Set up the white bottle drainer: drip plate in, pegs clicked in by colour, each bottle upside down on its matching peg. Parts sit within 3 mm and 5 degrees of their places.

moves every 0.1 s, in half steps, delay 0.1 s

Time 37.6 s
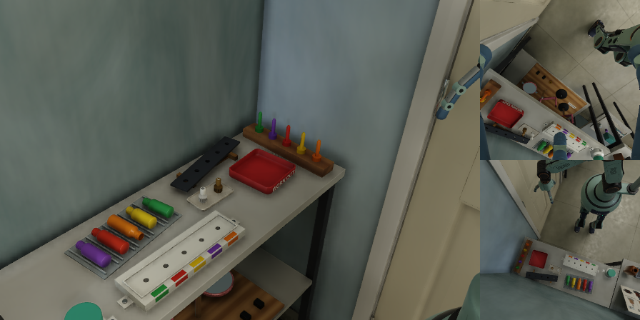C535 R616604441500600500453500411142t500418647i571541647m429541647e590501368

hold
R485504500500504500500
R460512501500508500500
R432520501500514500500
R408526502500520500500
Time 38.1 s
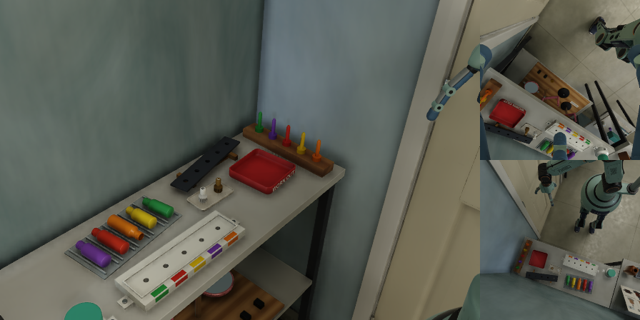C535 R611606441501600500450500414142t500418647i571541647m429541647e589500367

R398530504500522500500
R396532502501522502500
R397530502501522502500
R396530502499524503500
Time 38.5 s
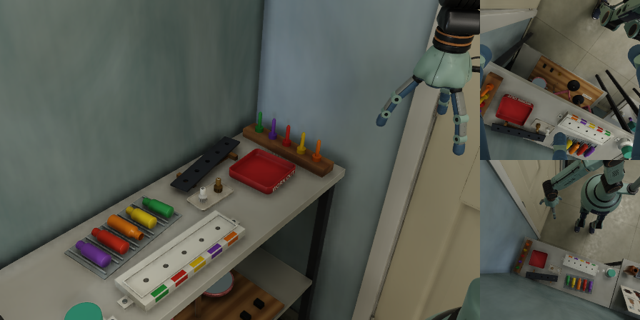C535 R588613442501600500436501423142t500418647i571541647m429541647e583501369

R396530502499524503500
R396530504501522502500
R398530504501522502500
R397528502501522502500
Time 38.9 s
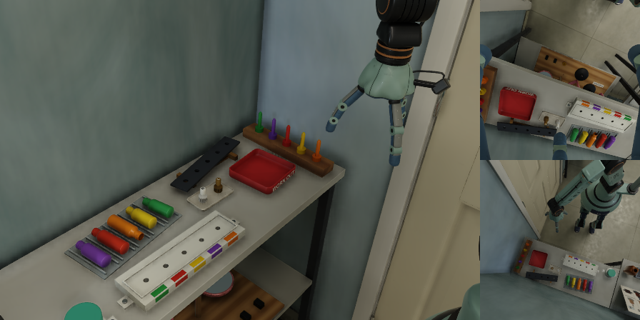C535 R566619443501600500424501435142t500418647i571541647m429541647e576503373

R396530502501522502500
R396530504501522502500
R396530504499522503500
R398528504499522503500
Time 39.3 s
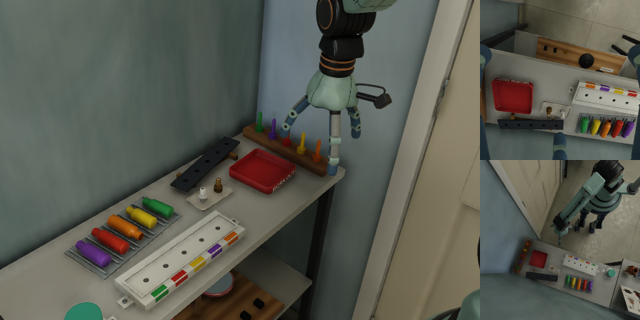C535 R543626443501600500414501449142t500418647i571541647m429541647e567507378

R410526501501520502500
R434520500501516502500
R460512501501510502500
R486504501
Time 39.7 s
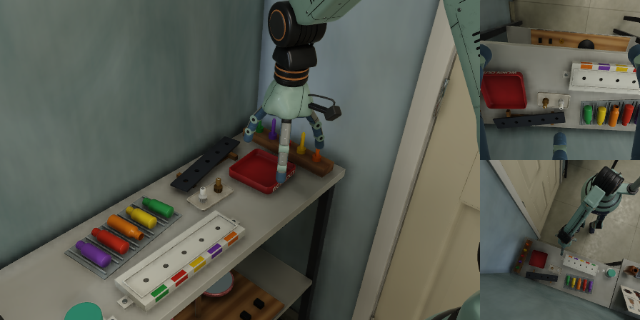C535 R525631444500600500408500461142t500418647i571541647m429541647e558513383

hold
hold
hold
hold
B500499500
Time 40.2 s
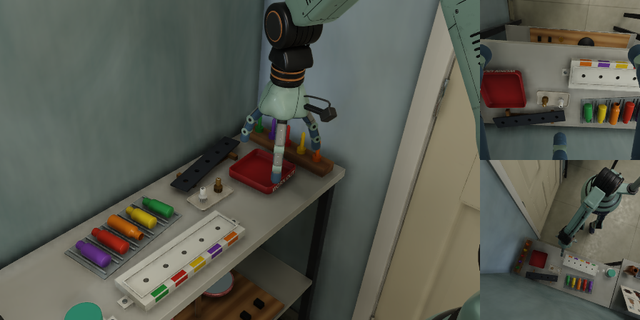C535 R524631444500600500408500462142t500418647i571541647m429541647e557513384

B501495500
B503489500
B505483500
B506479500
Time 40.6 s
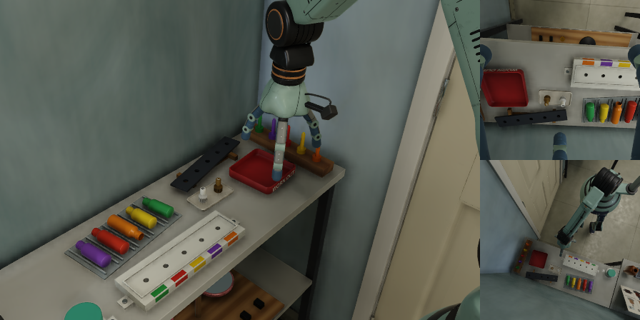C535 R525631447500600500408500462142t500418647i571541647m429541647e558513386

B507475500
B507471500
B508468500
B509465500
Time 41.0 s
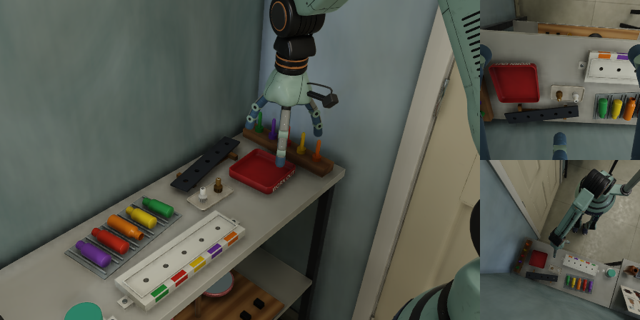C535 R528631458500600500408500462142t500418647i571541647m429541647e560513396

B509464500
B510464500
R500500500 B510464500
B509465500
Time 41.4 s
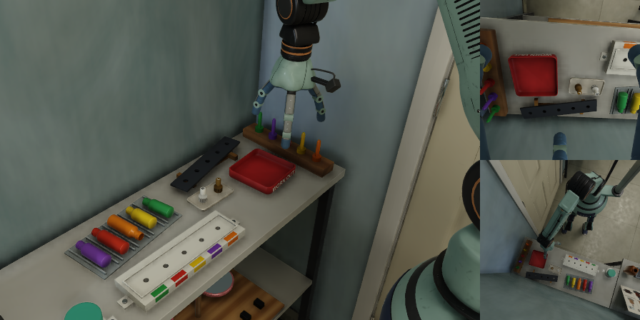C535 R531631475500600500408500462142t500418647i571541647m429541647e563513412

B508467500
B508470500
B507473500
B506476500
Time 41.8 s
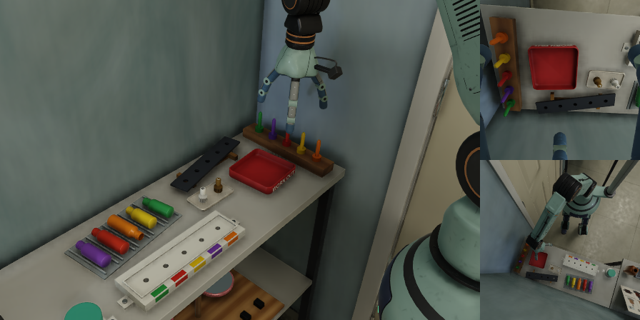C535 R535631489500600500408500462142t500418647i571541647m429541647e567513427

B505480500
B504486500
B503492500
B501497500
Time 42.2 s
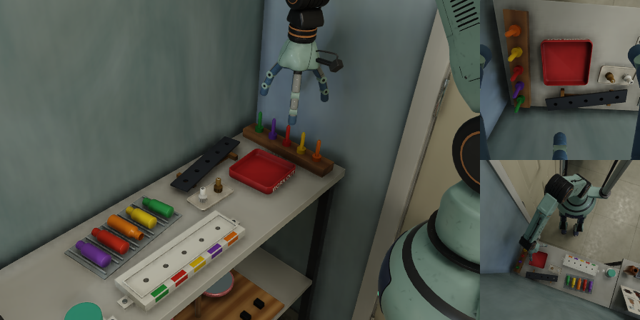C535 R537631497500600500408500462142t500418647i571541647m429541647e569513436

hold
hold
hold
hold
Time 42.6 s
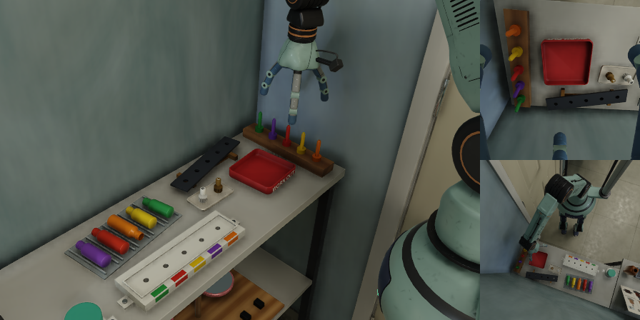C535 R536631497500600500408500462142t500418647i571541647m429541647e569513436

R482514503500508500500t500505500i495497500m505497500
R463526504500518500500t500512500i490494500m510494500
R448536505500526500500t500511500i490494500m510494500
R440542506501530502500t500509499i491495499m509495499
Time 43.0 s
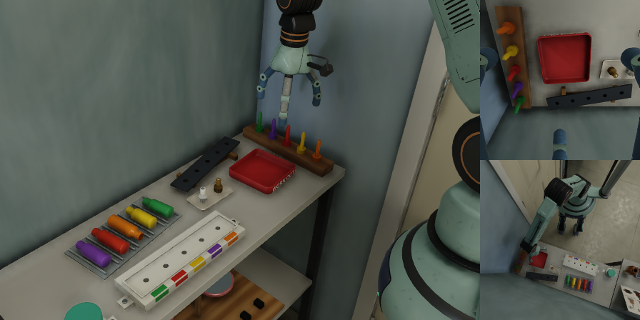C535 R531635497500600500405500470129t500427647i563536647m437536647e566516438

R438544505501530502500t500506500i491495500m509495500
R438544505501530502500t500505500i490495500m510495500
R438544507501532502500t500506500i490494500m510494500
R438544507501532502500t500507500i490494500m510494500
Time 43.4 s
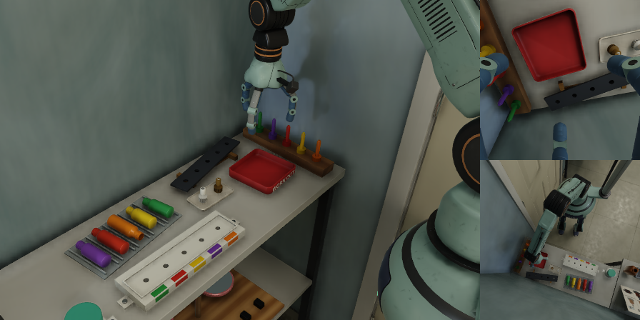C535 R518644499499600501400499493106t500436647i551530647m449530647e558524443

R438544505499530503500t500508500i496498500m504498500
R439542504501530502500t500508500i496498500m504498500
R438544505501530502500t500508500i497498500m503498500
R438544507501530502500t500501500i495497500m505497500
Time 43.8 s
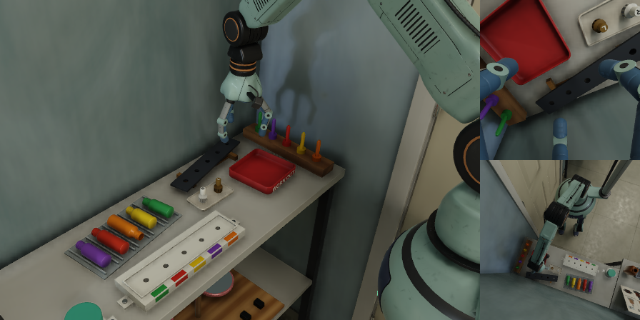C535 R504654500499600501401499517089t500445647i544526647m456526647e549534447

R441546508501530502500t500512499i480488496m520488496
R443546507501530502500t500501500i498499500m502499500
R443548507501530504500t500502500i505503500m495503500
R446550510501528504500t500498500
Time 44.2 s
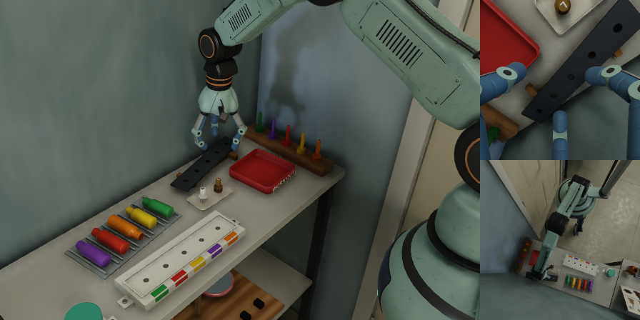C535 R491664502498600501408498539070t500452647i535520646m465520646e540546450

R459546510501518502500
R472538511
R488520507
R496506501
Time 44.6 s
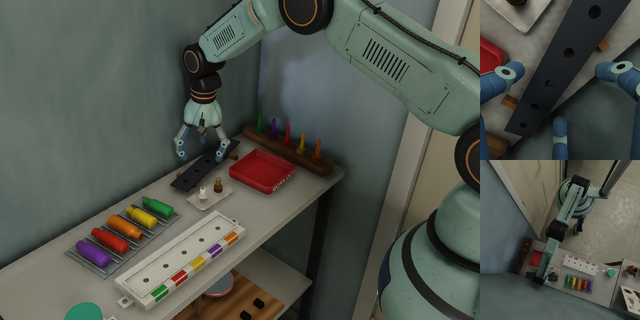C535 R483673504498600502413497549081t500451646i542524646m458524646e535559452

R500500500
hold
R500502500
R498514501
R496528501
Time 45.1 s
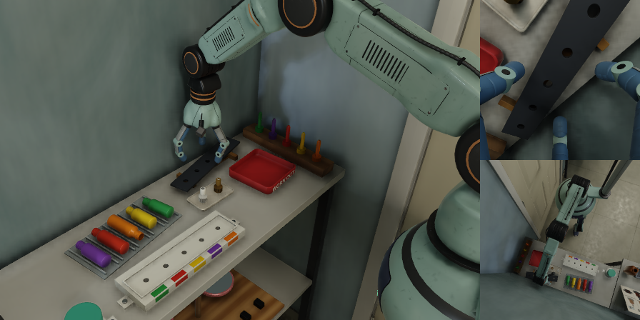C535 R483674504497600502413497548081t500451646i542524646m458524646e535560452

R497532503
R497530503
R500524500
R499520498
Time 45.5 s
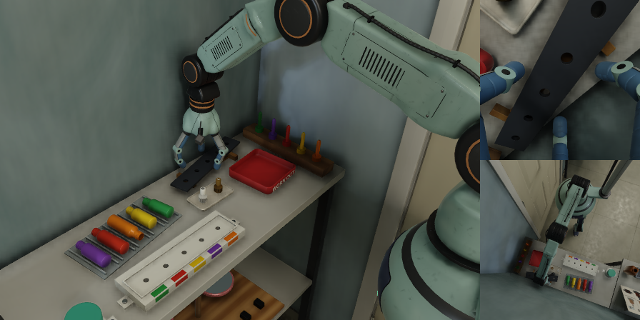C535 R482680505498600502413497548081t500451646i542524646m458524646e533565453

hold
hold
hold
hold
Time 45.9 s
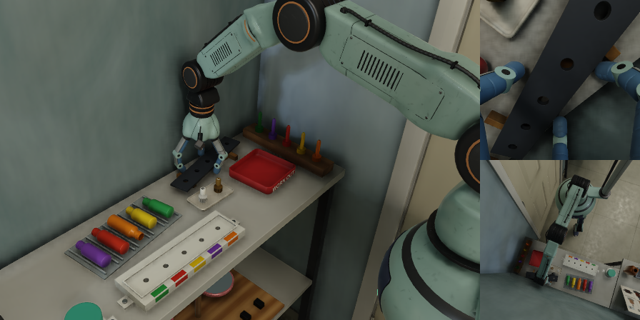C535 R482682504497600502413497548081t500451646i542524646m458524646e533567454

Rt500509500i492495500m508495500
hold
hold
Rt500505500i496498500m504498500
Rt500507500i495497501m505497501
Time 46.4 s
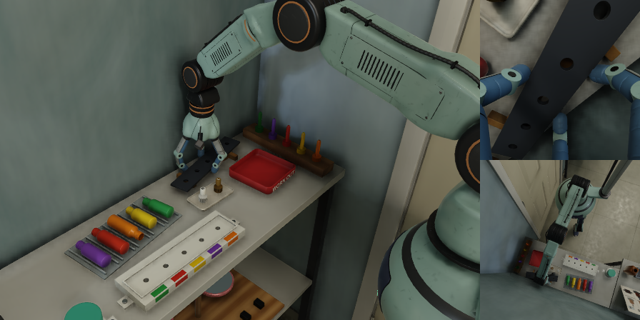C535 R482682504497600502413497548067t500458647i535521646m465521646e533567454

Rt500509499i494495500m505496500
Rt500511499i494494500m505495500
Rt500512498i495492499m505494499
Rt500513497i495491498m504493498
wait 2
R500486500
R502466499
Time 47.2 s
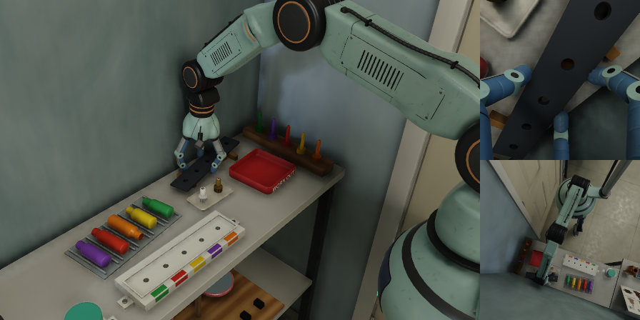C535 R482682504497600502413497548063t500460647i533521647m466521647e533567454

R503444497501502502500
R503434486501504502500
R500446457499506503500
R495468427499506503500
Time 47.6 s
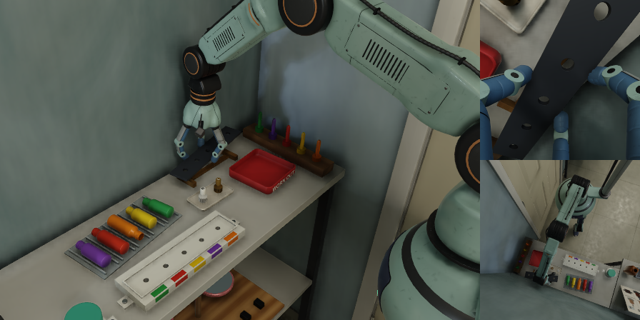C535 R483672503496600502413495550063t500460647i533521647m466521647e535558451

R490486409499506503500
R491496405499506503500
R493500406498506501500
R492500402498508501500
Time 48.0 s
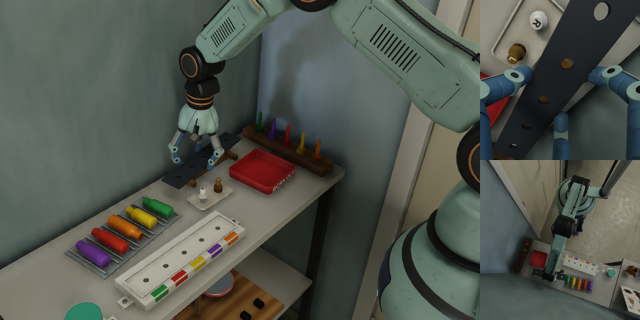C535 R481668486494600502416494554063t500460647i533521647m466521647e534546442

R491500405499508503500
R491500405499506503500
R491500405499506503500
R491500405499506503500
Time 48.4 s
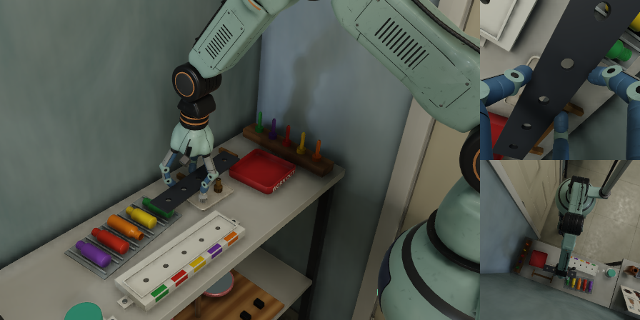C535 R479668465492600502419492558063t500460647i533521647m466521647e532539432

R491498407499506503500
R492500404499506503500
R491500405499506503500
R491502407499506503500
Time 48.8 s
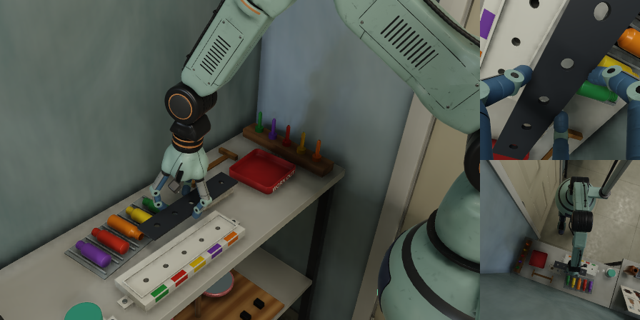C535 R476667444490599503422491562063t500460647i533521647m466521647e529534421

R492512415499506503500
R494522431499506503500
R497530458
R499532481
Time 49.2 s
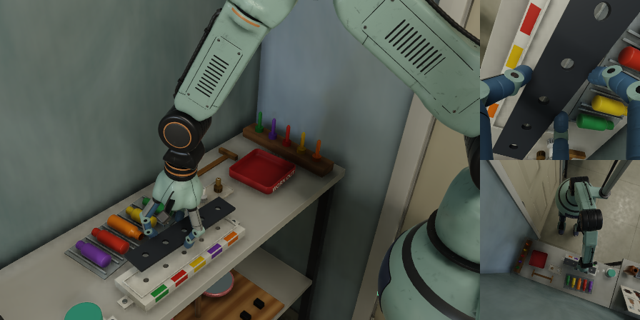C535 R474670426488599503425489566062t500460647i532520647m467521647e526533412

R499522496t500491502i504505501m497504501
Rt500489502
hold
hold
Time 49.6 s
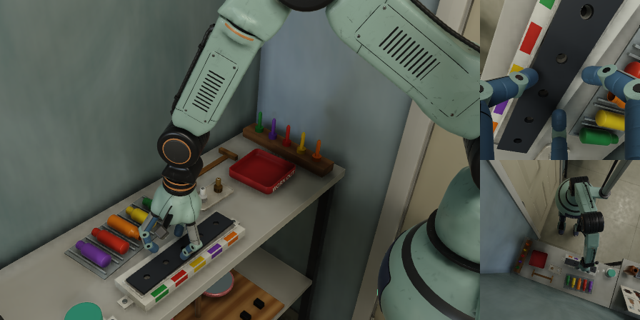C535 R474675423488599503426489566058t500463646i532517647m467518646e524536411

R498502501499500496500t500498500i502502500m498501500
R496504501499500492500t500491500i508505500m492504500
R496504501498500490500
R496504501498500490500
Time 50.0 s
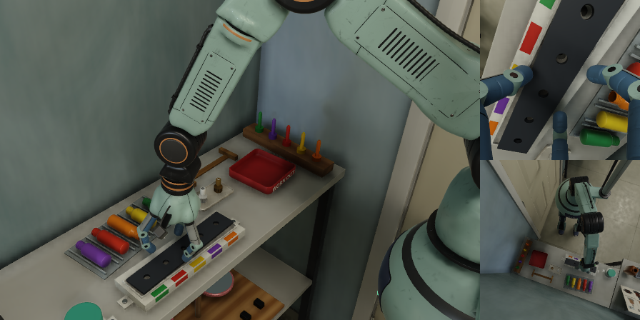C535 R474675423491600502425492566067t500458647i536521647m464521647e523537411

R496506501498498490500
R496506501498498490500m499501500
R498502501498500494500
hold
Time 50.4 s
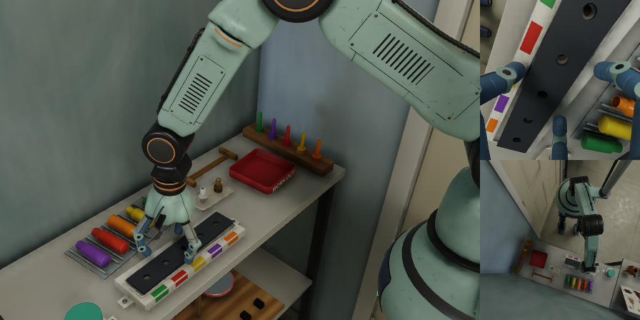C535 R473676424499600501424499565079t500452647i541524647m459523647e521541411

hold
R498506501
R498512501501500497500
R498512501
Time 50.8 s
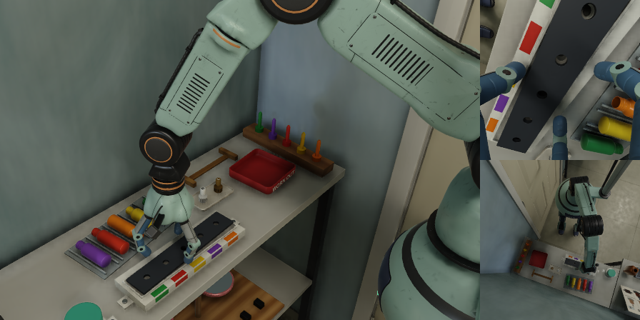C535 R473677424499600500425499566079t500452647i541524647m459524647e521541412

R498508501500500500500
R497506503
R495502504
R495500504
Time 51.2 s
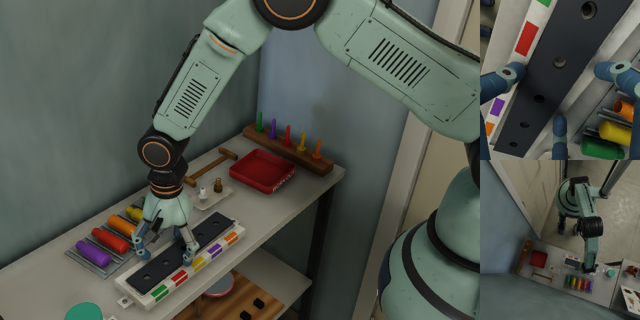C535 R472679424500600500425500566080t500452647i541524647m459524647e520543412

R496500501
R503500497
R508500493
R510500492
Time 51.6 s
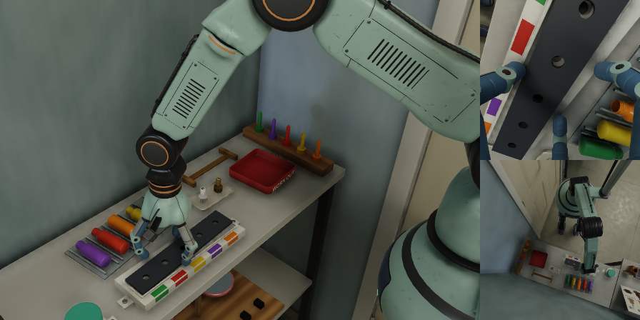C535 R472679424500600500425500566080t500452647i541524647m459524647e520543412

R509500490
R507500491
R504500494
R502496499
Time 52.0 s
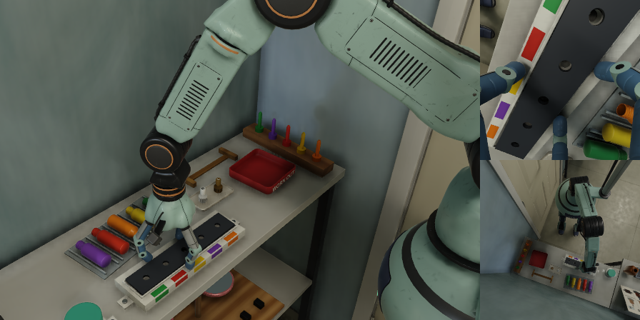C535 R474679422500600500424500566080t500452647i541524647m459524647e520542411

R498492501
hold
hold
hold
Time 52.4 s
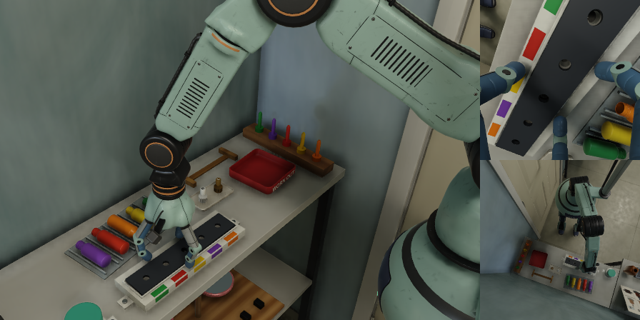C535 R474678422500600500425500566081t500452647i542524647m458524647e521542411

R508496514
R517494528
R524498534
R525504535
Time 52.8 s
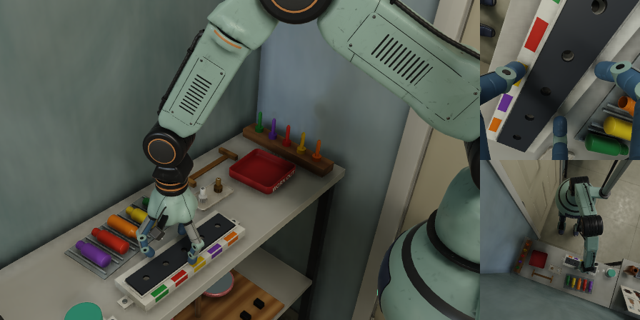C535 R475677425500600500425500566081t500452647i542524647m458524647e522541413

R521506526
R515508516
R510506505
R507502497
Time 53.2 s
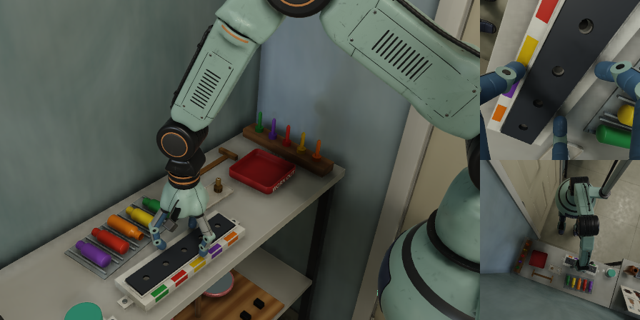C535 R480678431500600500425500566081t500452647i542524647m458524647e523540416

R507500495
R505500496
R503496497
R500492500m500498500
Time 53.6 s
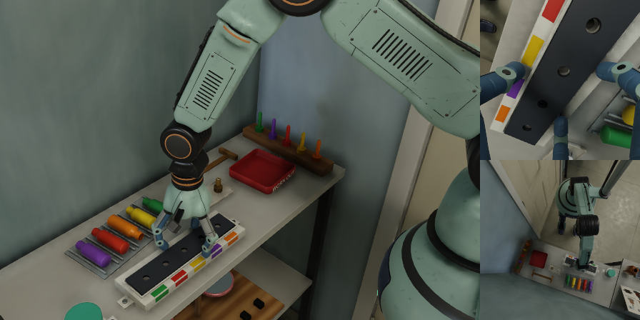C535 R481678430500600500425500566082t500452647i542526647m458526647e523540416

R498492501i499497500
Ri499499500
hold
hold
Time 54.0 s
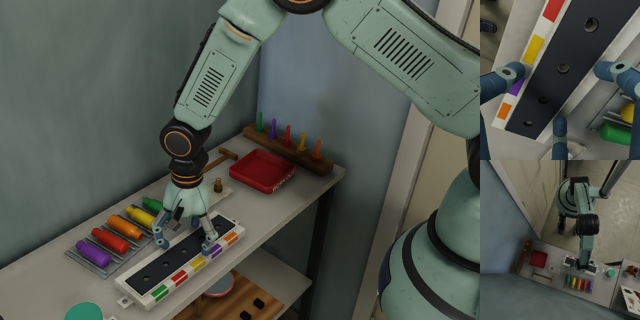C535 R481677430500600500425500566080t500452647i541524647m458524647e524539416

R502476499t500512500i490494500m510494500
R503446501
R504420509501498502500t500512500i489494500m511494500
R509414522500494500500t500512500i489494500m511494500
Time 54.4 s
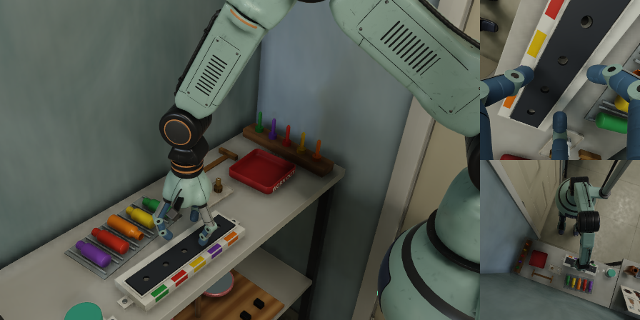C535 R481669430500600500424499565061t500462647i533519647m466519647e527535415

R518436551500490500500t500512500i489494500m511494500
R526466582500488500500t500511500i490494500m510494500
R530490598499488498500t500509497i488493495m511493496
R531498602499488498500t500503500i496498500m504498500
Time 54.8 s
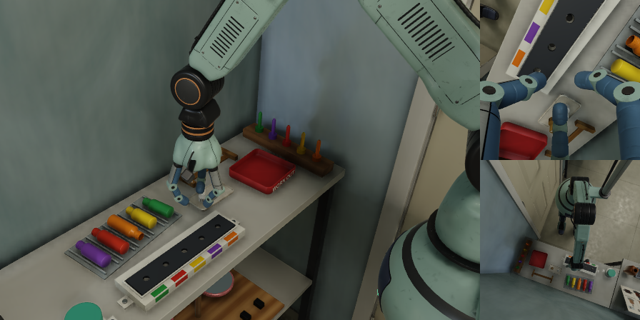C535 R486658444499600500420499559032t500476647i521512647m479512647e535526419

R532500599502488499500t500509497i488493495m512493495
R534500603502490499500t500498501i502501501m498501501
R533500601500490500500t500497501i504502501
R533500601500488500500
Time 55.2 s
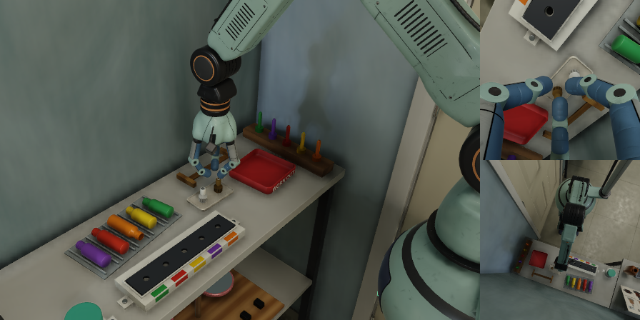C535 R493657466500600500415500553020t500481645i514508645m485509645e539528430

R533500601502488499500t500499501
R531500602502488499500i501501501
R532500599502488499500m500500501
R532500599502488499500
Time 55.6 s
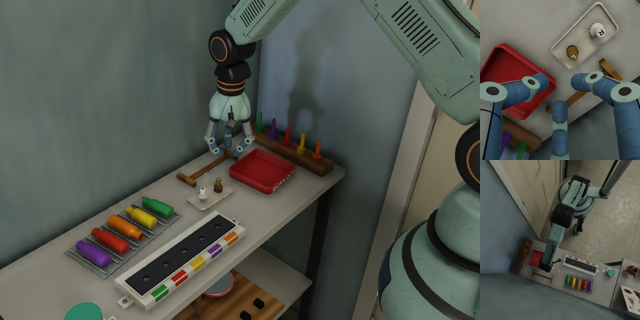C535 R501658488500600500410500544028t500478647i519511646m481511646e544533441

R533500601502488499500
R532500599502488499500
R533500601501488502500
R531500602501490502500
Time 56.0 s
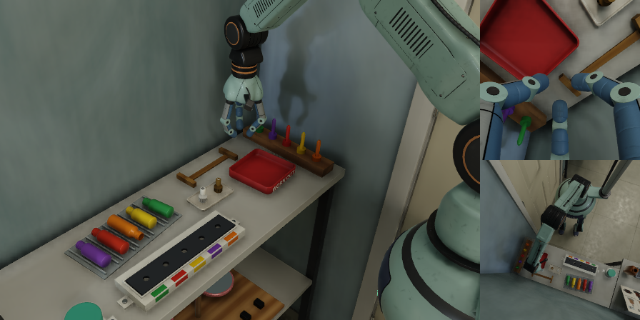C535 R508658509500600500407500536028t500478647i519511647m481511647e548540452

R533500601502490499500
R532500599502488499500
R532500599502488499500
R530504593502488499500
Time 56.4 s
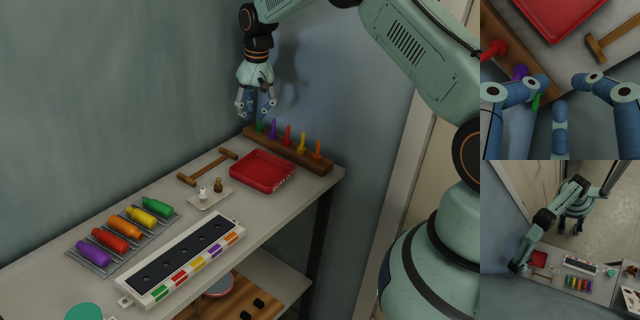C535 R516657531500600500404500528028t500478647i519511647m481511647e553551463

R522514573502492499500
R515522550503494501500
R506516521
R502504506
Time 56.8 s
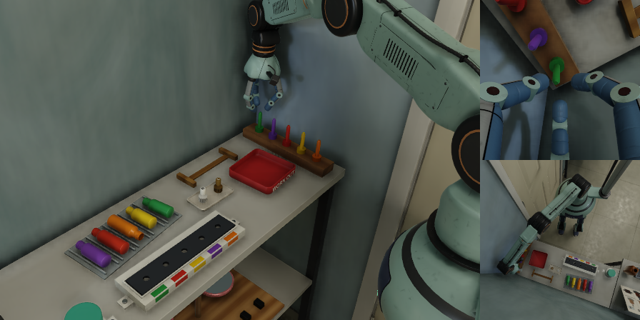C535 R521661545500600500402500522028t500478647i519511647m481511647e556567471

R500500500500500500500
hold
hold
R498520501
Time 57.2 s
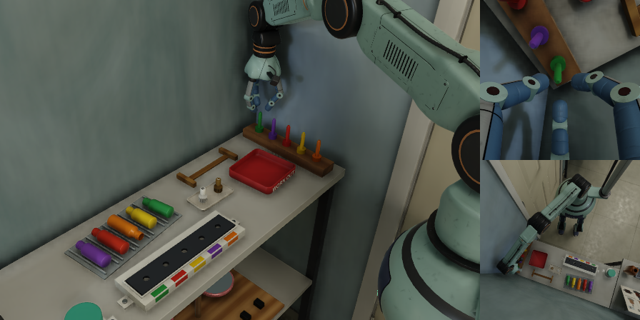C535 R521661545500600500402500522028t500478647i519511647m481511647e557568471

R496540500
R496552501
R498550501
R500540500
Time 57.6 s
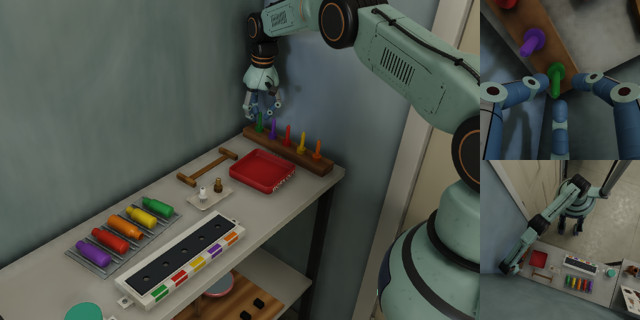C535 R520669545500600500402500522028t500478647i519511647m481511647e556573472

R500528500
hold
R500504500
hold
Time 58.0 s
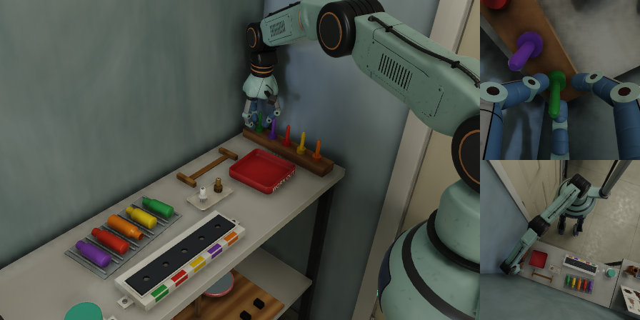C535 R520674545500600500402500522028t500478647i519511647m481511647e556578473

hold
Rt500508500i491495500m509495500
Ri491495501m509495501
Ri490494500m510494500
Ri493496499m507496499
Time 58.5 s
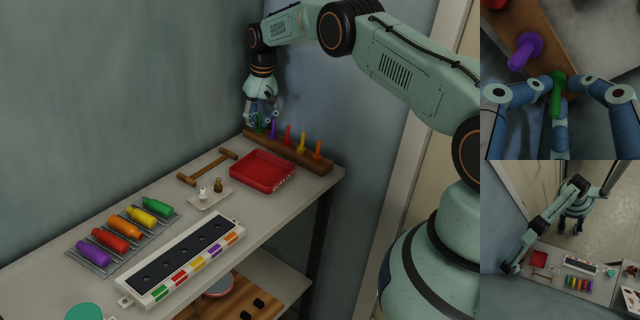C535 R520675545500600500402500522016t500484647i514508647m486508648e556578473

hold
Rt500501500i497498499m504498498
Rt500502499i495497498m506497497
Rt500504499i494497498m508496496
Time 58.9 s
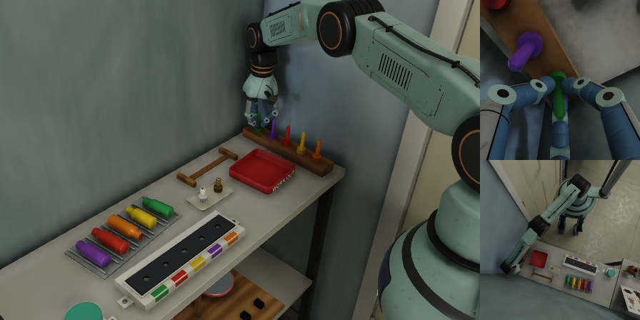C535 R520675545500600500402500522007t500485647i509505647m491505648e556578473

Rt500504498i492496496m509496495
Rt500505498i491496496m510496495
Rt500506497i490496495m510495494
hold
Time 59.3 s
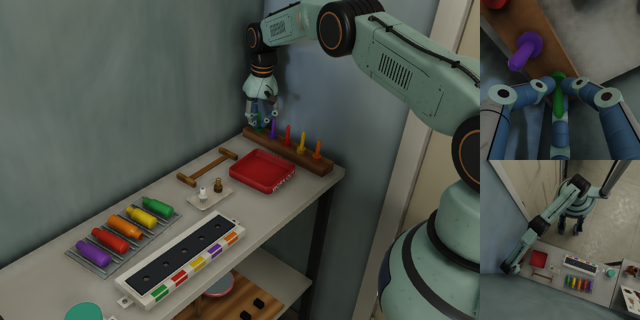C535 R520675545500600500402500522005t500486647i508504647m492505647e556578473

R500496500
R500482500
R499462498
R495442487500502500500
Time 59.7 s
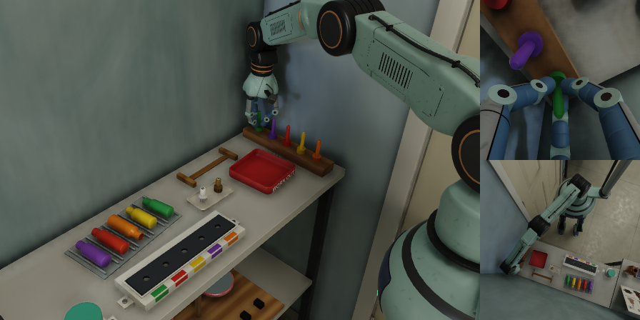C535 R520673545500600500402500522005t500486647i508504647m493505647e556576473

R488432470500504500500
R474452435500508500500
R461478401499510498500
R454496389499510498500
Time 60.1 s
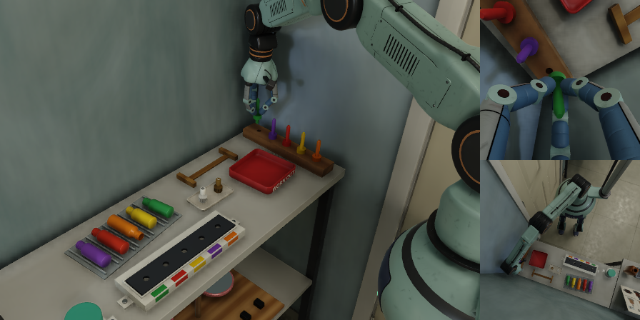C535 R517661538500600501403499525005t500486647i508504647m493504647e554560468

R453500387500512500500
R455502386498512501500
R455500386498512501500
R453500387498512501500
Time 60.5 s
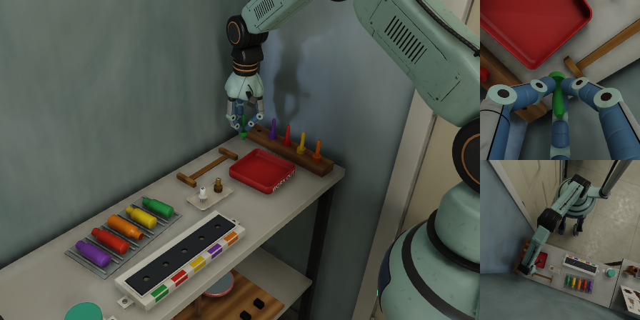C535 R508660517500600502405500532005t500486647i508504647m493504647e548545456

R453502387497512499500
R453502387497510499500
R454500389500510500500
R453500387500512500500
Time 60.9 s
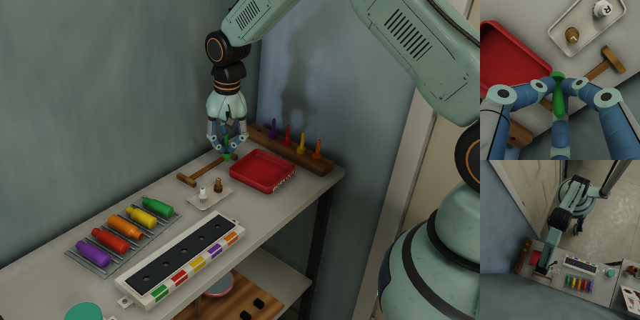C535 R497661489500600501409500541005t500486647i508504647m493504647e542538444

R454502389498512501500
R453502387498512501500
R457500390498510501500
R454500389498510501500
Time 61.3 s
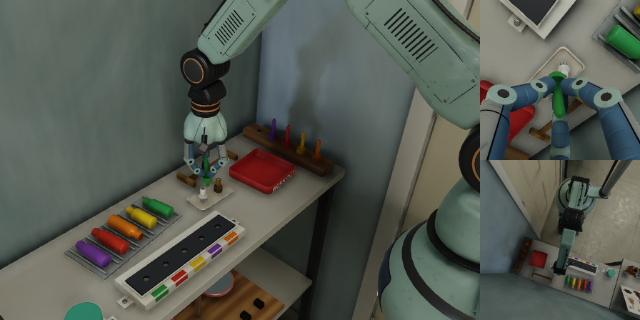C535 R486661465500600501413500549005t500486647i508504647m493504647e535533431

R454500389498512501500
R454502389498512501500
R454502389498510501500
R454502389498510501500
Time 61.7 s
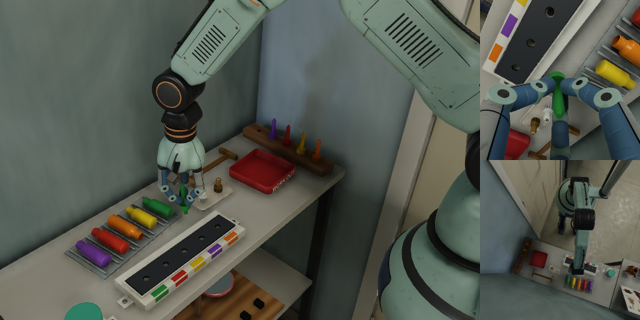C535 R476661440500600501418499557005t500486647i508504647m493504647e530532418

R457502390500512500500
R458508392500512500500
R459516402498510501500
R472532434498506501500
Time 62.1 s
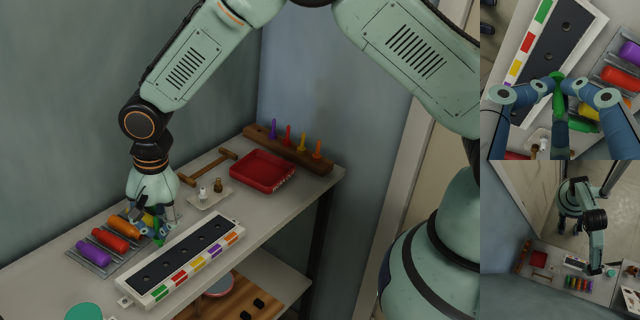C535 R466662417500600501423499564005t500486647i508504647m493504647e524534406

R486540471
R494528491
hold
hold
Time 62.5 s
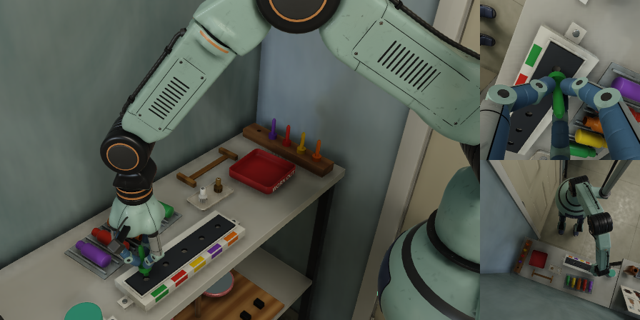C535 R462669407500600501425500566005t500486647i508504647m493505647e520540401

hold
R503500501497500503500
R504502500493500509500
R503504501492500512500
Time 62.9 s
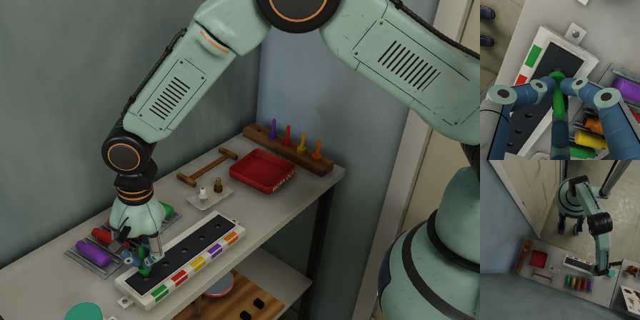C535 R462669407500600500424499565005t500486647i508504647m493505647e520540401

R503508501
R500510500
R500510500
R500510500
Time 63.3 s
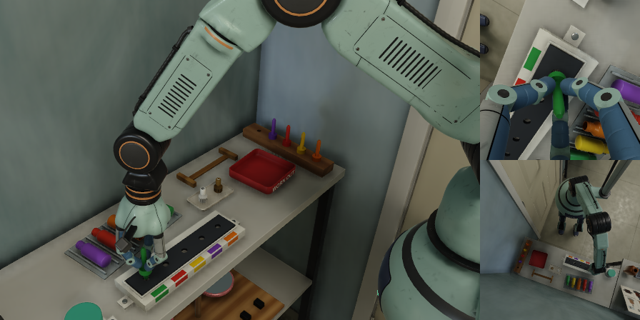C535 R462670407494600496425498566005t500486647i508504647m493505647e520539403

R500510500
R500510500
R500512500t500501500i499500499m500499500
R500514500i498500498
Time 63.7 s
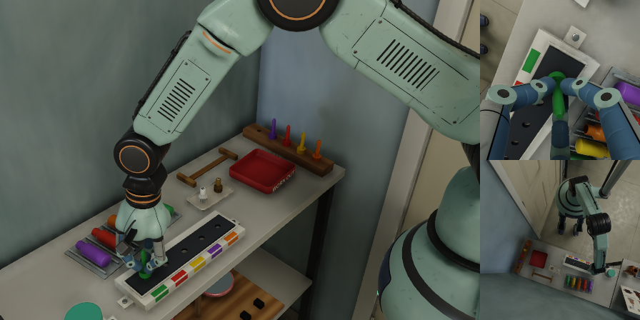C535 R462672407494600496425498566005t500486647i508504647m493505647e520540403

R500514500m501498500
R500514500t500503499i496498497m502497499
R499516498t500504498i494498497m503497499
R499518498t500505498i494497497
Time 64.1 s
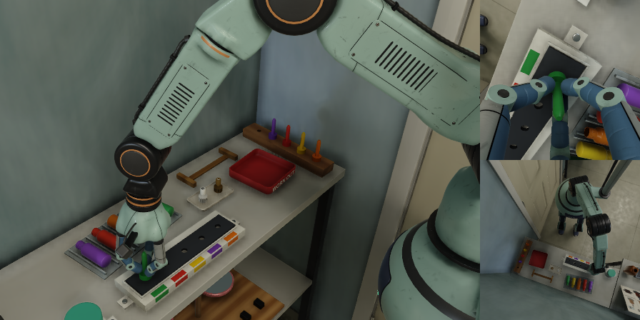C535 R462674407494600496425498566006t500485647i508505646m492504647e519542403

R499522498
hold
R499516498
hold
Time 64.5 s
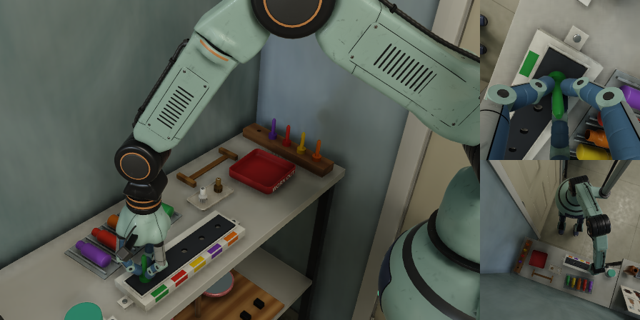C535 R462675407494600496425498566005t500485647i508504646m493504646e518542403

Rt500502499i499500500m500501501
Rt500503499i498499501m499501502
R499512498t500504498i497499500
R499508498t500506498i496498500m499502503
R500504500t500507497i495498500m499502503
R500498500t500508497i495497499
R500496500
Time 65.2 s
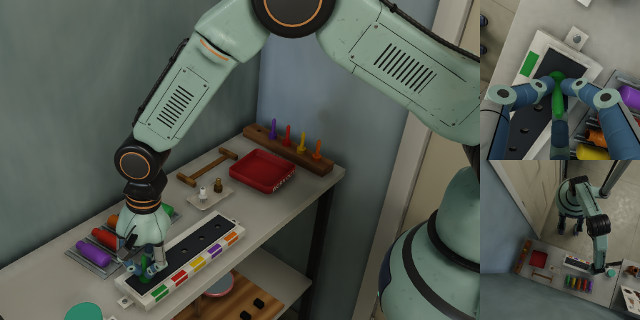C535 R462675407494600496425498566005t500485647i507505648m493504647e519542403

hold
Rt500501499i501499497m501498496
Ri505500498m499499497
Rt500501498i506500498
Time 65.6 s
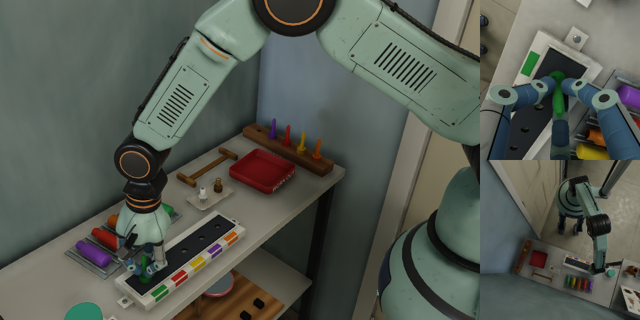C535 R462674407494600496425498566006t500486647i508505649m492505648e519542403

Rt500486498i510505500m492504500
Rt500489497i504504502m490506502
Rt500485499i500502502m495504502
Rt500497501i498500500m499501501
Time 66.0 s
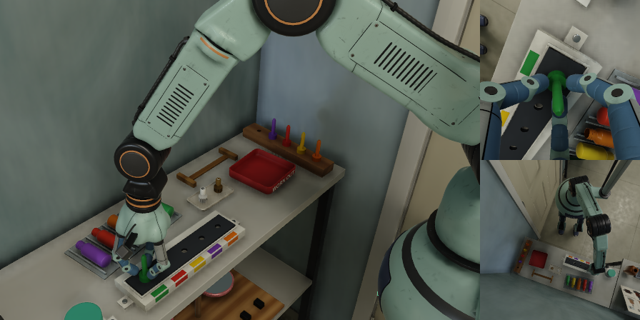C535 R462674407494600496425498566023t500476645i516508647m486508647e519542403

Rt500502502i499500499
Rm501499499
Rt500503501i501500499
hold
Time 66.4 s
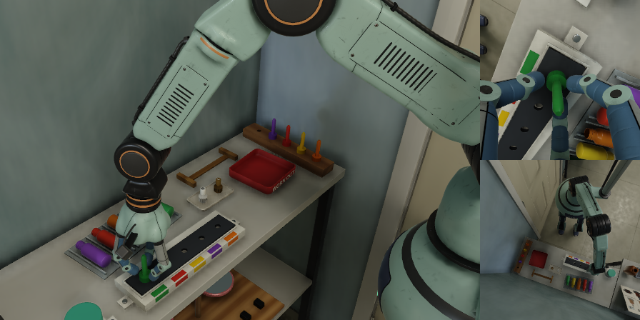C535 R462674407494600496425498566024t500474646i514509647m485509648e519542403

Rt500501500
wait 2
R500474500
R503446503
R514424520500496500500
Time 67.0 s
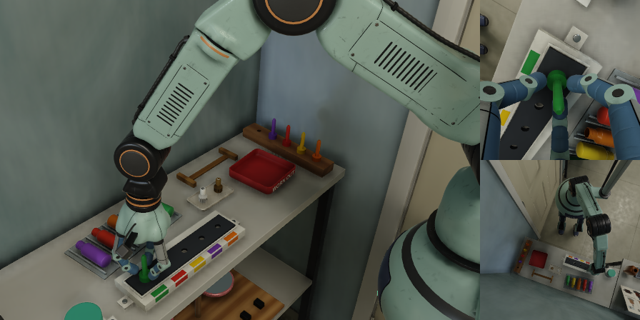C535 R462672407494600496425498566023t500475647i515508647m485508647e520540403

R528422545501494497500
R544448573501490497500
R558482593501488497500
R564500604502488499500
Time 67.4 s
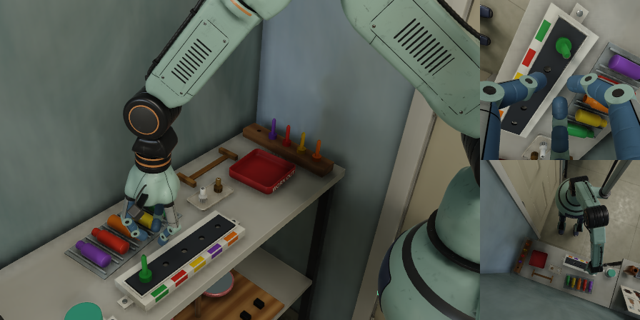C535 R468658416494600497422498562023t500475647i515508647m485508647e528529407

R562502602502490499500
R564500602501490497500
R564500604503488497500
R562500602504488499500
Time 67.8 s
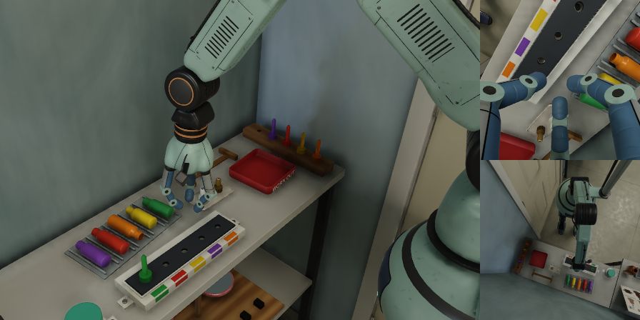C535 R482657439495600497417498555023t500475647i515508647m485508647e535526419

R562500602502488499500
R564500604501488497500
R564500604503488497500
R563500604504488499500
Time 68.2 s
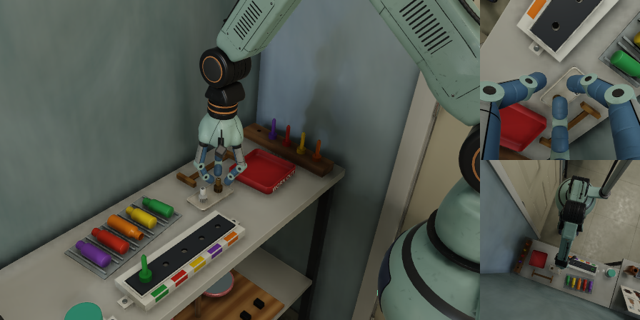C535 R497657461496600497412498547023t500475647i515508647m485508647e542526430

R563500604504488499500
R564500602503490497500
R564500602503490497500
R562500602502488499500
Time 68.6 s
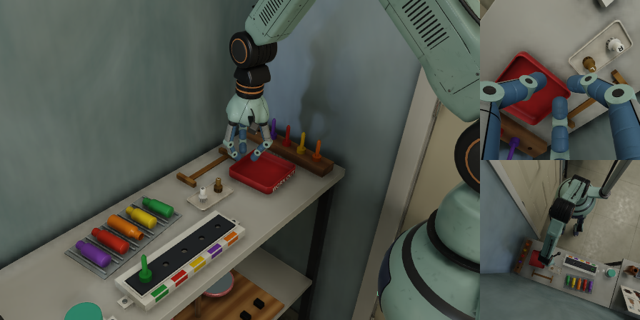C535 R511657484498600498408499539023t500475647i515508647m485508647e550528441

R562500602502488499500
R563500606504488499500
R564500602503488497500
R563500600503490497500
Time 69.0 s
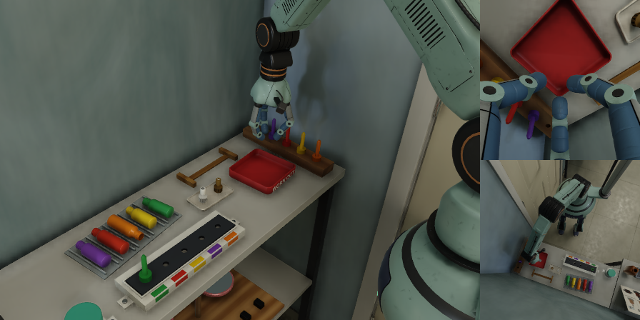C535 R525657506499600499405499531023t500475647i515508647m485508647e557533453

R556504594504490499500
R543514571502492499500
R528520543502494499500
R513514521
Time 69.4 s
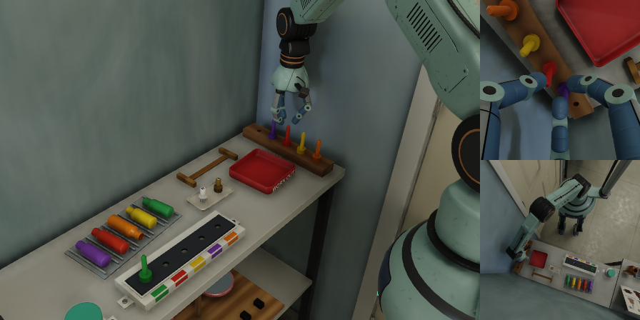C535 R537658524500600500403500524023t500475647i515508647m485508647e564541462

R502504506
hold
hold
R497522499
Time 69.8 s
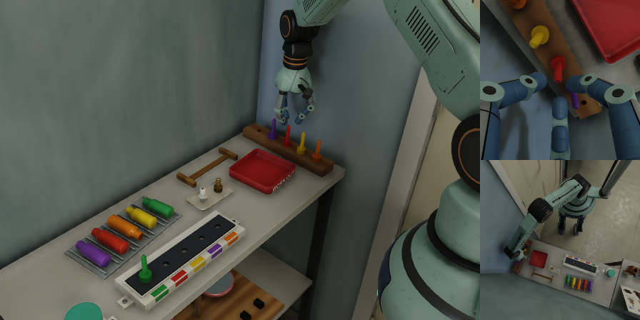C535 R539660528500600501402500522023t500475647i515508647m485508647e564543464

R497542499
R498554501
R498552501
R500540500
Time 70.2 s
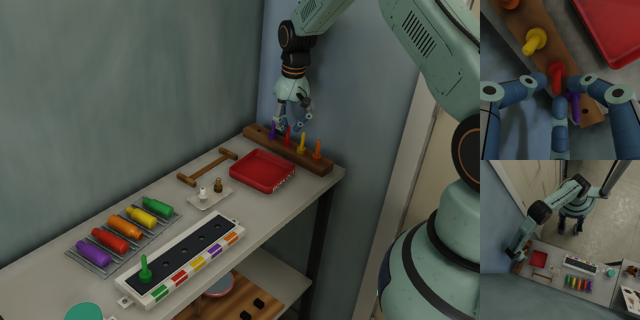C535 R539668528500600501402500522023t500475647i515508647m485508647e563548466

R500526500500500500500
R500514500
hold
hold
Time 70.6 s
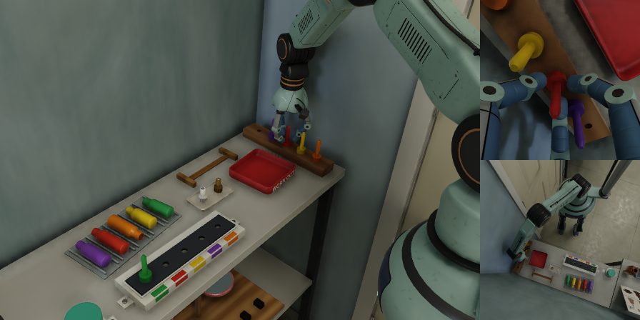C535 R539674528500600500402500522023t500475647i515508647m485508647e562552468

hold
Rt500511500i492496500m508496500
hold
hold
Rm503498499
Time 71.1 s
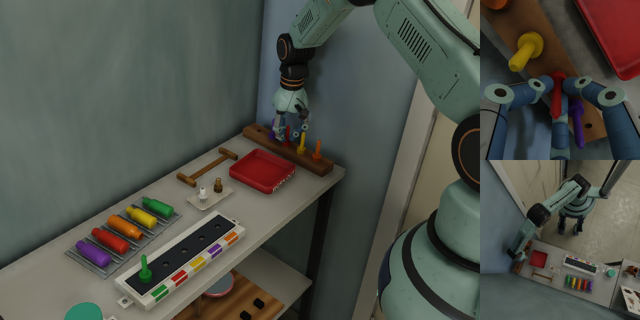C535 R539674528500600500402500522008t500485647i509505647m491506647e562552468

Rt500503499i498498499m503498498
Rt500504498i496497498m505496497
Rt500505498i495497498m506495497
Rt500506498i494496497m507495496
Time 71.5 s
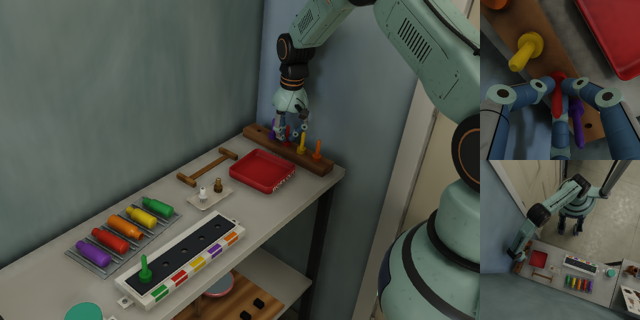C535 R539674528500600500402500522006t500485647i508505647m492505647e562552468

Rt500507498i494496497m507494496
Rt500508497i493496496m508494495
hold
hold
R500484500
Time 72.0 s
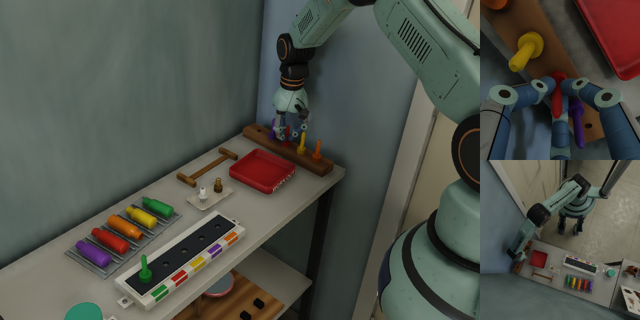C535 R539674528500600500402500522005t500486647i507505647m492505647e562552468

R499464498
R494442490500502500500
R486432475500504500500
R469450448500508500500
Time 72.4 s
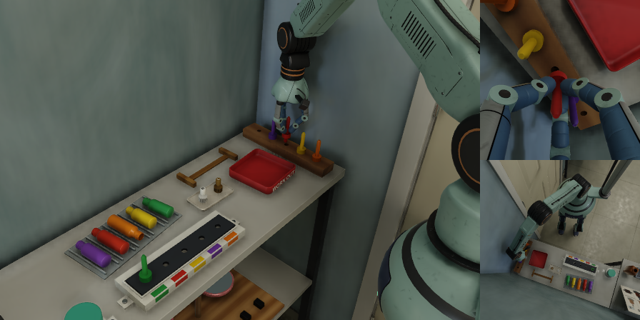C535 R538667527500600501403500523005t500486647i507505647m492505647e563547466

R455478423500510500500
R448494411497510499500
R445498410498512501500
R446502412500512500500
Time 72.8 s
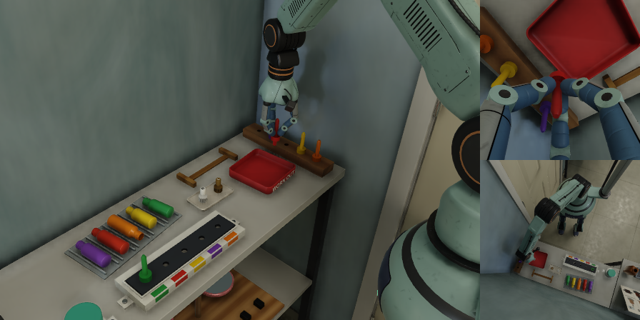C535 R528660510500600501405500530005t500486647i507505647m492505647e558536456

R447502409500510500500
R444502408498510501500
R448500411498512501500
R448502411498512501500
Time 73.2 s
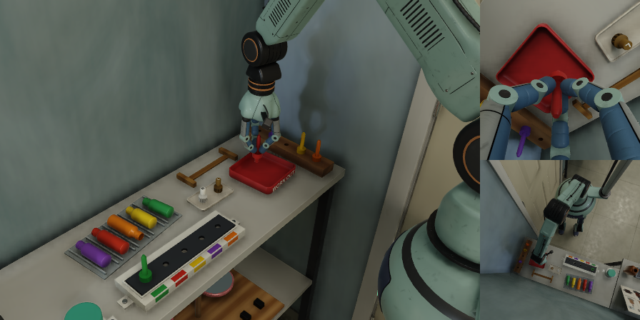C535 R516660491500600501408500538005t500486647i507505647m492505647e551531447

R444500408498512501500
R445500410498512501500
R448502411498510501500
R448502411500510500500
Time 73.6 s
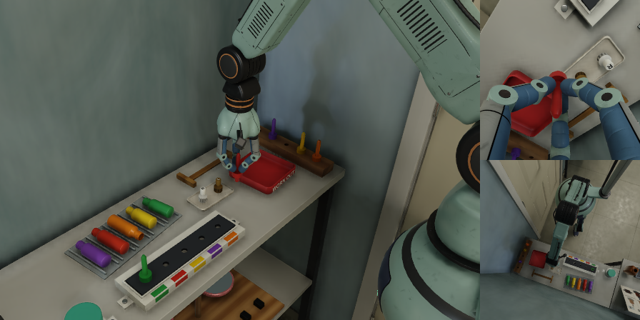C535 R503661471500600501411500547005t500486647i507505647m492505647e544528436

R445500410500512500500
R445500410498512501500
R445500410498512501500
R445500410498510501500
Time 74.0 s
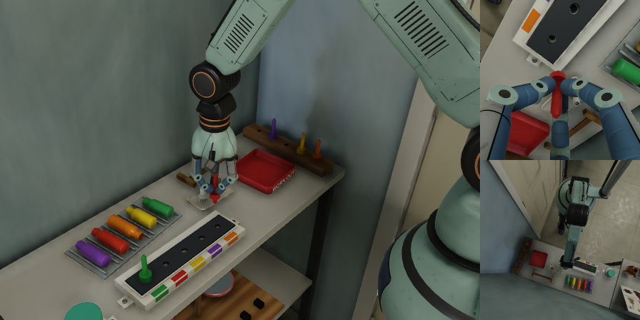C535 R491661451500600501416500554005t500486647i507505647m492505647e538528426

R444502408498510501500
R447502409498512501500
R448502411500512500500
R446508412501510502500
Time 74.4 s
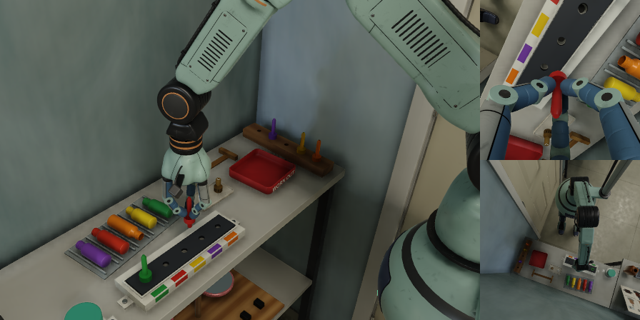C535 R479661431500600500421500561005t500486647i507505647m492505647e531529415

R451518418499510503500
R468530446498506501500
R485540474
R495528493
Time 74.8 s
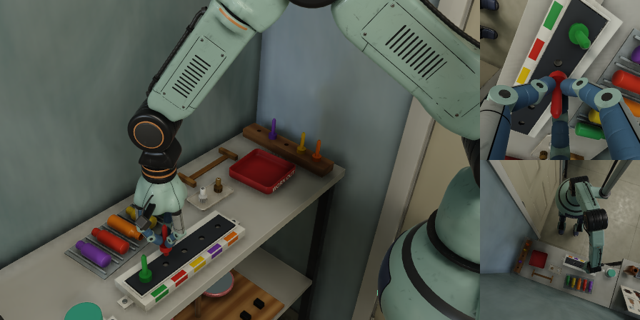C535 R470666417500600501424500566005t500486647i507505647m492505647e525534407

hold
hold
hold
R500500500
R502504499498502501500
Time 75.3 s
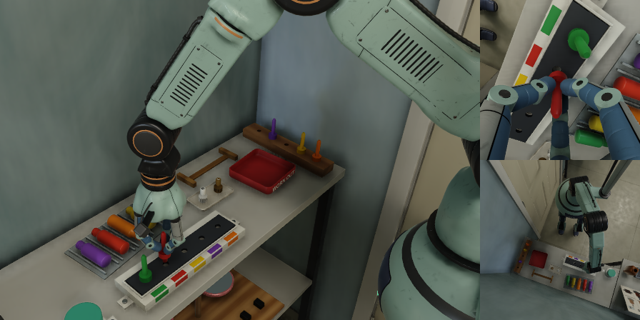C535 R470668417500600500424500565005t500486647i507505647m492505647e523536407

R504508499
R502510499
R500510500
R500510500
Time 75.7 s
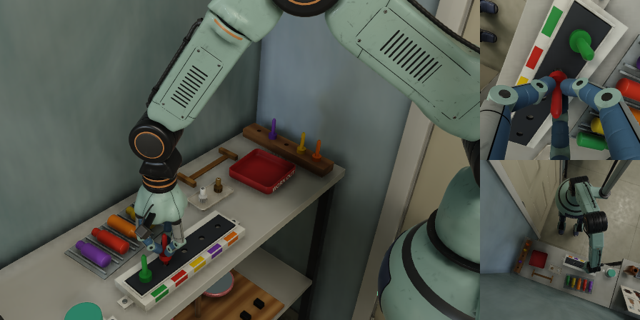C535 R471670416500600499425500566005t500486647i507505647m492505647e523537407

R500510500
R500512500
R500514500
R500514500
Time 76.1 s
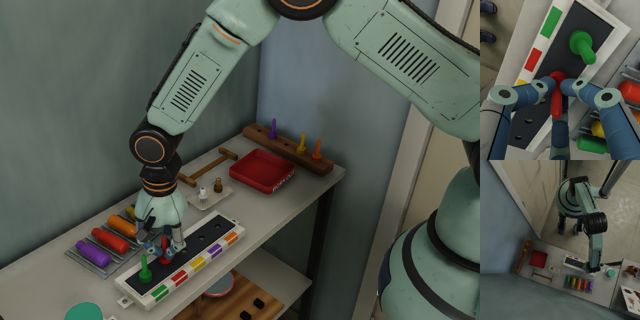C535 R470672416499600499425500566005t500486647i507504647m493505647e522538407

R500514500
R500514500
R500516500t500500499i500499500m500499500
R500520500
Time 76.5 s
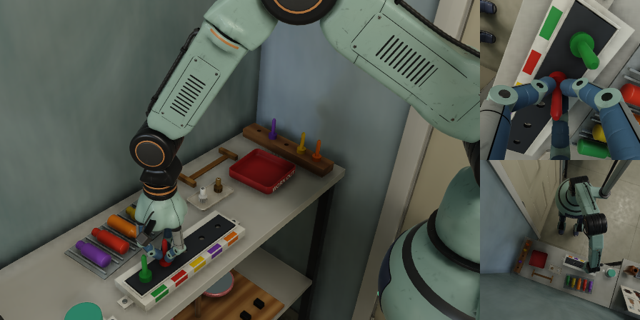C535 R470674416499600499425500566004t500486647i507504647m493505647e521540407

R500522500m501498500
Rt500503499i499498500m502497500
Rt500505498
Rt500507498i498500500
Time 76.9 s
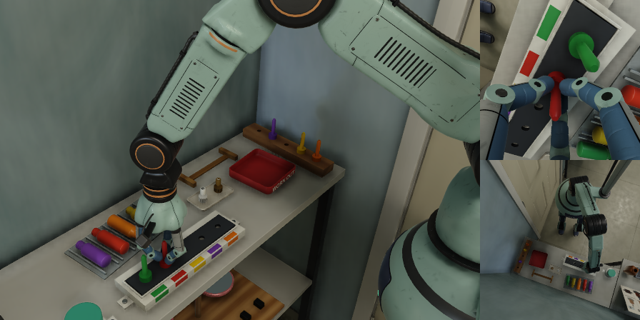C535 R470675417499600500425499566005t500484647i507503646m493504646e520541407

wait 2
R502510499
R502504499
R502500499
R502496499t500501499i499499499m500499499
Rt500502498i499498498m500498498
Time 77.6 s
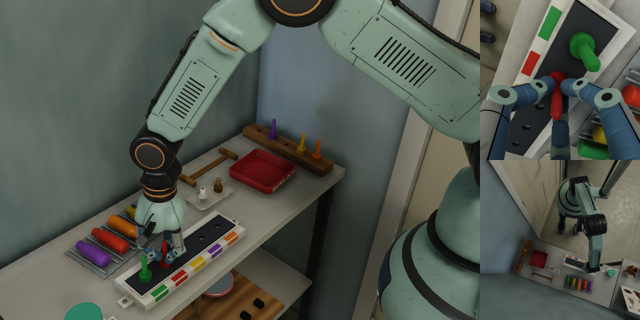C535 R470675416499600500425500566005t500486647i508505647m493505647e521540407

Ri497497497m502497497
Rt500504498i496496497m503495497
Rt500505498i495494497m504494497
Rt500493499i505501498m494501498
Rt500487497i509504499m490504499
Rt500489496i509505499m491505499
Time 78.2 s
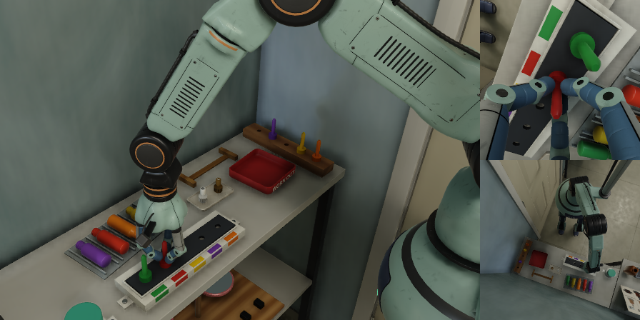C535 R470674416499600500425500566008t500484646i509505646m491504646e521540407

Rt500492500i507505501m494505501
Rt500499502i501502501m499502501
Rt500502503i499500501m502500501
Ri498499501
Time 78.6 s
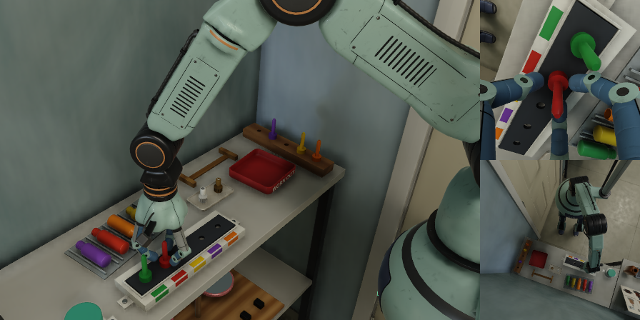C535 R471674416499600499425500566029t500472645i517510646m483510646e521540407

Rm502499501
hold
hold
hold
R500472500
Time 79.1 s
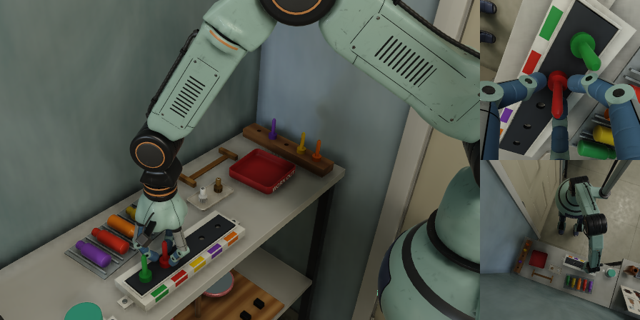C535 R471674416499600499425500566024t500475646i515509647m485509647e521540407

R503444501500498500500
R513426516500496500500
R527426537500494500500
R546450562499490498500
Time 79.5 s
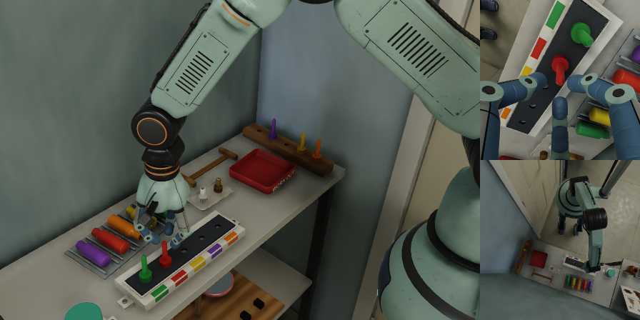C535 R472662419499600500424499564024t500475646i515509647m485508647e526533407

R559480578499488498500
R563498585500488500500
R565500588502488499500
R565500588501488497500
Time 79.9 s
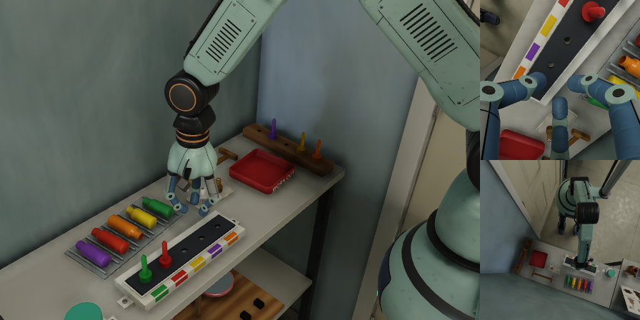C535 R485657436499600499418500558024t500475646i515509647m485508647e535525415

R563502589502488499500
R562502587502490499500
R564500587502490499500
R567500588502488499500
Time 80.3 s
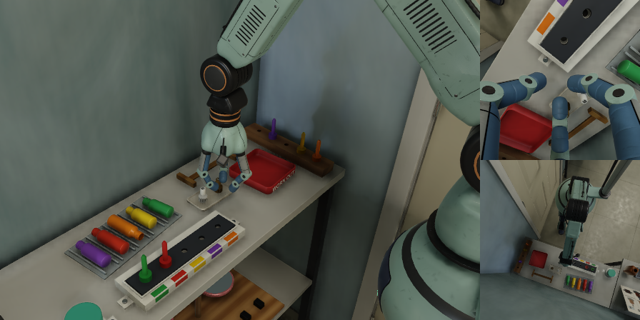C535 R499657455499600500414500550024t500475646i515509647m485508647e541524425

R565500588502488499500
R562500587500488500500
R562500587499488498500
R565500588501490497500
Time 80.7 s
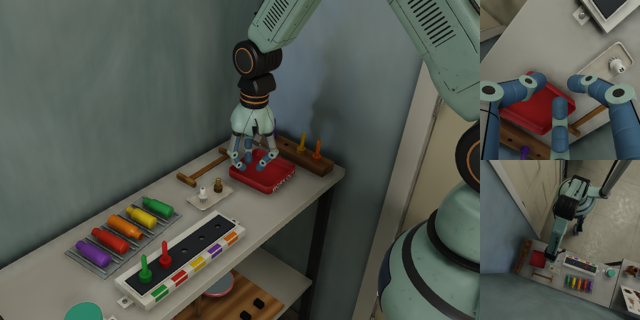C535 R514657474499600499409500542024t500475646i515509647m485508647e549524435

R565500588502490499500
R564500587502488499500
R562500587502488499500
R565500588502488499500
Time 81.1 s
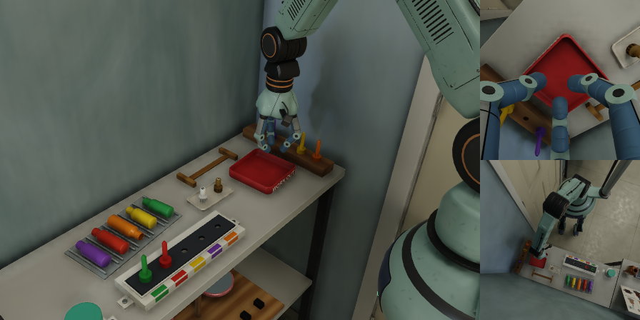C535 R528657493500600500406500534024t500475646i515509647m485508647e557526445

R564500587502488499500
R562500587502488499500
R561504584502490499500
R546512563502492499500
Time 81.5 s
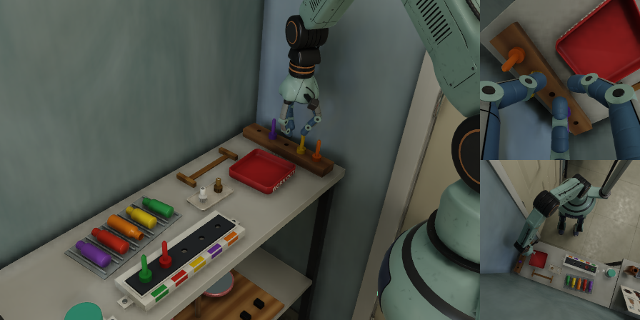C535 R542657512500600500403500526024t500475646i515509647m485508647e565530455

R529520540502494499500
R514516520
hold
hold
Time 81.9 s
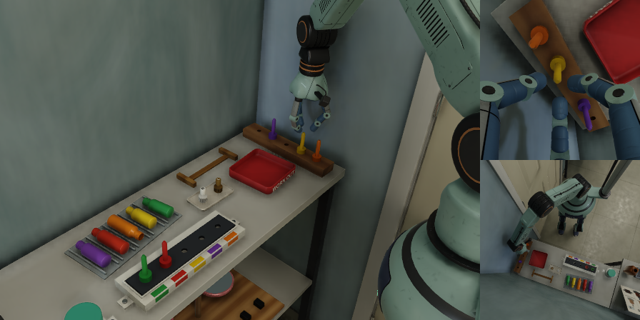C535 R548661520500600500402500522024t500475646i515509647m485508647e568536461

R499500498
R500504500
R498520501
R498540501
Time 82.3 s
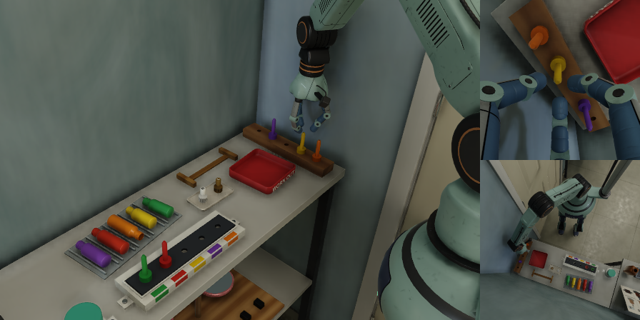C535 R548661520500600501403500522024t500475646i515509647m485508647e568536461

R498550501
R498550501
R500540500
R500528500
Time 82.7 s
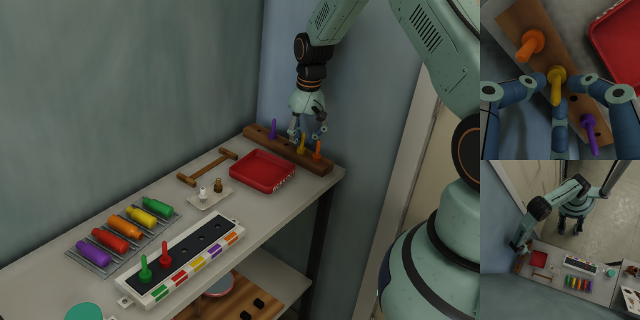C535 R548672520500600500403500522024t500475646i515509647m485508647e567542465

R500514500
R500504500
hold
hold
Rt500511501i492495500m508496500
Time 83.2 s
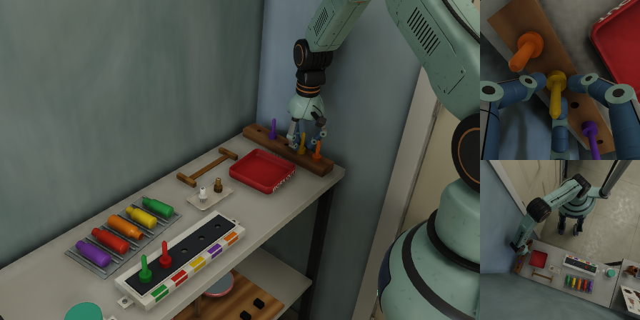C535 R548674520500600501403500522024t500475646i515509647m485508647e566544466

hold
Rt500509500
Rt500503499m503498499
Rt500502499i497499499m503498499
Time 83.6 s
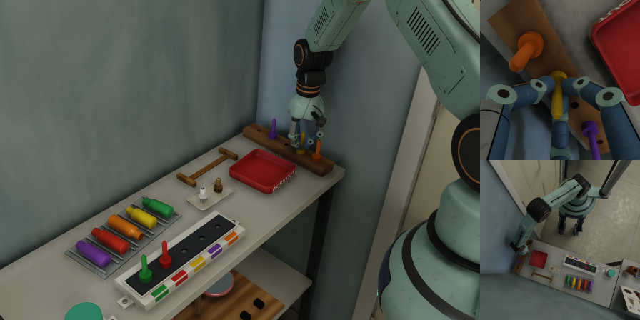C535 R548674520500600501403500522007t500485647i509505647m491505647e566544466

Rt500503498i496498498m504497498
Rt500505497i494497497m506496497
Rt500505497i493497496m506495496
Rt500506498i492496496m507494496
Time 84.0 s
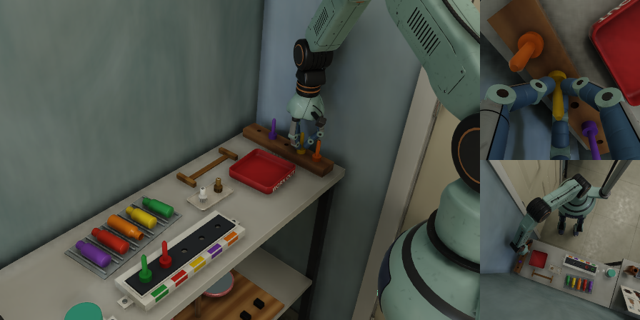C535 R548674520500600501403500522006t500486646i508505647m492505647e566544466

Rm508494495
hold
hold
R500482500
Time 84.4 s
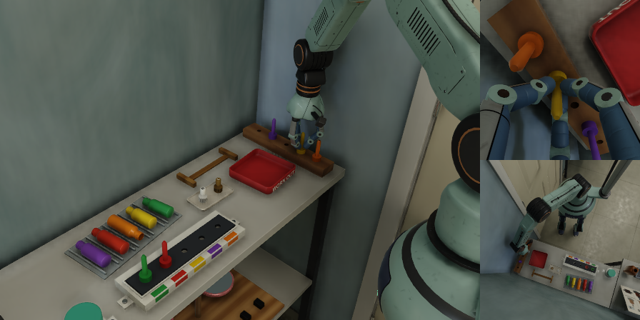C535 R548674520500600501403500522005t500486647i507504647m492504647e566544466

R499464498
R494444490
R485436478500504500500
R466450453500508500500
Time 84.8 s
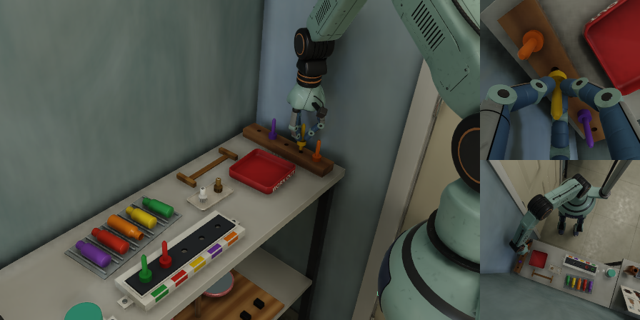C535 R547665518500600501403500523005t500486647i507504647m492504647e567539463

R448476428499510498500
R439492416499512498500
R439500416498514501500
R439502416498514501500
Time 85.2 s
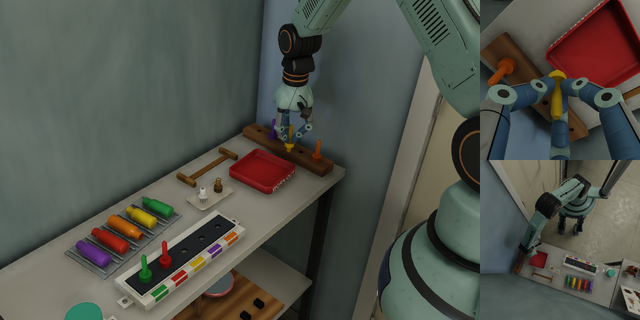C535 R536660503501600501405500531005t500486647i507504647m492504647e562531453

R439502416498512501500
R438502415498512501500
R439500416500512500500
R438500415500512500500
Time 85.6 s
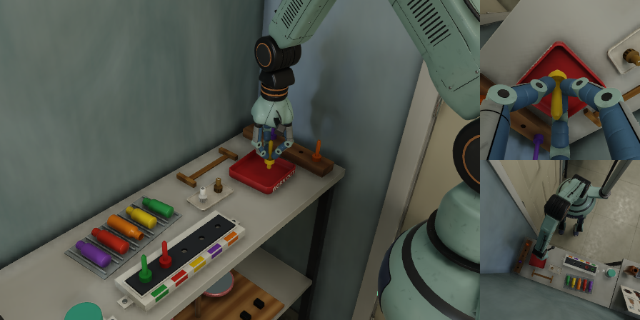C535 R522661485501600501408500540005t500486647i507504647m492504647e554527445

R441502416498512501500
R439502416499512503500
R440500418499514503500
R438500415498514501500
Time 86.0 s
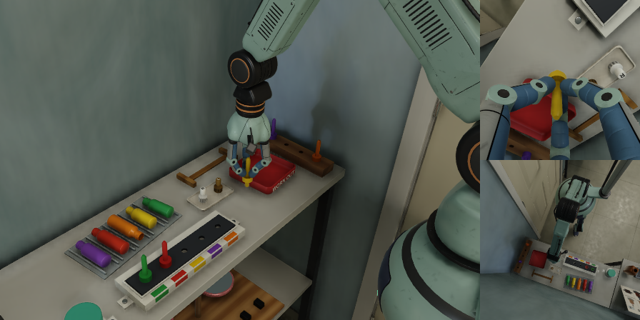C535 R509661467500600501412500548005t500486647i507504647m492504647e546526435

R439500416498512501500
R439502416498512501500
R442502418498512501500
R439500416500512500500
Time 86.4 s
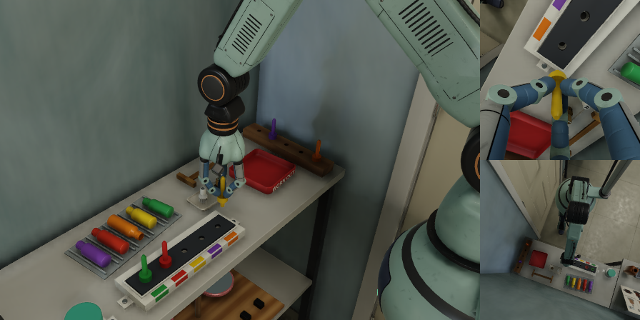C535 R495661449500600501418500557005t500486647i507504647m492504647e539526425

R439502416500512500500
R440510418498512501500
R447520426499512503500
R465530449499508503500
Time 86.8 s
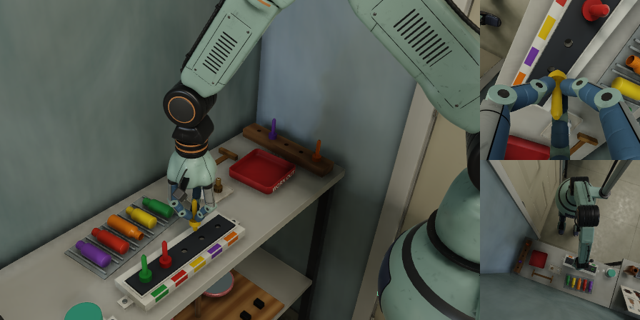C535 R482663431500600501423500564005t500486647i507504647m492504647e532528415

R482538477
R493526494
hold
hold
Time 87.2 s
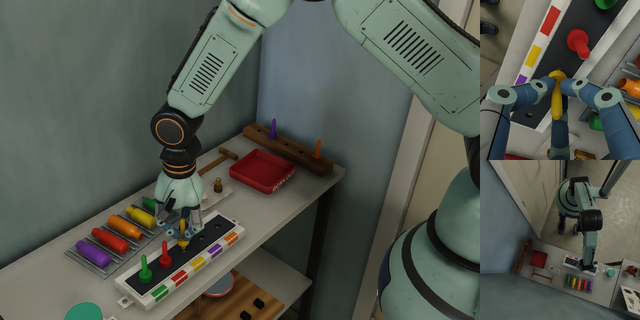C535 R478668426500600500425499566005t500486647i507504647m492504647e527534412

hold
hold
R503504501
R503508501
R503510501
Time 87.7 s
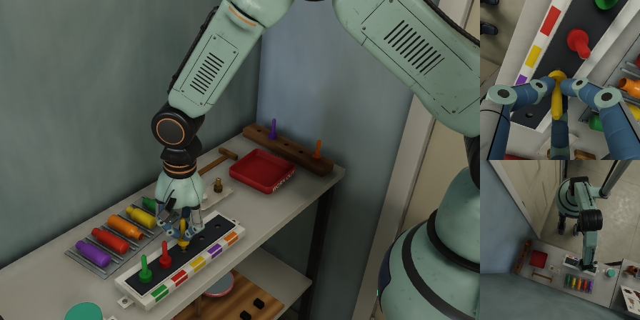C535 R478669426499600500425499566005t500486647i507504647m492504647e527534412

R500510500
R500512500
R500512500
R500510500
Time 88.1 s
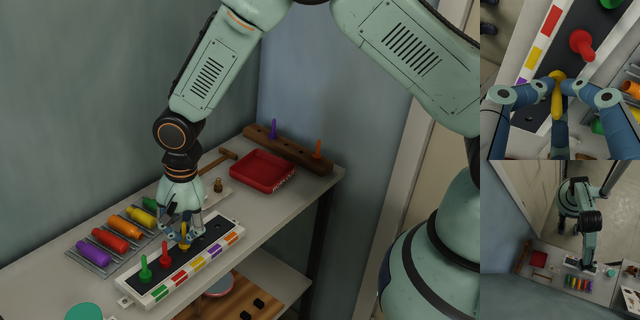C535 R479671426499600500425499566005t500486647i507504647m492504647e525535413

R500512500
R500514500
R500514500
R500514500
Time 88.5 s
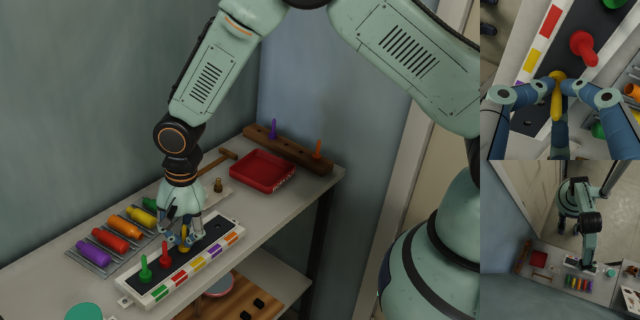C535 R479673426499600500425499566005t500486647i507504647m493504647e525537413

R500516500
R500518500t500501500i499500500m501500500
R500516500t500502499
hold
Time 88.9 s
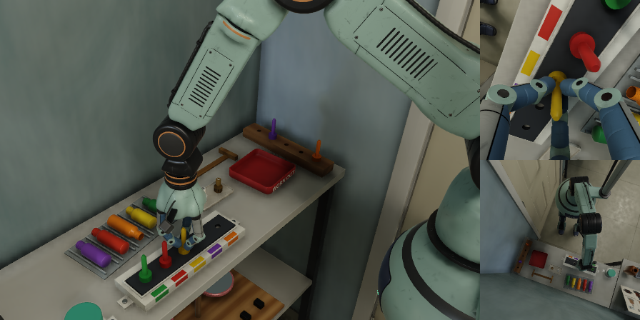C535 R479675426499600500425499566005t500485647i507504647m493504646e524538413

Rt500504498i499500500
Rt500506497i499501500m502500501
Rt500508497m502501501
hold
R502510499
R500506500
R500500500
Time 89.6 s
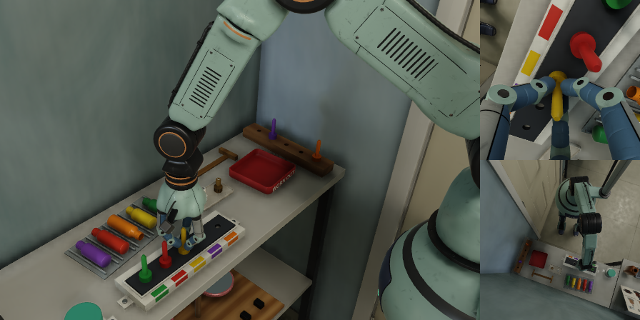C535 R479675426499600500425499566005t500486647i508505647m493505647e524538413

R500496500t500500499i498498500m499498500
R499496503i497496499m500497499
Ri495495498m500495497
Rt500503499i494495497m502495497
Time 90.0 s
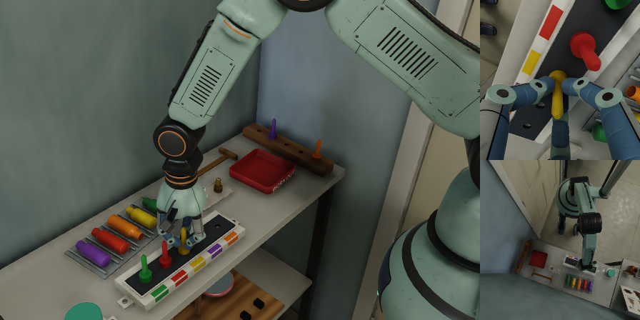C535 R479674426499600500425499566007t500485647i509505648m492505647e524537413

Rt500505499i493495496m503496497
Rt500494499i503501498m494502498
Rt500487498i509505500m490504500
Rt500489496i509505499m491504499
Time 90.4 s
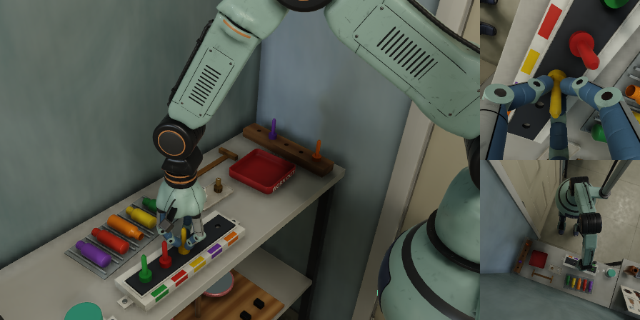C535 R479674426499600500425499566010t500481646i509504647m489503645e524537413

Rt500492500i509505501m495504502
Rt500500501i502502500m500503501
Rt500502502i499500500m502502501
Rt500503501
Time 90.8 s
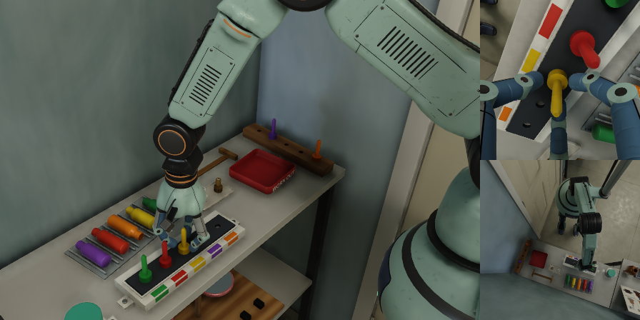C535 R479674426499600500425499566028t500473646i517509647m483508646e524537413

Ri498500500
Rt500501500
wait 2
R499476498
R503448501
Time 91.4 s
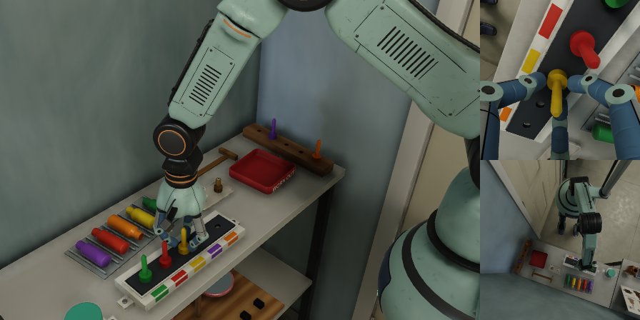C535 R479674426499600500425499566024t500475646i515509647m485509646e524537413

R510428515500496500500
R516424535499494498500
R529448562499492498500
R537478584500488500500
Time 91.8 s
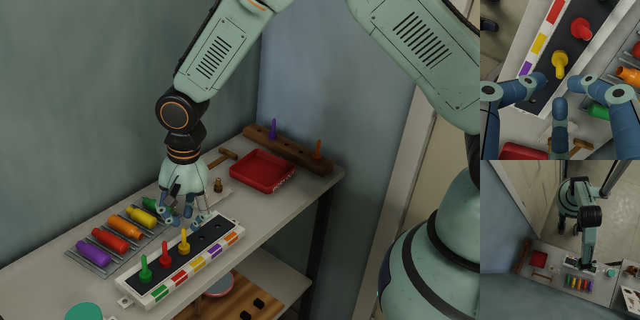C535 R480660429499600500423499564024t500475646i515509647m485509646e532528413

R541496593500488500500
R542500595502488499500
R541500593502488499500
R542500595502488499500
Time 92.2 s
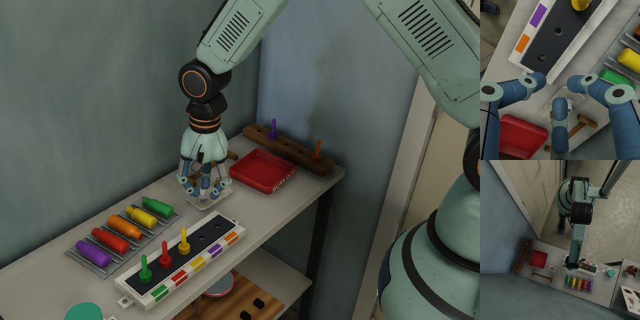C535 R489657449499600500418499557024t500475646i515509647m485509646e538526423

R542500595502490499500
R542500595501488497500
R541500593499488498500
R544500595500488500500
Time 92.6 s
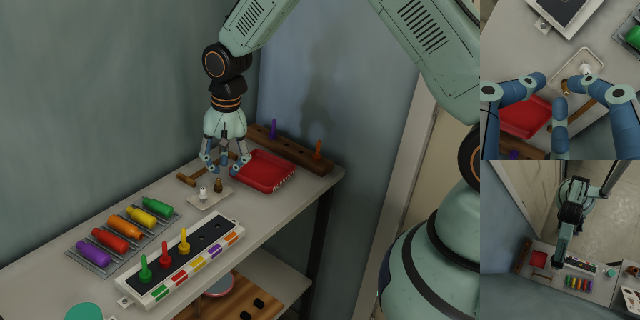C535 R499657469500600500413500549024t500475646i515509647m485509646e543528433

R544500595502488499500
R541500593502490499500
R541500593502490499500
R542500595502488499500
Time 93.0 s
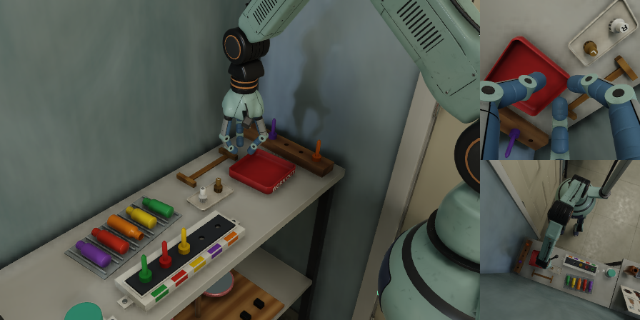C535 R508657490500600500409500542024t500475646i515509647m485509646e548531444

R542500595502488499500
R542500595500488500500
R542500595500488500500
R542500595503488501500
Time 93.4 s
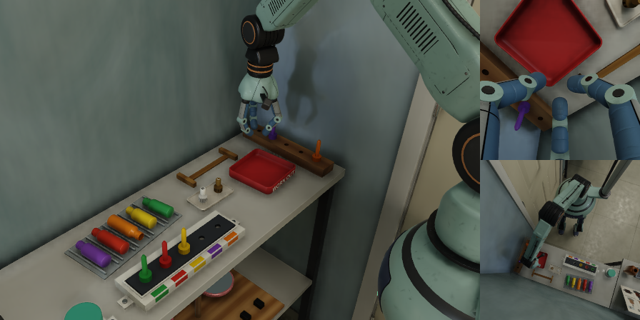C535 R518657511500600500406500533024t500475646i515509647m485509646e553538454

R541502593503488501500
R540504590502490499500
R531512567502492499500
R519520542502494499500
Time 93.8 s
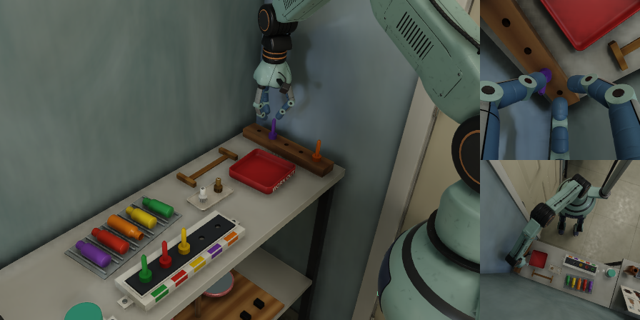C535 R527658531500600500403500525024t500475646i515509647m485509646e559548464

R508514520
R502506506
hold
hold
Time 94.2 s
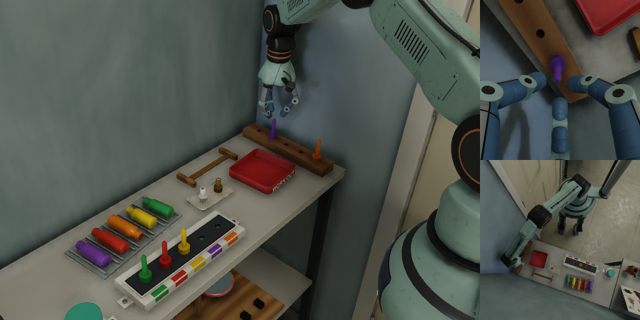C535 R530660537500600501403500522024t500475646i515509647m485509646e560553468

R500520500
R500540500
R500552500
R500550500
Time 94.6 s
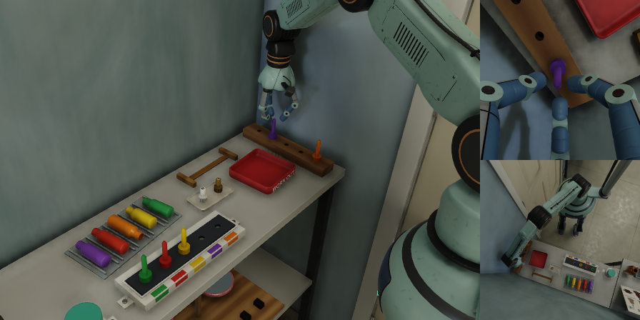C535 R530665537501600501403500522024t500475646i515509647m485509646e560555469

R500542500
R498528501
R500512500
R500504500
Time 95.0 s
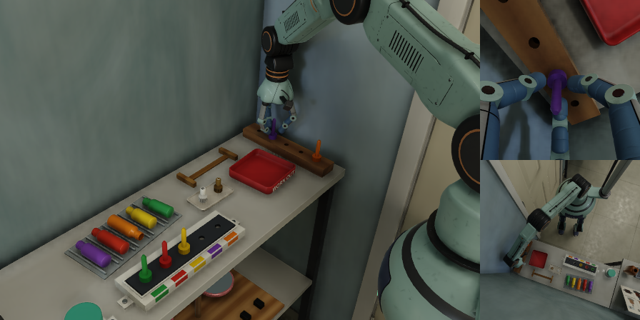C535 R530674537501600501403500522024t500475646i515509647m485509646e559561470

hold
hold
Rt500508500i492495500m508495500
Rt500512500
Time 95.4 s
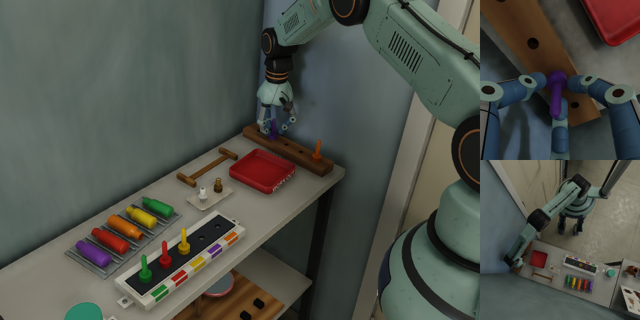C535 R530674537500600501403500522023t500475646i515509647m485508646e559562470

Rm507496500
hold
Rt500503500i498499499m503499500
Rt500504500i497498499m504498499
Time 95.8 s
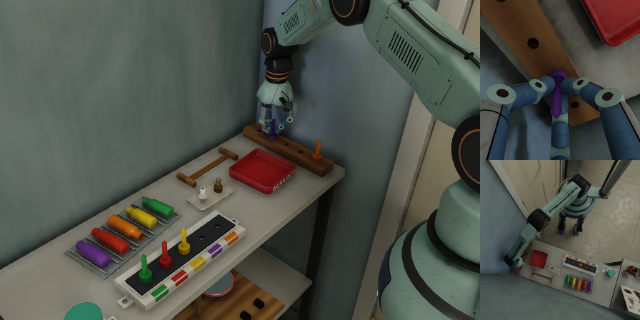C535 R530674537500600501403500522007t500485647i508505647m492505647e559561470

Rt500505499i496497498m505497498
Rt500506498i495496497m506496497
Rt500506496i494496496m506495496
Rt500506495i493495495m507494495
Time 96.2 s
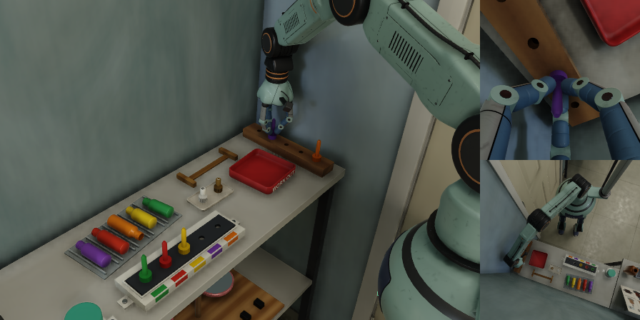C535 R530674537501600501403500522005t500486648i508505647m493505648e559561470

hold
hold
R500482500
R499462498
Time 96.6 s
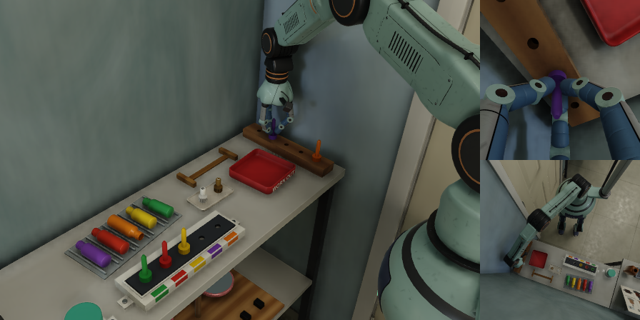C535 R530674537501600501403500522005t500486646i508504646m493504647e559562470

R497440486500502500500
R490432469498504501500
R475452441498508501500
R464480415500512500500
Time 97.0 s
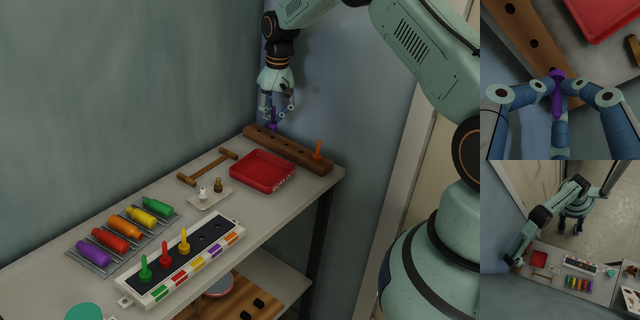C535 R528661532500600501403500525005t500486646i508504646m493504647e559552467

R459496402500514500500
R458498398500514500500
R459500400498514501500
R459502400498514501500
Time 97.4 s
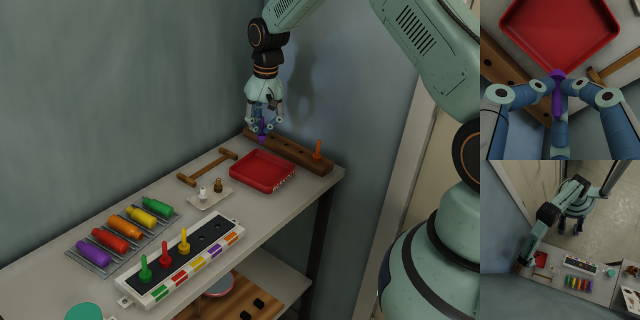C535 R519660511500600501406499534005t500486646i508504646m493504647e554540456

R459502402497514499500
R461500401497514499500
R459500400498514501500
R459502400498514501500
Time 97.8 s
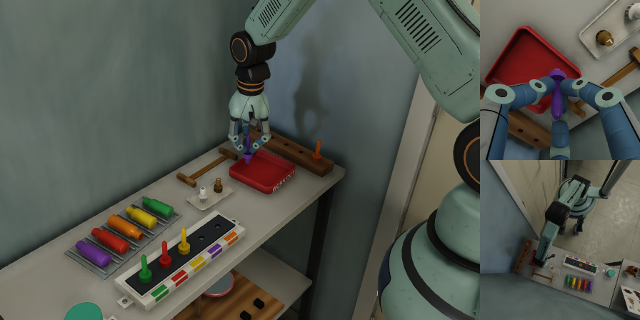C535 R510660489500600501410500544005t500486646i508504646m493504647e548533446

R459502402500514500500
R459502402500514500500
R460500404498512501500
R461502401498512501500
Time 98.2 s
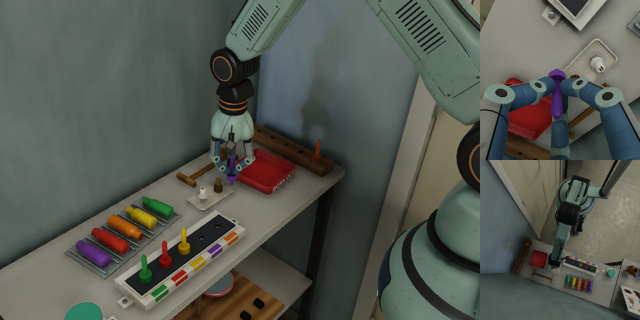C535 R500661468500600501415499553005t500486646i508504646m493504647e543529435

R459500400498514501500
R459502402498514501500
R460508404498514501500
R463518411498512501500
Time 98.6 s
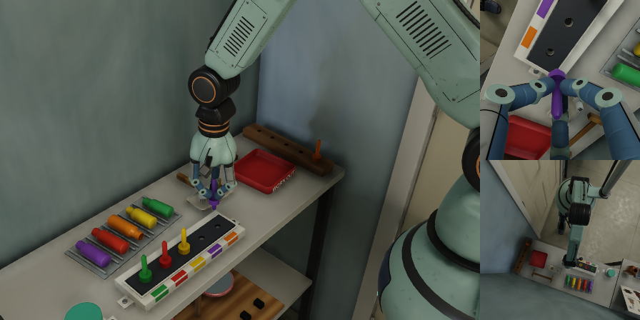C535 R491661446500600501421499562005t500486646i508504646m493504647e537527424

R477532440500508500500
R488540470
R496526491
R499510498498500501500
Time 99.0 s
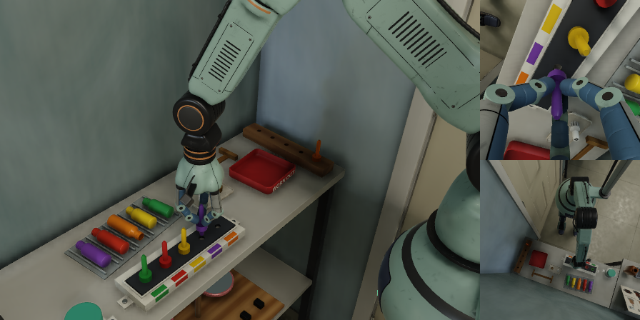C535 R487668435500600501424499566005t500486646i508504646m493504647e531531418

hold
hold
hold
R501502502501500502500
R501506502503500501500
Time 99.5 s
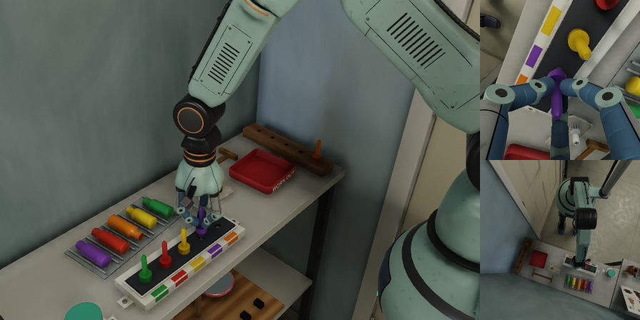C535 R487668435500600500425499566005t500486646i508504646m493504647e530531418

R501510502
R500510500
R500510500
R500510500
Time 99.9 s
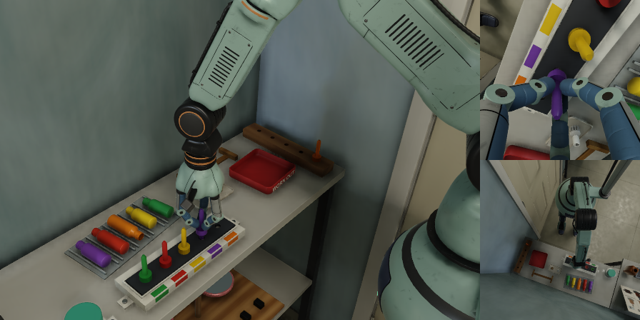C535 R487670436499600501425498566005t500486646i508504646m493504647e530532418

R500512500
R500514500
R500514500
R498512501
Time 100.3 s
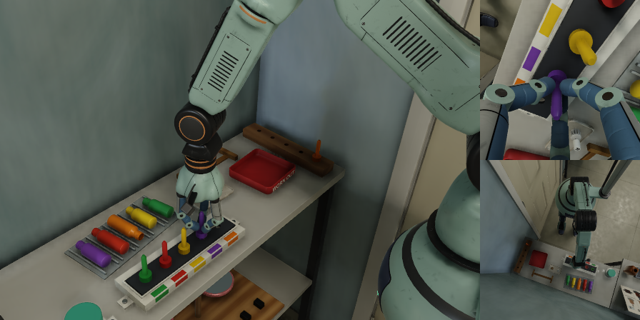C535 R487672436499600501425498566005t500486646i507504646m493504647e528534418

R500514500
R500516500t500501501i499500501m500500501
R500518500t500501502
R500520500t500502503i499499501
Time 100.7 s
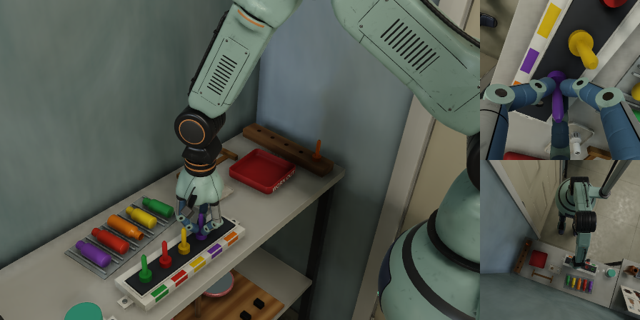C535 R487674436499600501425498566005t500486646i508505646m493505647e528535419

Rt500504501i498499500m501498499
Rt500504500m502497498
Ri497496498m503496497
hold
hold
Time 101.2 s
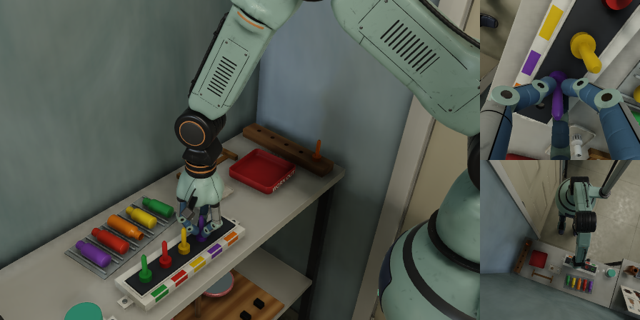C535 R487674435499600501424499566005t500487648i508505648m492505647e527536419

R497512503
R497506503
R497500503
R499496503t500501497i499498499m501498500
Rt500502495i498499498m502498500
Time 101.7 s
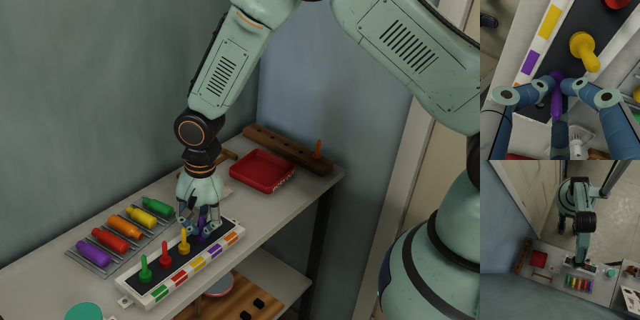C535 R487674435500600501425499566006t500485649i508504647m492504647e527535419

R499496503t500502494i497498497m503498500
R500496500t500506493i495498496m504498499
Rt500508495i495498496m504498498
Rt500499496i505503498m495503499
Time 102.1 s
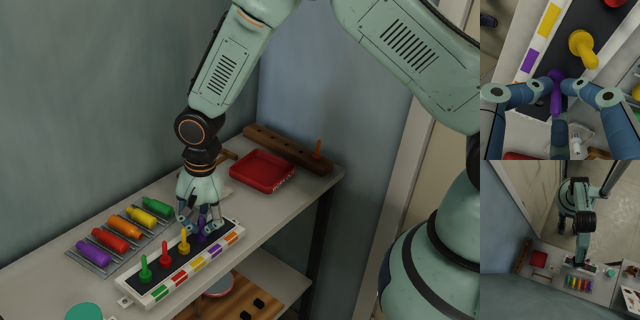C535 R487674436499600501425498566006t500484645i508504646m493504648e528535419

Rt500492498i509504500m491505500
Rt500487499i510503499m491504499
Rt500489503i507503502m493503501
Rt500497504i501501501m498501500
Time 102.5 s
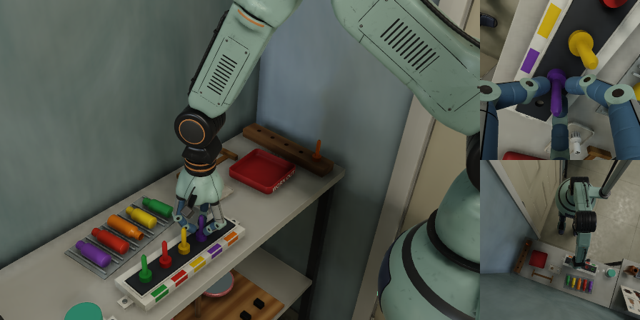C535 R487674436499600502425498566020t500477641i514508645m486508647e528535419

Rt500502504
Rm501500499
hold
Ri499500501m501500500
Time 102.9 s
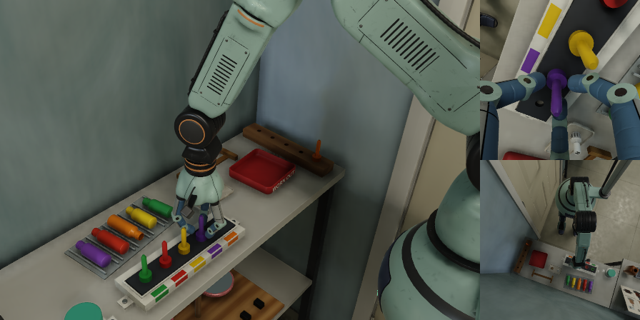C535 R487674436499600502425498566025t500475646i516509646m484509647e528535419

hold
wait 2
R500474500
R503446503
R515428516500496500500
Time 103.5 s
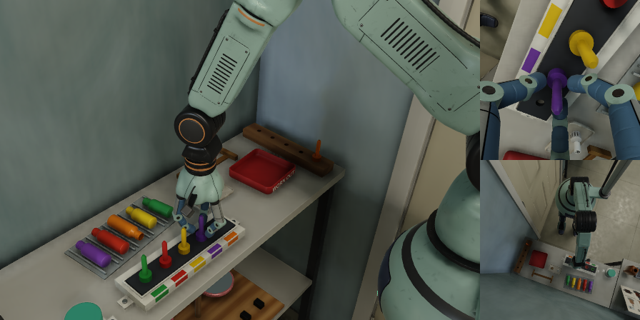C535 R487672436499600501425498566023t500475646i515509647m485509647e529533418

R531426531500492500500
R548450552500488500500
R565480571499486498500
R571498582499486498500
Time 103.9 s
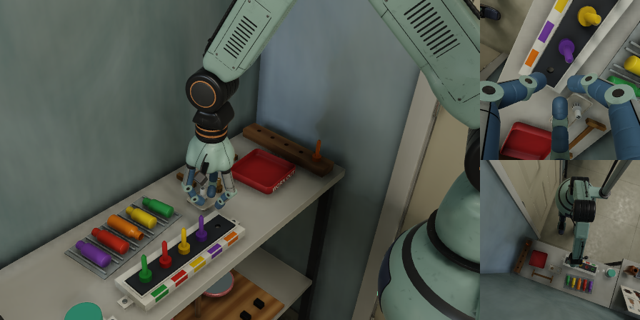C535 R493658442498600502421498561023t500475646i515509647m485509647e539523419

R573500581499486498500
R572500579502486499500
R571500577502486499500
R574502578499486498500
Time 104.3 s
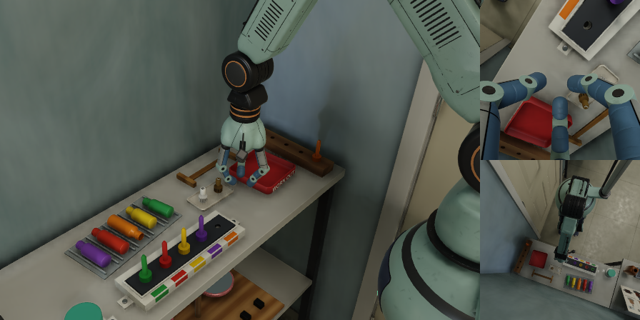C535 R509657459499600501415498553023t500475646i515509647m485509647e547521429

R572502579499486498500
R569500578502486499500
R572500579502486499500
R575500580501486497500
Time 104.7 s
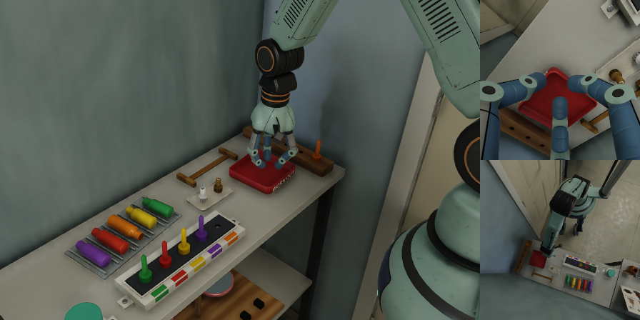C535 R525657476499600500410499543023t500475646i515509647m485509647e555521438

R573500581501486497500
R573500581502484499500
R572500579502486499500
R569500578501486497500
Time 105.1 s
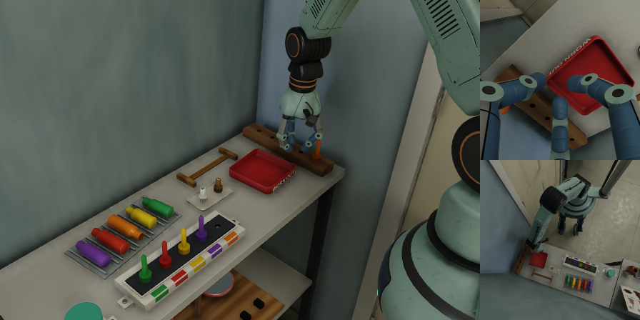C535 R541657494499600500405499533023t500475646i515509647m485509647e564523447

R568504574499486498500
R551514557500490500500
R534520538502494499500
R515514518502496499500
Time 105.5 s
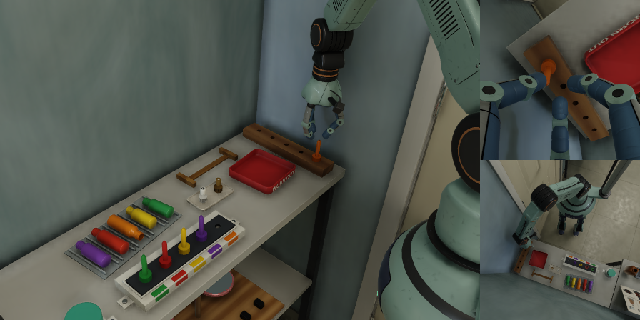C535 R555659509500600500403500524023t500475646i515509647m485509647e572528456

hold
hold
hold
hold
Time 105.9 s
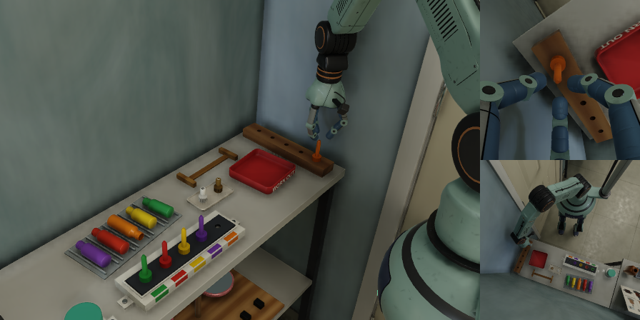C535 R557660511500600500402500522023t500475646i515509647m485509647e572530458

R498520501
R496542501
R498552501
R500552500
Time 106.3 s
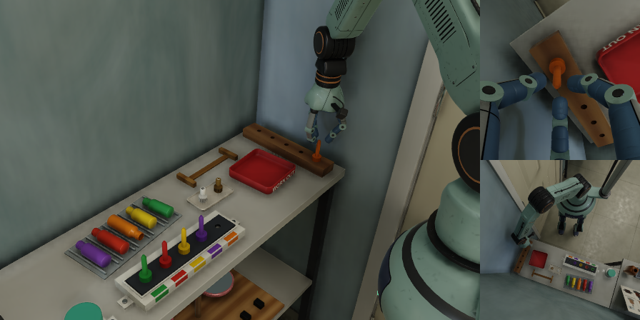C535 R557665511500600500402500522023t500475646i515509647m485509647e572532460

R500542500
R500528500
R499514498
hold
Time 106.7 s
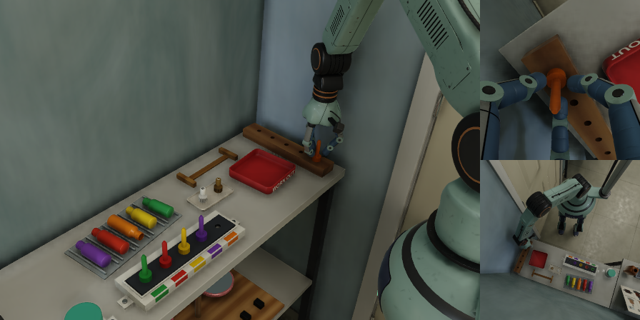C535 R557674511500600500402500522023t500475646i515509647m485509647e570538464

hold
hold
Rt500511500i492495500m508495500
hold
hold
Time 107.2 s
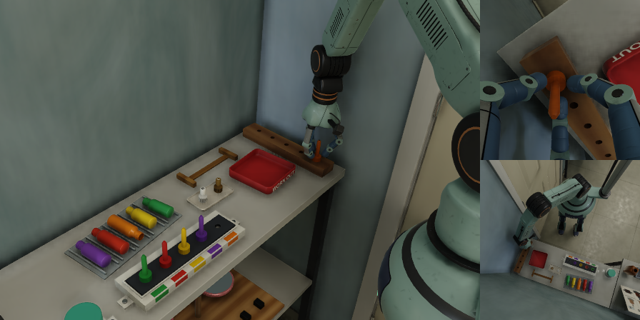C535 R557674511500600500402500522019t500478647i514508647m487508647e570539464

hold
Rt500503500i498499499m504498499
Rt500505499i497499498m505497497
Rt500506498i496498497m506497496
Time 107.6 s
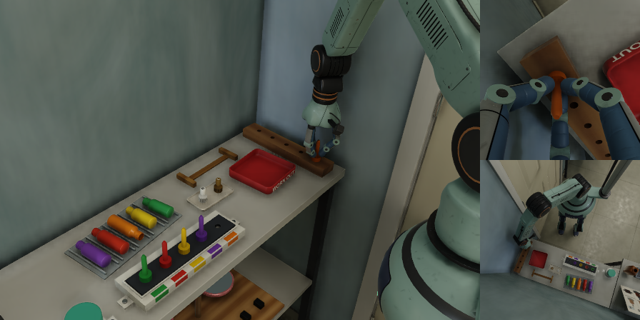C535 R557674511500600500402500522007t500485647i508505647m492505648e570539464

Rt500507498i495497497m507496495
Rt500507497m507495495
Ri494496497m507494495
hold
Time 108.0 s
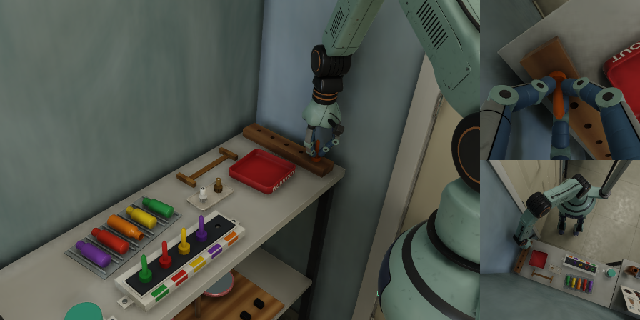C535 R557674511500600500402500522005t500487647i508505647m493505647e570539464

hold
R500484500
R500464500
R495444493499502498500
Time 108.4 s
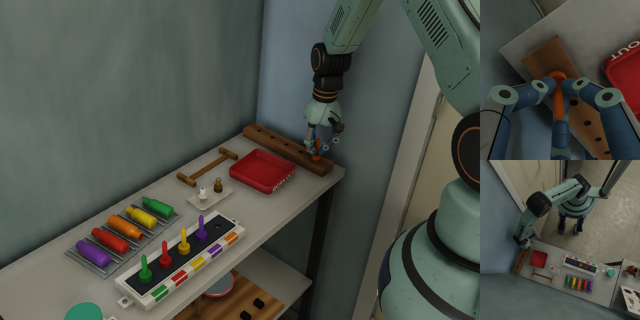C535 R557672511500600501402500522005t500487647i508505647m493505647e570538463

R485436482499506498500
R462452459500510500500
R444476438500514500500
R433492428500516500500
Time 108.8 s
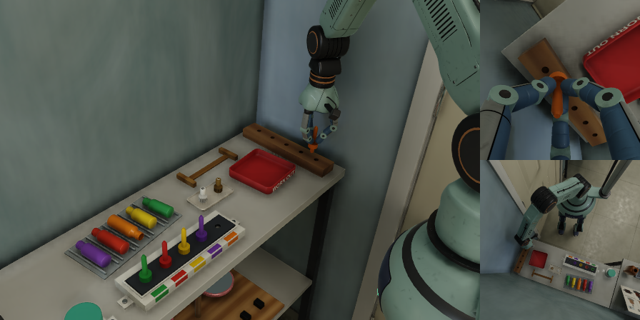C535 R551661505500600501404500527005t500487647i508505647m493505647e569529456

R432498426500514500500
R431502424498516501500
R432502426498516501500
R432502426498516501500
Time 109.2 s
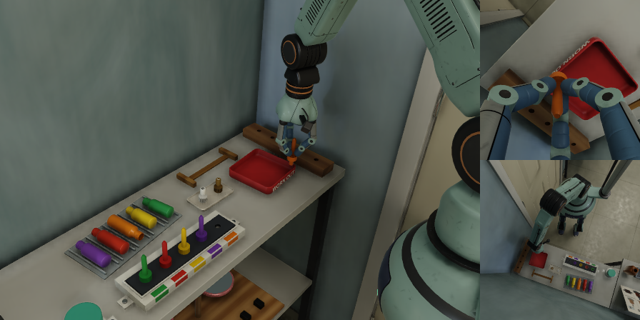C535 R536661489501600501408500539005t500487647i508505647m493505647e561525447

R431502424498516501500
R432502426501516502500
R432500426501514502500
R432500426498514501500
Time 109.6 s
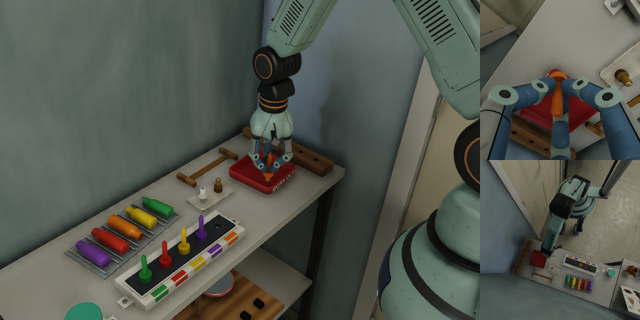C535 R521661473501600501413500549005t500487647i508505647m493505647e552524439

R432500426498516501500
R432502426498516501500
R433502428499516503500
R435510429499516503500
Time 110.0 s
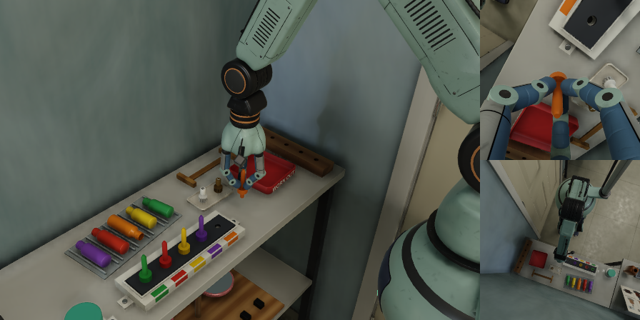C535 R506661457501600501419500559005t500487647i508505647m493505647e544524430

R440520435498514501500
R460532458500508500500
R482538481
R495526493
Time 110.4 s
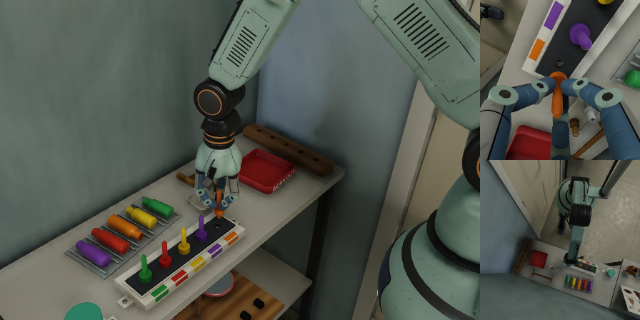C535 R495666445501600501425500566005t500487647i508505647m493505646e536528423

R499508498498500501500
hold
hold
hold
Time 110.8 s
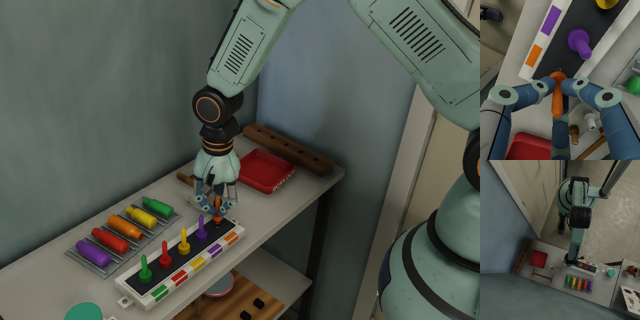C535 R495668445500600500425500566005t500487647i508505647m493505646e534530424

R502504499496500501500
R504508499493500503500
R502510499
R500510500
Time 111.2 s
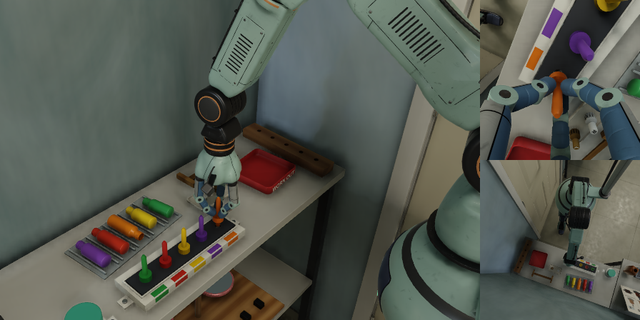C535 R495670444499600497425501566005t500487647i508505647m493505646e534531425

R500510500
R500510500
R500512500
R500514500
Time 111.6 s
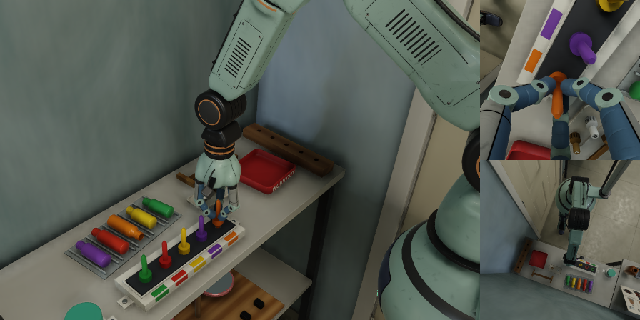C535 R495672444499600497425501566005t500487647i508505647m493505646e533532426

R500514500
R500512500
R500514500
R500516500
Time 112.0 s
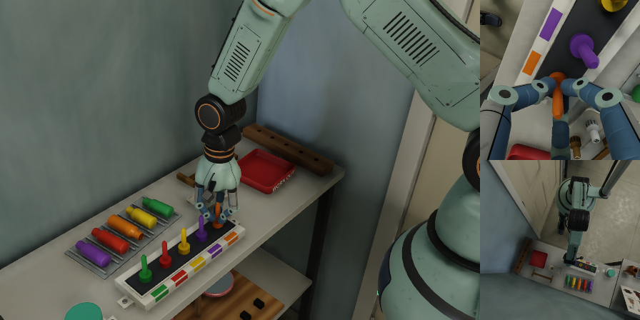C535 R495674444499600497425501566004t500487647i508505647m493505646e532534426

R500518500t500499500i499499500m500498501
R500516500t500499499m500497501
R502516499i498498500m501497502
Rt500503498i498499500m501497502
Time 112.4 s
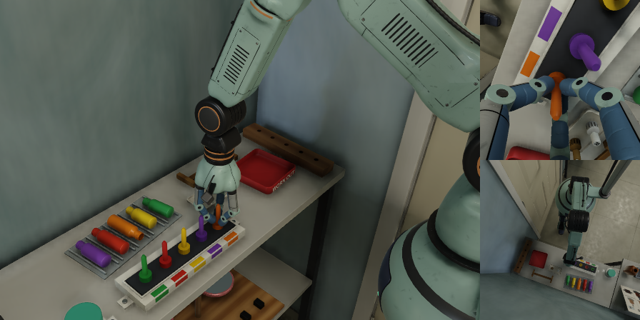C535 R495675445498600497425500566005t500484647i508503646m493503646e532535427

Rt500505498i497500500m500498502
Rt500507498i496502500m499499502
hold
R501512497
R501506497
R501502497
R501498497t500501499i499499498m499500498
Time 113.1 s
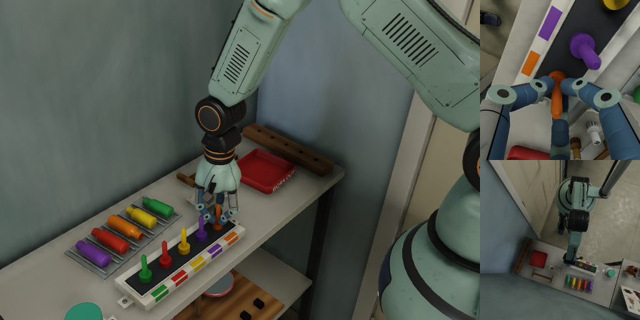C535 R495674445499600497425501566005t500485647i508505648m493504648e532534426

Rt500502499i499497497m499499497
R500498500t500503499i498495496m499499498
R500498500i497494496m501496497
Rt500504498i496494496m503495497
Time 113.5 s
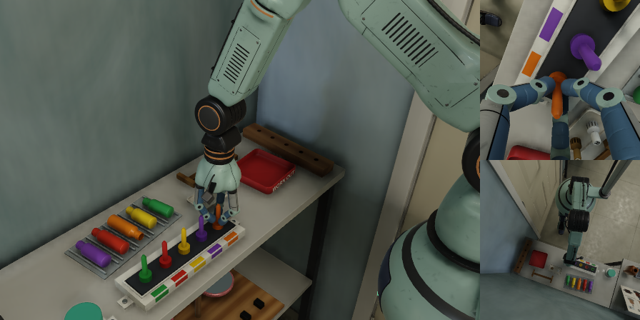C535 R495674445499600497425501566007t500486647i508505646m491506647e532534426

Rt500492499i506501498m496501498
Rt500488497i510504499m491505499
Rt500489497i509505499
Rt500492500i506505501m494504501
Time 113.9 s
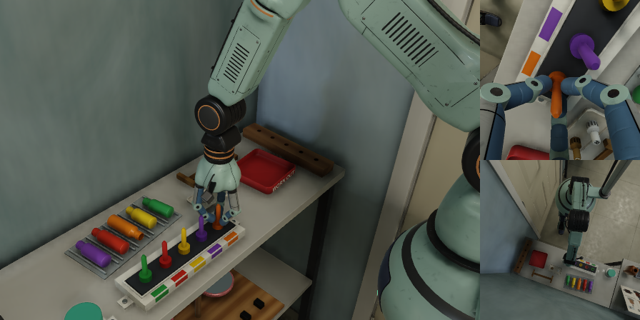C535 R495674445499600497425501566015t500479646i512505644m488506644e532534426

Rt500498502i501502502m500501502
Rt500501502i498501502
Rt500503501
hold
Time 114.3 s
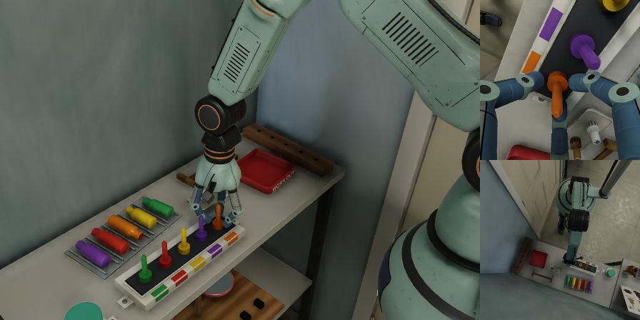C535 R495674445499600497425501566027t500473646i517509646m483509646e532534426

Rm501500500
hold
hold
R500482500t500494500i512506500m489507500
R500458500
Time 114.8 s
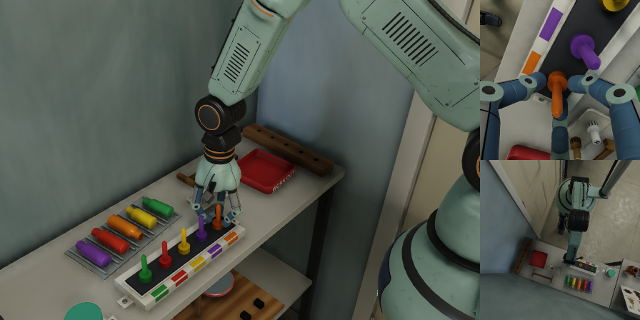C535 R495674444499600497425501566025t500475646i516509646m484509647e532534426

R491432499500502500500
R478422498500508500500
R452438499500528500500m498501500
R434468500500550500500
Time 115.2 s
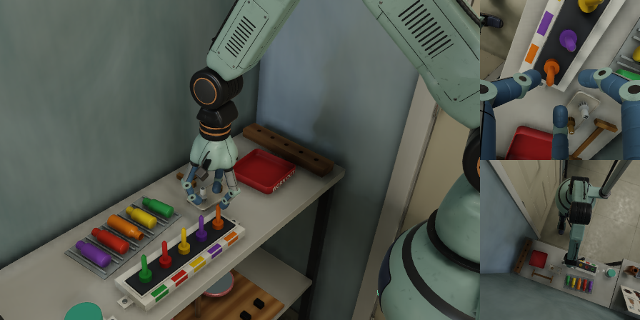C535 R492659444498600497428501569045t500469646i527515646m474515647e538526423

R420488499500560500500
R418498500501560502500
R420500499501560502500
R420500499499560503500
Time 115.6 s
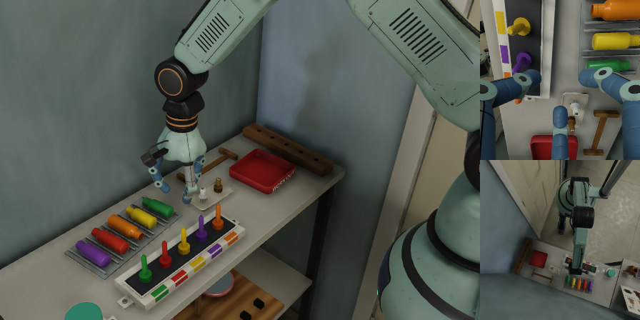C535 R475657445497600499464500593046t500469646i527515646m473516647e533530421

R420502499499560503500
R423508500501560502500
R427518501501562502500
R434530500498560501500
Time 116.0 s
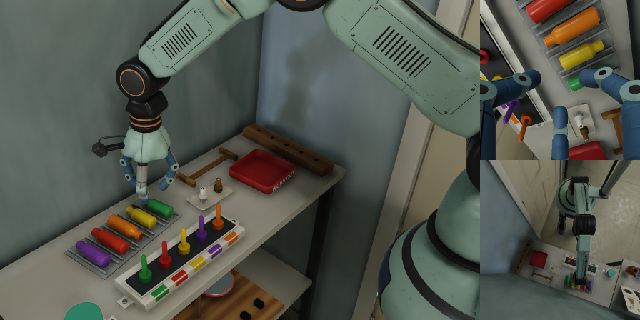C535 R457658445496600500509500600046t500469646i527515646m473516647e525539420

R448546499499560498500
R463556499499556496500
R478550500499542496500
R492538501501526497500
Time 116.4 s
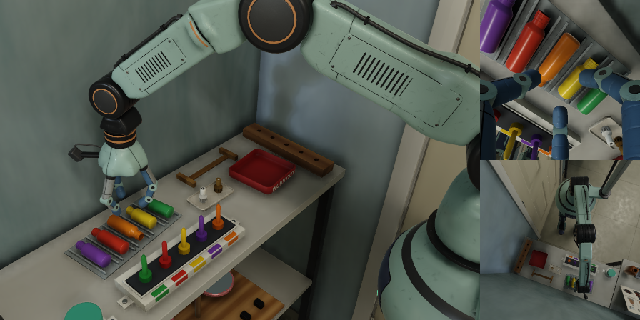C535 R447668445499600500550500587046t500469646i527515646m473516647e517554420

R498520501502512499500
R500506500500504500500
hold
hold
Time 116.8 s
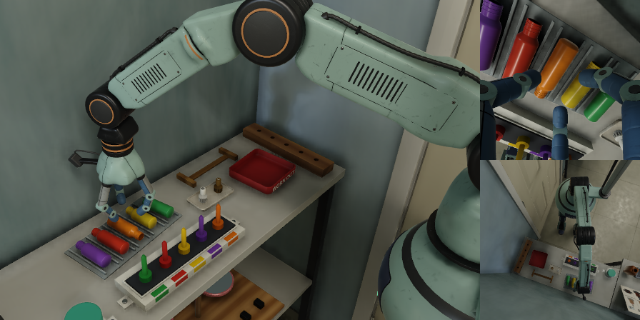C535 R447672445500600501557499582046t500469646i527515646m473516647e515560420

R498516501
R496532501
R498538501
R498534501
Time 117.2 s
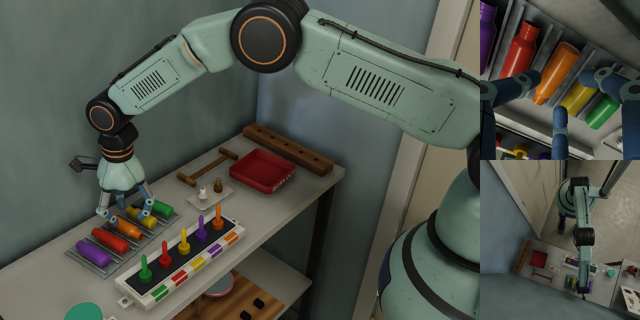C535 R446676445500600501557499582046t500469646i527515646m473516647e514562421

R500528500
R500520500
R500512500
hold
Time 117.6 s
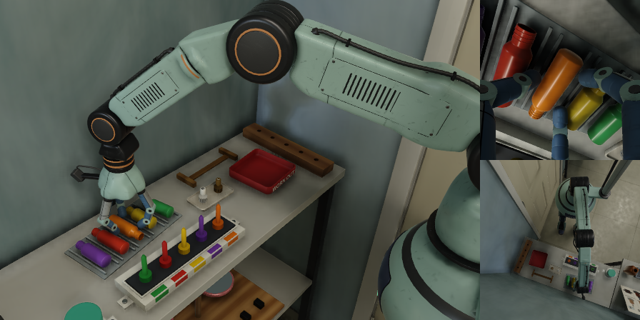C535 R446681445500600501557500582046t500469646i527515646m473516647e513567421

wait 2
Rt500506500i493496500m507496500
hold
Ri494497500
Rt500504500i495497500m504497500
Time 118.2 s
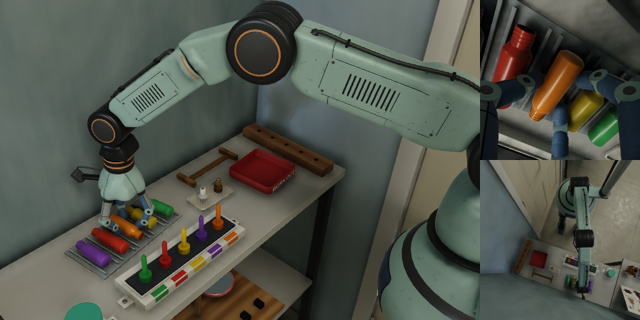C535 R446682445500600501557500582036t500473647i522513647m478513647e513567421

Rt500507499i494496499m505495499
Rt500509499i493495499m506494499
Rt500510497i493495498m506493498
Rt500511496i495494498m506493497
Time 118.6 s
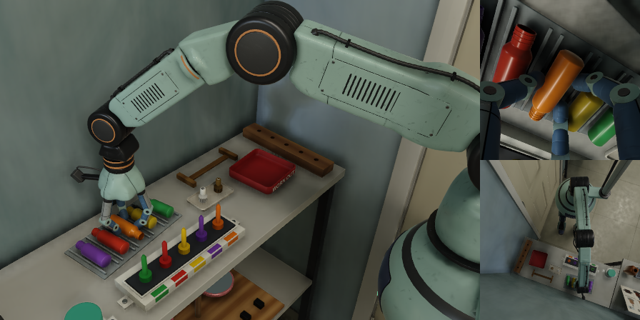C535 R446681445500600501557500582031t500474648i518512647m480512648e513567421

Rt500512494i497494497m505492496
hold
hold
hold
R500480500
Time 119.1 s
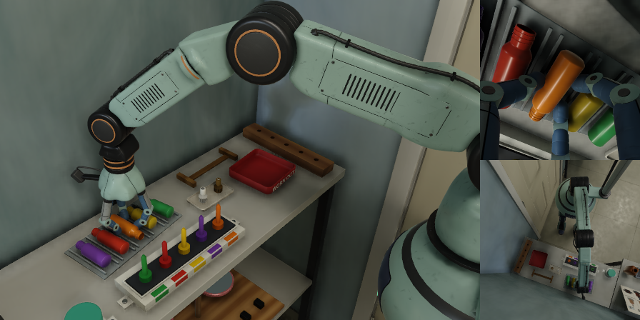C535 R446682445500600501557500582030t500474647i518512647m481512647e513567421

R502460499500502504500
R506446498499512520500
R510440498499522537500
R521434498501530547500
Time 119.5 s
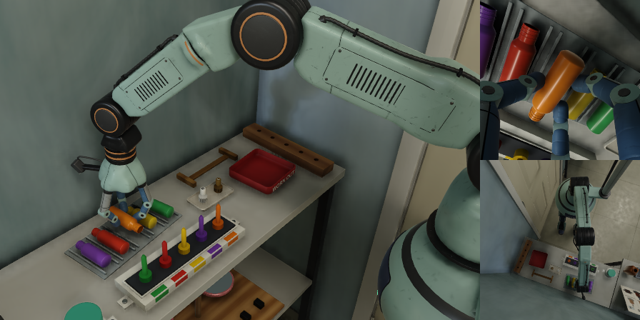C535 R446675445494600501560503580030t500474647i518512646m481512647e516558421

R532434498506534549500
R544440498512536547500
R558446494518538545500
R571458494524536540500
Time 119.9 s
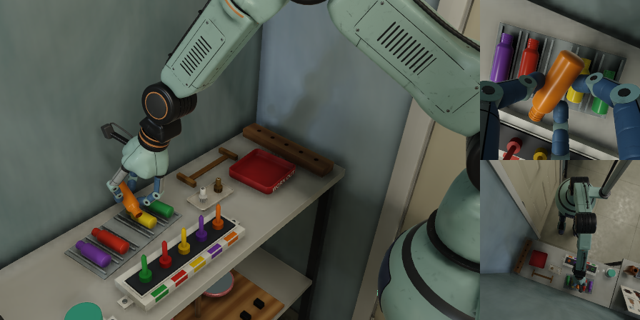C535 R452660445460591512573524564030t500474647i518512646m481512647e528534418

R580468495532534537500
R587478496541532533500
R587484496548528528500
R584488495554522522500
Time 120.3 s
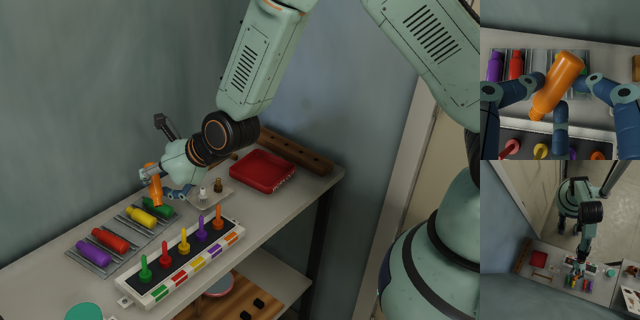C535 R468651444443570543579533552030t500474647i518512646m481512647e533525410

R582488496559518518500
R578490495561512513500
R571494496564508509500
R563506497562506506500
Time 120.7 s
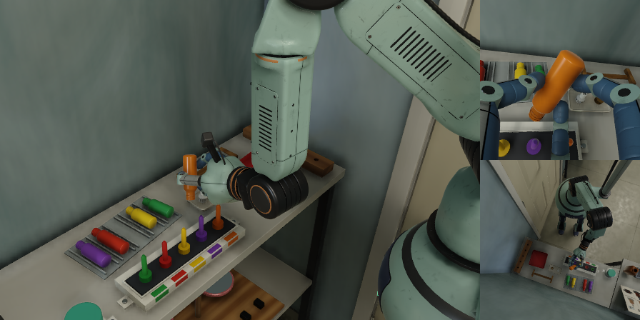C535 R486646444442538572581523553030t500474647i518512646m481512647e523535400

R554518496559504503500
R535530497544502502500
R518538497527502502500
R508528499
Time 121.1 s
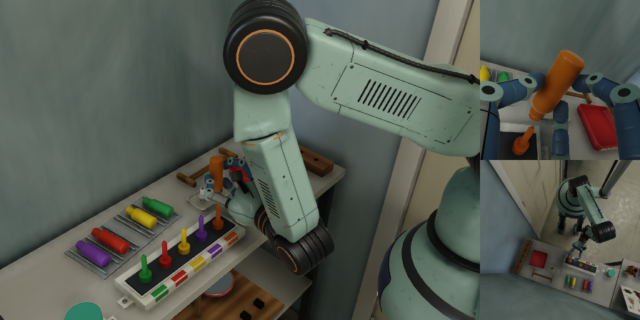C535 R497647443443505582582503557030t500474647i518512646m481512647e510560395

R502512499504500500500
hold
hold
hold
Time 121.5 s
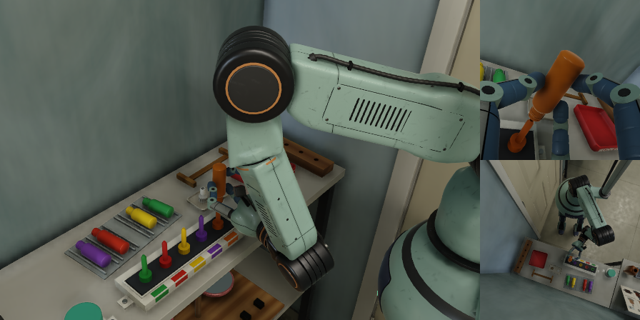C535 R498651443444499583583500556030t500474647i518512646m481512647e507568394

hold
R500508500
R500516500
R498524501
R498530501
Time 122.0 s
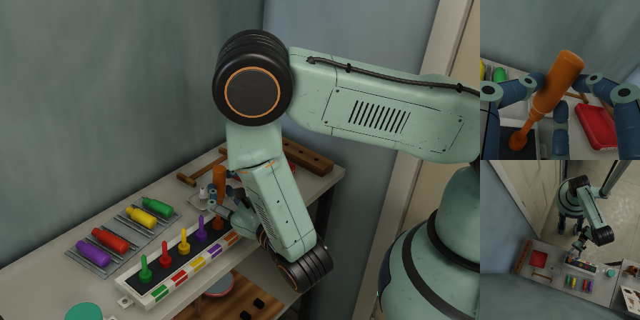C535 R499653443444499583583500556030t500474647i518512646m481512647e507570394

R500536500
R500538500
R500536500
R500532500
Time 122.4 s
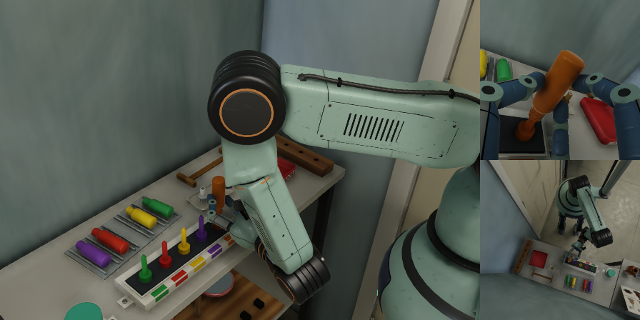C535 R498660443444499583583500556030t500474647i518512646m481512647e506577395

R500524500
R500516500
R500510500
hold
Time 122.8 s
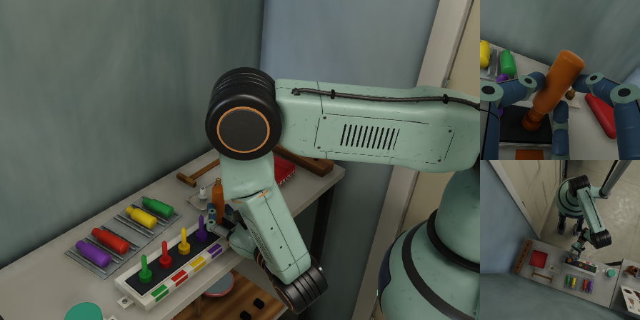C535 R498665443444499583583500556030t500474647i518512646m481512647e505583395

hold
Rt500495500i509505500m491505500
Rt500491500i511506499m489506499
Rt500489500m490506499
Rt500496500i507504500m492504500
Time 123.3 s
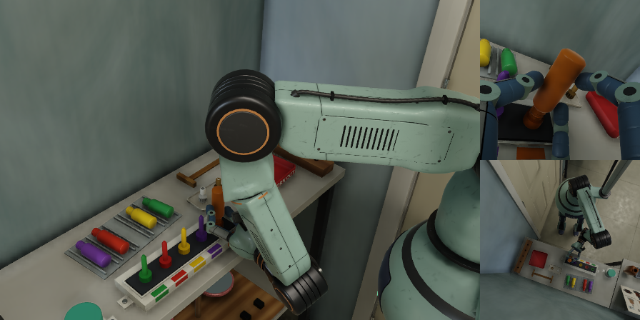C535 R498666443444499583583500556042t500470647i524515646m476515646e505583395

Rt500502500i502500501m498500501
Rt500505500i499498501m501498501
hold
hold
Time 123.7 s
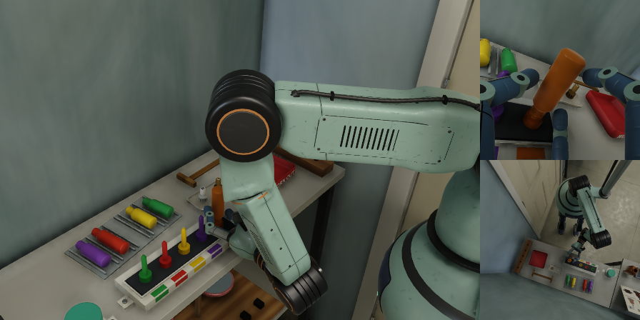C535 R498666443444499583583500556051t500468647i529518647m470518647e505583395

Rm501499500
hold
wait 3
R511498485
R522492470499500496500
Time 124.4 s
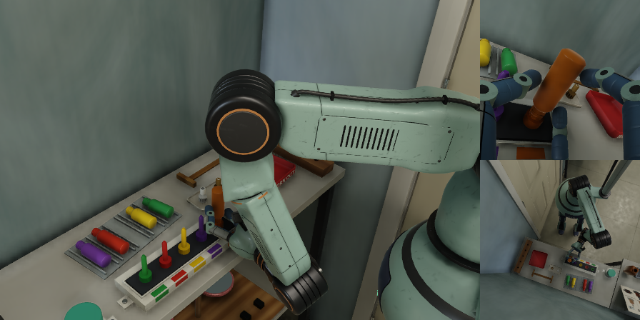C535 R499666443444499583583500556047t500469647i528516647m472516647e505583395

R520476469496498480500
R513458478492496462500
R507440491487494449500
R497432497484490442500
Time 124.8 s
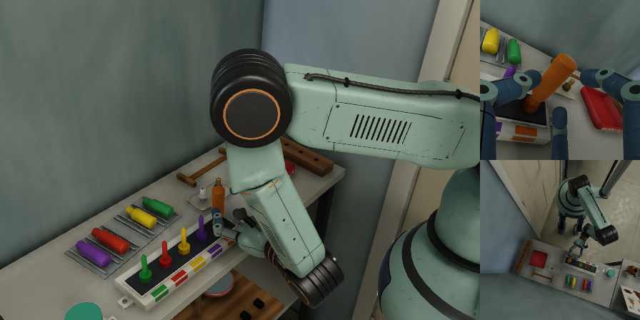C535 R502660437443515581580487559047t500469647i528516647m472516647e506573388

R477432496484484444500
R455440490486474448500
R439462487487466451500
R430484487492460454500
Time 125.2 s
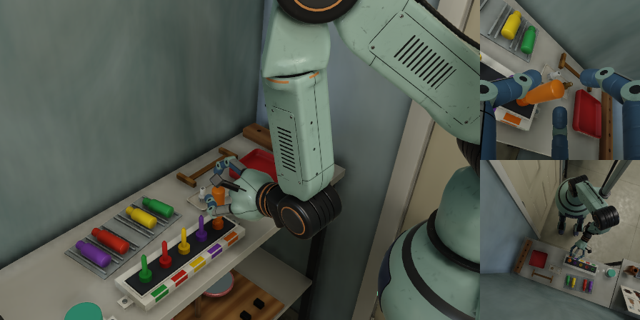C535 R495647435444546569560464572047t500470647i528516647m472516647e523534393

R430500487496456457500
R435504487499452460500
R439504487500450461500
R442506489503448464500
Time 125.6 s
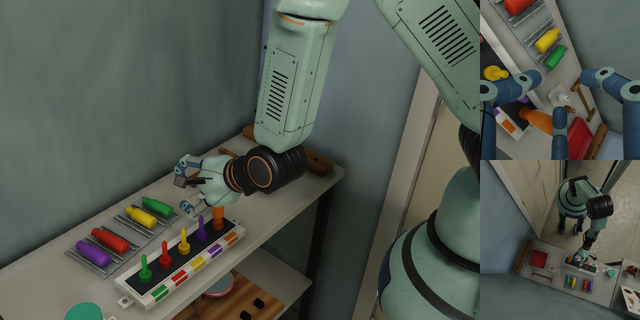C535 R481648432443566549520453586047t500469647i528516647m472516647e535521400

R442506489505446468500
R444506490507446469500
R447504491508446471500
R449504490509444473500
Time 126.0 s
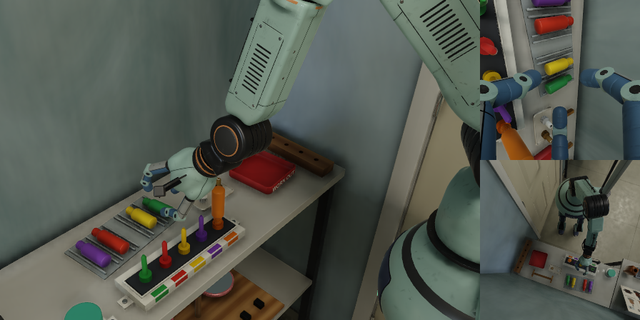C535 R469649429445578531474449582047t500470647i528516647m472516647e537520404

R451504489509444475500
R451506489510442477500
R451504489511442479500
R451504489512442480500
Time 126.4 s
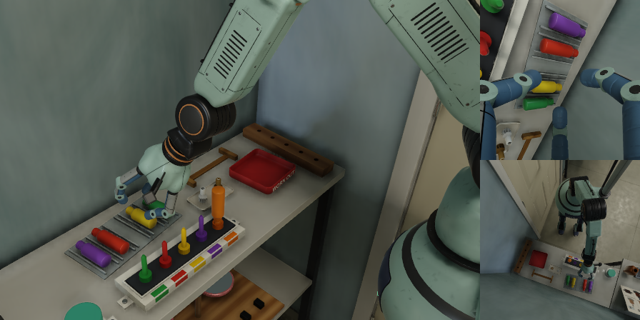C535 R459651427450585516438452562047t500470647i528516647m472516647e535522407

R451504489512444482500
R453504489512444482500
R453506489512442482500
R455510490511442485500
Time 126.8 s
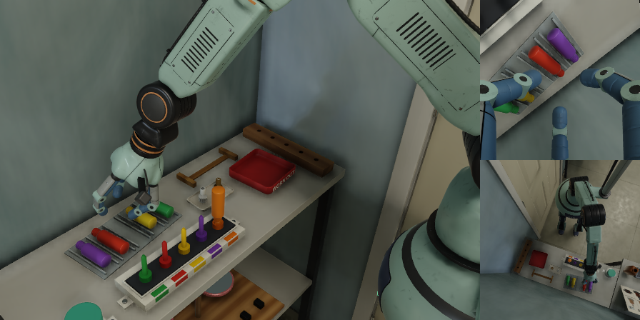C535 R448652425461592504410461520047t500470647i528516647m472516647e530528409

R456516492511442485500
R460520492513444484500
R462526491512442482500
R467530492512442482500
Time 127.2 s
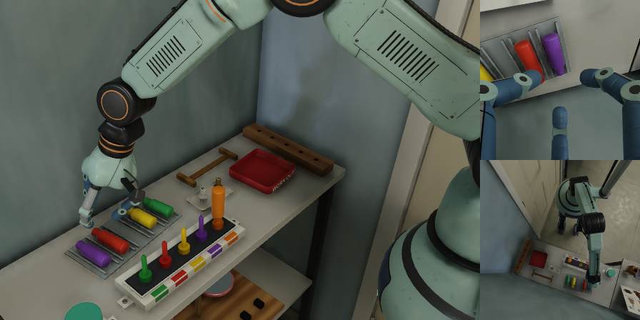C535 R439656423473596497407473475047t500470647i528516647m472516647e523538409

R472534494512444482500
R476538494512444480500
R483542496510444481500
R488542496510448481500
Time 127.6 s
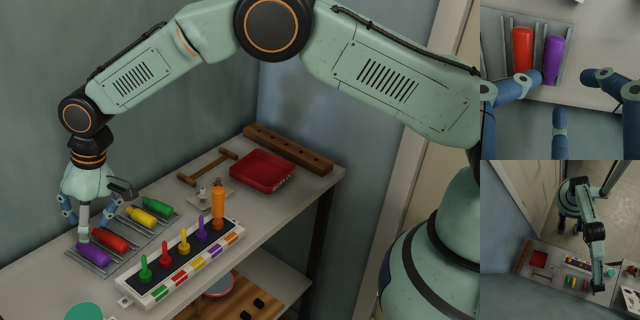C535 R434664422489599497423490437047t500470647i528516647m472516647e514553409

R493538498507460484500
R496530500505474490500
R498516501
hold
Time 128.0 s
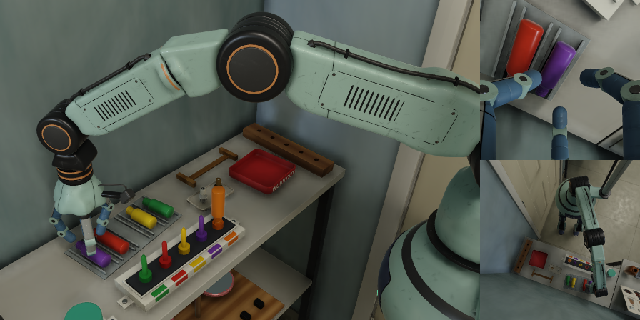C535 R433672421500600500442500418047t500470647i528516647m472516647e509567408

R500500500
R500502500500500500500
hold
R502502499
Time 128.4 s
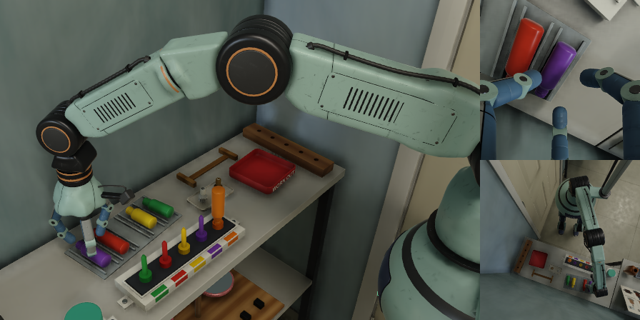C535 R433672421500600500443500418047t500470647i528516647m472516647e509568407

R506514498501498502500
R510528498501496502500
R508536499
R502536499
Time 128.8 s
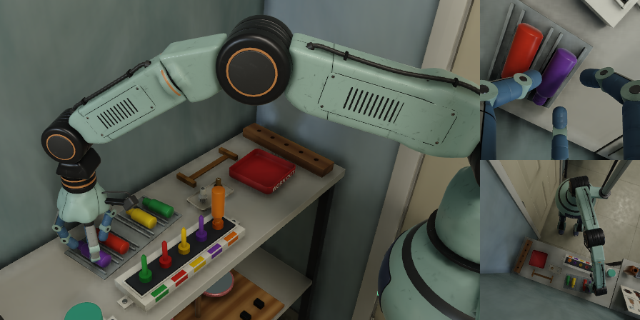C535 R434676421499600500444500417047t500470647i528516647m472516647e509568407

R500530500
R500520500
R500510500
hold
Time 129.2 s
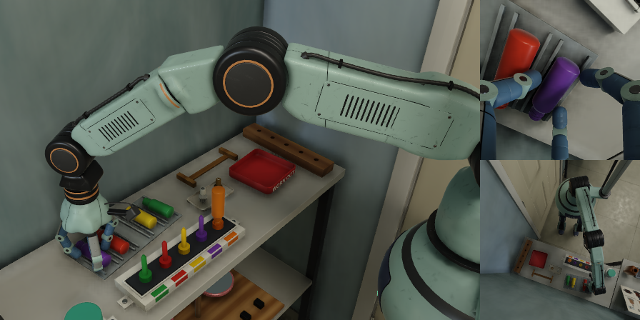C535 R434682421499600500444500417047t500470647i528516647m472516647e508572408

hold
Rt500506500i492495500m508495500
hold
hold
Rt500504499i495497499m506497499
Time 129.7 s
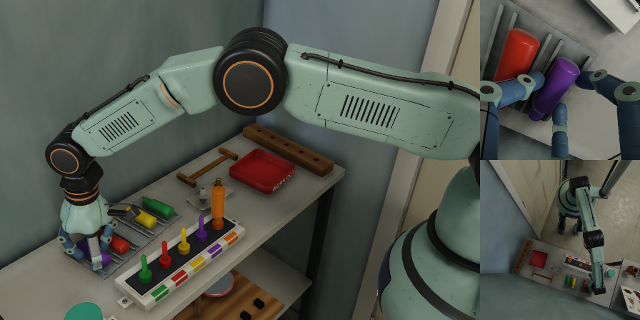C535 R434682421499600500444500417036t500473647i522513647m478513647e508573407

Rt500506499i494495499m507496499
Rt500508498i493494498m508495498
Rt500510497i493493497m506494498
Rt500511496
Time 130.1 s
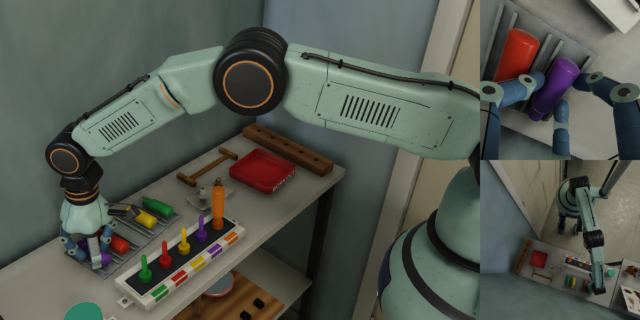C535 R434682421499600500444500417031t500474647i519512647m482512647e508573407

Rt500513495i496493496m501493497
hold
hold
hold
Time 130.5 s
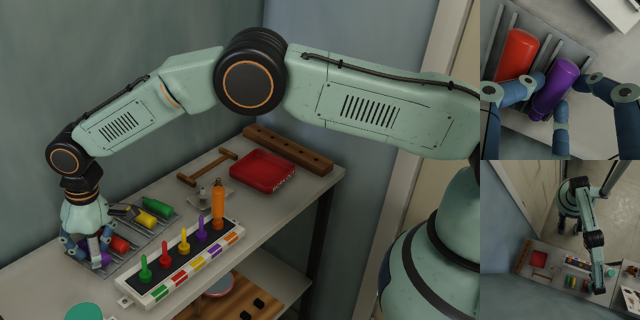C535 R434682421499600500444500417030t500474647i518512646m482512646e508573407

R500480500
R500462500500502500500
R501460502497520508500
R503468501493538516500
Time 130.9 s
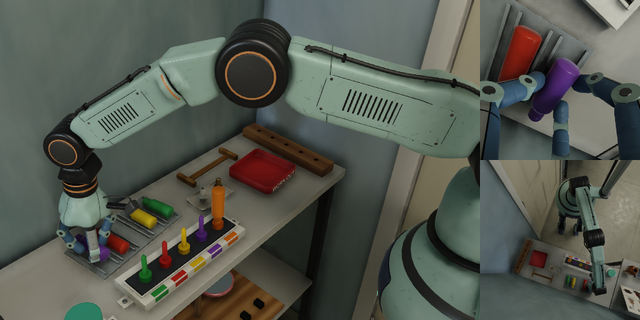C535 R434676421498600500442499418030t500474647i518512646m482512646e509569407

R507466502492550518500
R509466501490554519500
R509466501489554521500
R512468502489554521500
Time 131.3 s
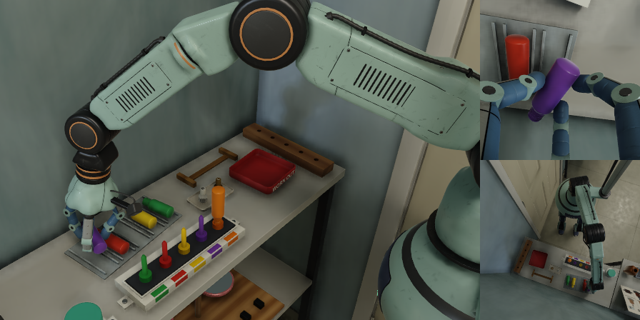C535 R435670421485599498420487442030t500474647i518512646m482512646e513556409

R515466505488556520500
R519468503487554520500
R520472503487554520500
R523474504488554518500
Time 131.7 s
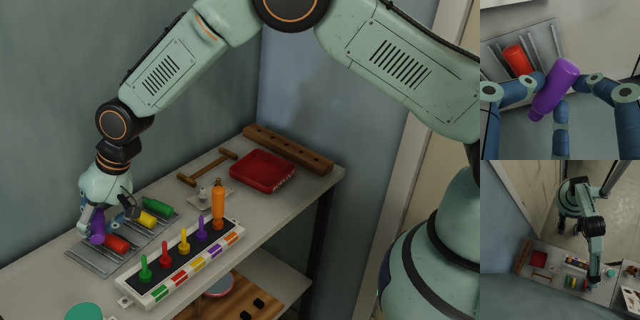C535 R438662422466594499407467485030t500474647i518512646m482512646e519543409

R524476506488554518500
R527478504487554520500
R530480505485554523500
R530482505485554523500
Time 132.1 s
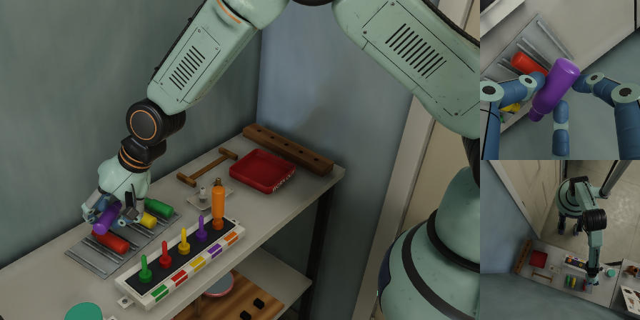C535 R443657423454588507416454527030t500474647i518512646m482512646e525534408

R535484506485554523500
R537488507485552523500
R538490509485552523500
R538492509486552525500
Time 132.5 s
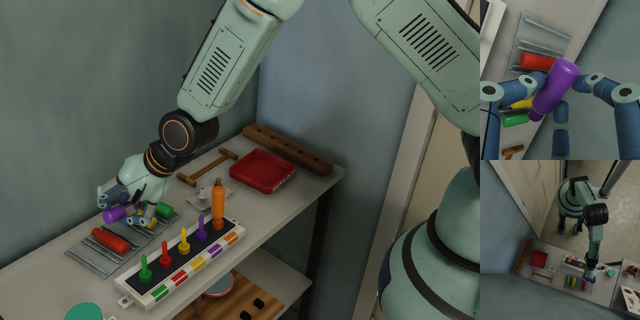C535 R450653425443580518443446561030t500474647i518512646m482512646e530528406

R540494508487552527500
R540494508488552529500
R540492508488548530500
R542494507489548532500
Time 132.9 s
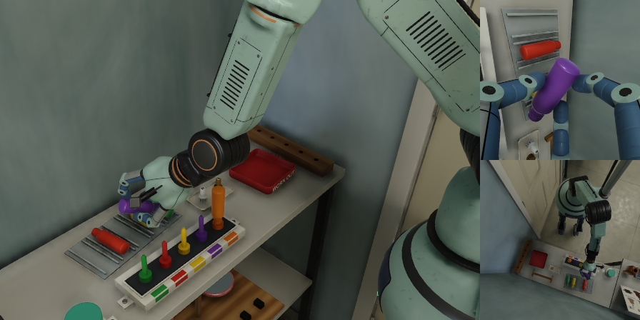C535 R458651427438572532478445580030t500474647i518512646m482512646e531525402

R542494507491548536500
R543492507491546538500
R544492508492542540500
R547494510495540543500
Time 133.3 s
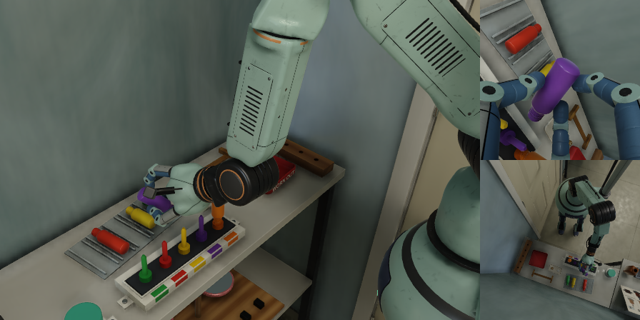C535 R468648429435556551526453584030t500474647i518512646m482512646e529527398

R547494510497538546500
R547494511498536550500
R549494511502530553500
R551496510506526554500
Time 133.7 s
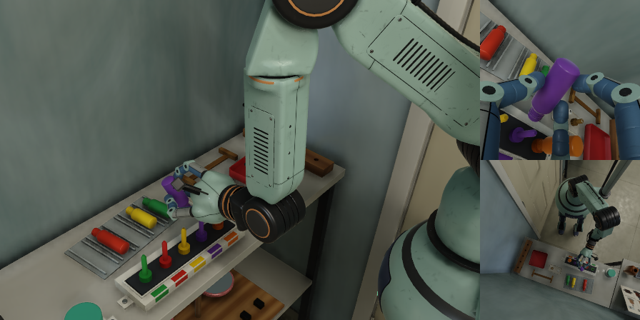C535 R479646431435534568562472573030t500474647i518512646m482512646e522535392

R549508511509522555500
R543520511510516552500
R531530507507510540500
R515532505505504524500
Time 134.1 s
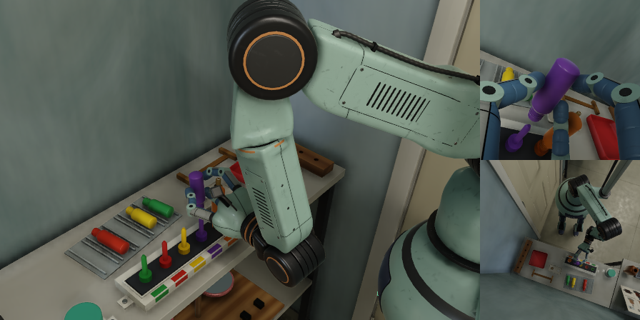C535 R489647434437505578577495563030t500474647i518512646m482512646e511555387

R505522502
hold
R500502500500502500500
hold
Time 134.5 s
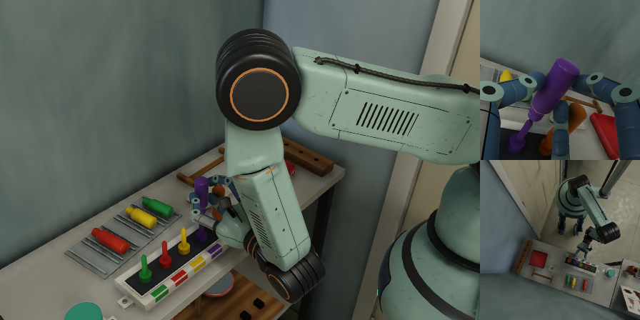C535 R490651434438500578578500562030t500474647i518512646m482512646e508566387

R500502500500500500500
R500500500
R500500500
R500506500
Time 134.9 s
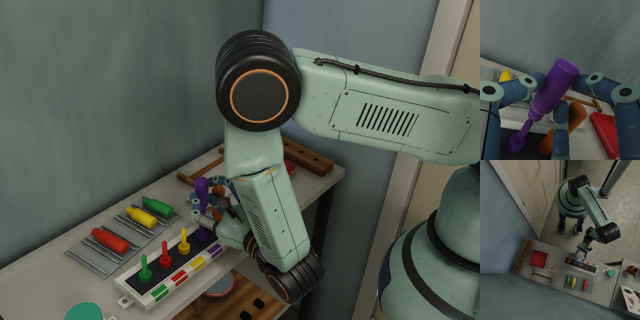C535 R490651434438499578578500562030t500474647i518512646m482512646e508566386

R499516498
R499524498
R500530500
R500534500499500498500
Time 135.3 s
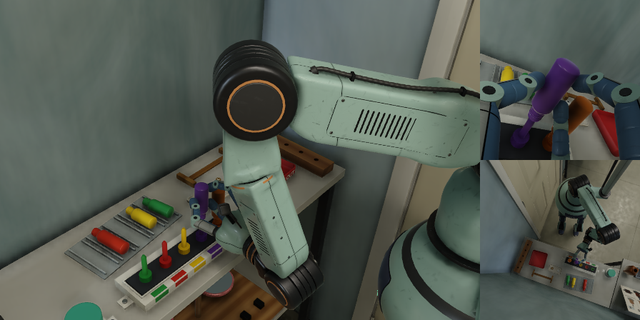C535 R490655434438499578578500562030t500474647i518512646m482512646e507569386

R500536500
R500534500
R500530500
R500524500
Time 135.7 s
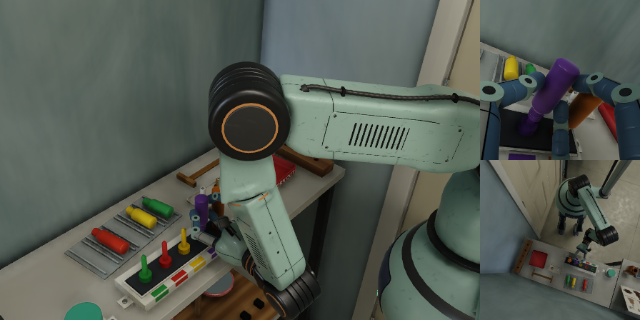C535 R490662434438500579579499562030t500474647i518512646m482512646e506577386

R500518500
hold
R500502500
R500502500499500498500
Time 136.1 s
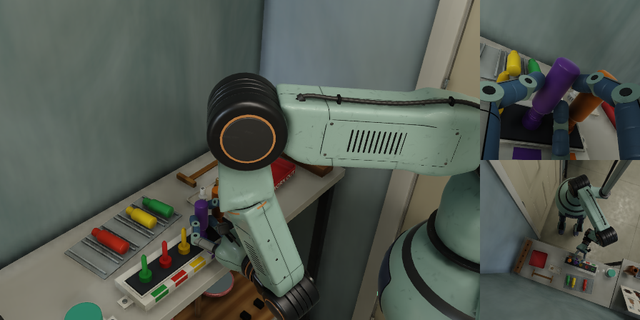C535 R490665434438500579579499562030t500474647i518512646m482512646e505581386

hold
Rt500492500i509505500m490506500
Rt500488499i511506499m490506498
Rt500484499
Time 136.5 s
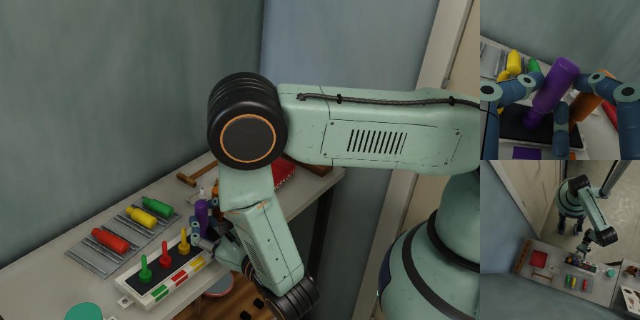C535 R490665434438501579579499562038t500471647i522514646m478514645e505580386

Rt500495500i507504500m492504500
Rt500505500i502500501m497501502
Rt500509500i499499501m500499502
Ri498498501
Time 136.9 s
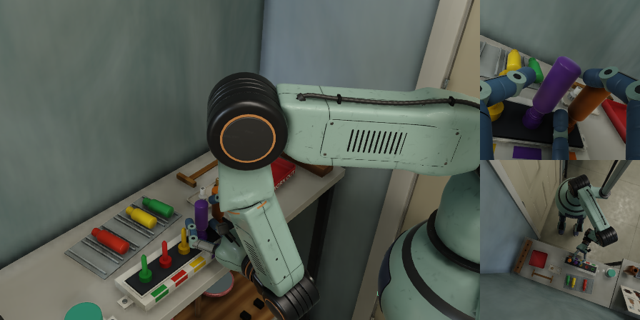C535 R490665434438501579579499562054t500465646i530518646m470518645e505581386

Rm502498501
hold
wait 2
R511498485
R523494472501500497500
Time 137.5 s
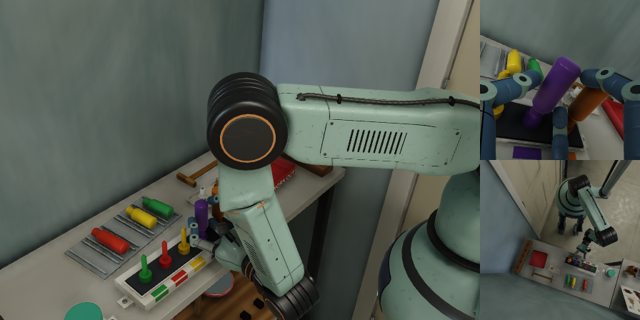C535 R490665434438501579579499562047t500469646i528516646m472516647e505580386

R523482472499498481500
R518468480496494463500
R510458492495492450500
R504452499495490444500
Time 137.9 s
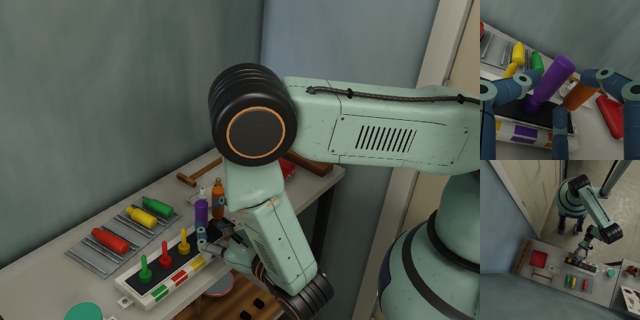C535 R494662428437511577576489564047t500469646i528516646m472516647e507571380

R496446501494486442500
R490444506495480444500
R477450513496474446500
R463460521497468449500
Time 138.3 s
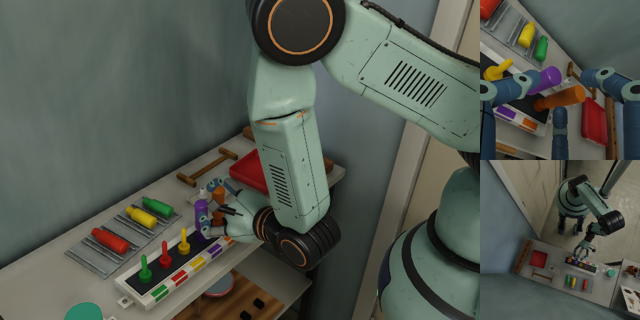C535 R494651428440540569558462572047t500469646i528516646m472516647e519540387

R456478524501464452500
R452492525503460454500
R454502525507458457500
R456506524507456458500
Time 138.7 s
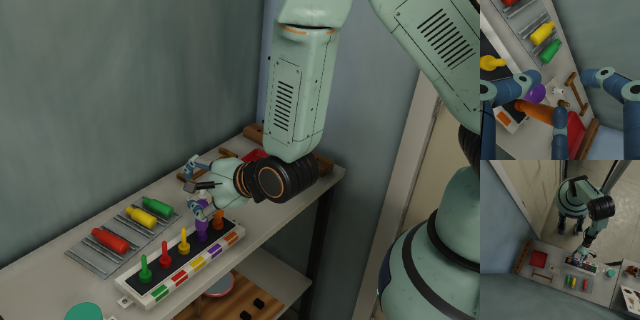C535 R485647433443561555521446582047t500469646i528516646m472516647e534522399

R458508523507452463500
R461506522508450465500
R463506521509450468500
R462506519510450470500
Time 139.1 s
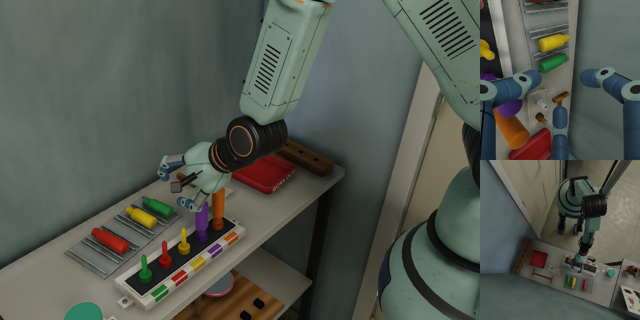C535 R476649438446575539476442578047t500469646i528516646m472516647e539519407

R464508518510448470500
R464508518511448472500
R464508518511446474500
R466510518510446477500
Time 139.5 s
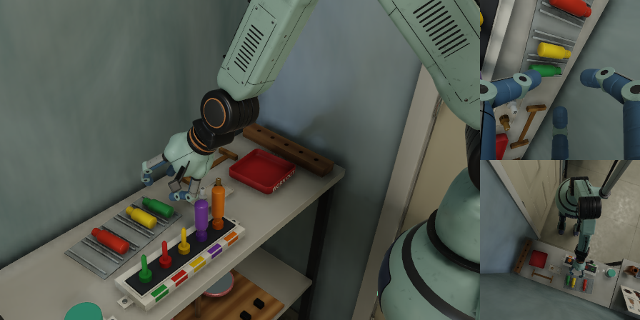C535 R469650441451583527441446560047t500469646i528516646m472516647e538521412

R467510515510446477500
R470514516510446477500
R471516514510446477500
R472520511509444479500
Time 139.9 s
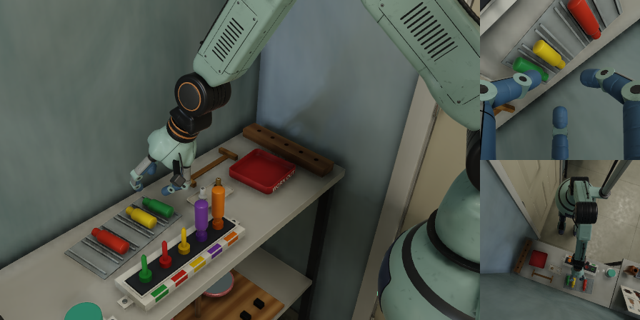C535 R462653445460591514412458521047t500469646i528516646m472516647e535526417

R475522512509444479500
R478524511509444479500
R480526510508444477500
R484528508506446478500
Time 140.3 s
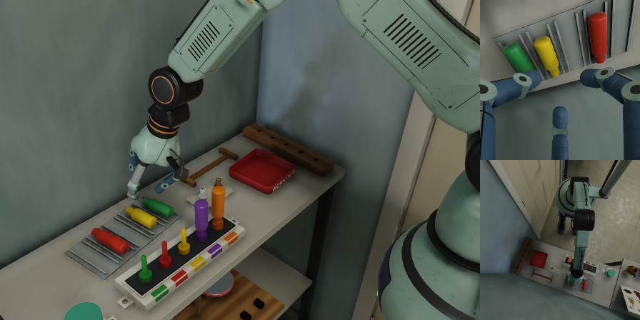C535 R457658448472596505406473479047t500469646i528516646m472516647e529534421

R487530505505446479500
R489532504505446479500
R491532504505446479500
R493530503505450481500
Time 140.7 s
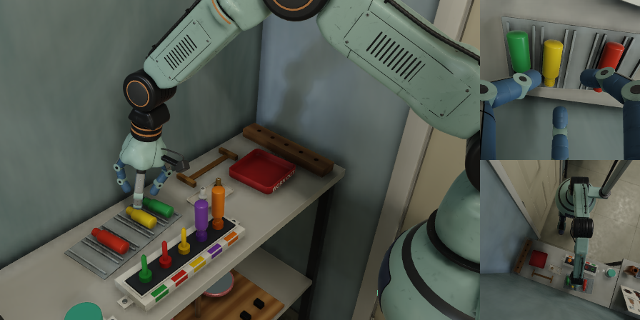C535 R454665449487599500420490441047t500469646i528516646m472516647e523545423

R496526501503462486500
R497522499500474489500
R499514498500488496500
hold
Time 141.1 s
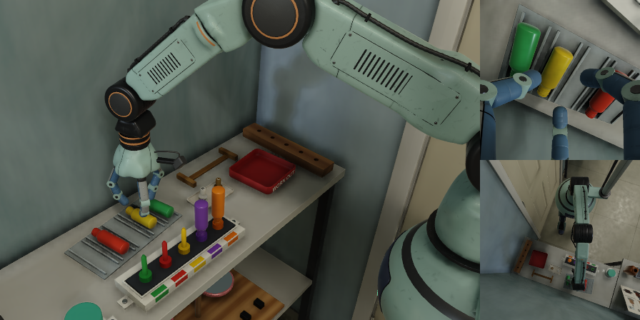C535 R453671450499600500440500420047t500469646i528516646m472516647e518555423

R500500500
hold
R500502500
R504516499500498500500
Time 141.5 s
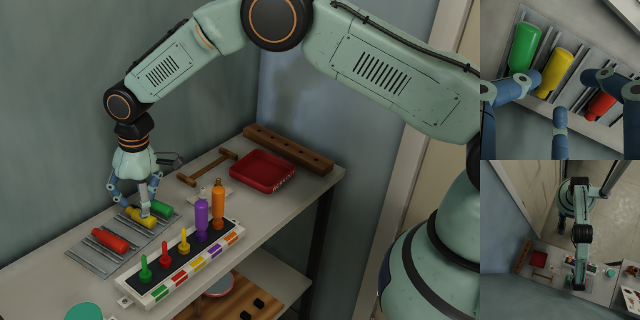C535 R453672450499600500442500419047t500469646i528516646m472516647e518555423

R505530496501494497500
R501536497
R500534500500498500500
R501528502
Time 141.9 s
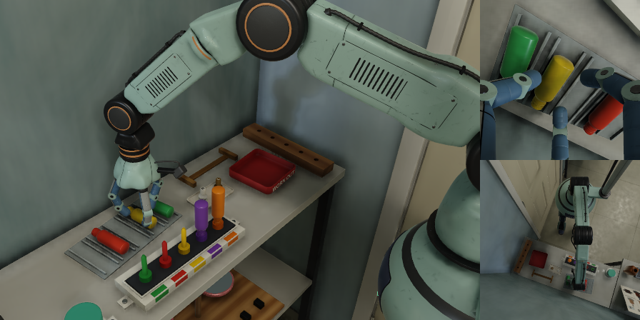C535 R454678449501600501444501417047t500469646i528516646m472516647e516559423

R500520500
R500510500
hold
R500500500
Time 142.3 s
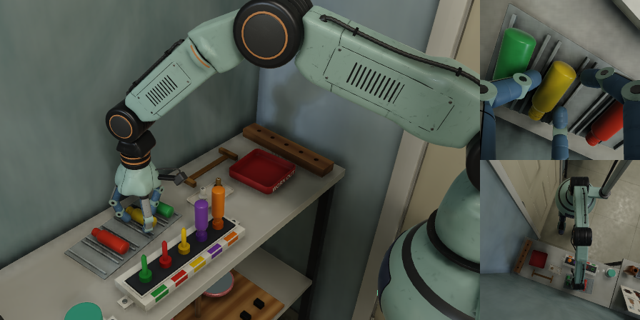C535 R454681449500600501444501417047t500469646i528516646m472516647e516562424

hold
Rt500506500i492495500m508495500
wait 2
Rt500504500i495497500m504497499
Rt500506500i494495500m505497499
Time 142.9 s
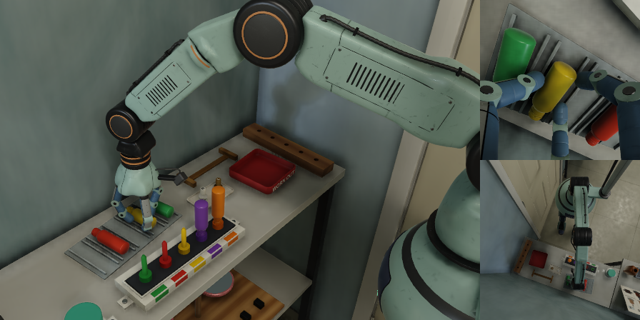C535 R454681449500600501444501417036t500473647i522513647m478513647e516562424

Rt500508499i493494499m506496498
Rt500509498i493493498m506495498
Rt500511496i494492496m505494498
Rt500512495i495492495m504493498
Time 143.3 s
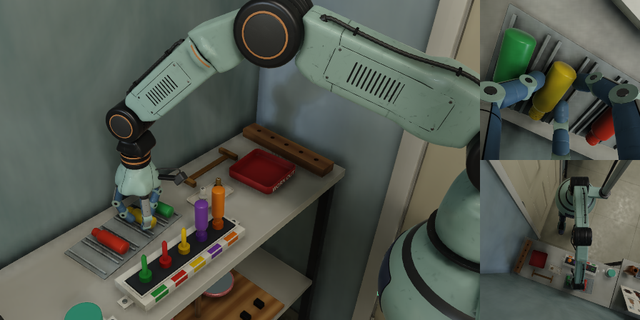C535 R454681449500600501444501417031t500474648i519512648m482512647e516562424

hold
hold
hold
R500482500
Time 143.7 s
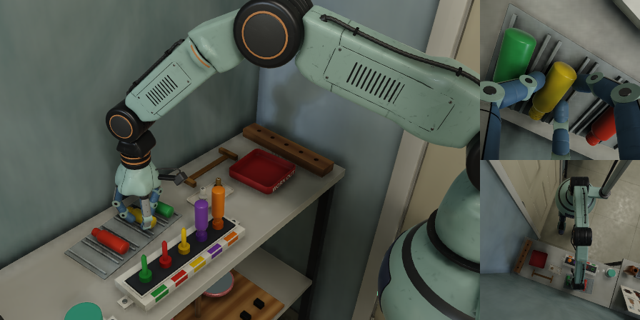C535 R454681449500600501444501417030t500474647i518512646m482512647e516562424

R500464500501504502500
R500462500499520509500
R502470499498538516500
R504472500495550519500
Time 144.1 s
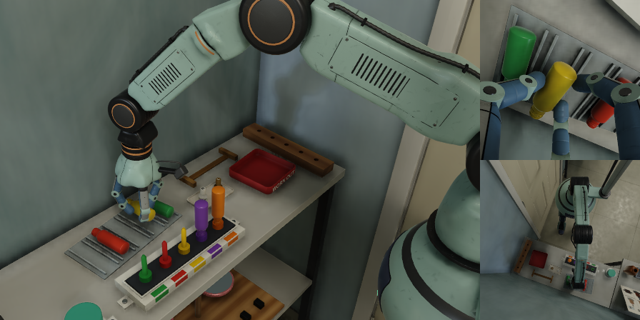C535 R454675449496600501436498424030t500474647i518512646m482512647e517556423

R504472499495554521500
R506470498495556521500
R506470498494556522500
R507472497494556522500
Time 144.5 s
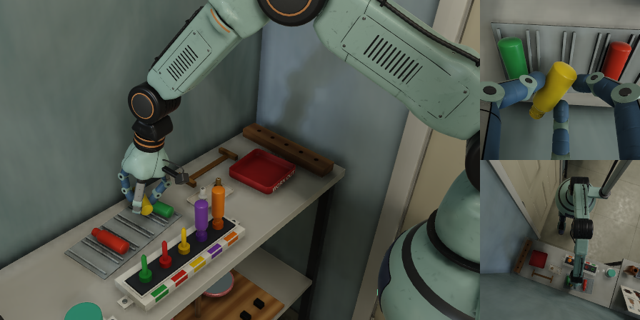C535 R454668449480598502412483456030t500474647i518512646m482512647e522546423

R509472494494556522500
R508472493492554524500
R510472492491554525500
R512472491490554523500
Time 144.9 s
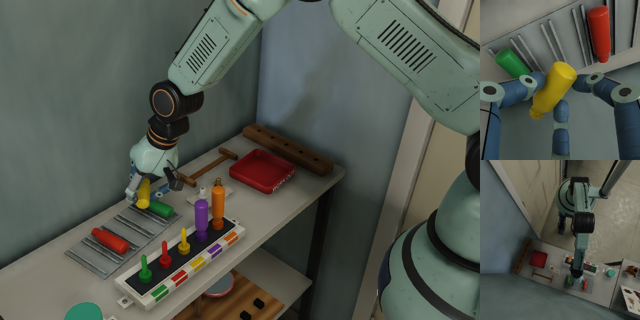C535 R455662448465593509406465496030t500474647i518512646m482512647e528536421

R511472489490554523500
R513474489491552525500
R516476485491552525500
R518478485489552528500
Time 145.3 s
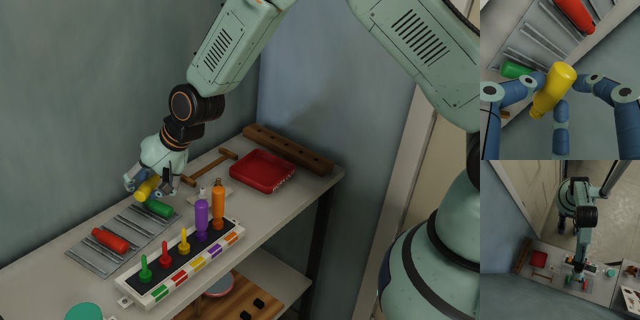C535 R458656446454586520421450535030t500474647i518512646m482512647e532529417

R518478485488550529500
R521478481488550529500
R522478480488550530500
R522482480489548532500
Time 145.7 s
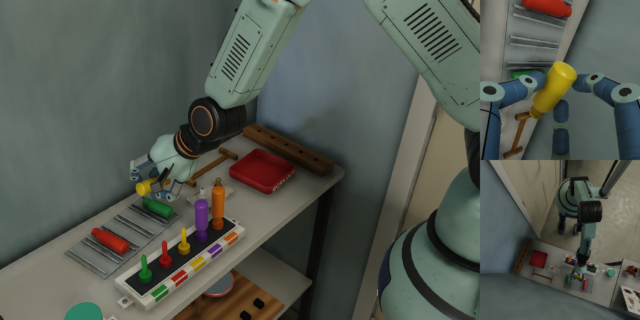C535 R462650442445577532453440565030t500474647i518512646m482512647e535524411

R524482478488548535500
R525484477489548537500
R527486476489546537500
R528488474489542539500
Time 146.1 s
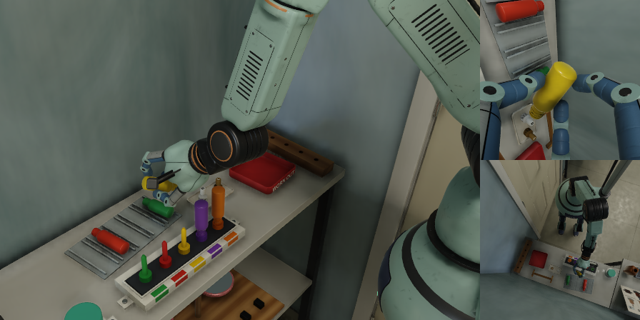C535 R467646438440565547496439579030t500474647i518512646m482512647e534523405

R530486473491540542500
R530486473492538546500
R530486473493536548500
R531488470494532550500
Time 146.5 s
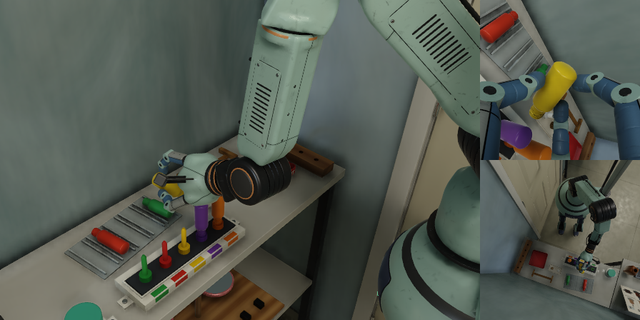C535 R473642432437549560537451579030t500474647i518512646m482512647e531525397

R533494470497530553500
R530510473500526554500
R527526475500520556500
R517536483503516557500
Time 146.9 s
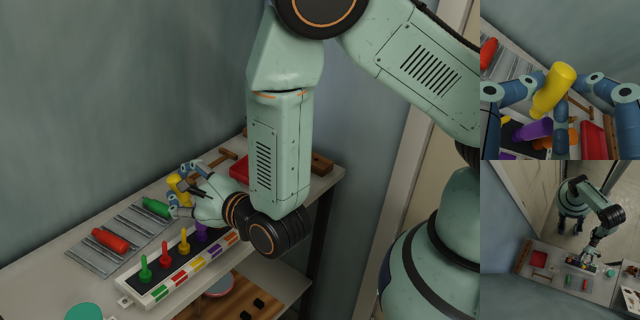C535 R480642426436525573568475569030t500474647i518512646m482512647e522536385

R505542491504514554500
R501542497505510539500
R500536500502504523500
R501520502502502510500
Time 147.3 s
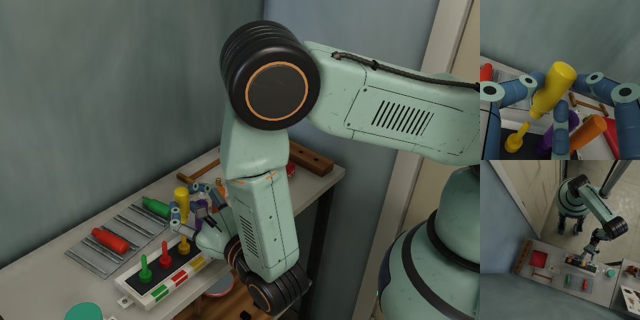C535 R482649424438501578578498562030t500474647i518512646m482512647e511560377

hold
R500502500
hold
hold
hold
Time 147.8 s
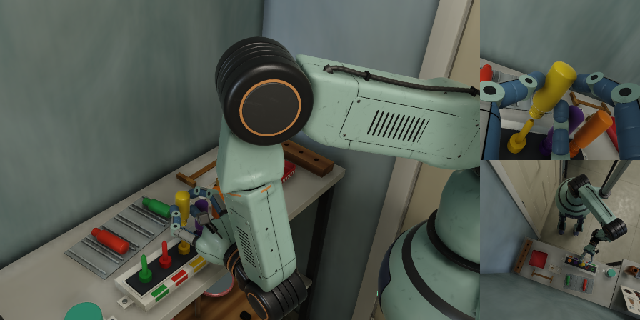C535 R482651424438499579579500562030t500474647i518512646m482512647e509565377

R502506499497500499500
R501516497
R499524498499500498500
R500530500499500498500
R500534500497500497500
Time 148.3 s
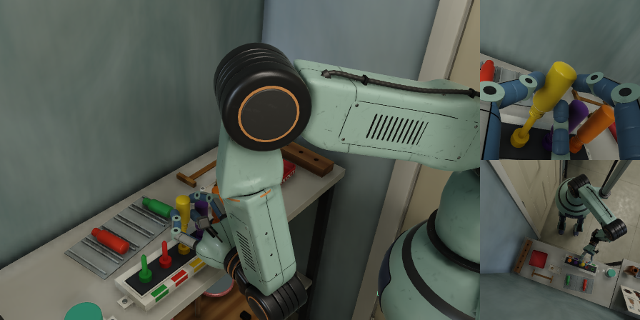C535 R482654424438500579579500562030t500474647i518512646m482512647e509567376

R500538500497500497500
R500536500497500497500
R500532500
R500524500
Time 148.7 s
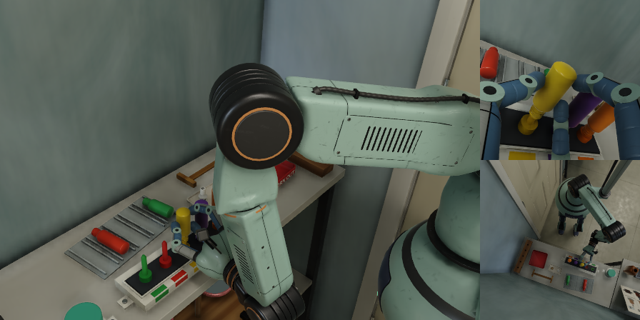C535 R482662424438503579579499562030t500474647i518512646m482512647e507573376

R500516500499500498500
R500508500
hold
hold
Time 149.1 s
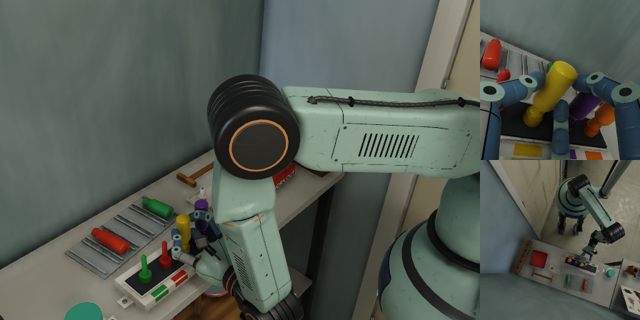C535 R482665424438504579579499562030t500474647i519512646m482512647e507576376

R500502500t500490500i512507500m488507500
Rt500485499i510506499m490506499
Rt500482498i510506498m490505498
Rt500497500i505503500m494503500
Rt500507500i501500501m498500501
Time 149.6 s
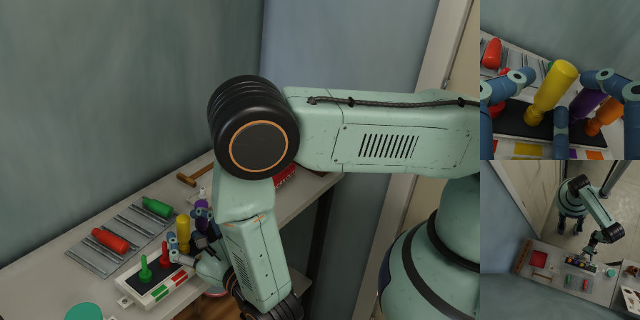C535 R482666424438504579579499562053t500460646i528517645m473517646e507577376

Rt500511501i499498502m500499501
Rt500507500
Rm501499500
Ri499499500m501499500
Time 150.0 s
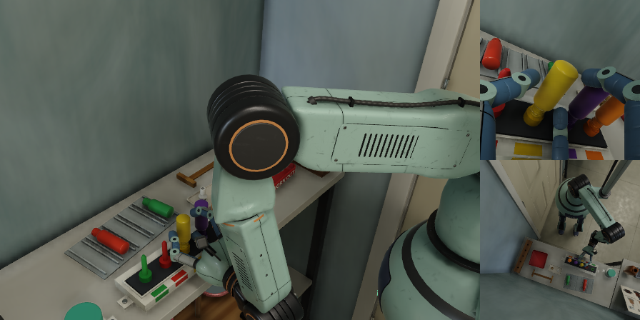C535 R482666424438504579579499562049t500469647i529517646m471517646e507577376

hold
hold
R511498485
R523492472499498496500
R523478472497496482500
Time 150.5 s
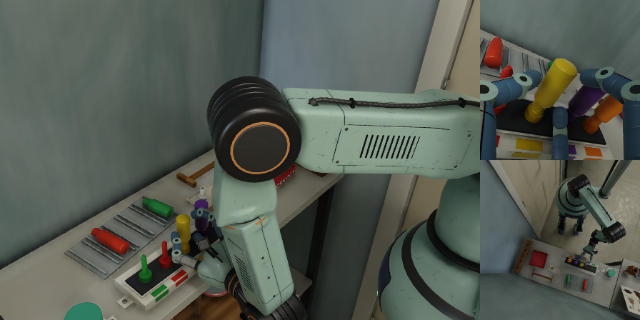C535 R484665422438505578579499562047t500469647i528516647m472516646e507576374

R516464481497492465500
R509450490494488451500
R504442499491484445500
R497434503493478445500
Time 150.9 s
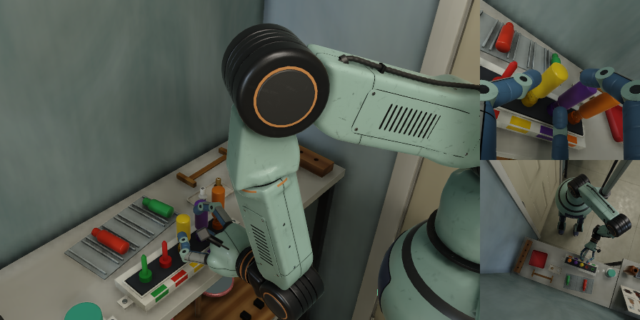C535 R487657418437525573571480568047t500469647i528516647m472516646e512559372

R490432506494472446500
R469442510495468450500
R452452515497462454500
R443470518501458459500
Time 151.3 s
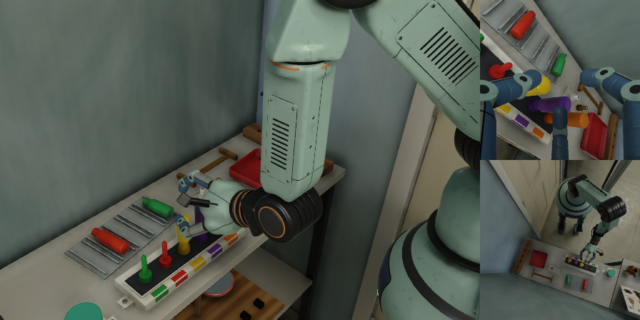C535 R482645420438553558542460581047t500469647i528516647m472516646e528527385

R438486518506454461500
R440496517509452462500
R444500516510450466500
R446500517512448470500
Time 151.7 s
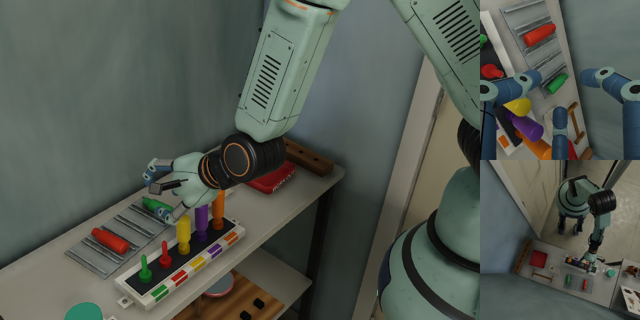C535 R469643423439568540500449586047t500469647i528516647m472516646e538518396

R448500516512448471500
R450500515513448473500
R451500513514448475500
R453502512515446477500
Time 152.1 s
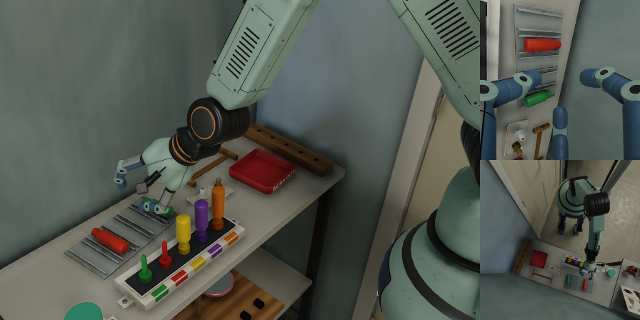C535 R460643426442577526462446575047t500469647i528516647m472516646e539518403

R453504512515446479500
R456506513516446481500
R457510511516448481500
R461516509516446481500
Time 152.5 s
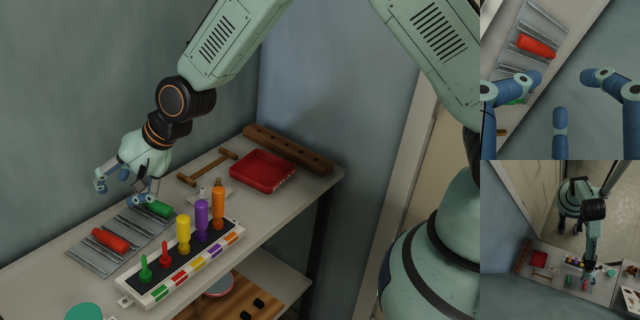C535 R449645429449585512424449541047t500469647i528516647m472516646e535523408

R462522508515446479500
R469526508513448480500
R473530508513446480500
R479534506513446480500
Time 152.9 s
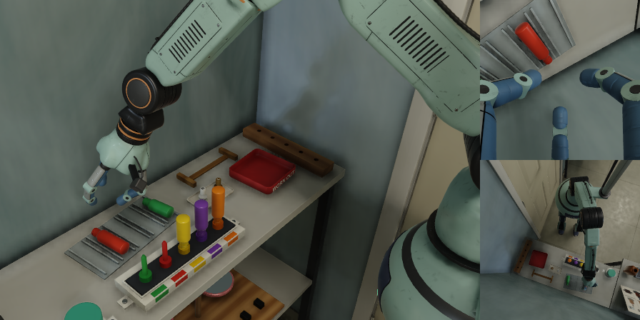C535 R442650431461592503408461501047t500469647i528516647m472516646e528531411

R484536502513446480500
R487538501512446480500
R492538501511446479500
R496540501511446479500
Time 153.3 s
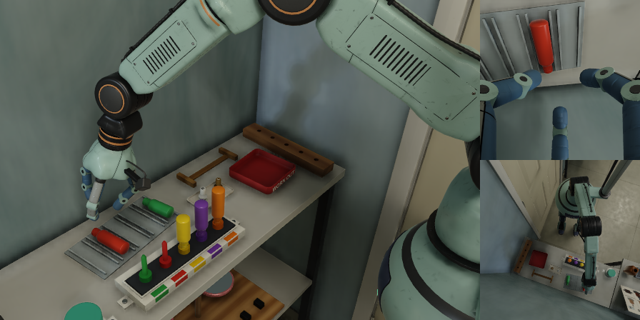C535 R439659431476597498411477460047t500469647i528516647m472516646e521542413

R496540500509446479500
R496540500509446479500
R497538499509450479500
R499532498507462484500
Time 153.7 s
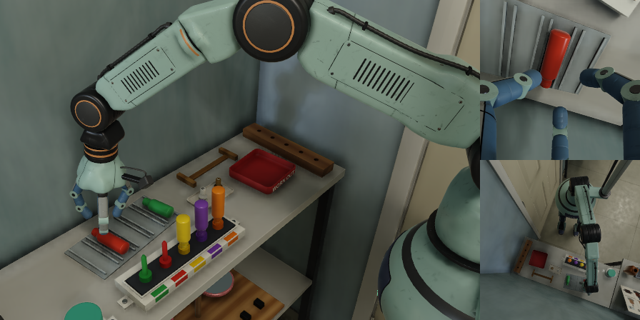C535 R439667432493600499433494426047t500469647i528516647m472516646e515555414

R500524500503478490500
R500514500500490496500
hold
hold
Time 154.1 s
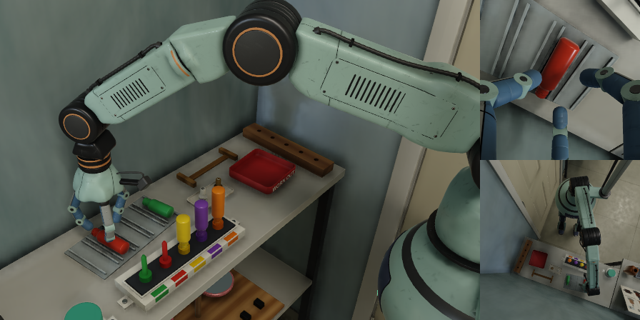C535 R439672431500600500444500417047t500469647i528516647m472516646e511564413

hold
R504514499503498501500
R507530497503496501500
R506536498
R502534499
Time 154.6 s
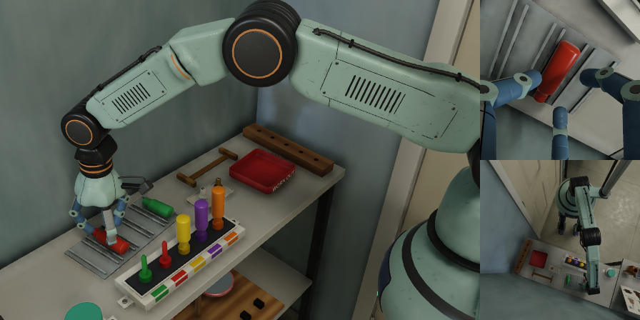C535 R440675431500600501446501416047t500469647i528516647m472516646e511564413

R500528500
R500522500
hold
R500504500
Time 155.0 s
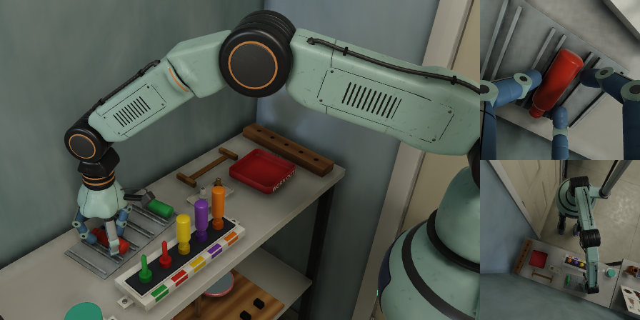C535 R440681431500600501446501416047t500469647i528516647m472516646e510569413

hold
hold
Rt500506500i492495500m508495500
hold
hold
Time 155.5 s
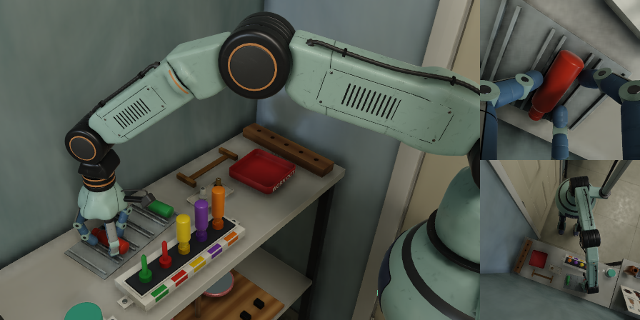C535 R440682431499600501446500416040t500473647i524514647m476514647e510569413

Rt500504500i494497500m505497500
Rt500506498i493496499m506496499
Rt500508497i492495498m507494498
Rt500510496i494494497m506493498
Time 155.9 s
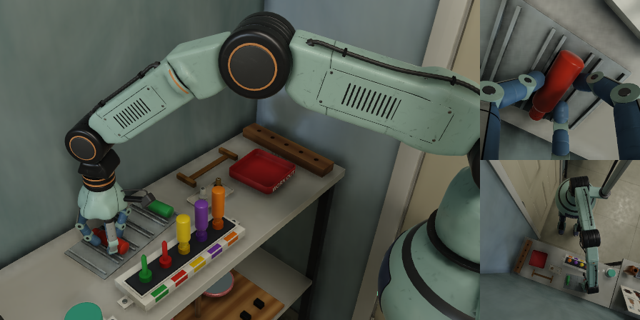C535 R440681431499600501446500416032t500474647i519513647m481513647e510569413

Rt500511496i496493497m504493498
Rt500512495i499492496m502492497
hold
hold
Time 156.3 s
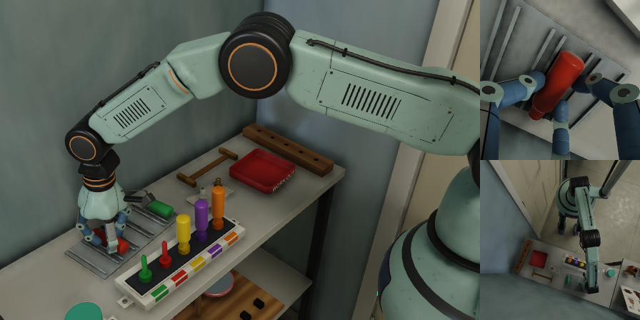C535 R440681431499600501446500416030t500474647i518512646m482512647e510569413

hold
R500482500
R500464500501502502500
R502462499497518508500
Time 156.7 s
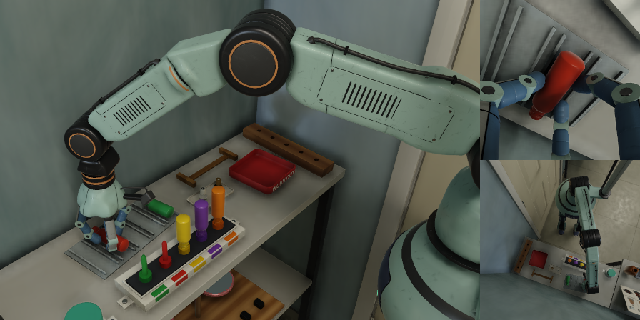C535 R440679431499600501446500416030t500474647i518512645m482512646e510568413

R504472500492538514500
R504476500492550518500
R504474499491554521500
R506474498489554521500
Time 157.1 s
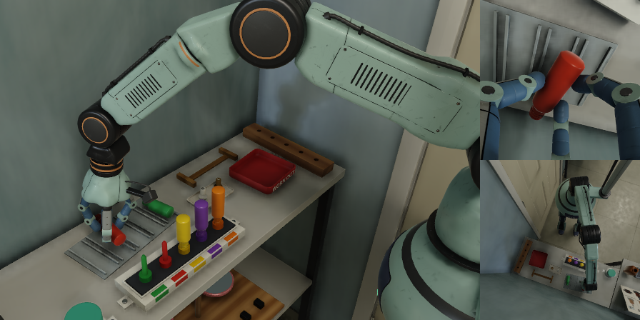C535 R440673431488599499424490435030t500474647i518512645m482512646e514557414

R506474500489556521500
R508474499488556520500
R509474496488556520500
R511476496488554520500
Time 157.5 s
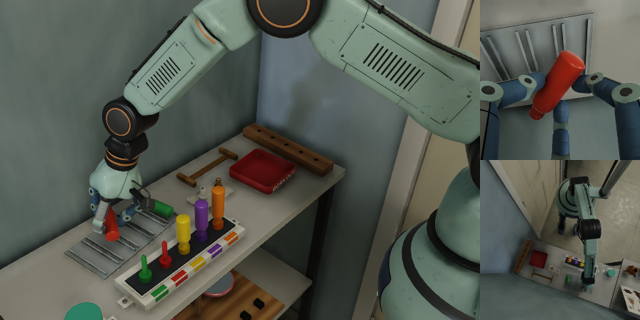C535 R441667430473596499409474468030t500474647i518512645m482512646e519546414

R511476496488554520500
R513476495488554520500
R514478492487554520500
R516480492487554522500
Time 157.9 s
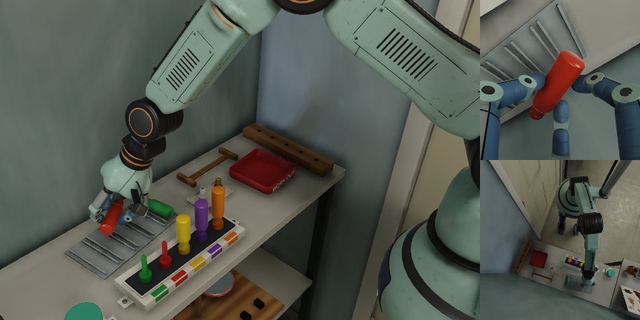C535 R443661429458590506411457515030t500474647i518512645m482512646e523538412

R516480492487552522500
R518480491487552522500
R520482490486552525500
R523482489487552527500
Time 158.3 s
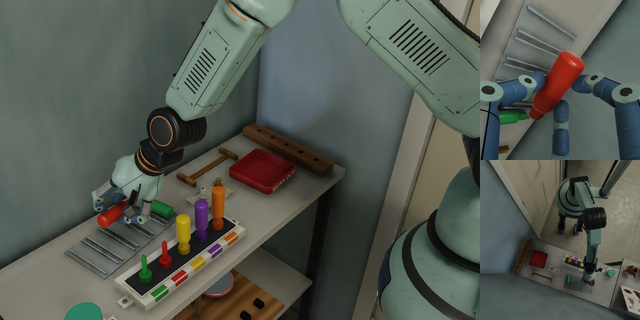C535 R447656428447583517433447552030t500474647i518512645m482512646e527532408

R525484488487552527500
R525486486486550529500
R525488486486550531500
R526488485489548532500
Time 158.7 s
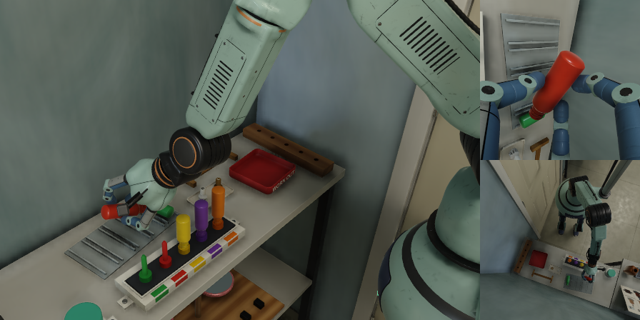C535 R452653425439573531471443577030t500474647i518512645m482512646e529528403

R528488485489548532500
R531490486489546537500
R531492486492544540500
R530492484493542542500
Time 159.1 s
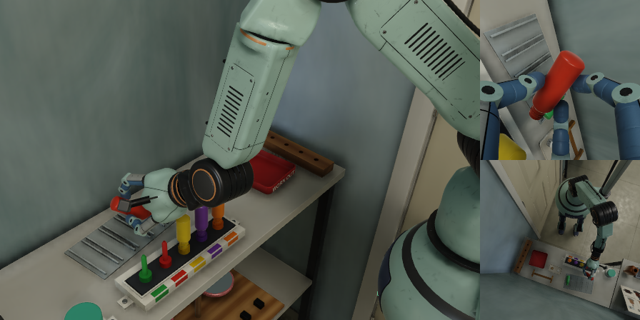C535 R458649423435559548515448584030t500474647i518512645m482512646e527529395

R530492484494540545500
R534492482496536549500
R532492483498532550500
R532496483499528552500
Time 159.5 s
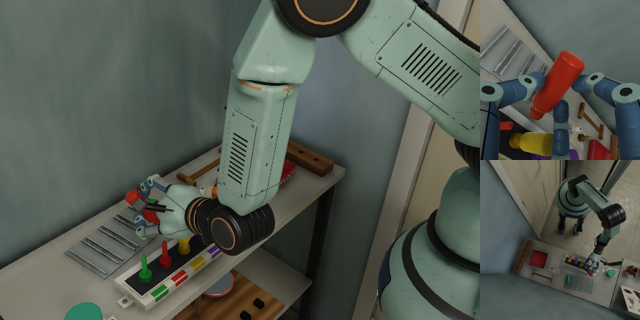C535 R465647419434538564553464577030t500474647i518512645m482512646e522535385

R532502483502526555500
R530510484505522556500
R525518486505516552500
R518528491505510539500
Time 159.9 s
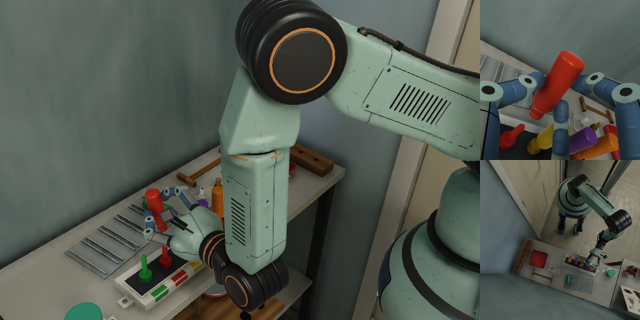C535 R472647416436511576575489565030t500474647i518512645m482512646e515550374

R509530496504506522500
R504518499502504510500
hold
hold
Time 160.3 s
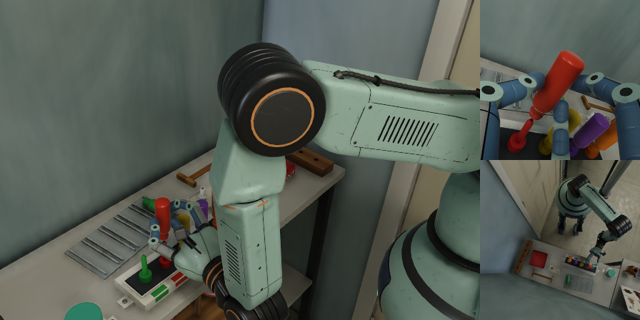C535 R474651415438499579579500562030t500474647i518512645m482512646e511563369

hold
R500508500
R500518500
R499526498499500498500
R499530498497500499500
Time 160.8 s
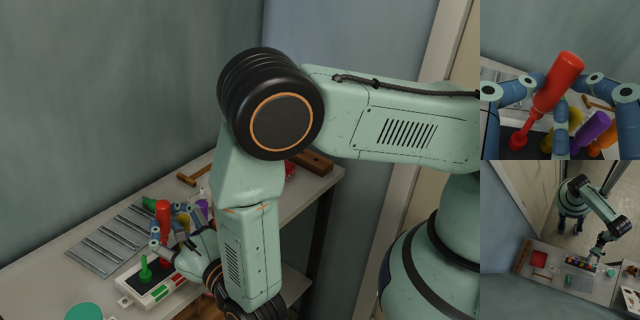C535 R474653415438499579579500562030t500474647i518512645m482512646e510565369

R500534500497500499500
R500536500497500497500
R500534500
R500530500
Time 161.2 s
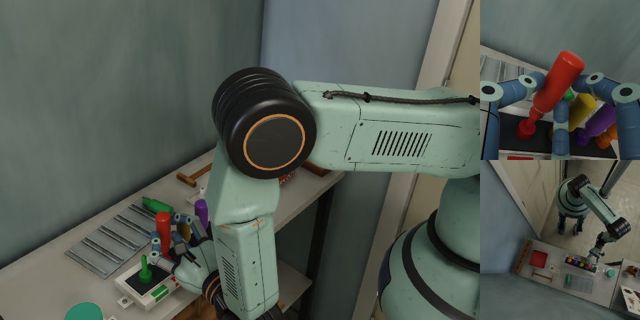C535 R474660415438502579579500562030t500474647i518512645m482512646e509571368

R500524500497500499500
R500518500
hold
hold
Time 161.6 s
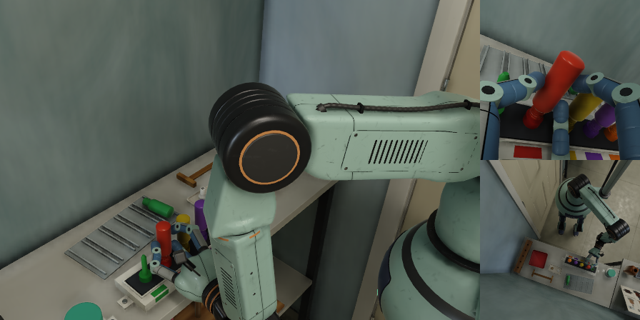C535 R474665415439503579579500562030t500474647i518512645m482512646e508576368

R500502500
hold
Rt500492500i510506500m490506500
Rt500488499i510506498m490506498
Rt500484499m491505498
Rt500496500i507504500m492504500
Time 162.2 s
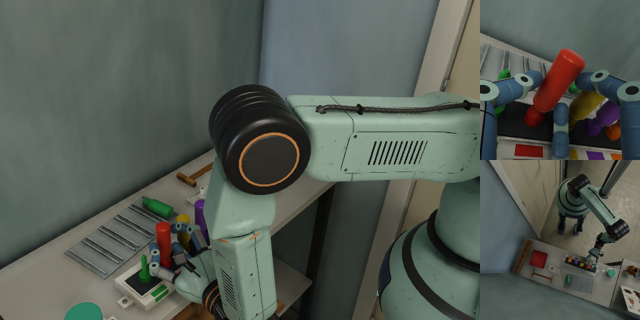C535 R474666415438503579579500562043t500468646i524515645m476515645e508576368

Rt500505501i502501502m497501502
Rt500509501i500499503m500499502
Rt500506500i498498502
hold
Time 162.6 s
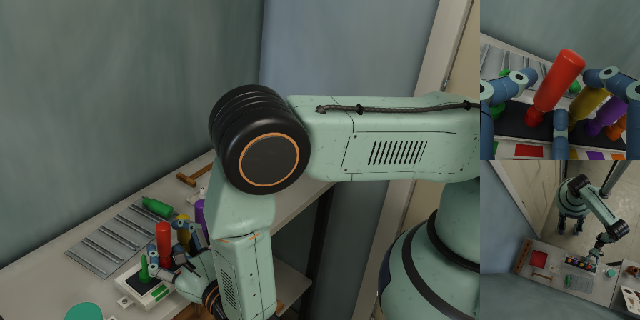C535 R474666415438503579579500562052t500467647i530518646m471518646e508576368

hold
hold
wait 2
R511498485
R523492472500498496500
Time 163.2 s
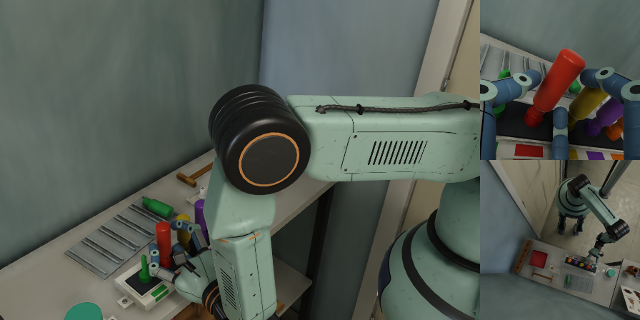C535 R474666415438503579579500562048t500469647i528516647m472517646e508576368

R523478472501494480500
R518466480501488463500
R510454492500484451500
R504446499500480446500
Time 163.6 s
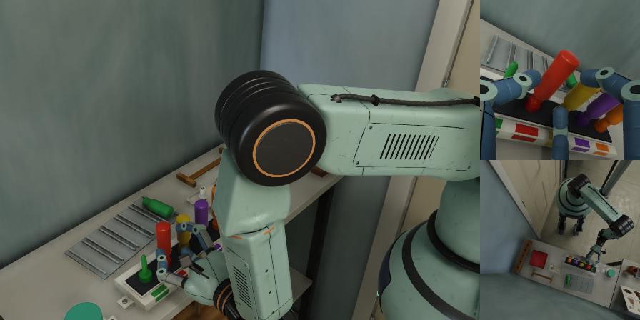C535 R478662409436512576575489565047t500469647i528516647m472517646e511567364

R500440504500476446500
R498438512502474445500
R493440526505470447500
R486446542505468448500
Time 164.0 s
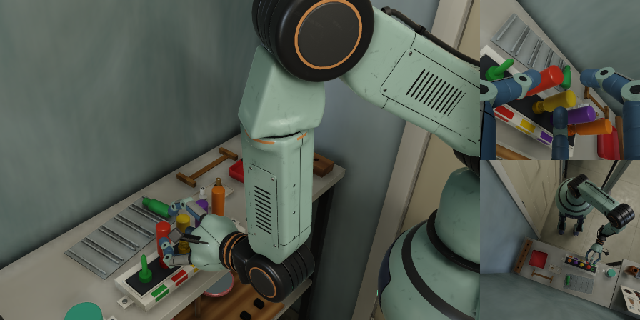C535 R478652409434535566556465575047t500469647i528516647m472517646e522538373

R480464553506466450500
R477480561509462451500
R477494563512460454500
R479498562514458458500
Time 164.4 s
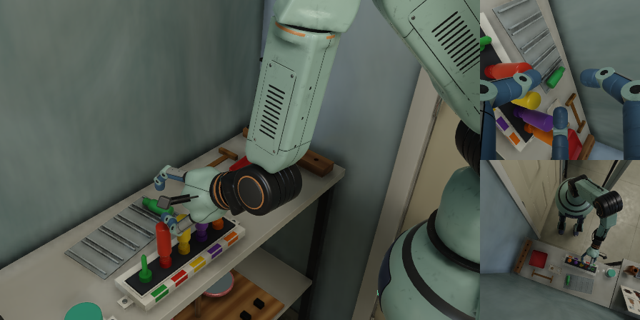C535 R475642420438560551514445582047t500469647i528516647m472517646e535520391

R478500560513456463500
R479500556514454464500
R479500556515452466500
R481500555515450468500
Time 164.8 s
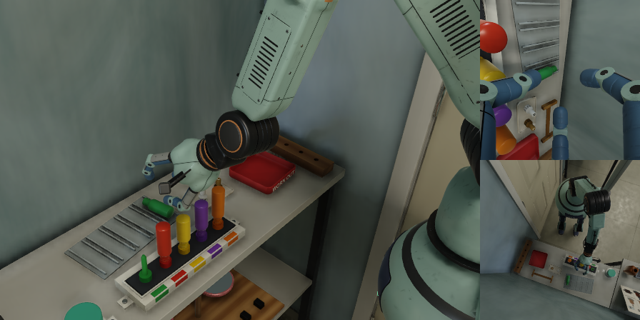C535 R470643433443573538470439573047t500469647i528516647m472517646e541517403

R482502552515448468500
R482504548514450471500
R483508545515448473500
R483510545514448475500
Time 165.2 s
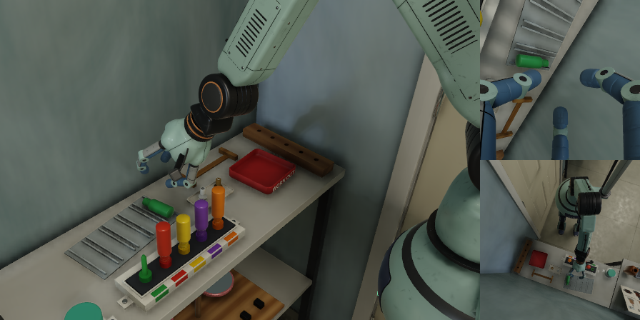C535 R467644444450582526432444548047t500469647i528516647m472517646e542518412

R485518543513448473500
R485522538511448474500
R487528533511446474500
R491532525510446477500
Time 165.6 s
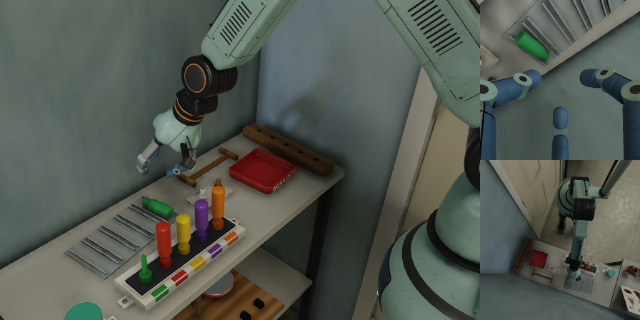C535 R464647452457589517412455516047t500469647i528516647m472517646e539523419

R492536518508446477500
R492538514508446476500
R493538509508444476500
R494538507506444476500
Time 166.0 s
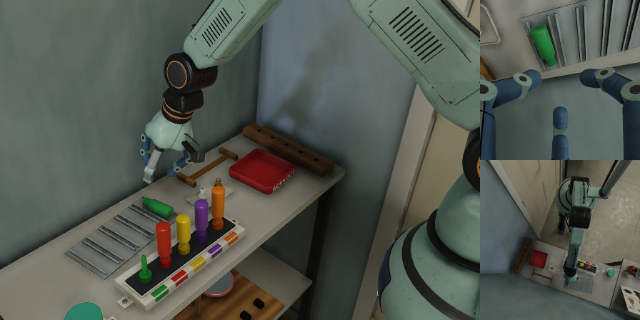C535 R462655457471596507408475471047t500469647i528516647m472517646e533532425

R497538503504446477500
R498540501504444477500
R497538499504446477500
R497536499503450480500
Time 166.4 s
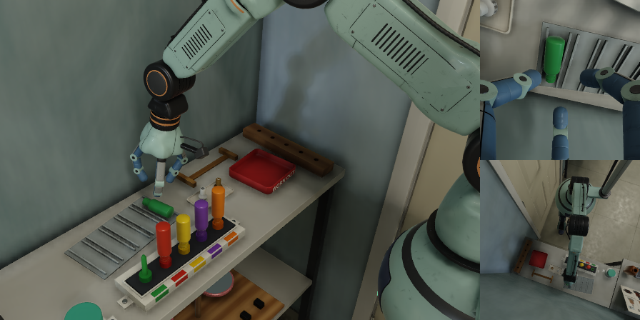C535 R462664458487599502426492434047t500469647i528516647m472517646e527542427

R498532501500462485500
R498526501500476489500
R500514500500488496500
hold
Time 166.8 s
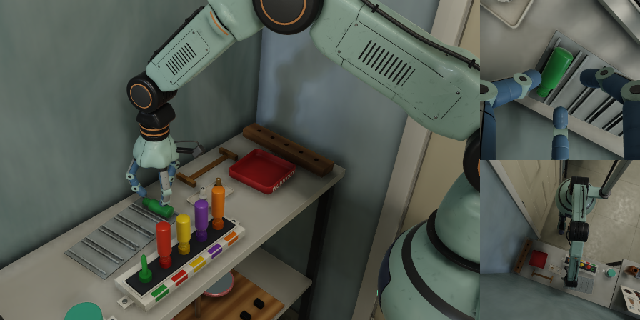C535 R462671458500600500447500415047t500469647i528516647m472517646e522551428

hold
hold
R502516499
R504532499
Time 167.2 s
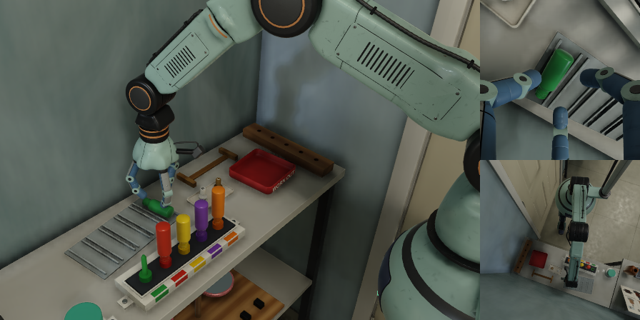C535 R462672458500600500449500414047t500469647i528516647m472517646e522552428

R502538499
R500534500
R500528500
R500520500
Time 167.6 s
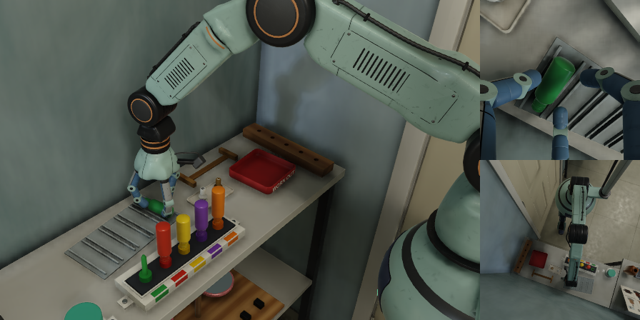C535 R463679458500600500449500414047t500469647i528516647m472517646e520556429

R500512500
hold
hold
hold
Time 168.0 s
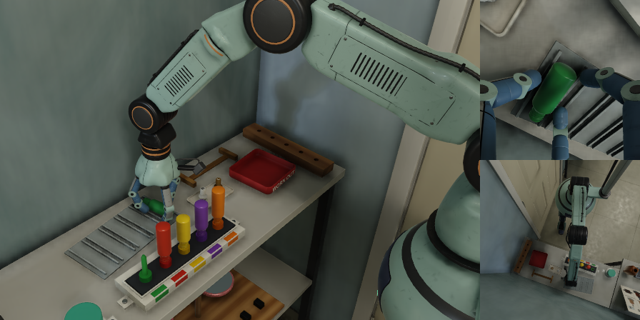C535 R463682458500600500449500414047t500469647i528516647m472517646e519558429

Rt500506500i492495500m508495500
hold
hold
Rt500504500i495497500m504497500
Rt500506499i494496499m505496500
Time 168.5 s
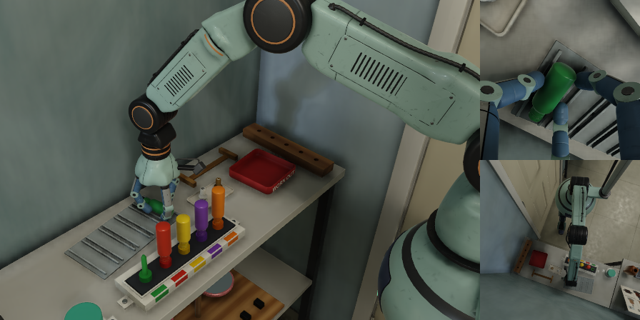C535 R463682458500600500449500414035t500473647i522513647m479513647e519558429

Rt500508498i493494498m506494499
Rt500509497i493493497m506493498
Rt500510496i495492496m506493497
R500500500t500511495i496492496m505492496
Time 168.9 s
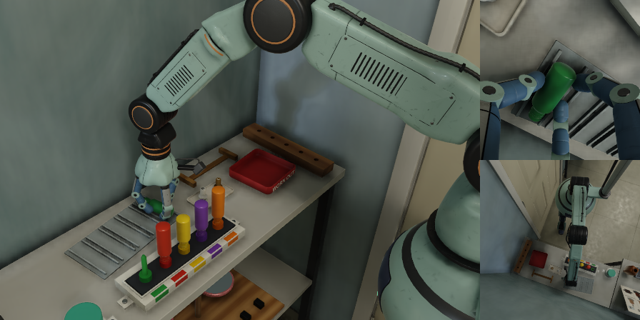C535 R463682458500600500449500414031t500474647i518512647m481512647e519558429

hold
hold
hold
R500480500
R500462500501504502500
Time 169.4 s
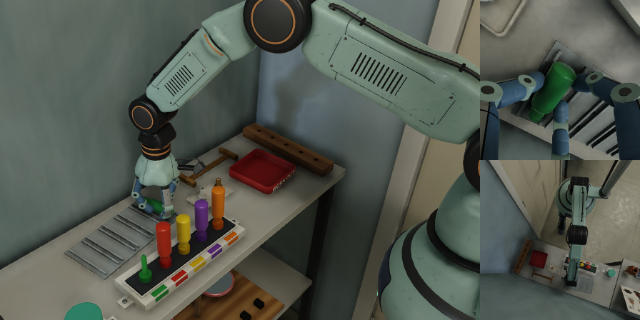C535 R463682458500600500449500414030t500474647i518511646m482512647e519558429

R502458499501520508500
R502464499500538515500
R502464499497550520500
R502462499496554523500
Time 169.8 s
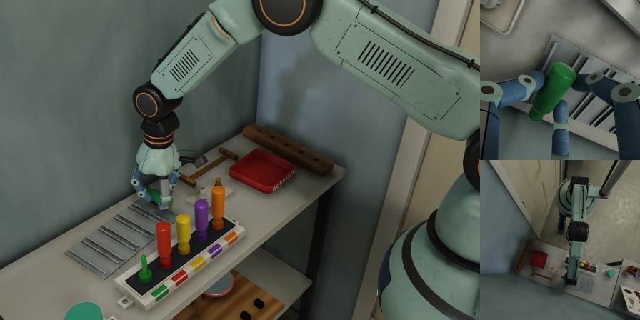C535 R462673458493600501437497423030t500474647i518511646m482512647e523550428

R504460500496556523500
R504462499496556523500
R501462497496556523500
R501462497494554524500
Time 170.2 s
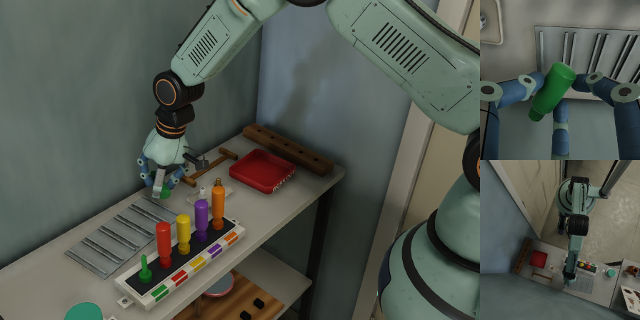C535 R463665458477597505412482455030t500474647i518511646m482512646e529539427

R502462495492554524500
R503460490493554526500
R503462486493554526500
R503462481491554527500
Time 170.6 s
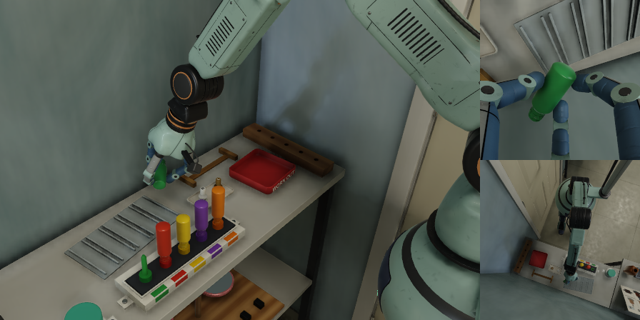C535 R463656457463592514407463494030t500474647i518511646m482512646e534530423

R504464477489552528500
R502466473489550528500
R502470467488550530500
R504474460488550530500
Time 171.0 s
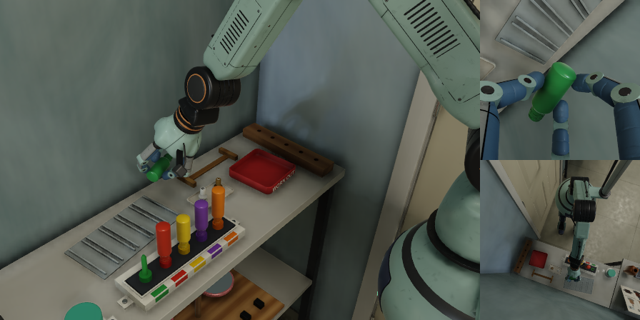C535 R463648453452584525422446532030t500474647i518511646m482512646e538523417

R504478455487550533500
R505484453485548534500
R504488449486548536500
R504490445487546537500
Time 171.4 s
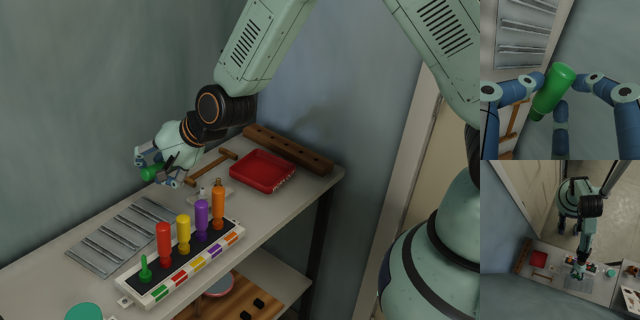C535 R463643443444574537455435561030t500474647i518511646m482512646e539519409

R505494442486544540500
R506496444486542540500
R505496442486540542500
R503496441488538546500
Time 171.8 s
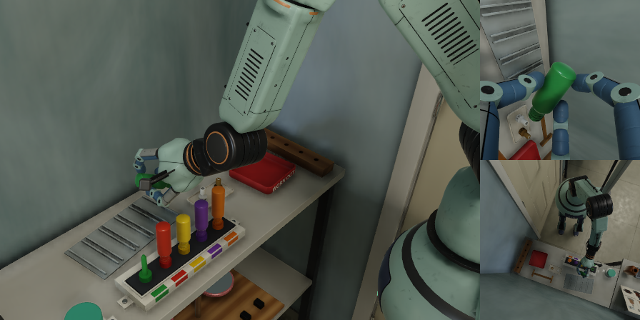C535 R464640432438561550498436576030t500474647i518511646m482512646e535521399

R503496441489534547500
R504498440489532549500
R505498442491528553500
R504502440492526555500
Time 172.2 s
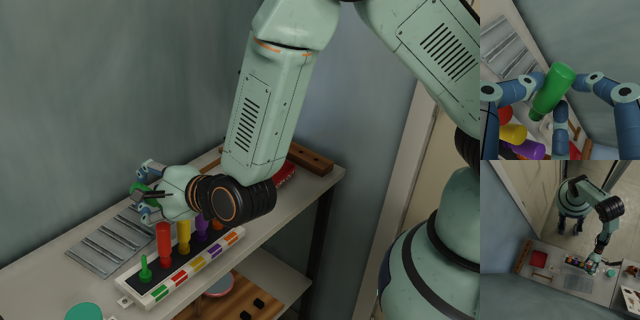C535 R465639419434543562539449577030t500474647i518511646m482512646e528527385

R503516447492522557500
R502532456495520558500
R499544470498520555500
R500548483499520552500
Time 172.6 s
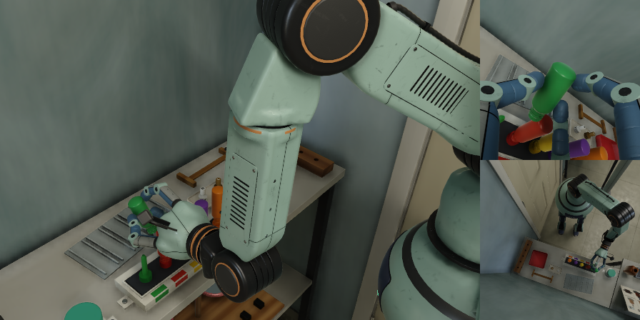C535 R466641408433518572568477570030t500474647i518511646m482512646e519543370

R500546494498514539500
R499536498500506522500
R501520502501502508500
R501508502
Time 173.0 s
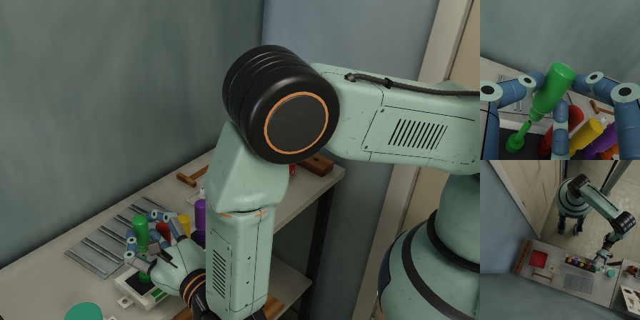C535 R466650406438500578578499562030t500474647i518511646m482512646e513563363

hold
hold
R500506500
R499516498498500501500
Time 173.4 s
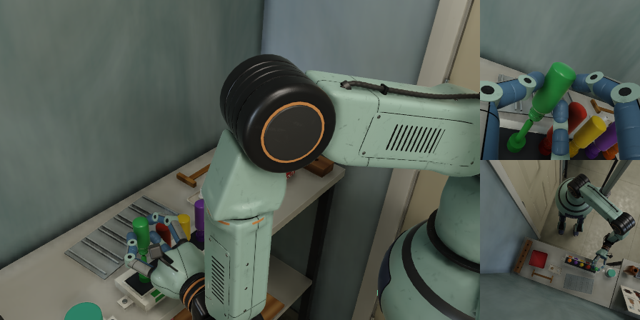C535 R466651406438499579579499562030t500474647i518511646m482512646e512564363

R499524498
R500530500
R500536500
R500536500
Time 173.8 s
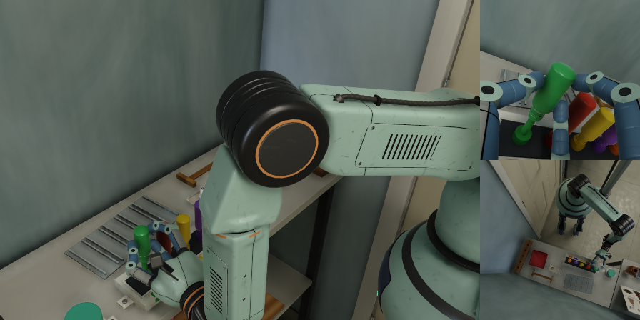C535 R466657406438499579579500562030t500474647i518511646m482512646e511569363

R500534500
R500530500
R500524500
R500518500
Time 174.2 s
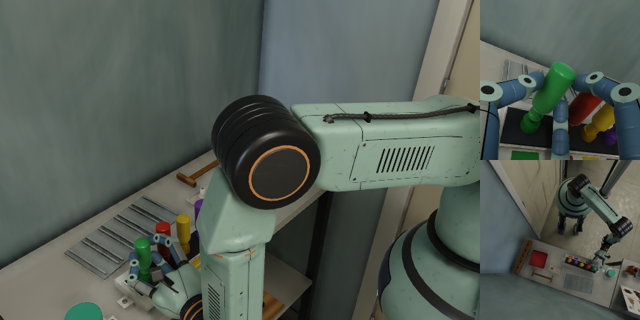C535 R466664406438499579579500562030t500474647i518511646m482512646e510576362

hold
hold
hold
Rt500493500i511506499m488507500
Rt500490500i509505498m490506499
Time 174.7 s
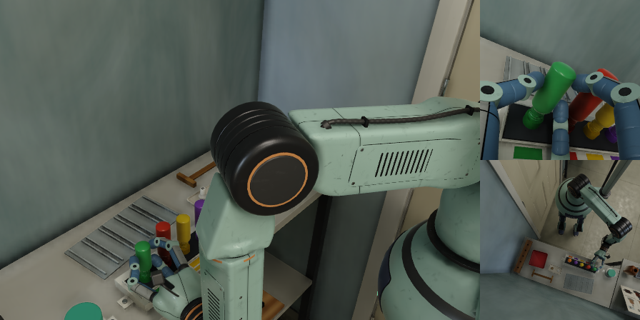C535 R466665406438499579579500562030t500474647i518511646m482512646e510578362

Rt500488499i509505497m490506498
Rt500497500i507504500m494503500
Rt500504500i503501502m499500501
Rt500506500i500500503
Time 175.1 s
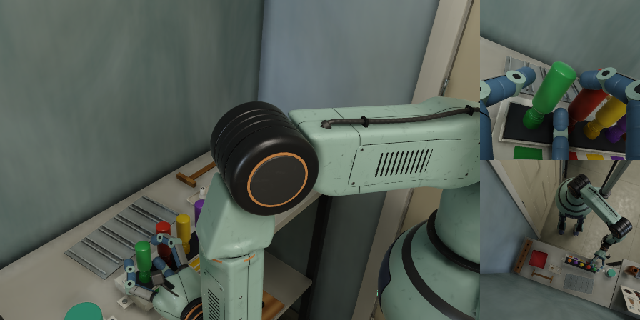C535 R466665406438499579579500562053t500463646i528517643m471518645e510578362

Rt500505500m502498501
Ri498499501
hold
hold
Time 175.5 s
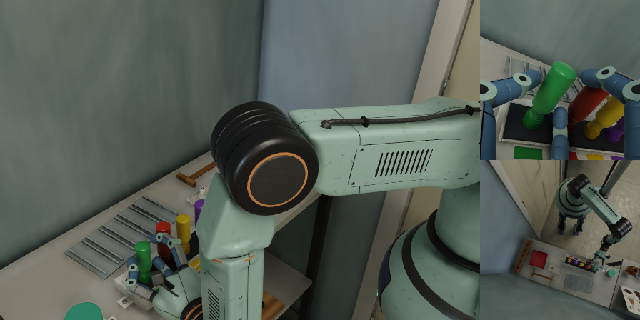C535 R466665406438499579579500562047t500470646i528516646m472516647e510578362

hold
R510500487t500493500i505502500m495503500
R523496472t500484500i512507500m488507500
R533476459
R536454454
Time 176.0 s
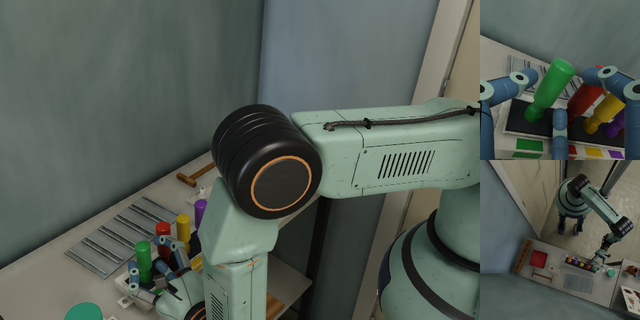C535 R468665403438499578578500562059t500463647i532519647m468519647e511578359

R534432456
R531418464
R526412468500502500500
R523414472
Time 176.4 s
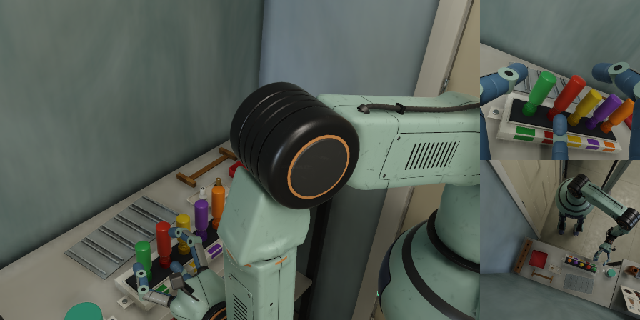C535 R475652394438500578578500562075t500454646i539523646m461523647e517564351

R519432477
R513452484
R507474491500500500500
hold
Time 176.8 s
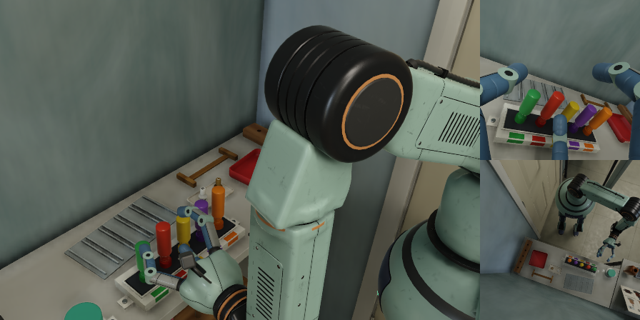C535 R479636388438500579579500562075t500454646i540523646m461523647e524550348

hold
hold
hold
hold
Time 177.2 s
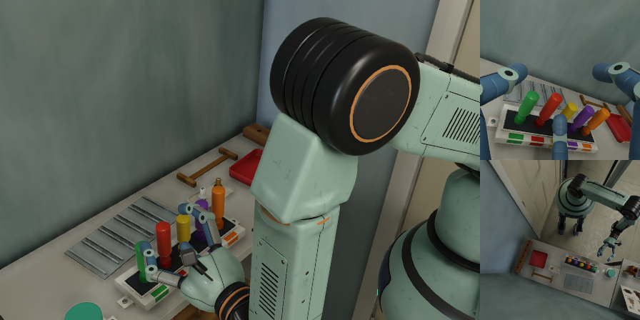C535 R480635388438500579579500562075t500454646i540523646m461523647e525549348

hold
hold
hold
hold
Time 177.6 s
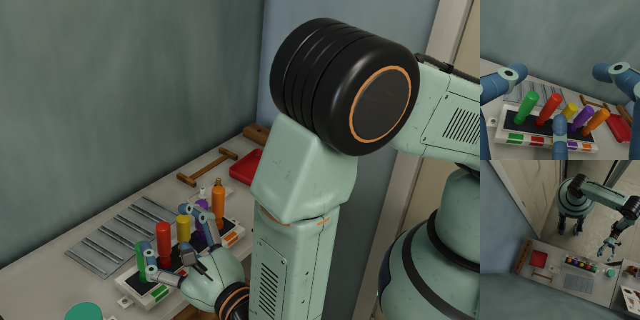C535 R480636388438500579579500562075t500454646i540523646m461523647e525549348

hold
hold
hold
hold
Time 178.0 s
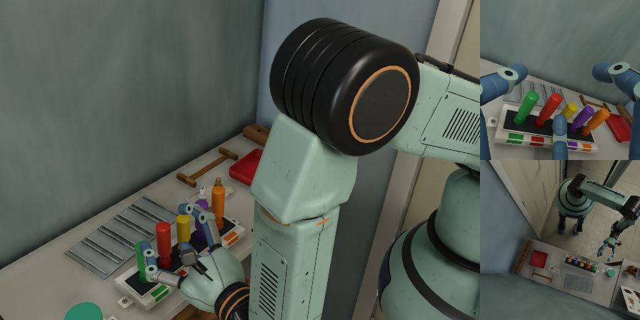C535 R480636388438500579579500562075t500454646i540523646m461523647e525549348

done
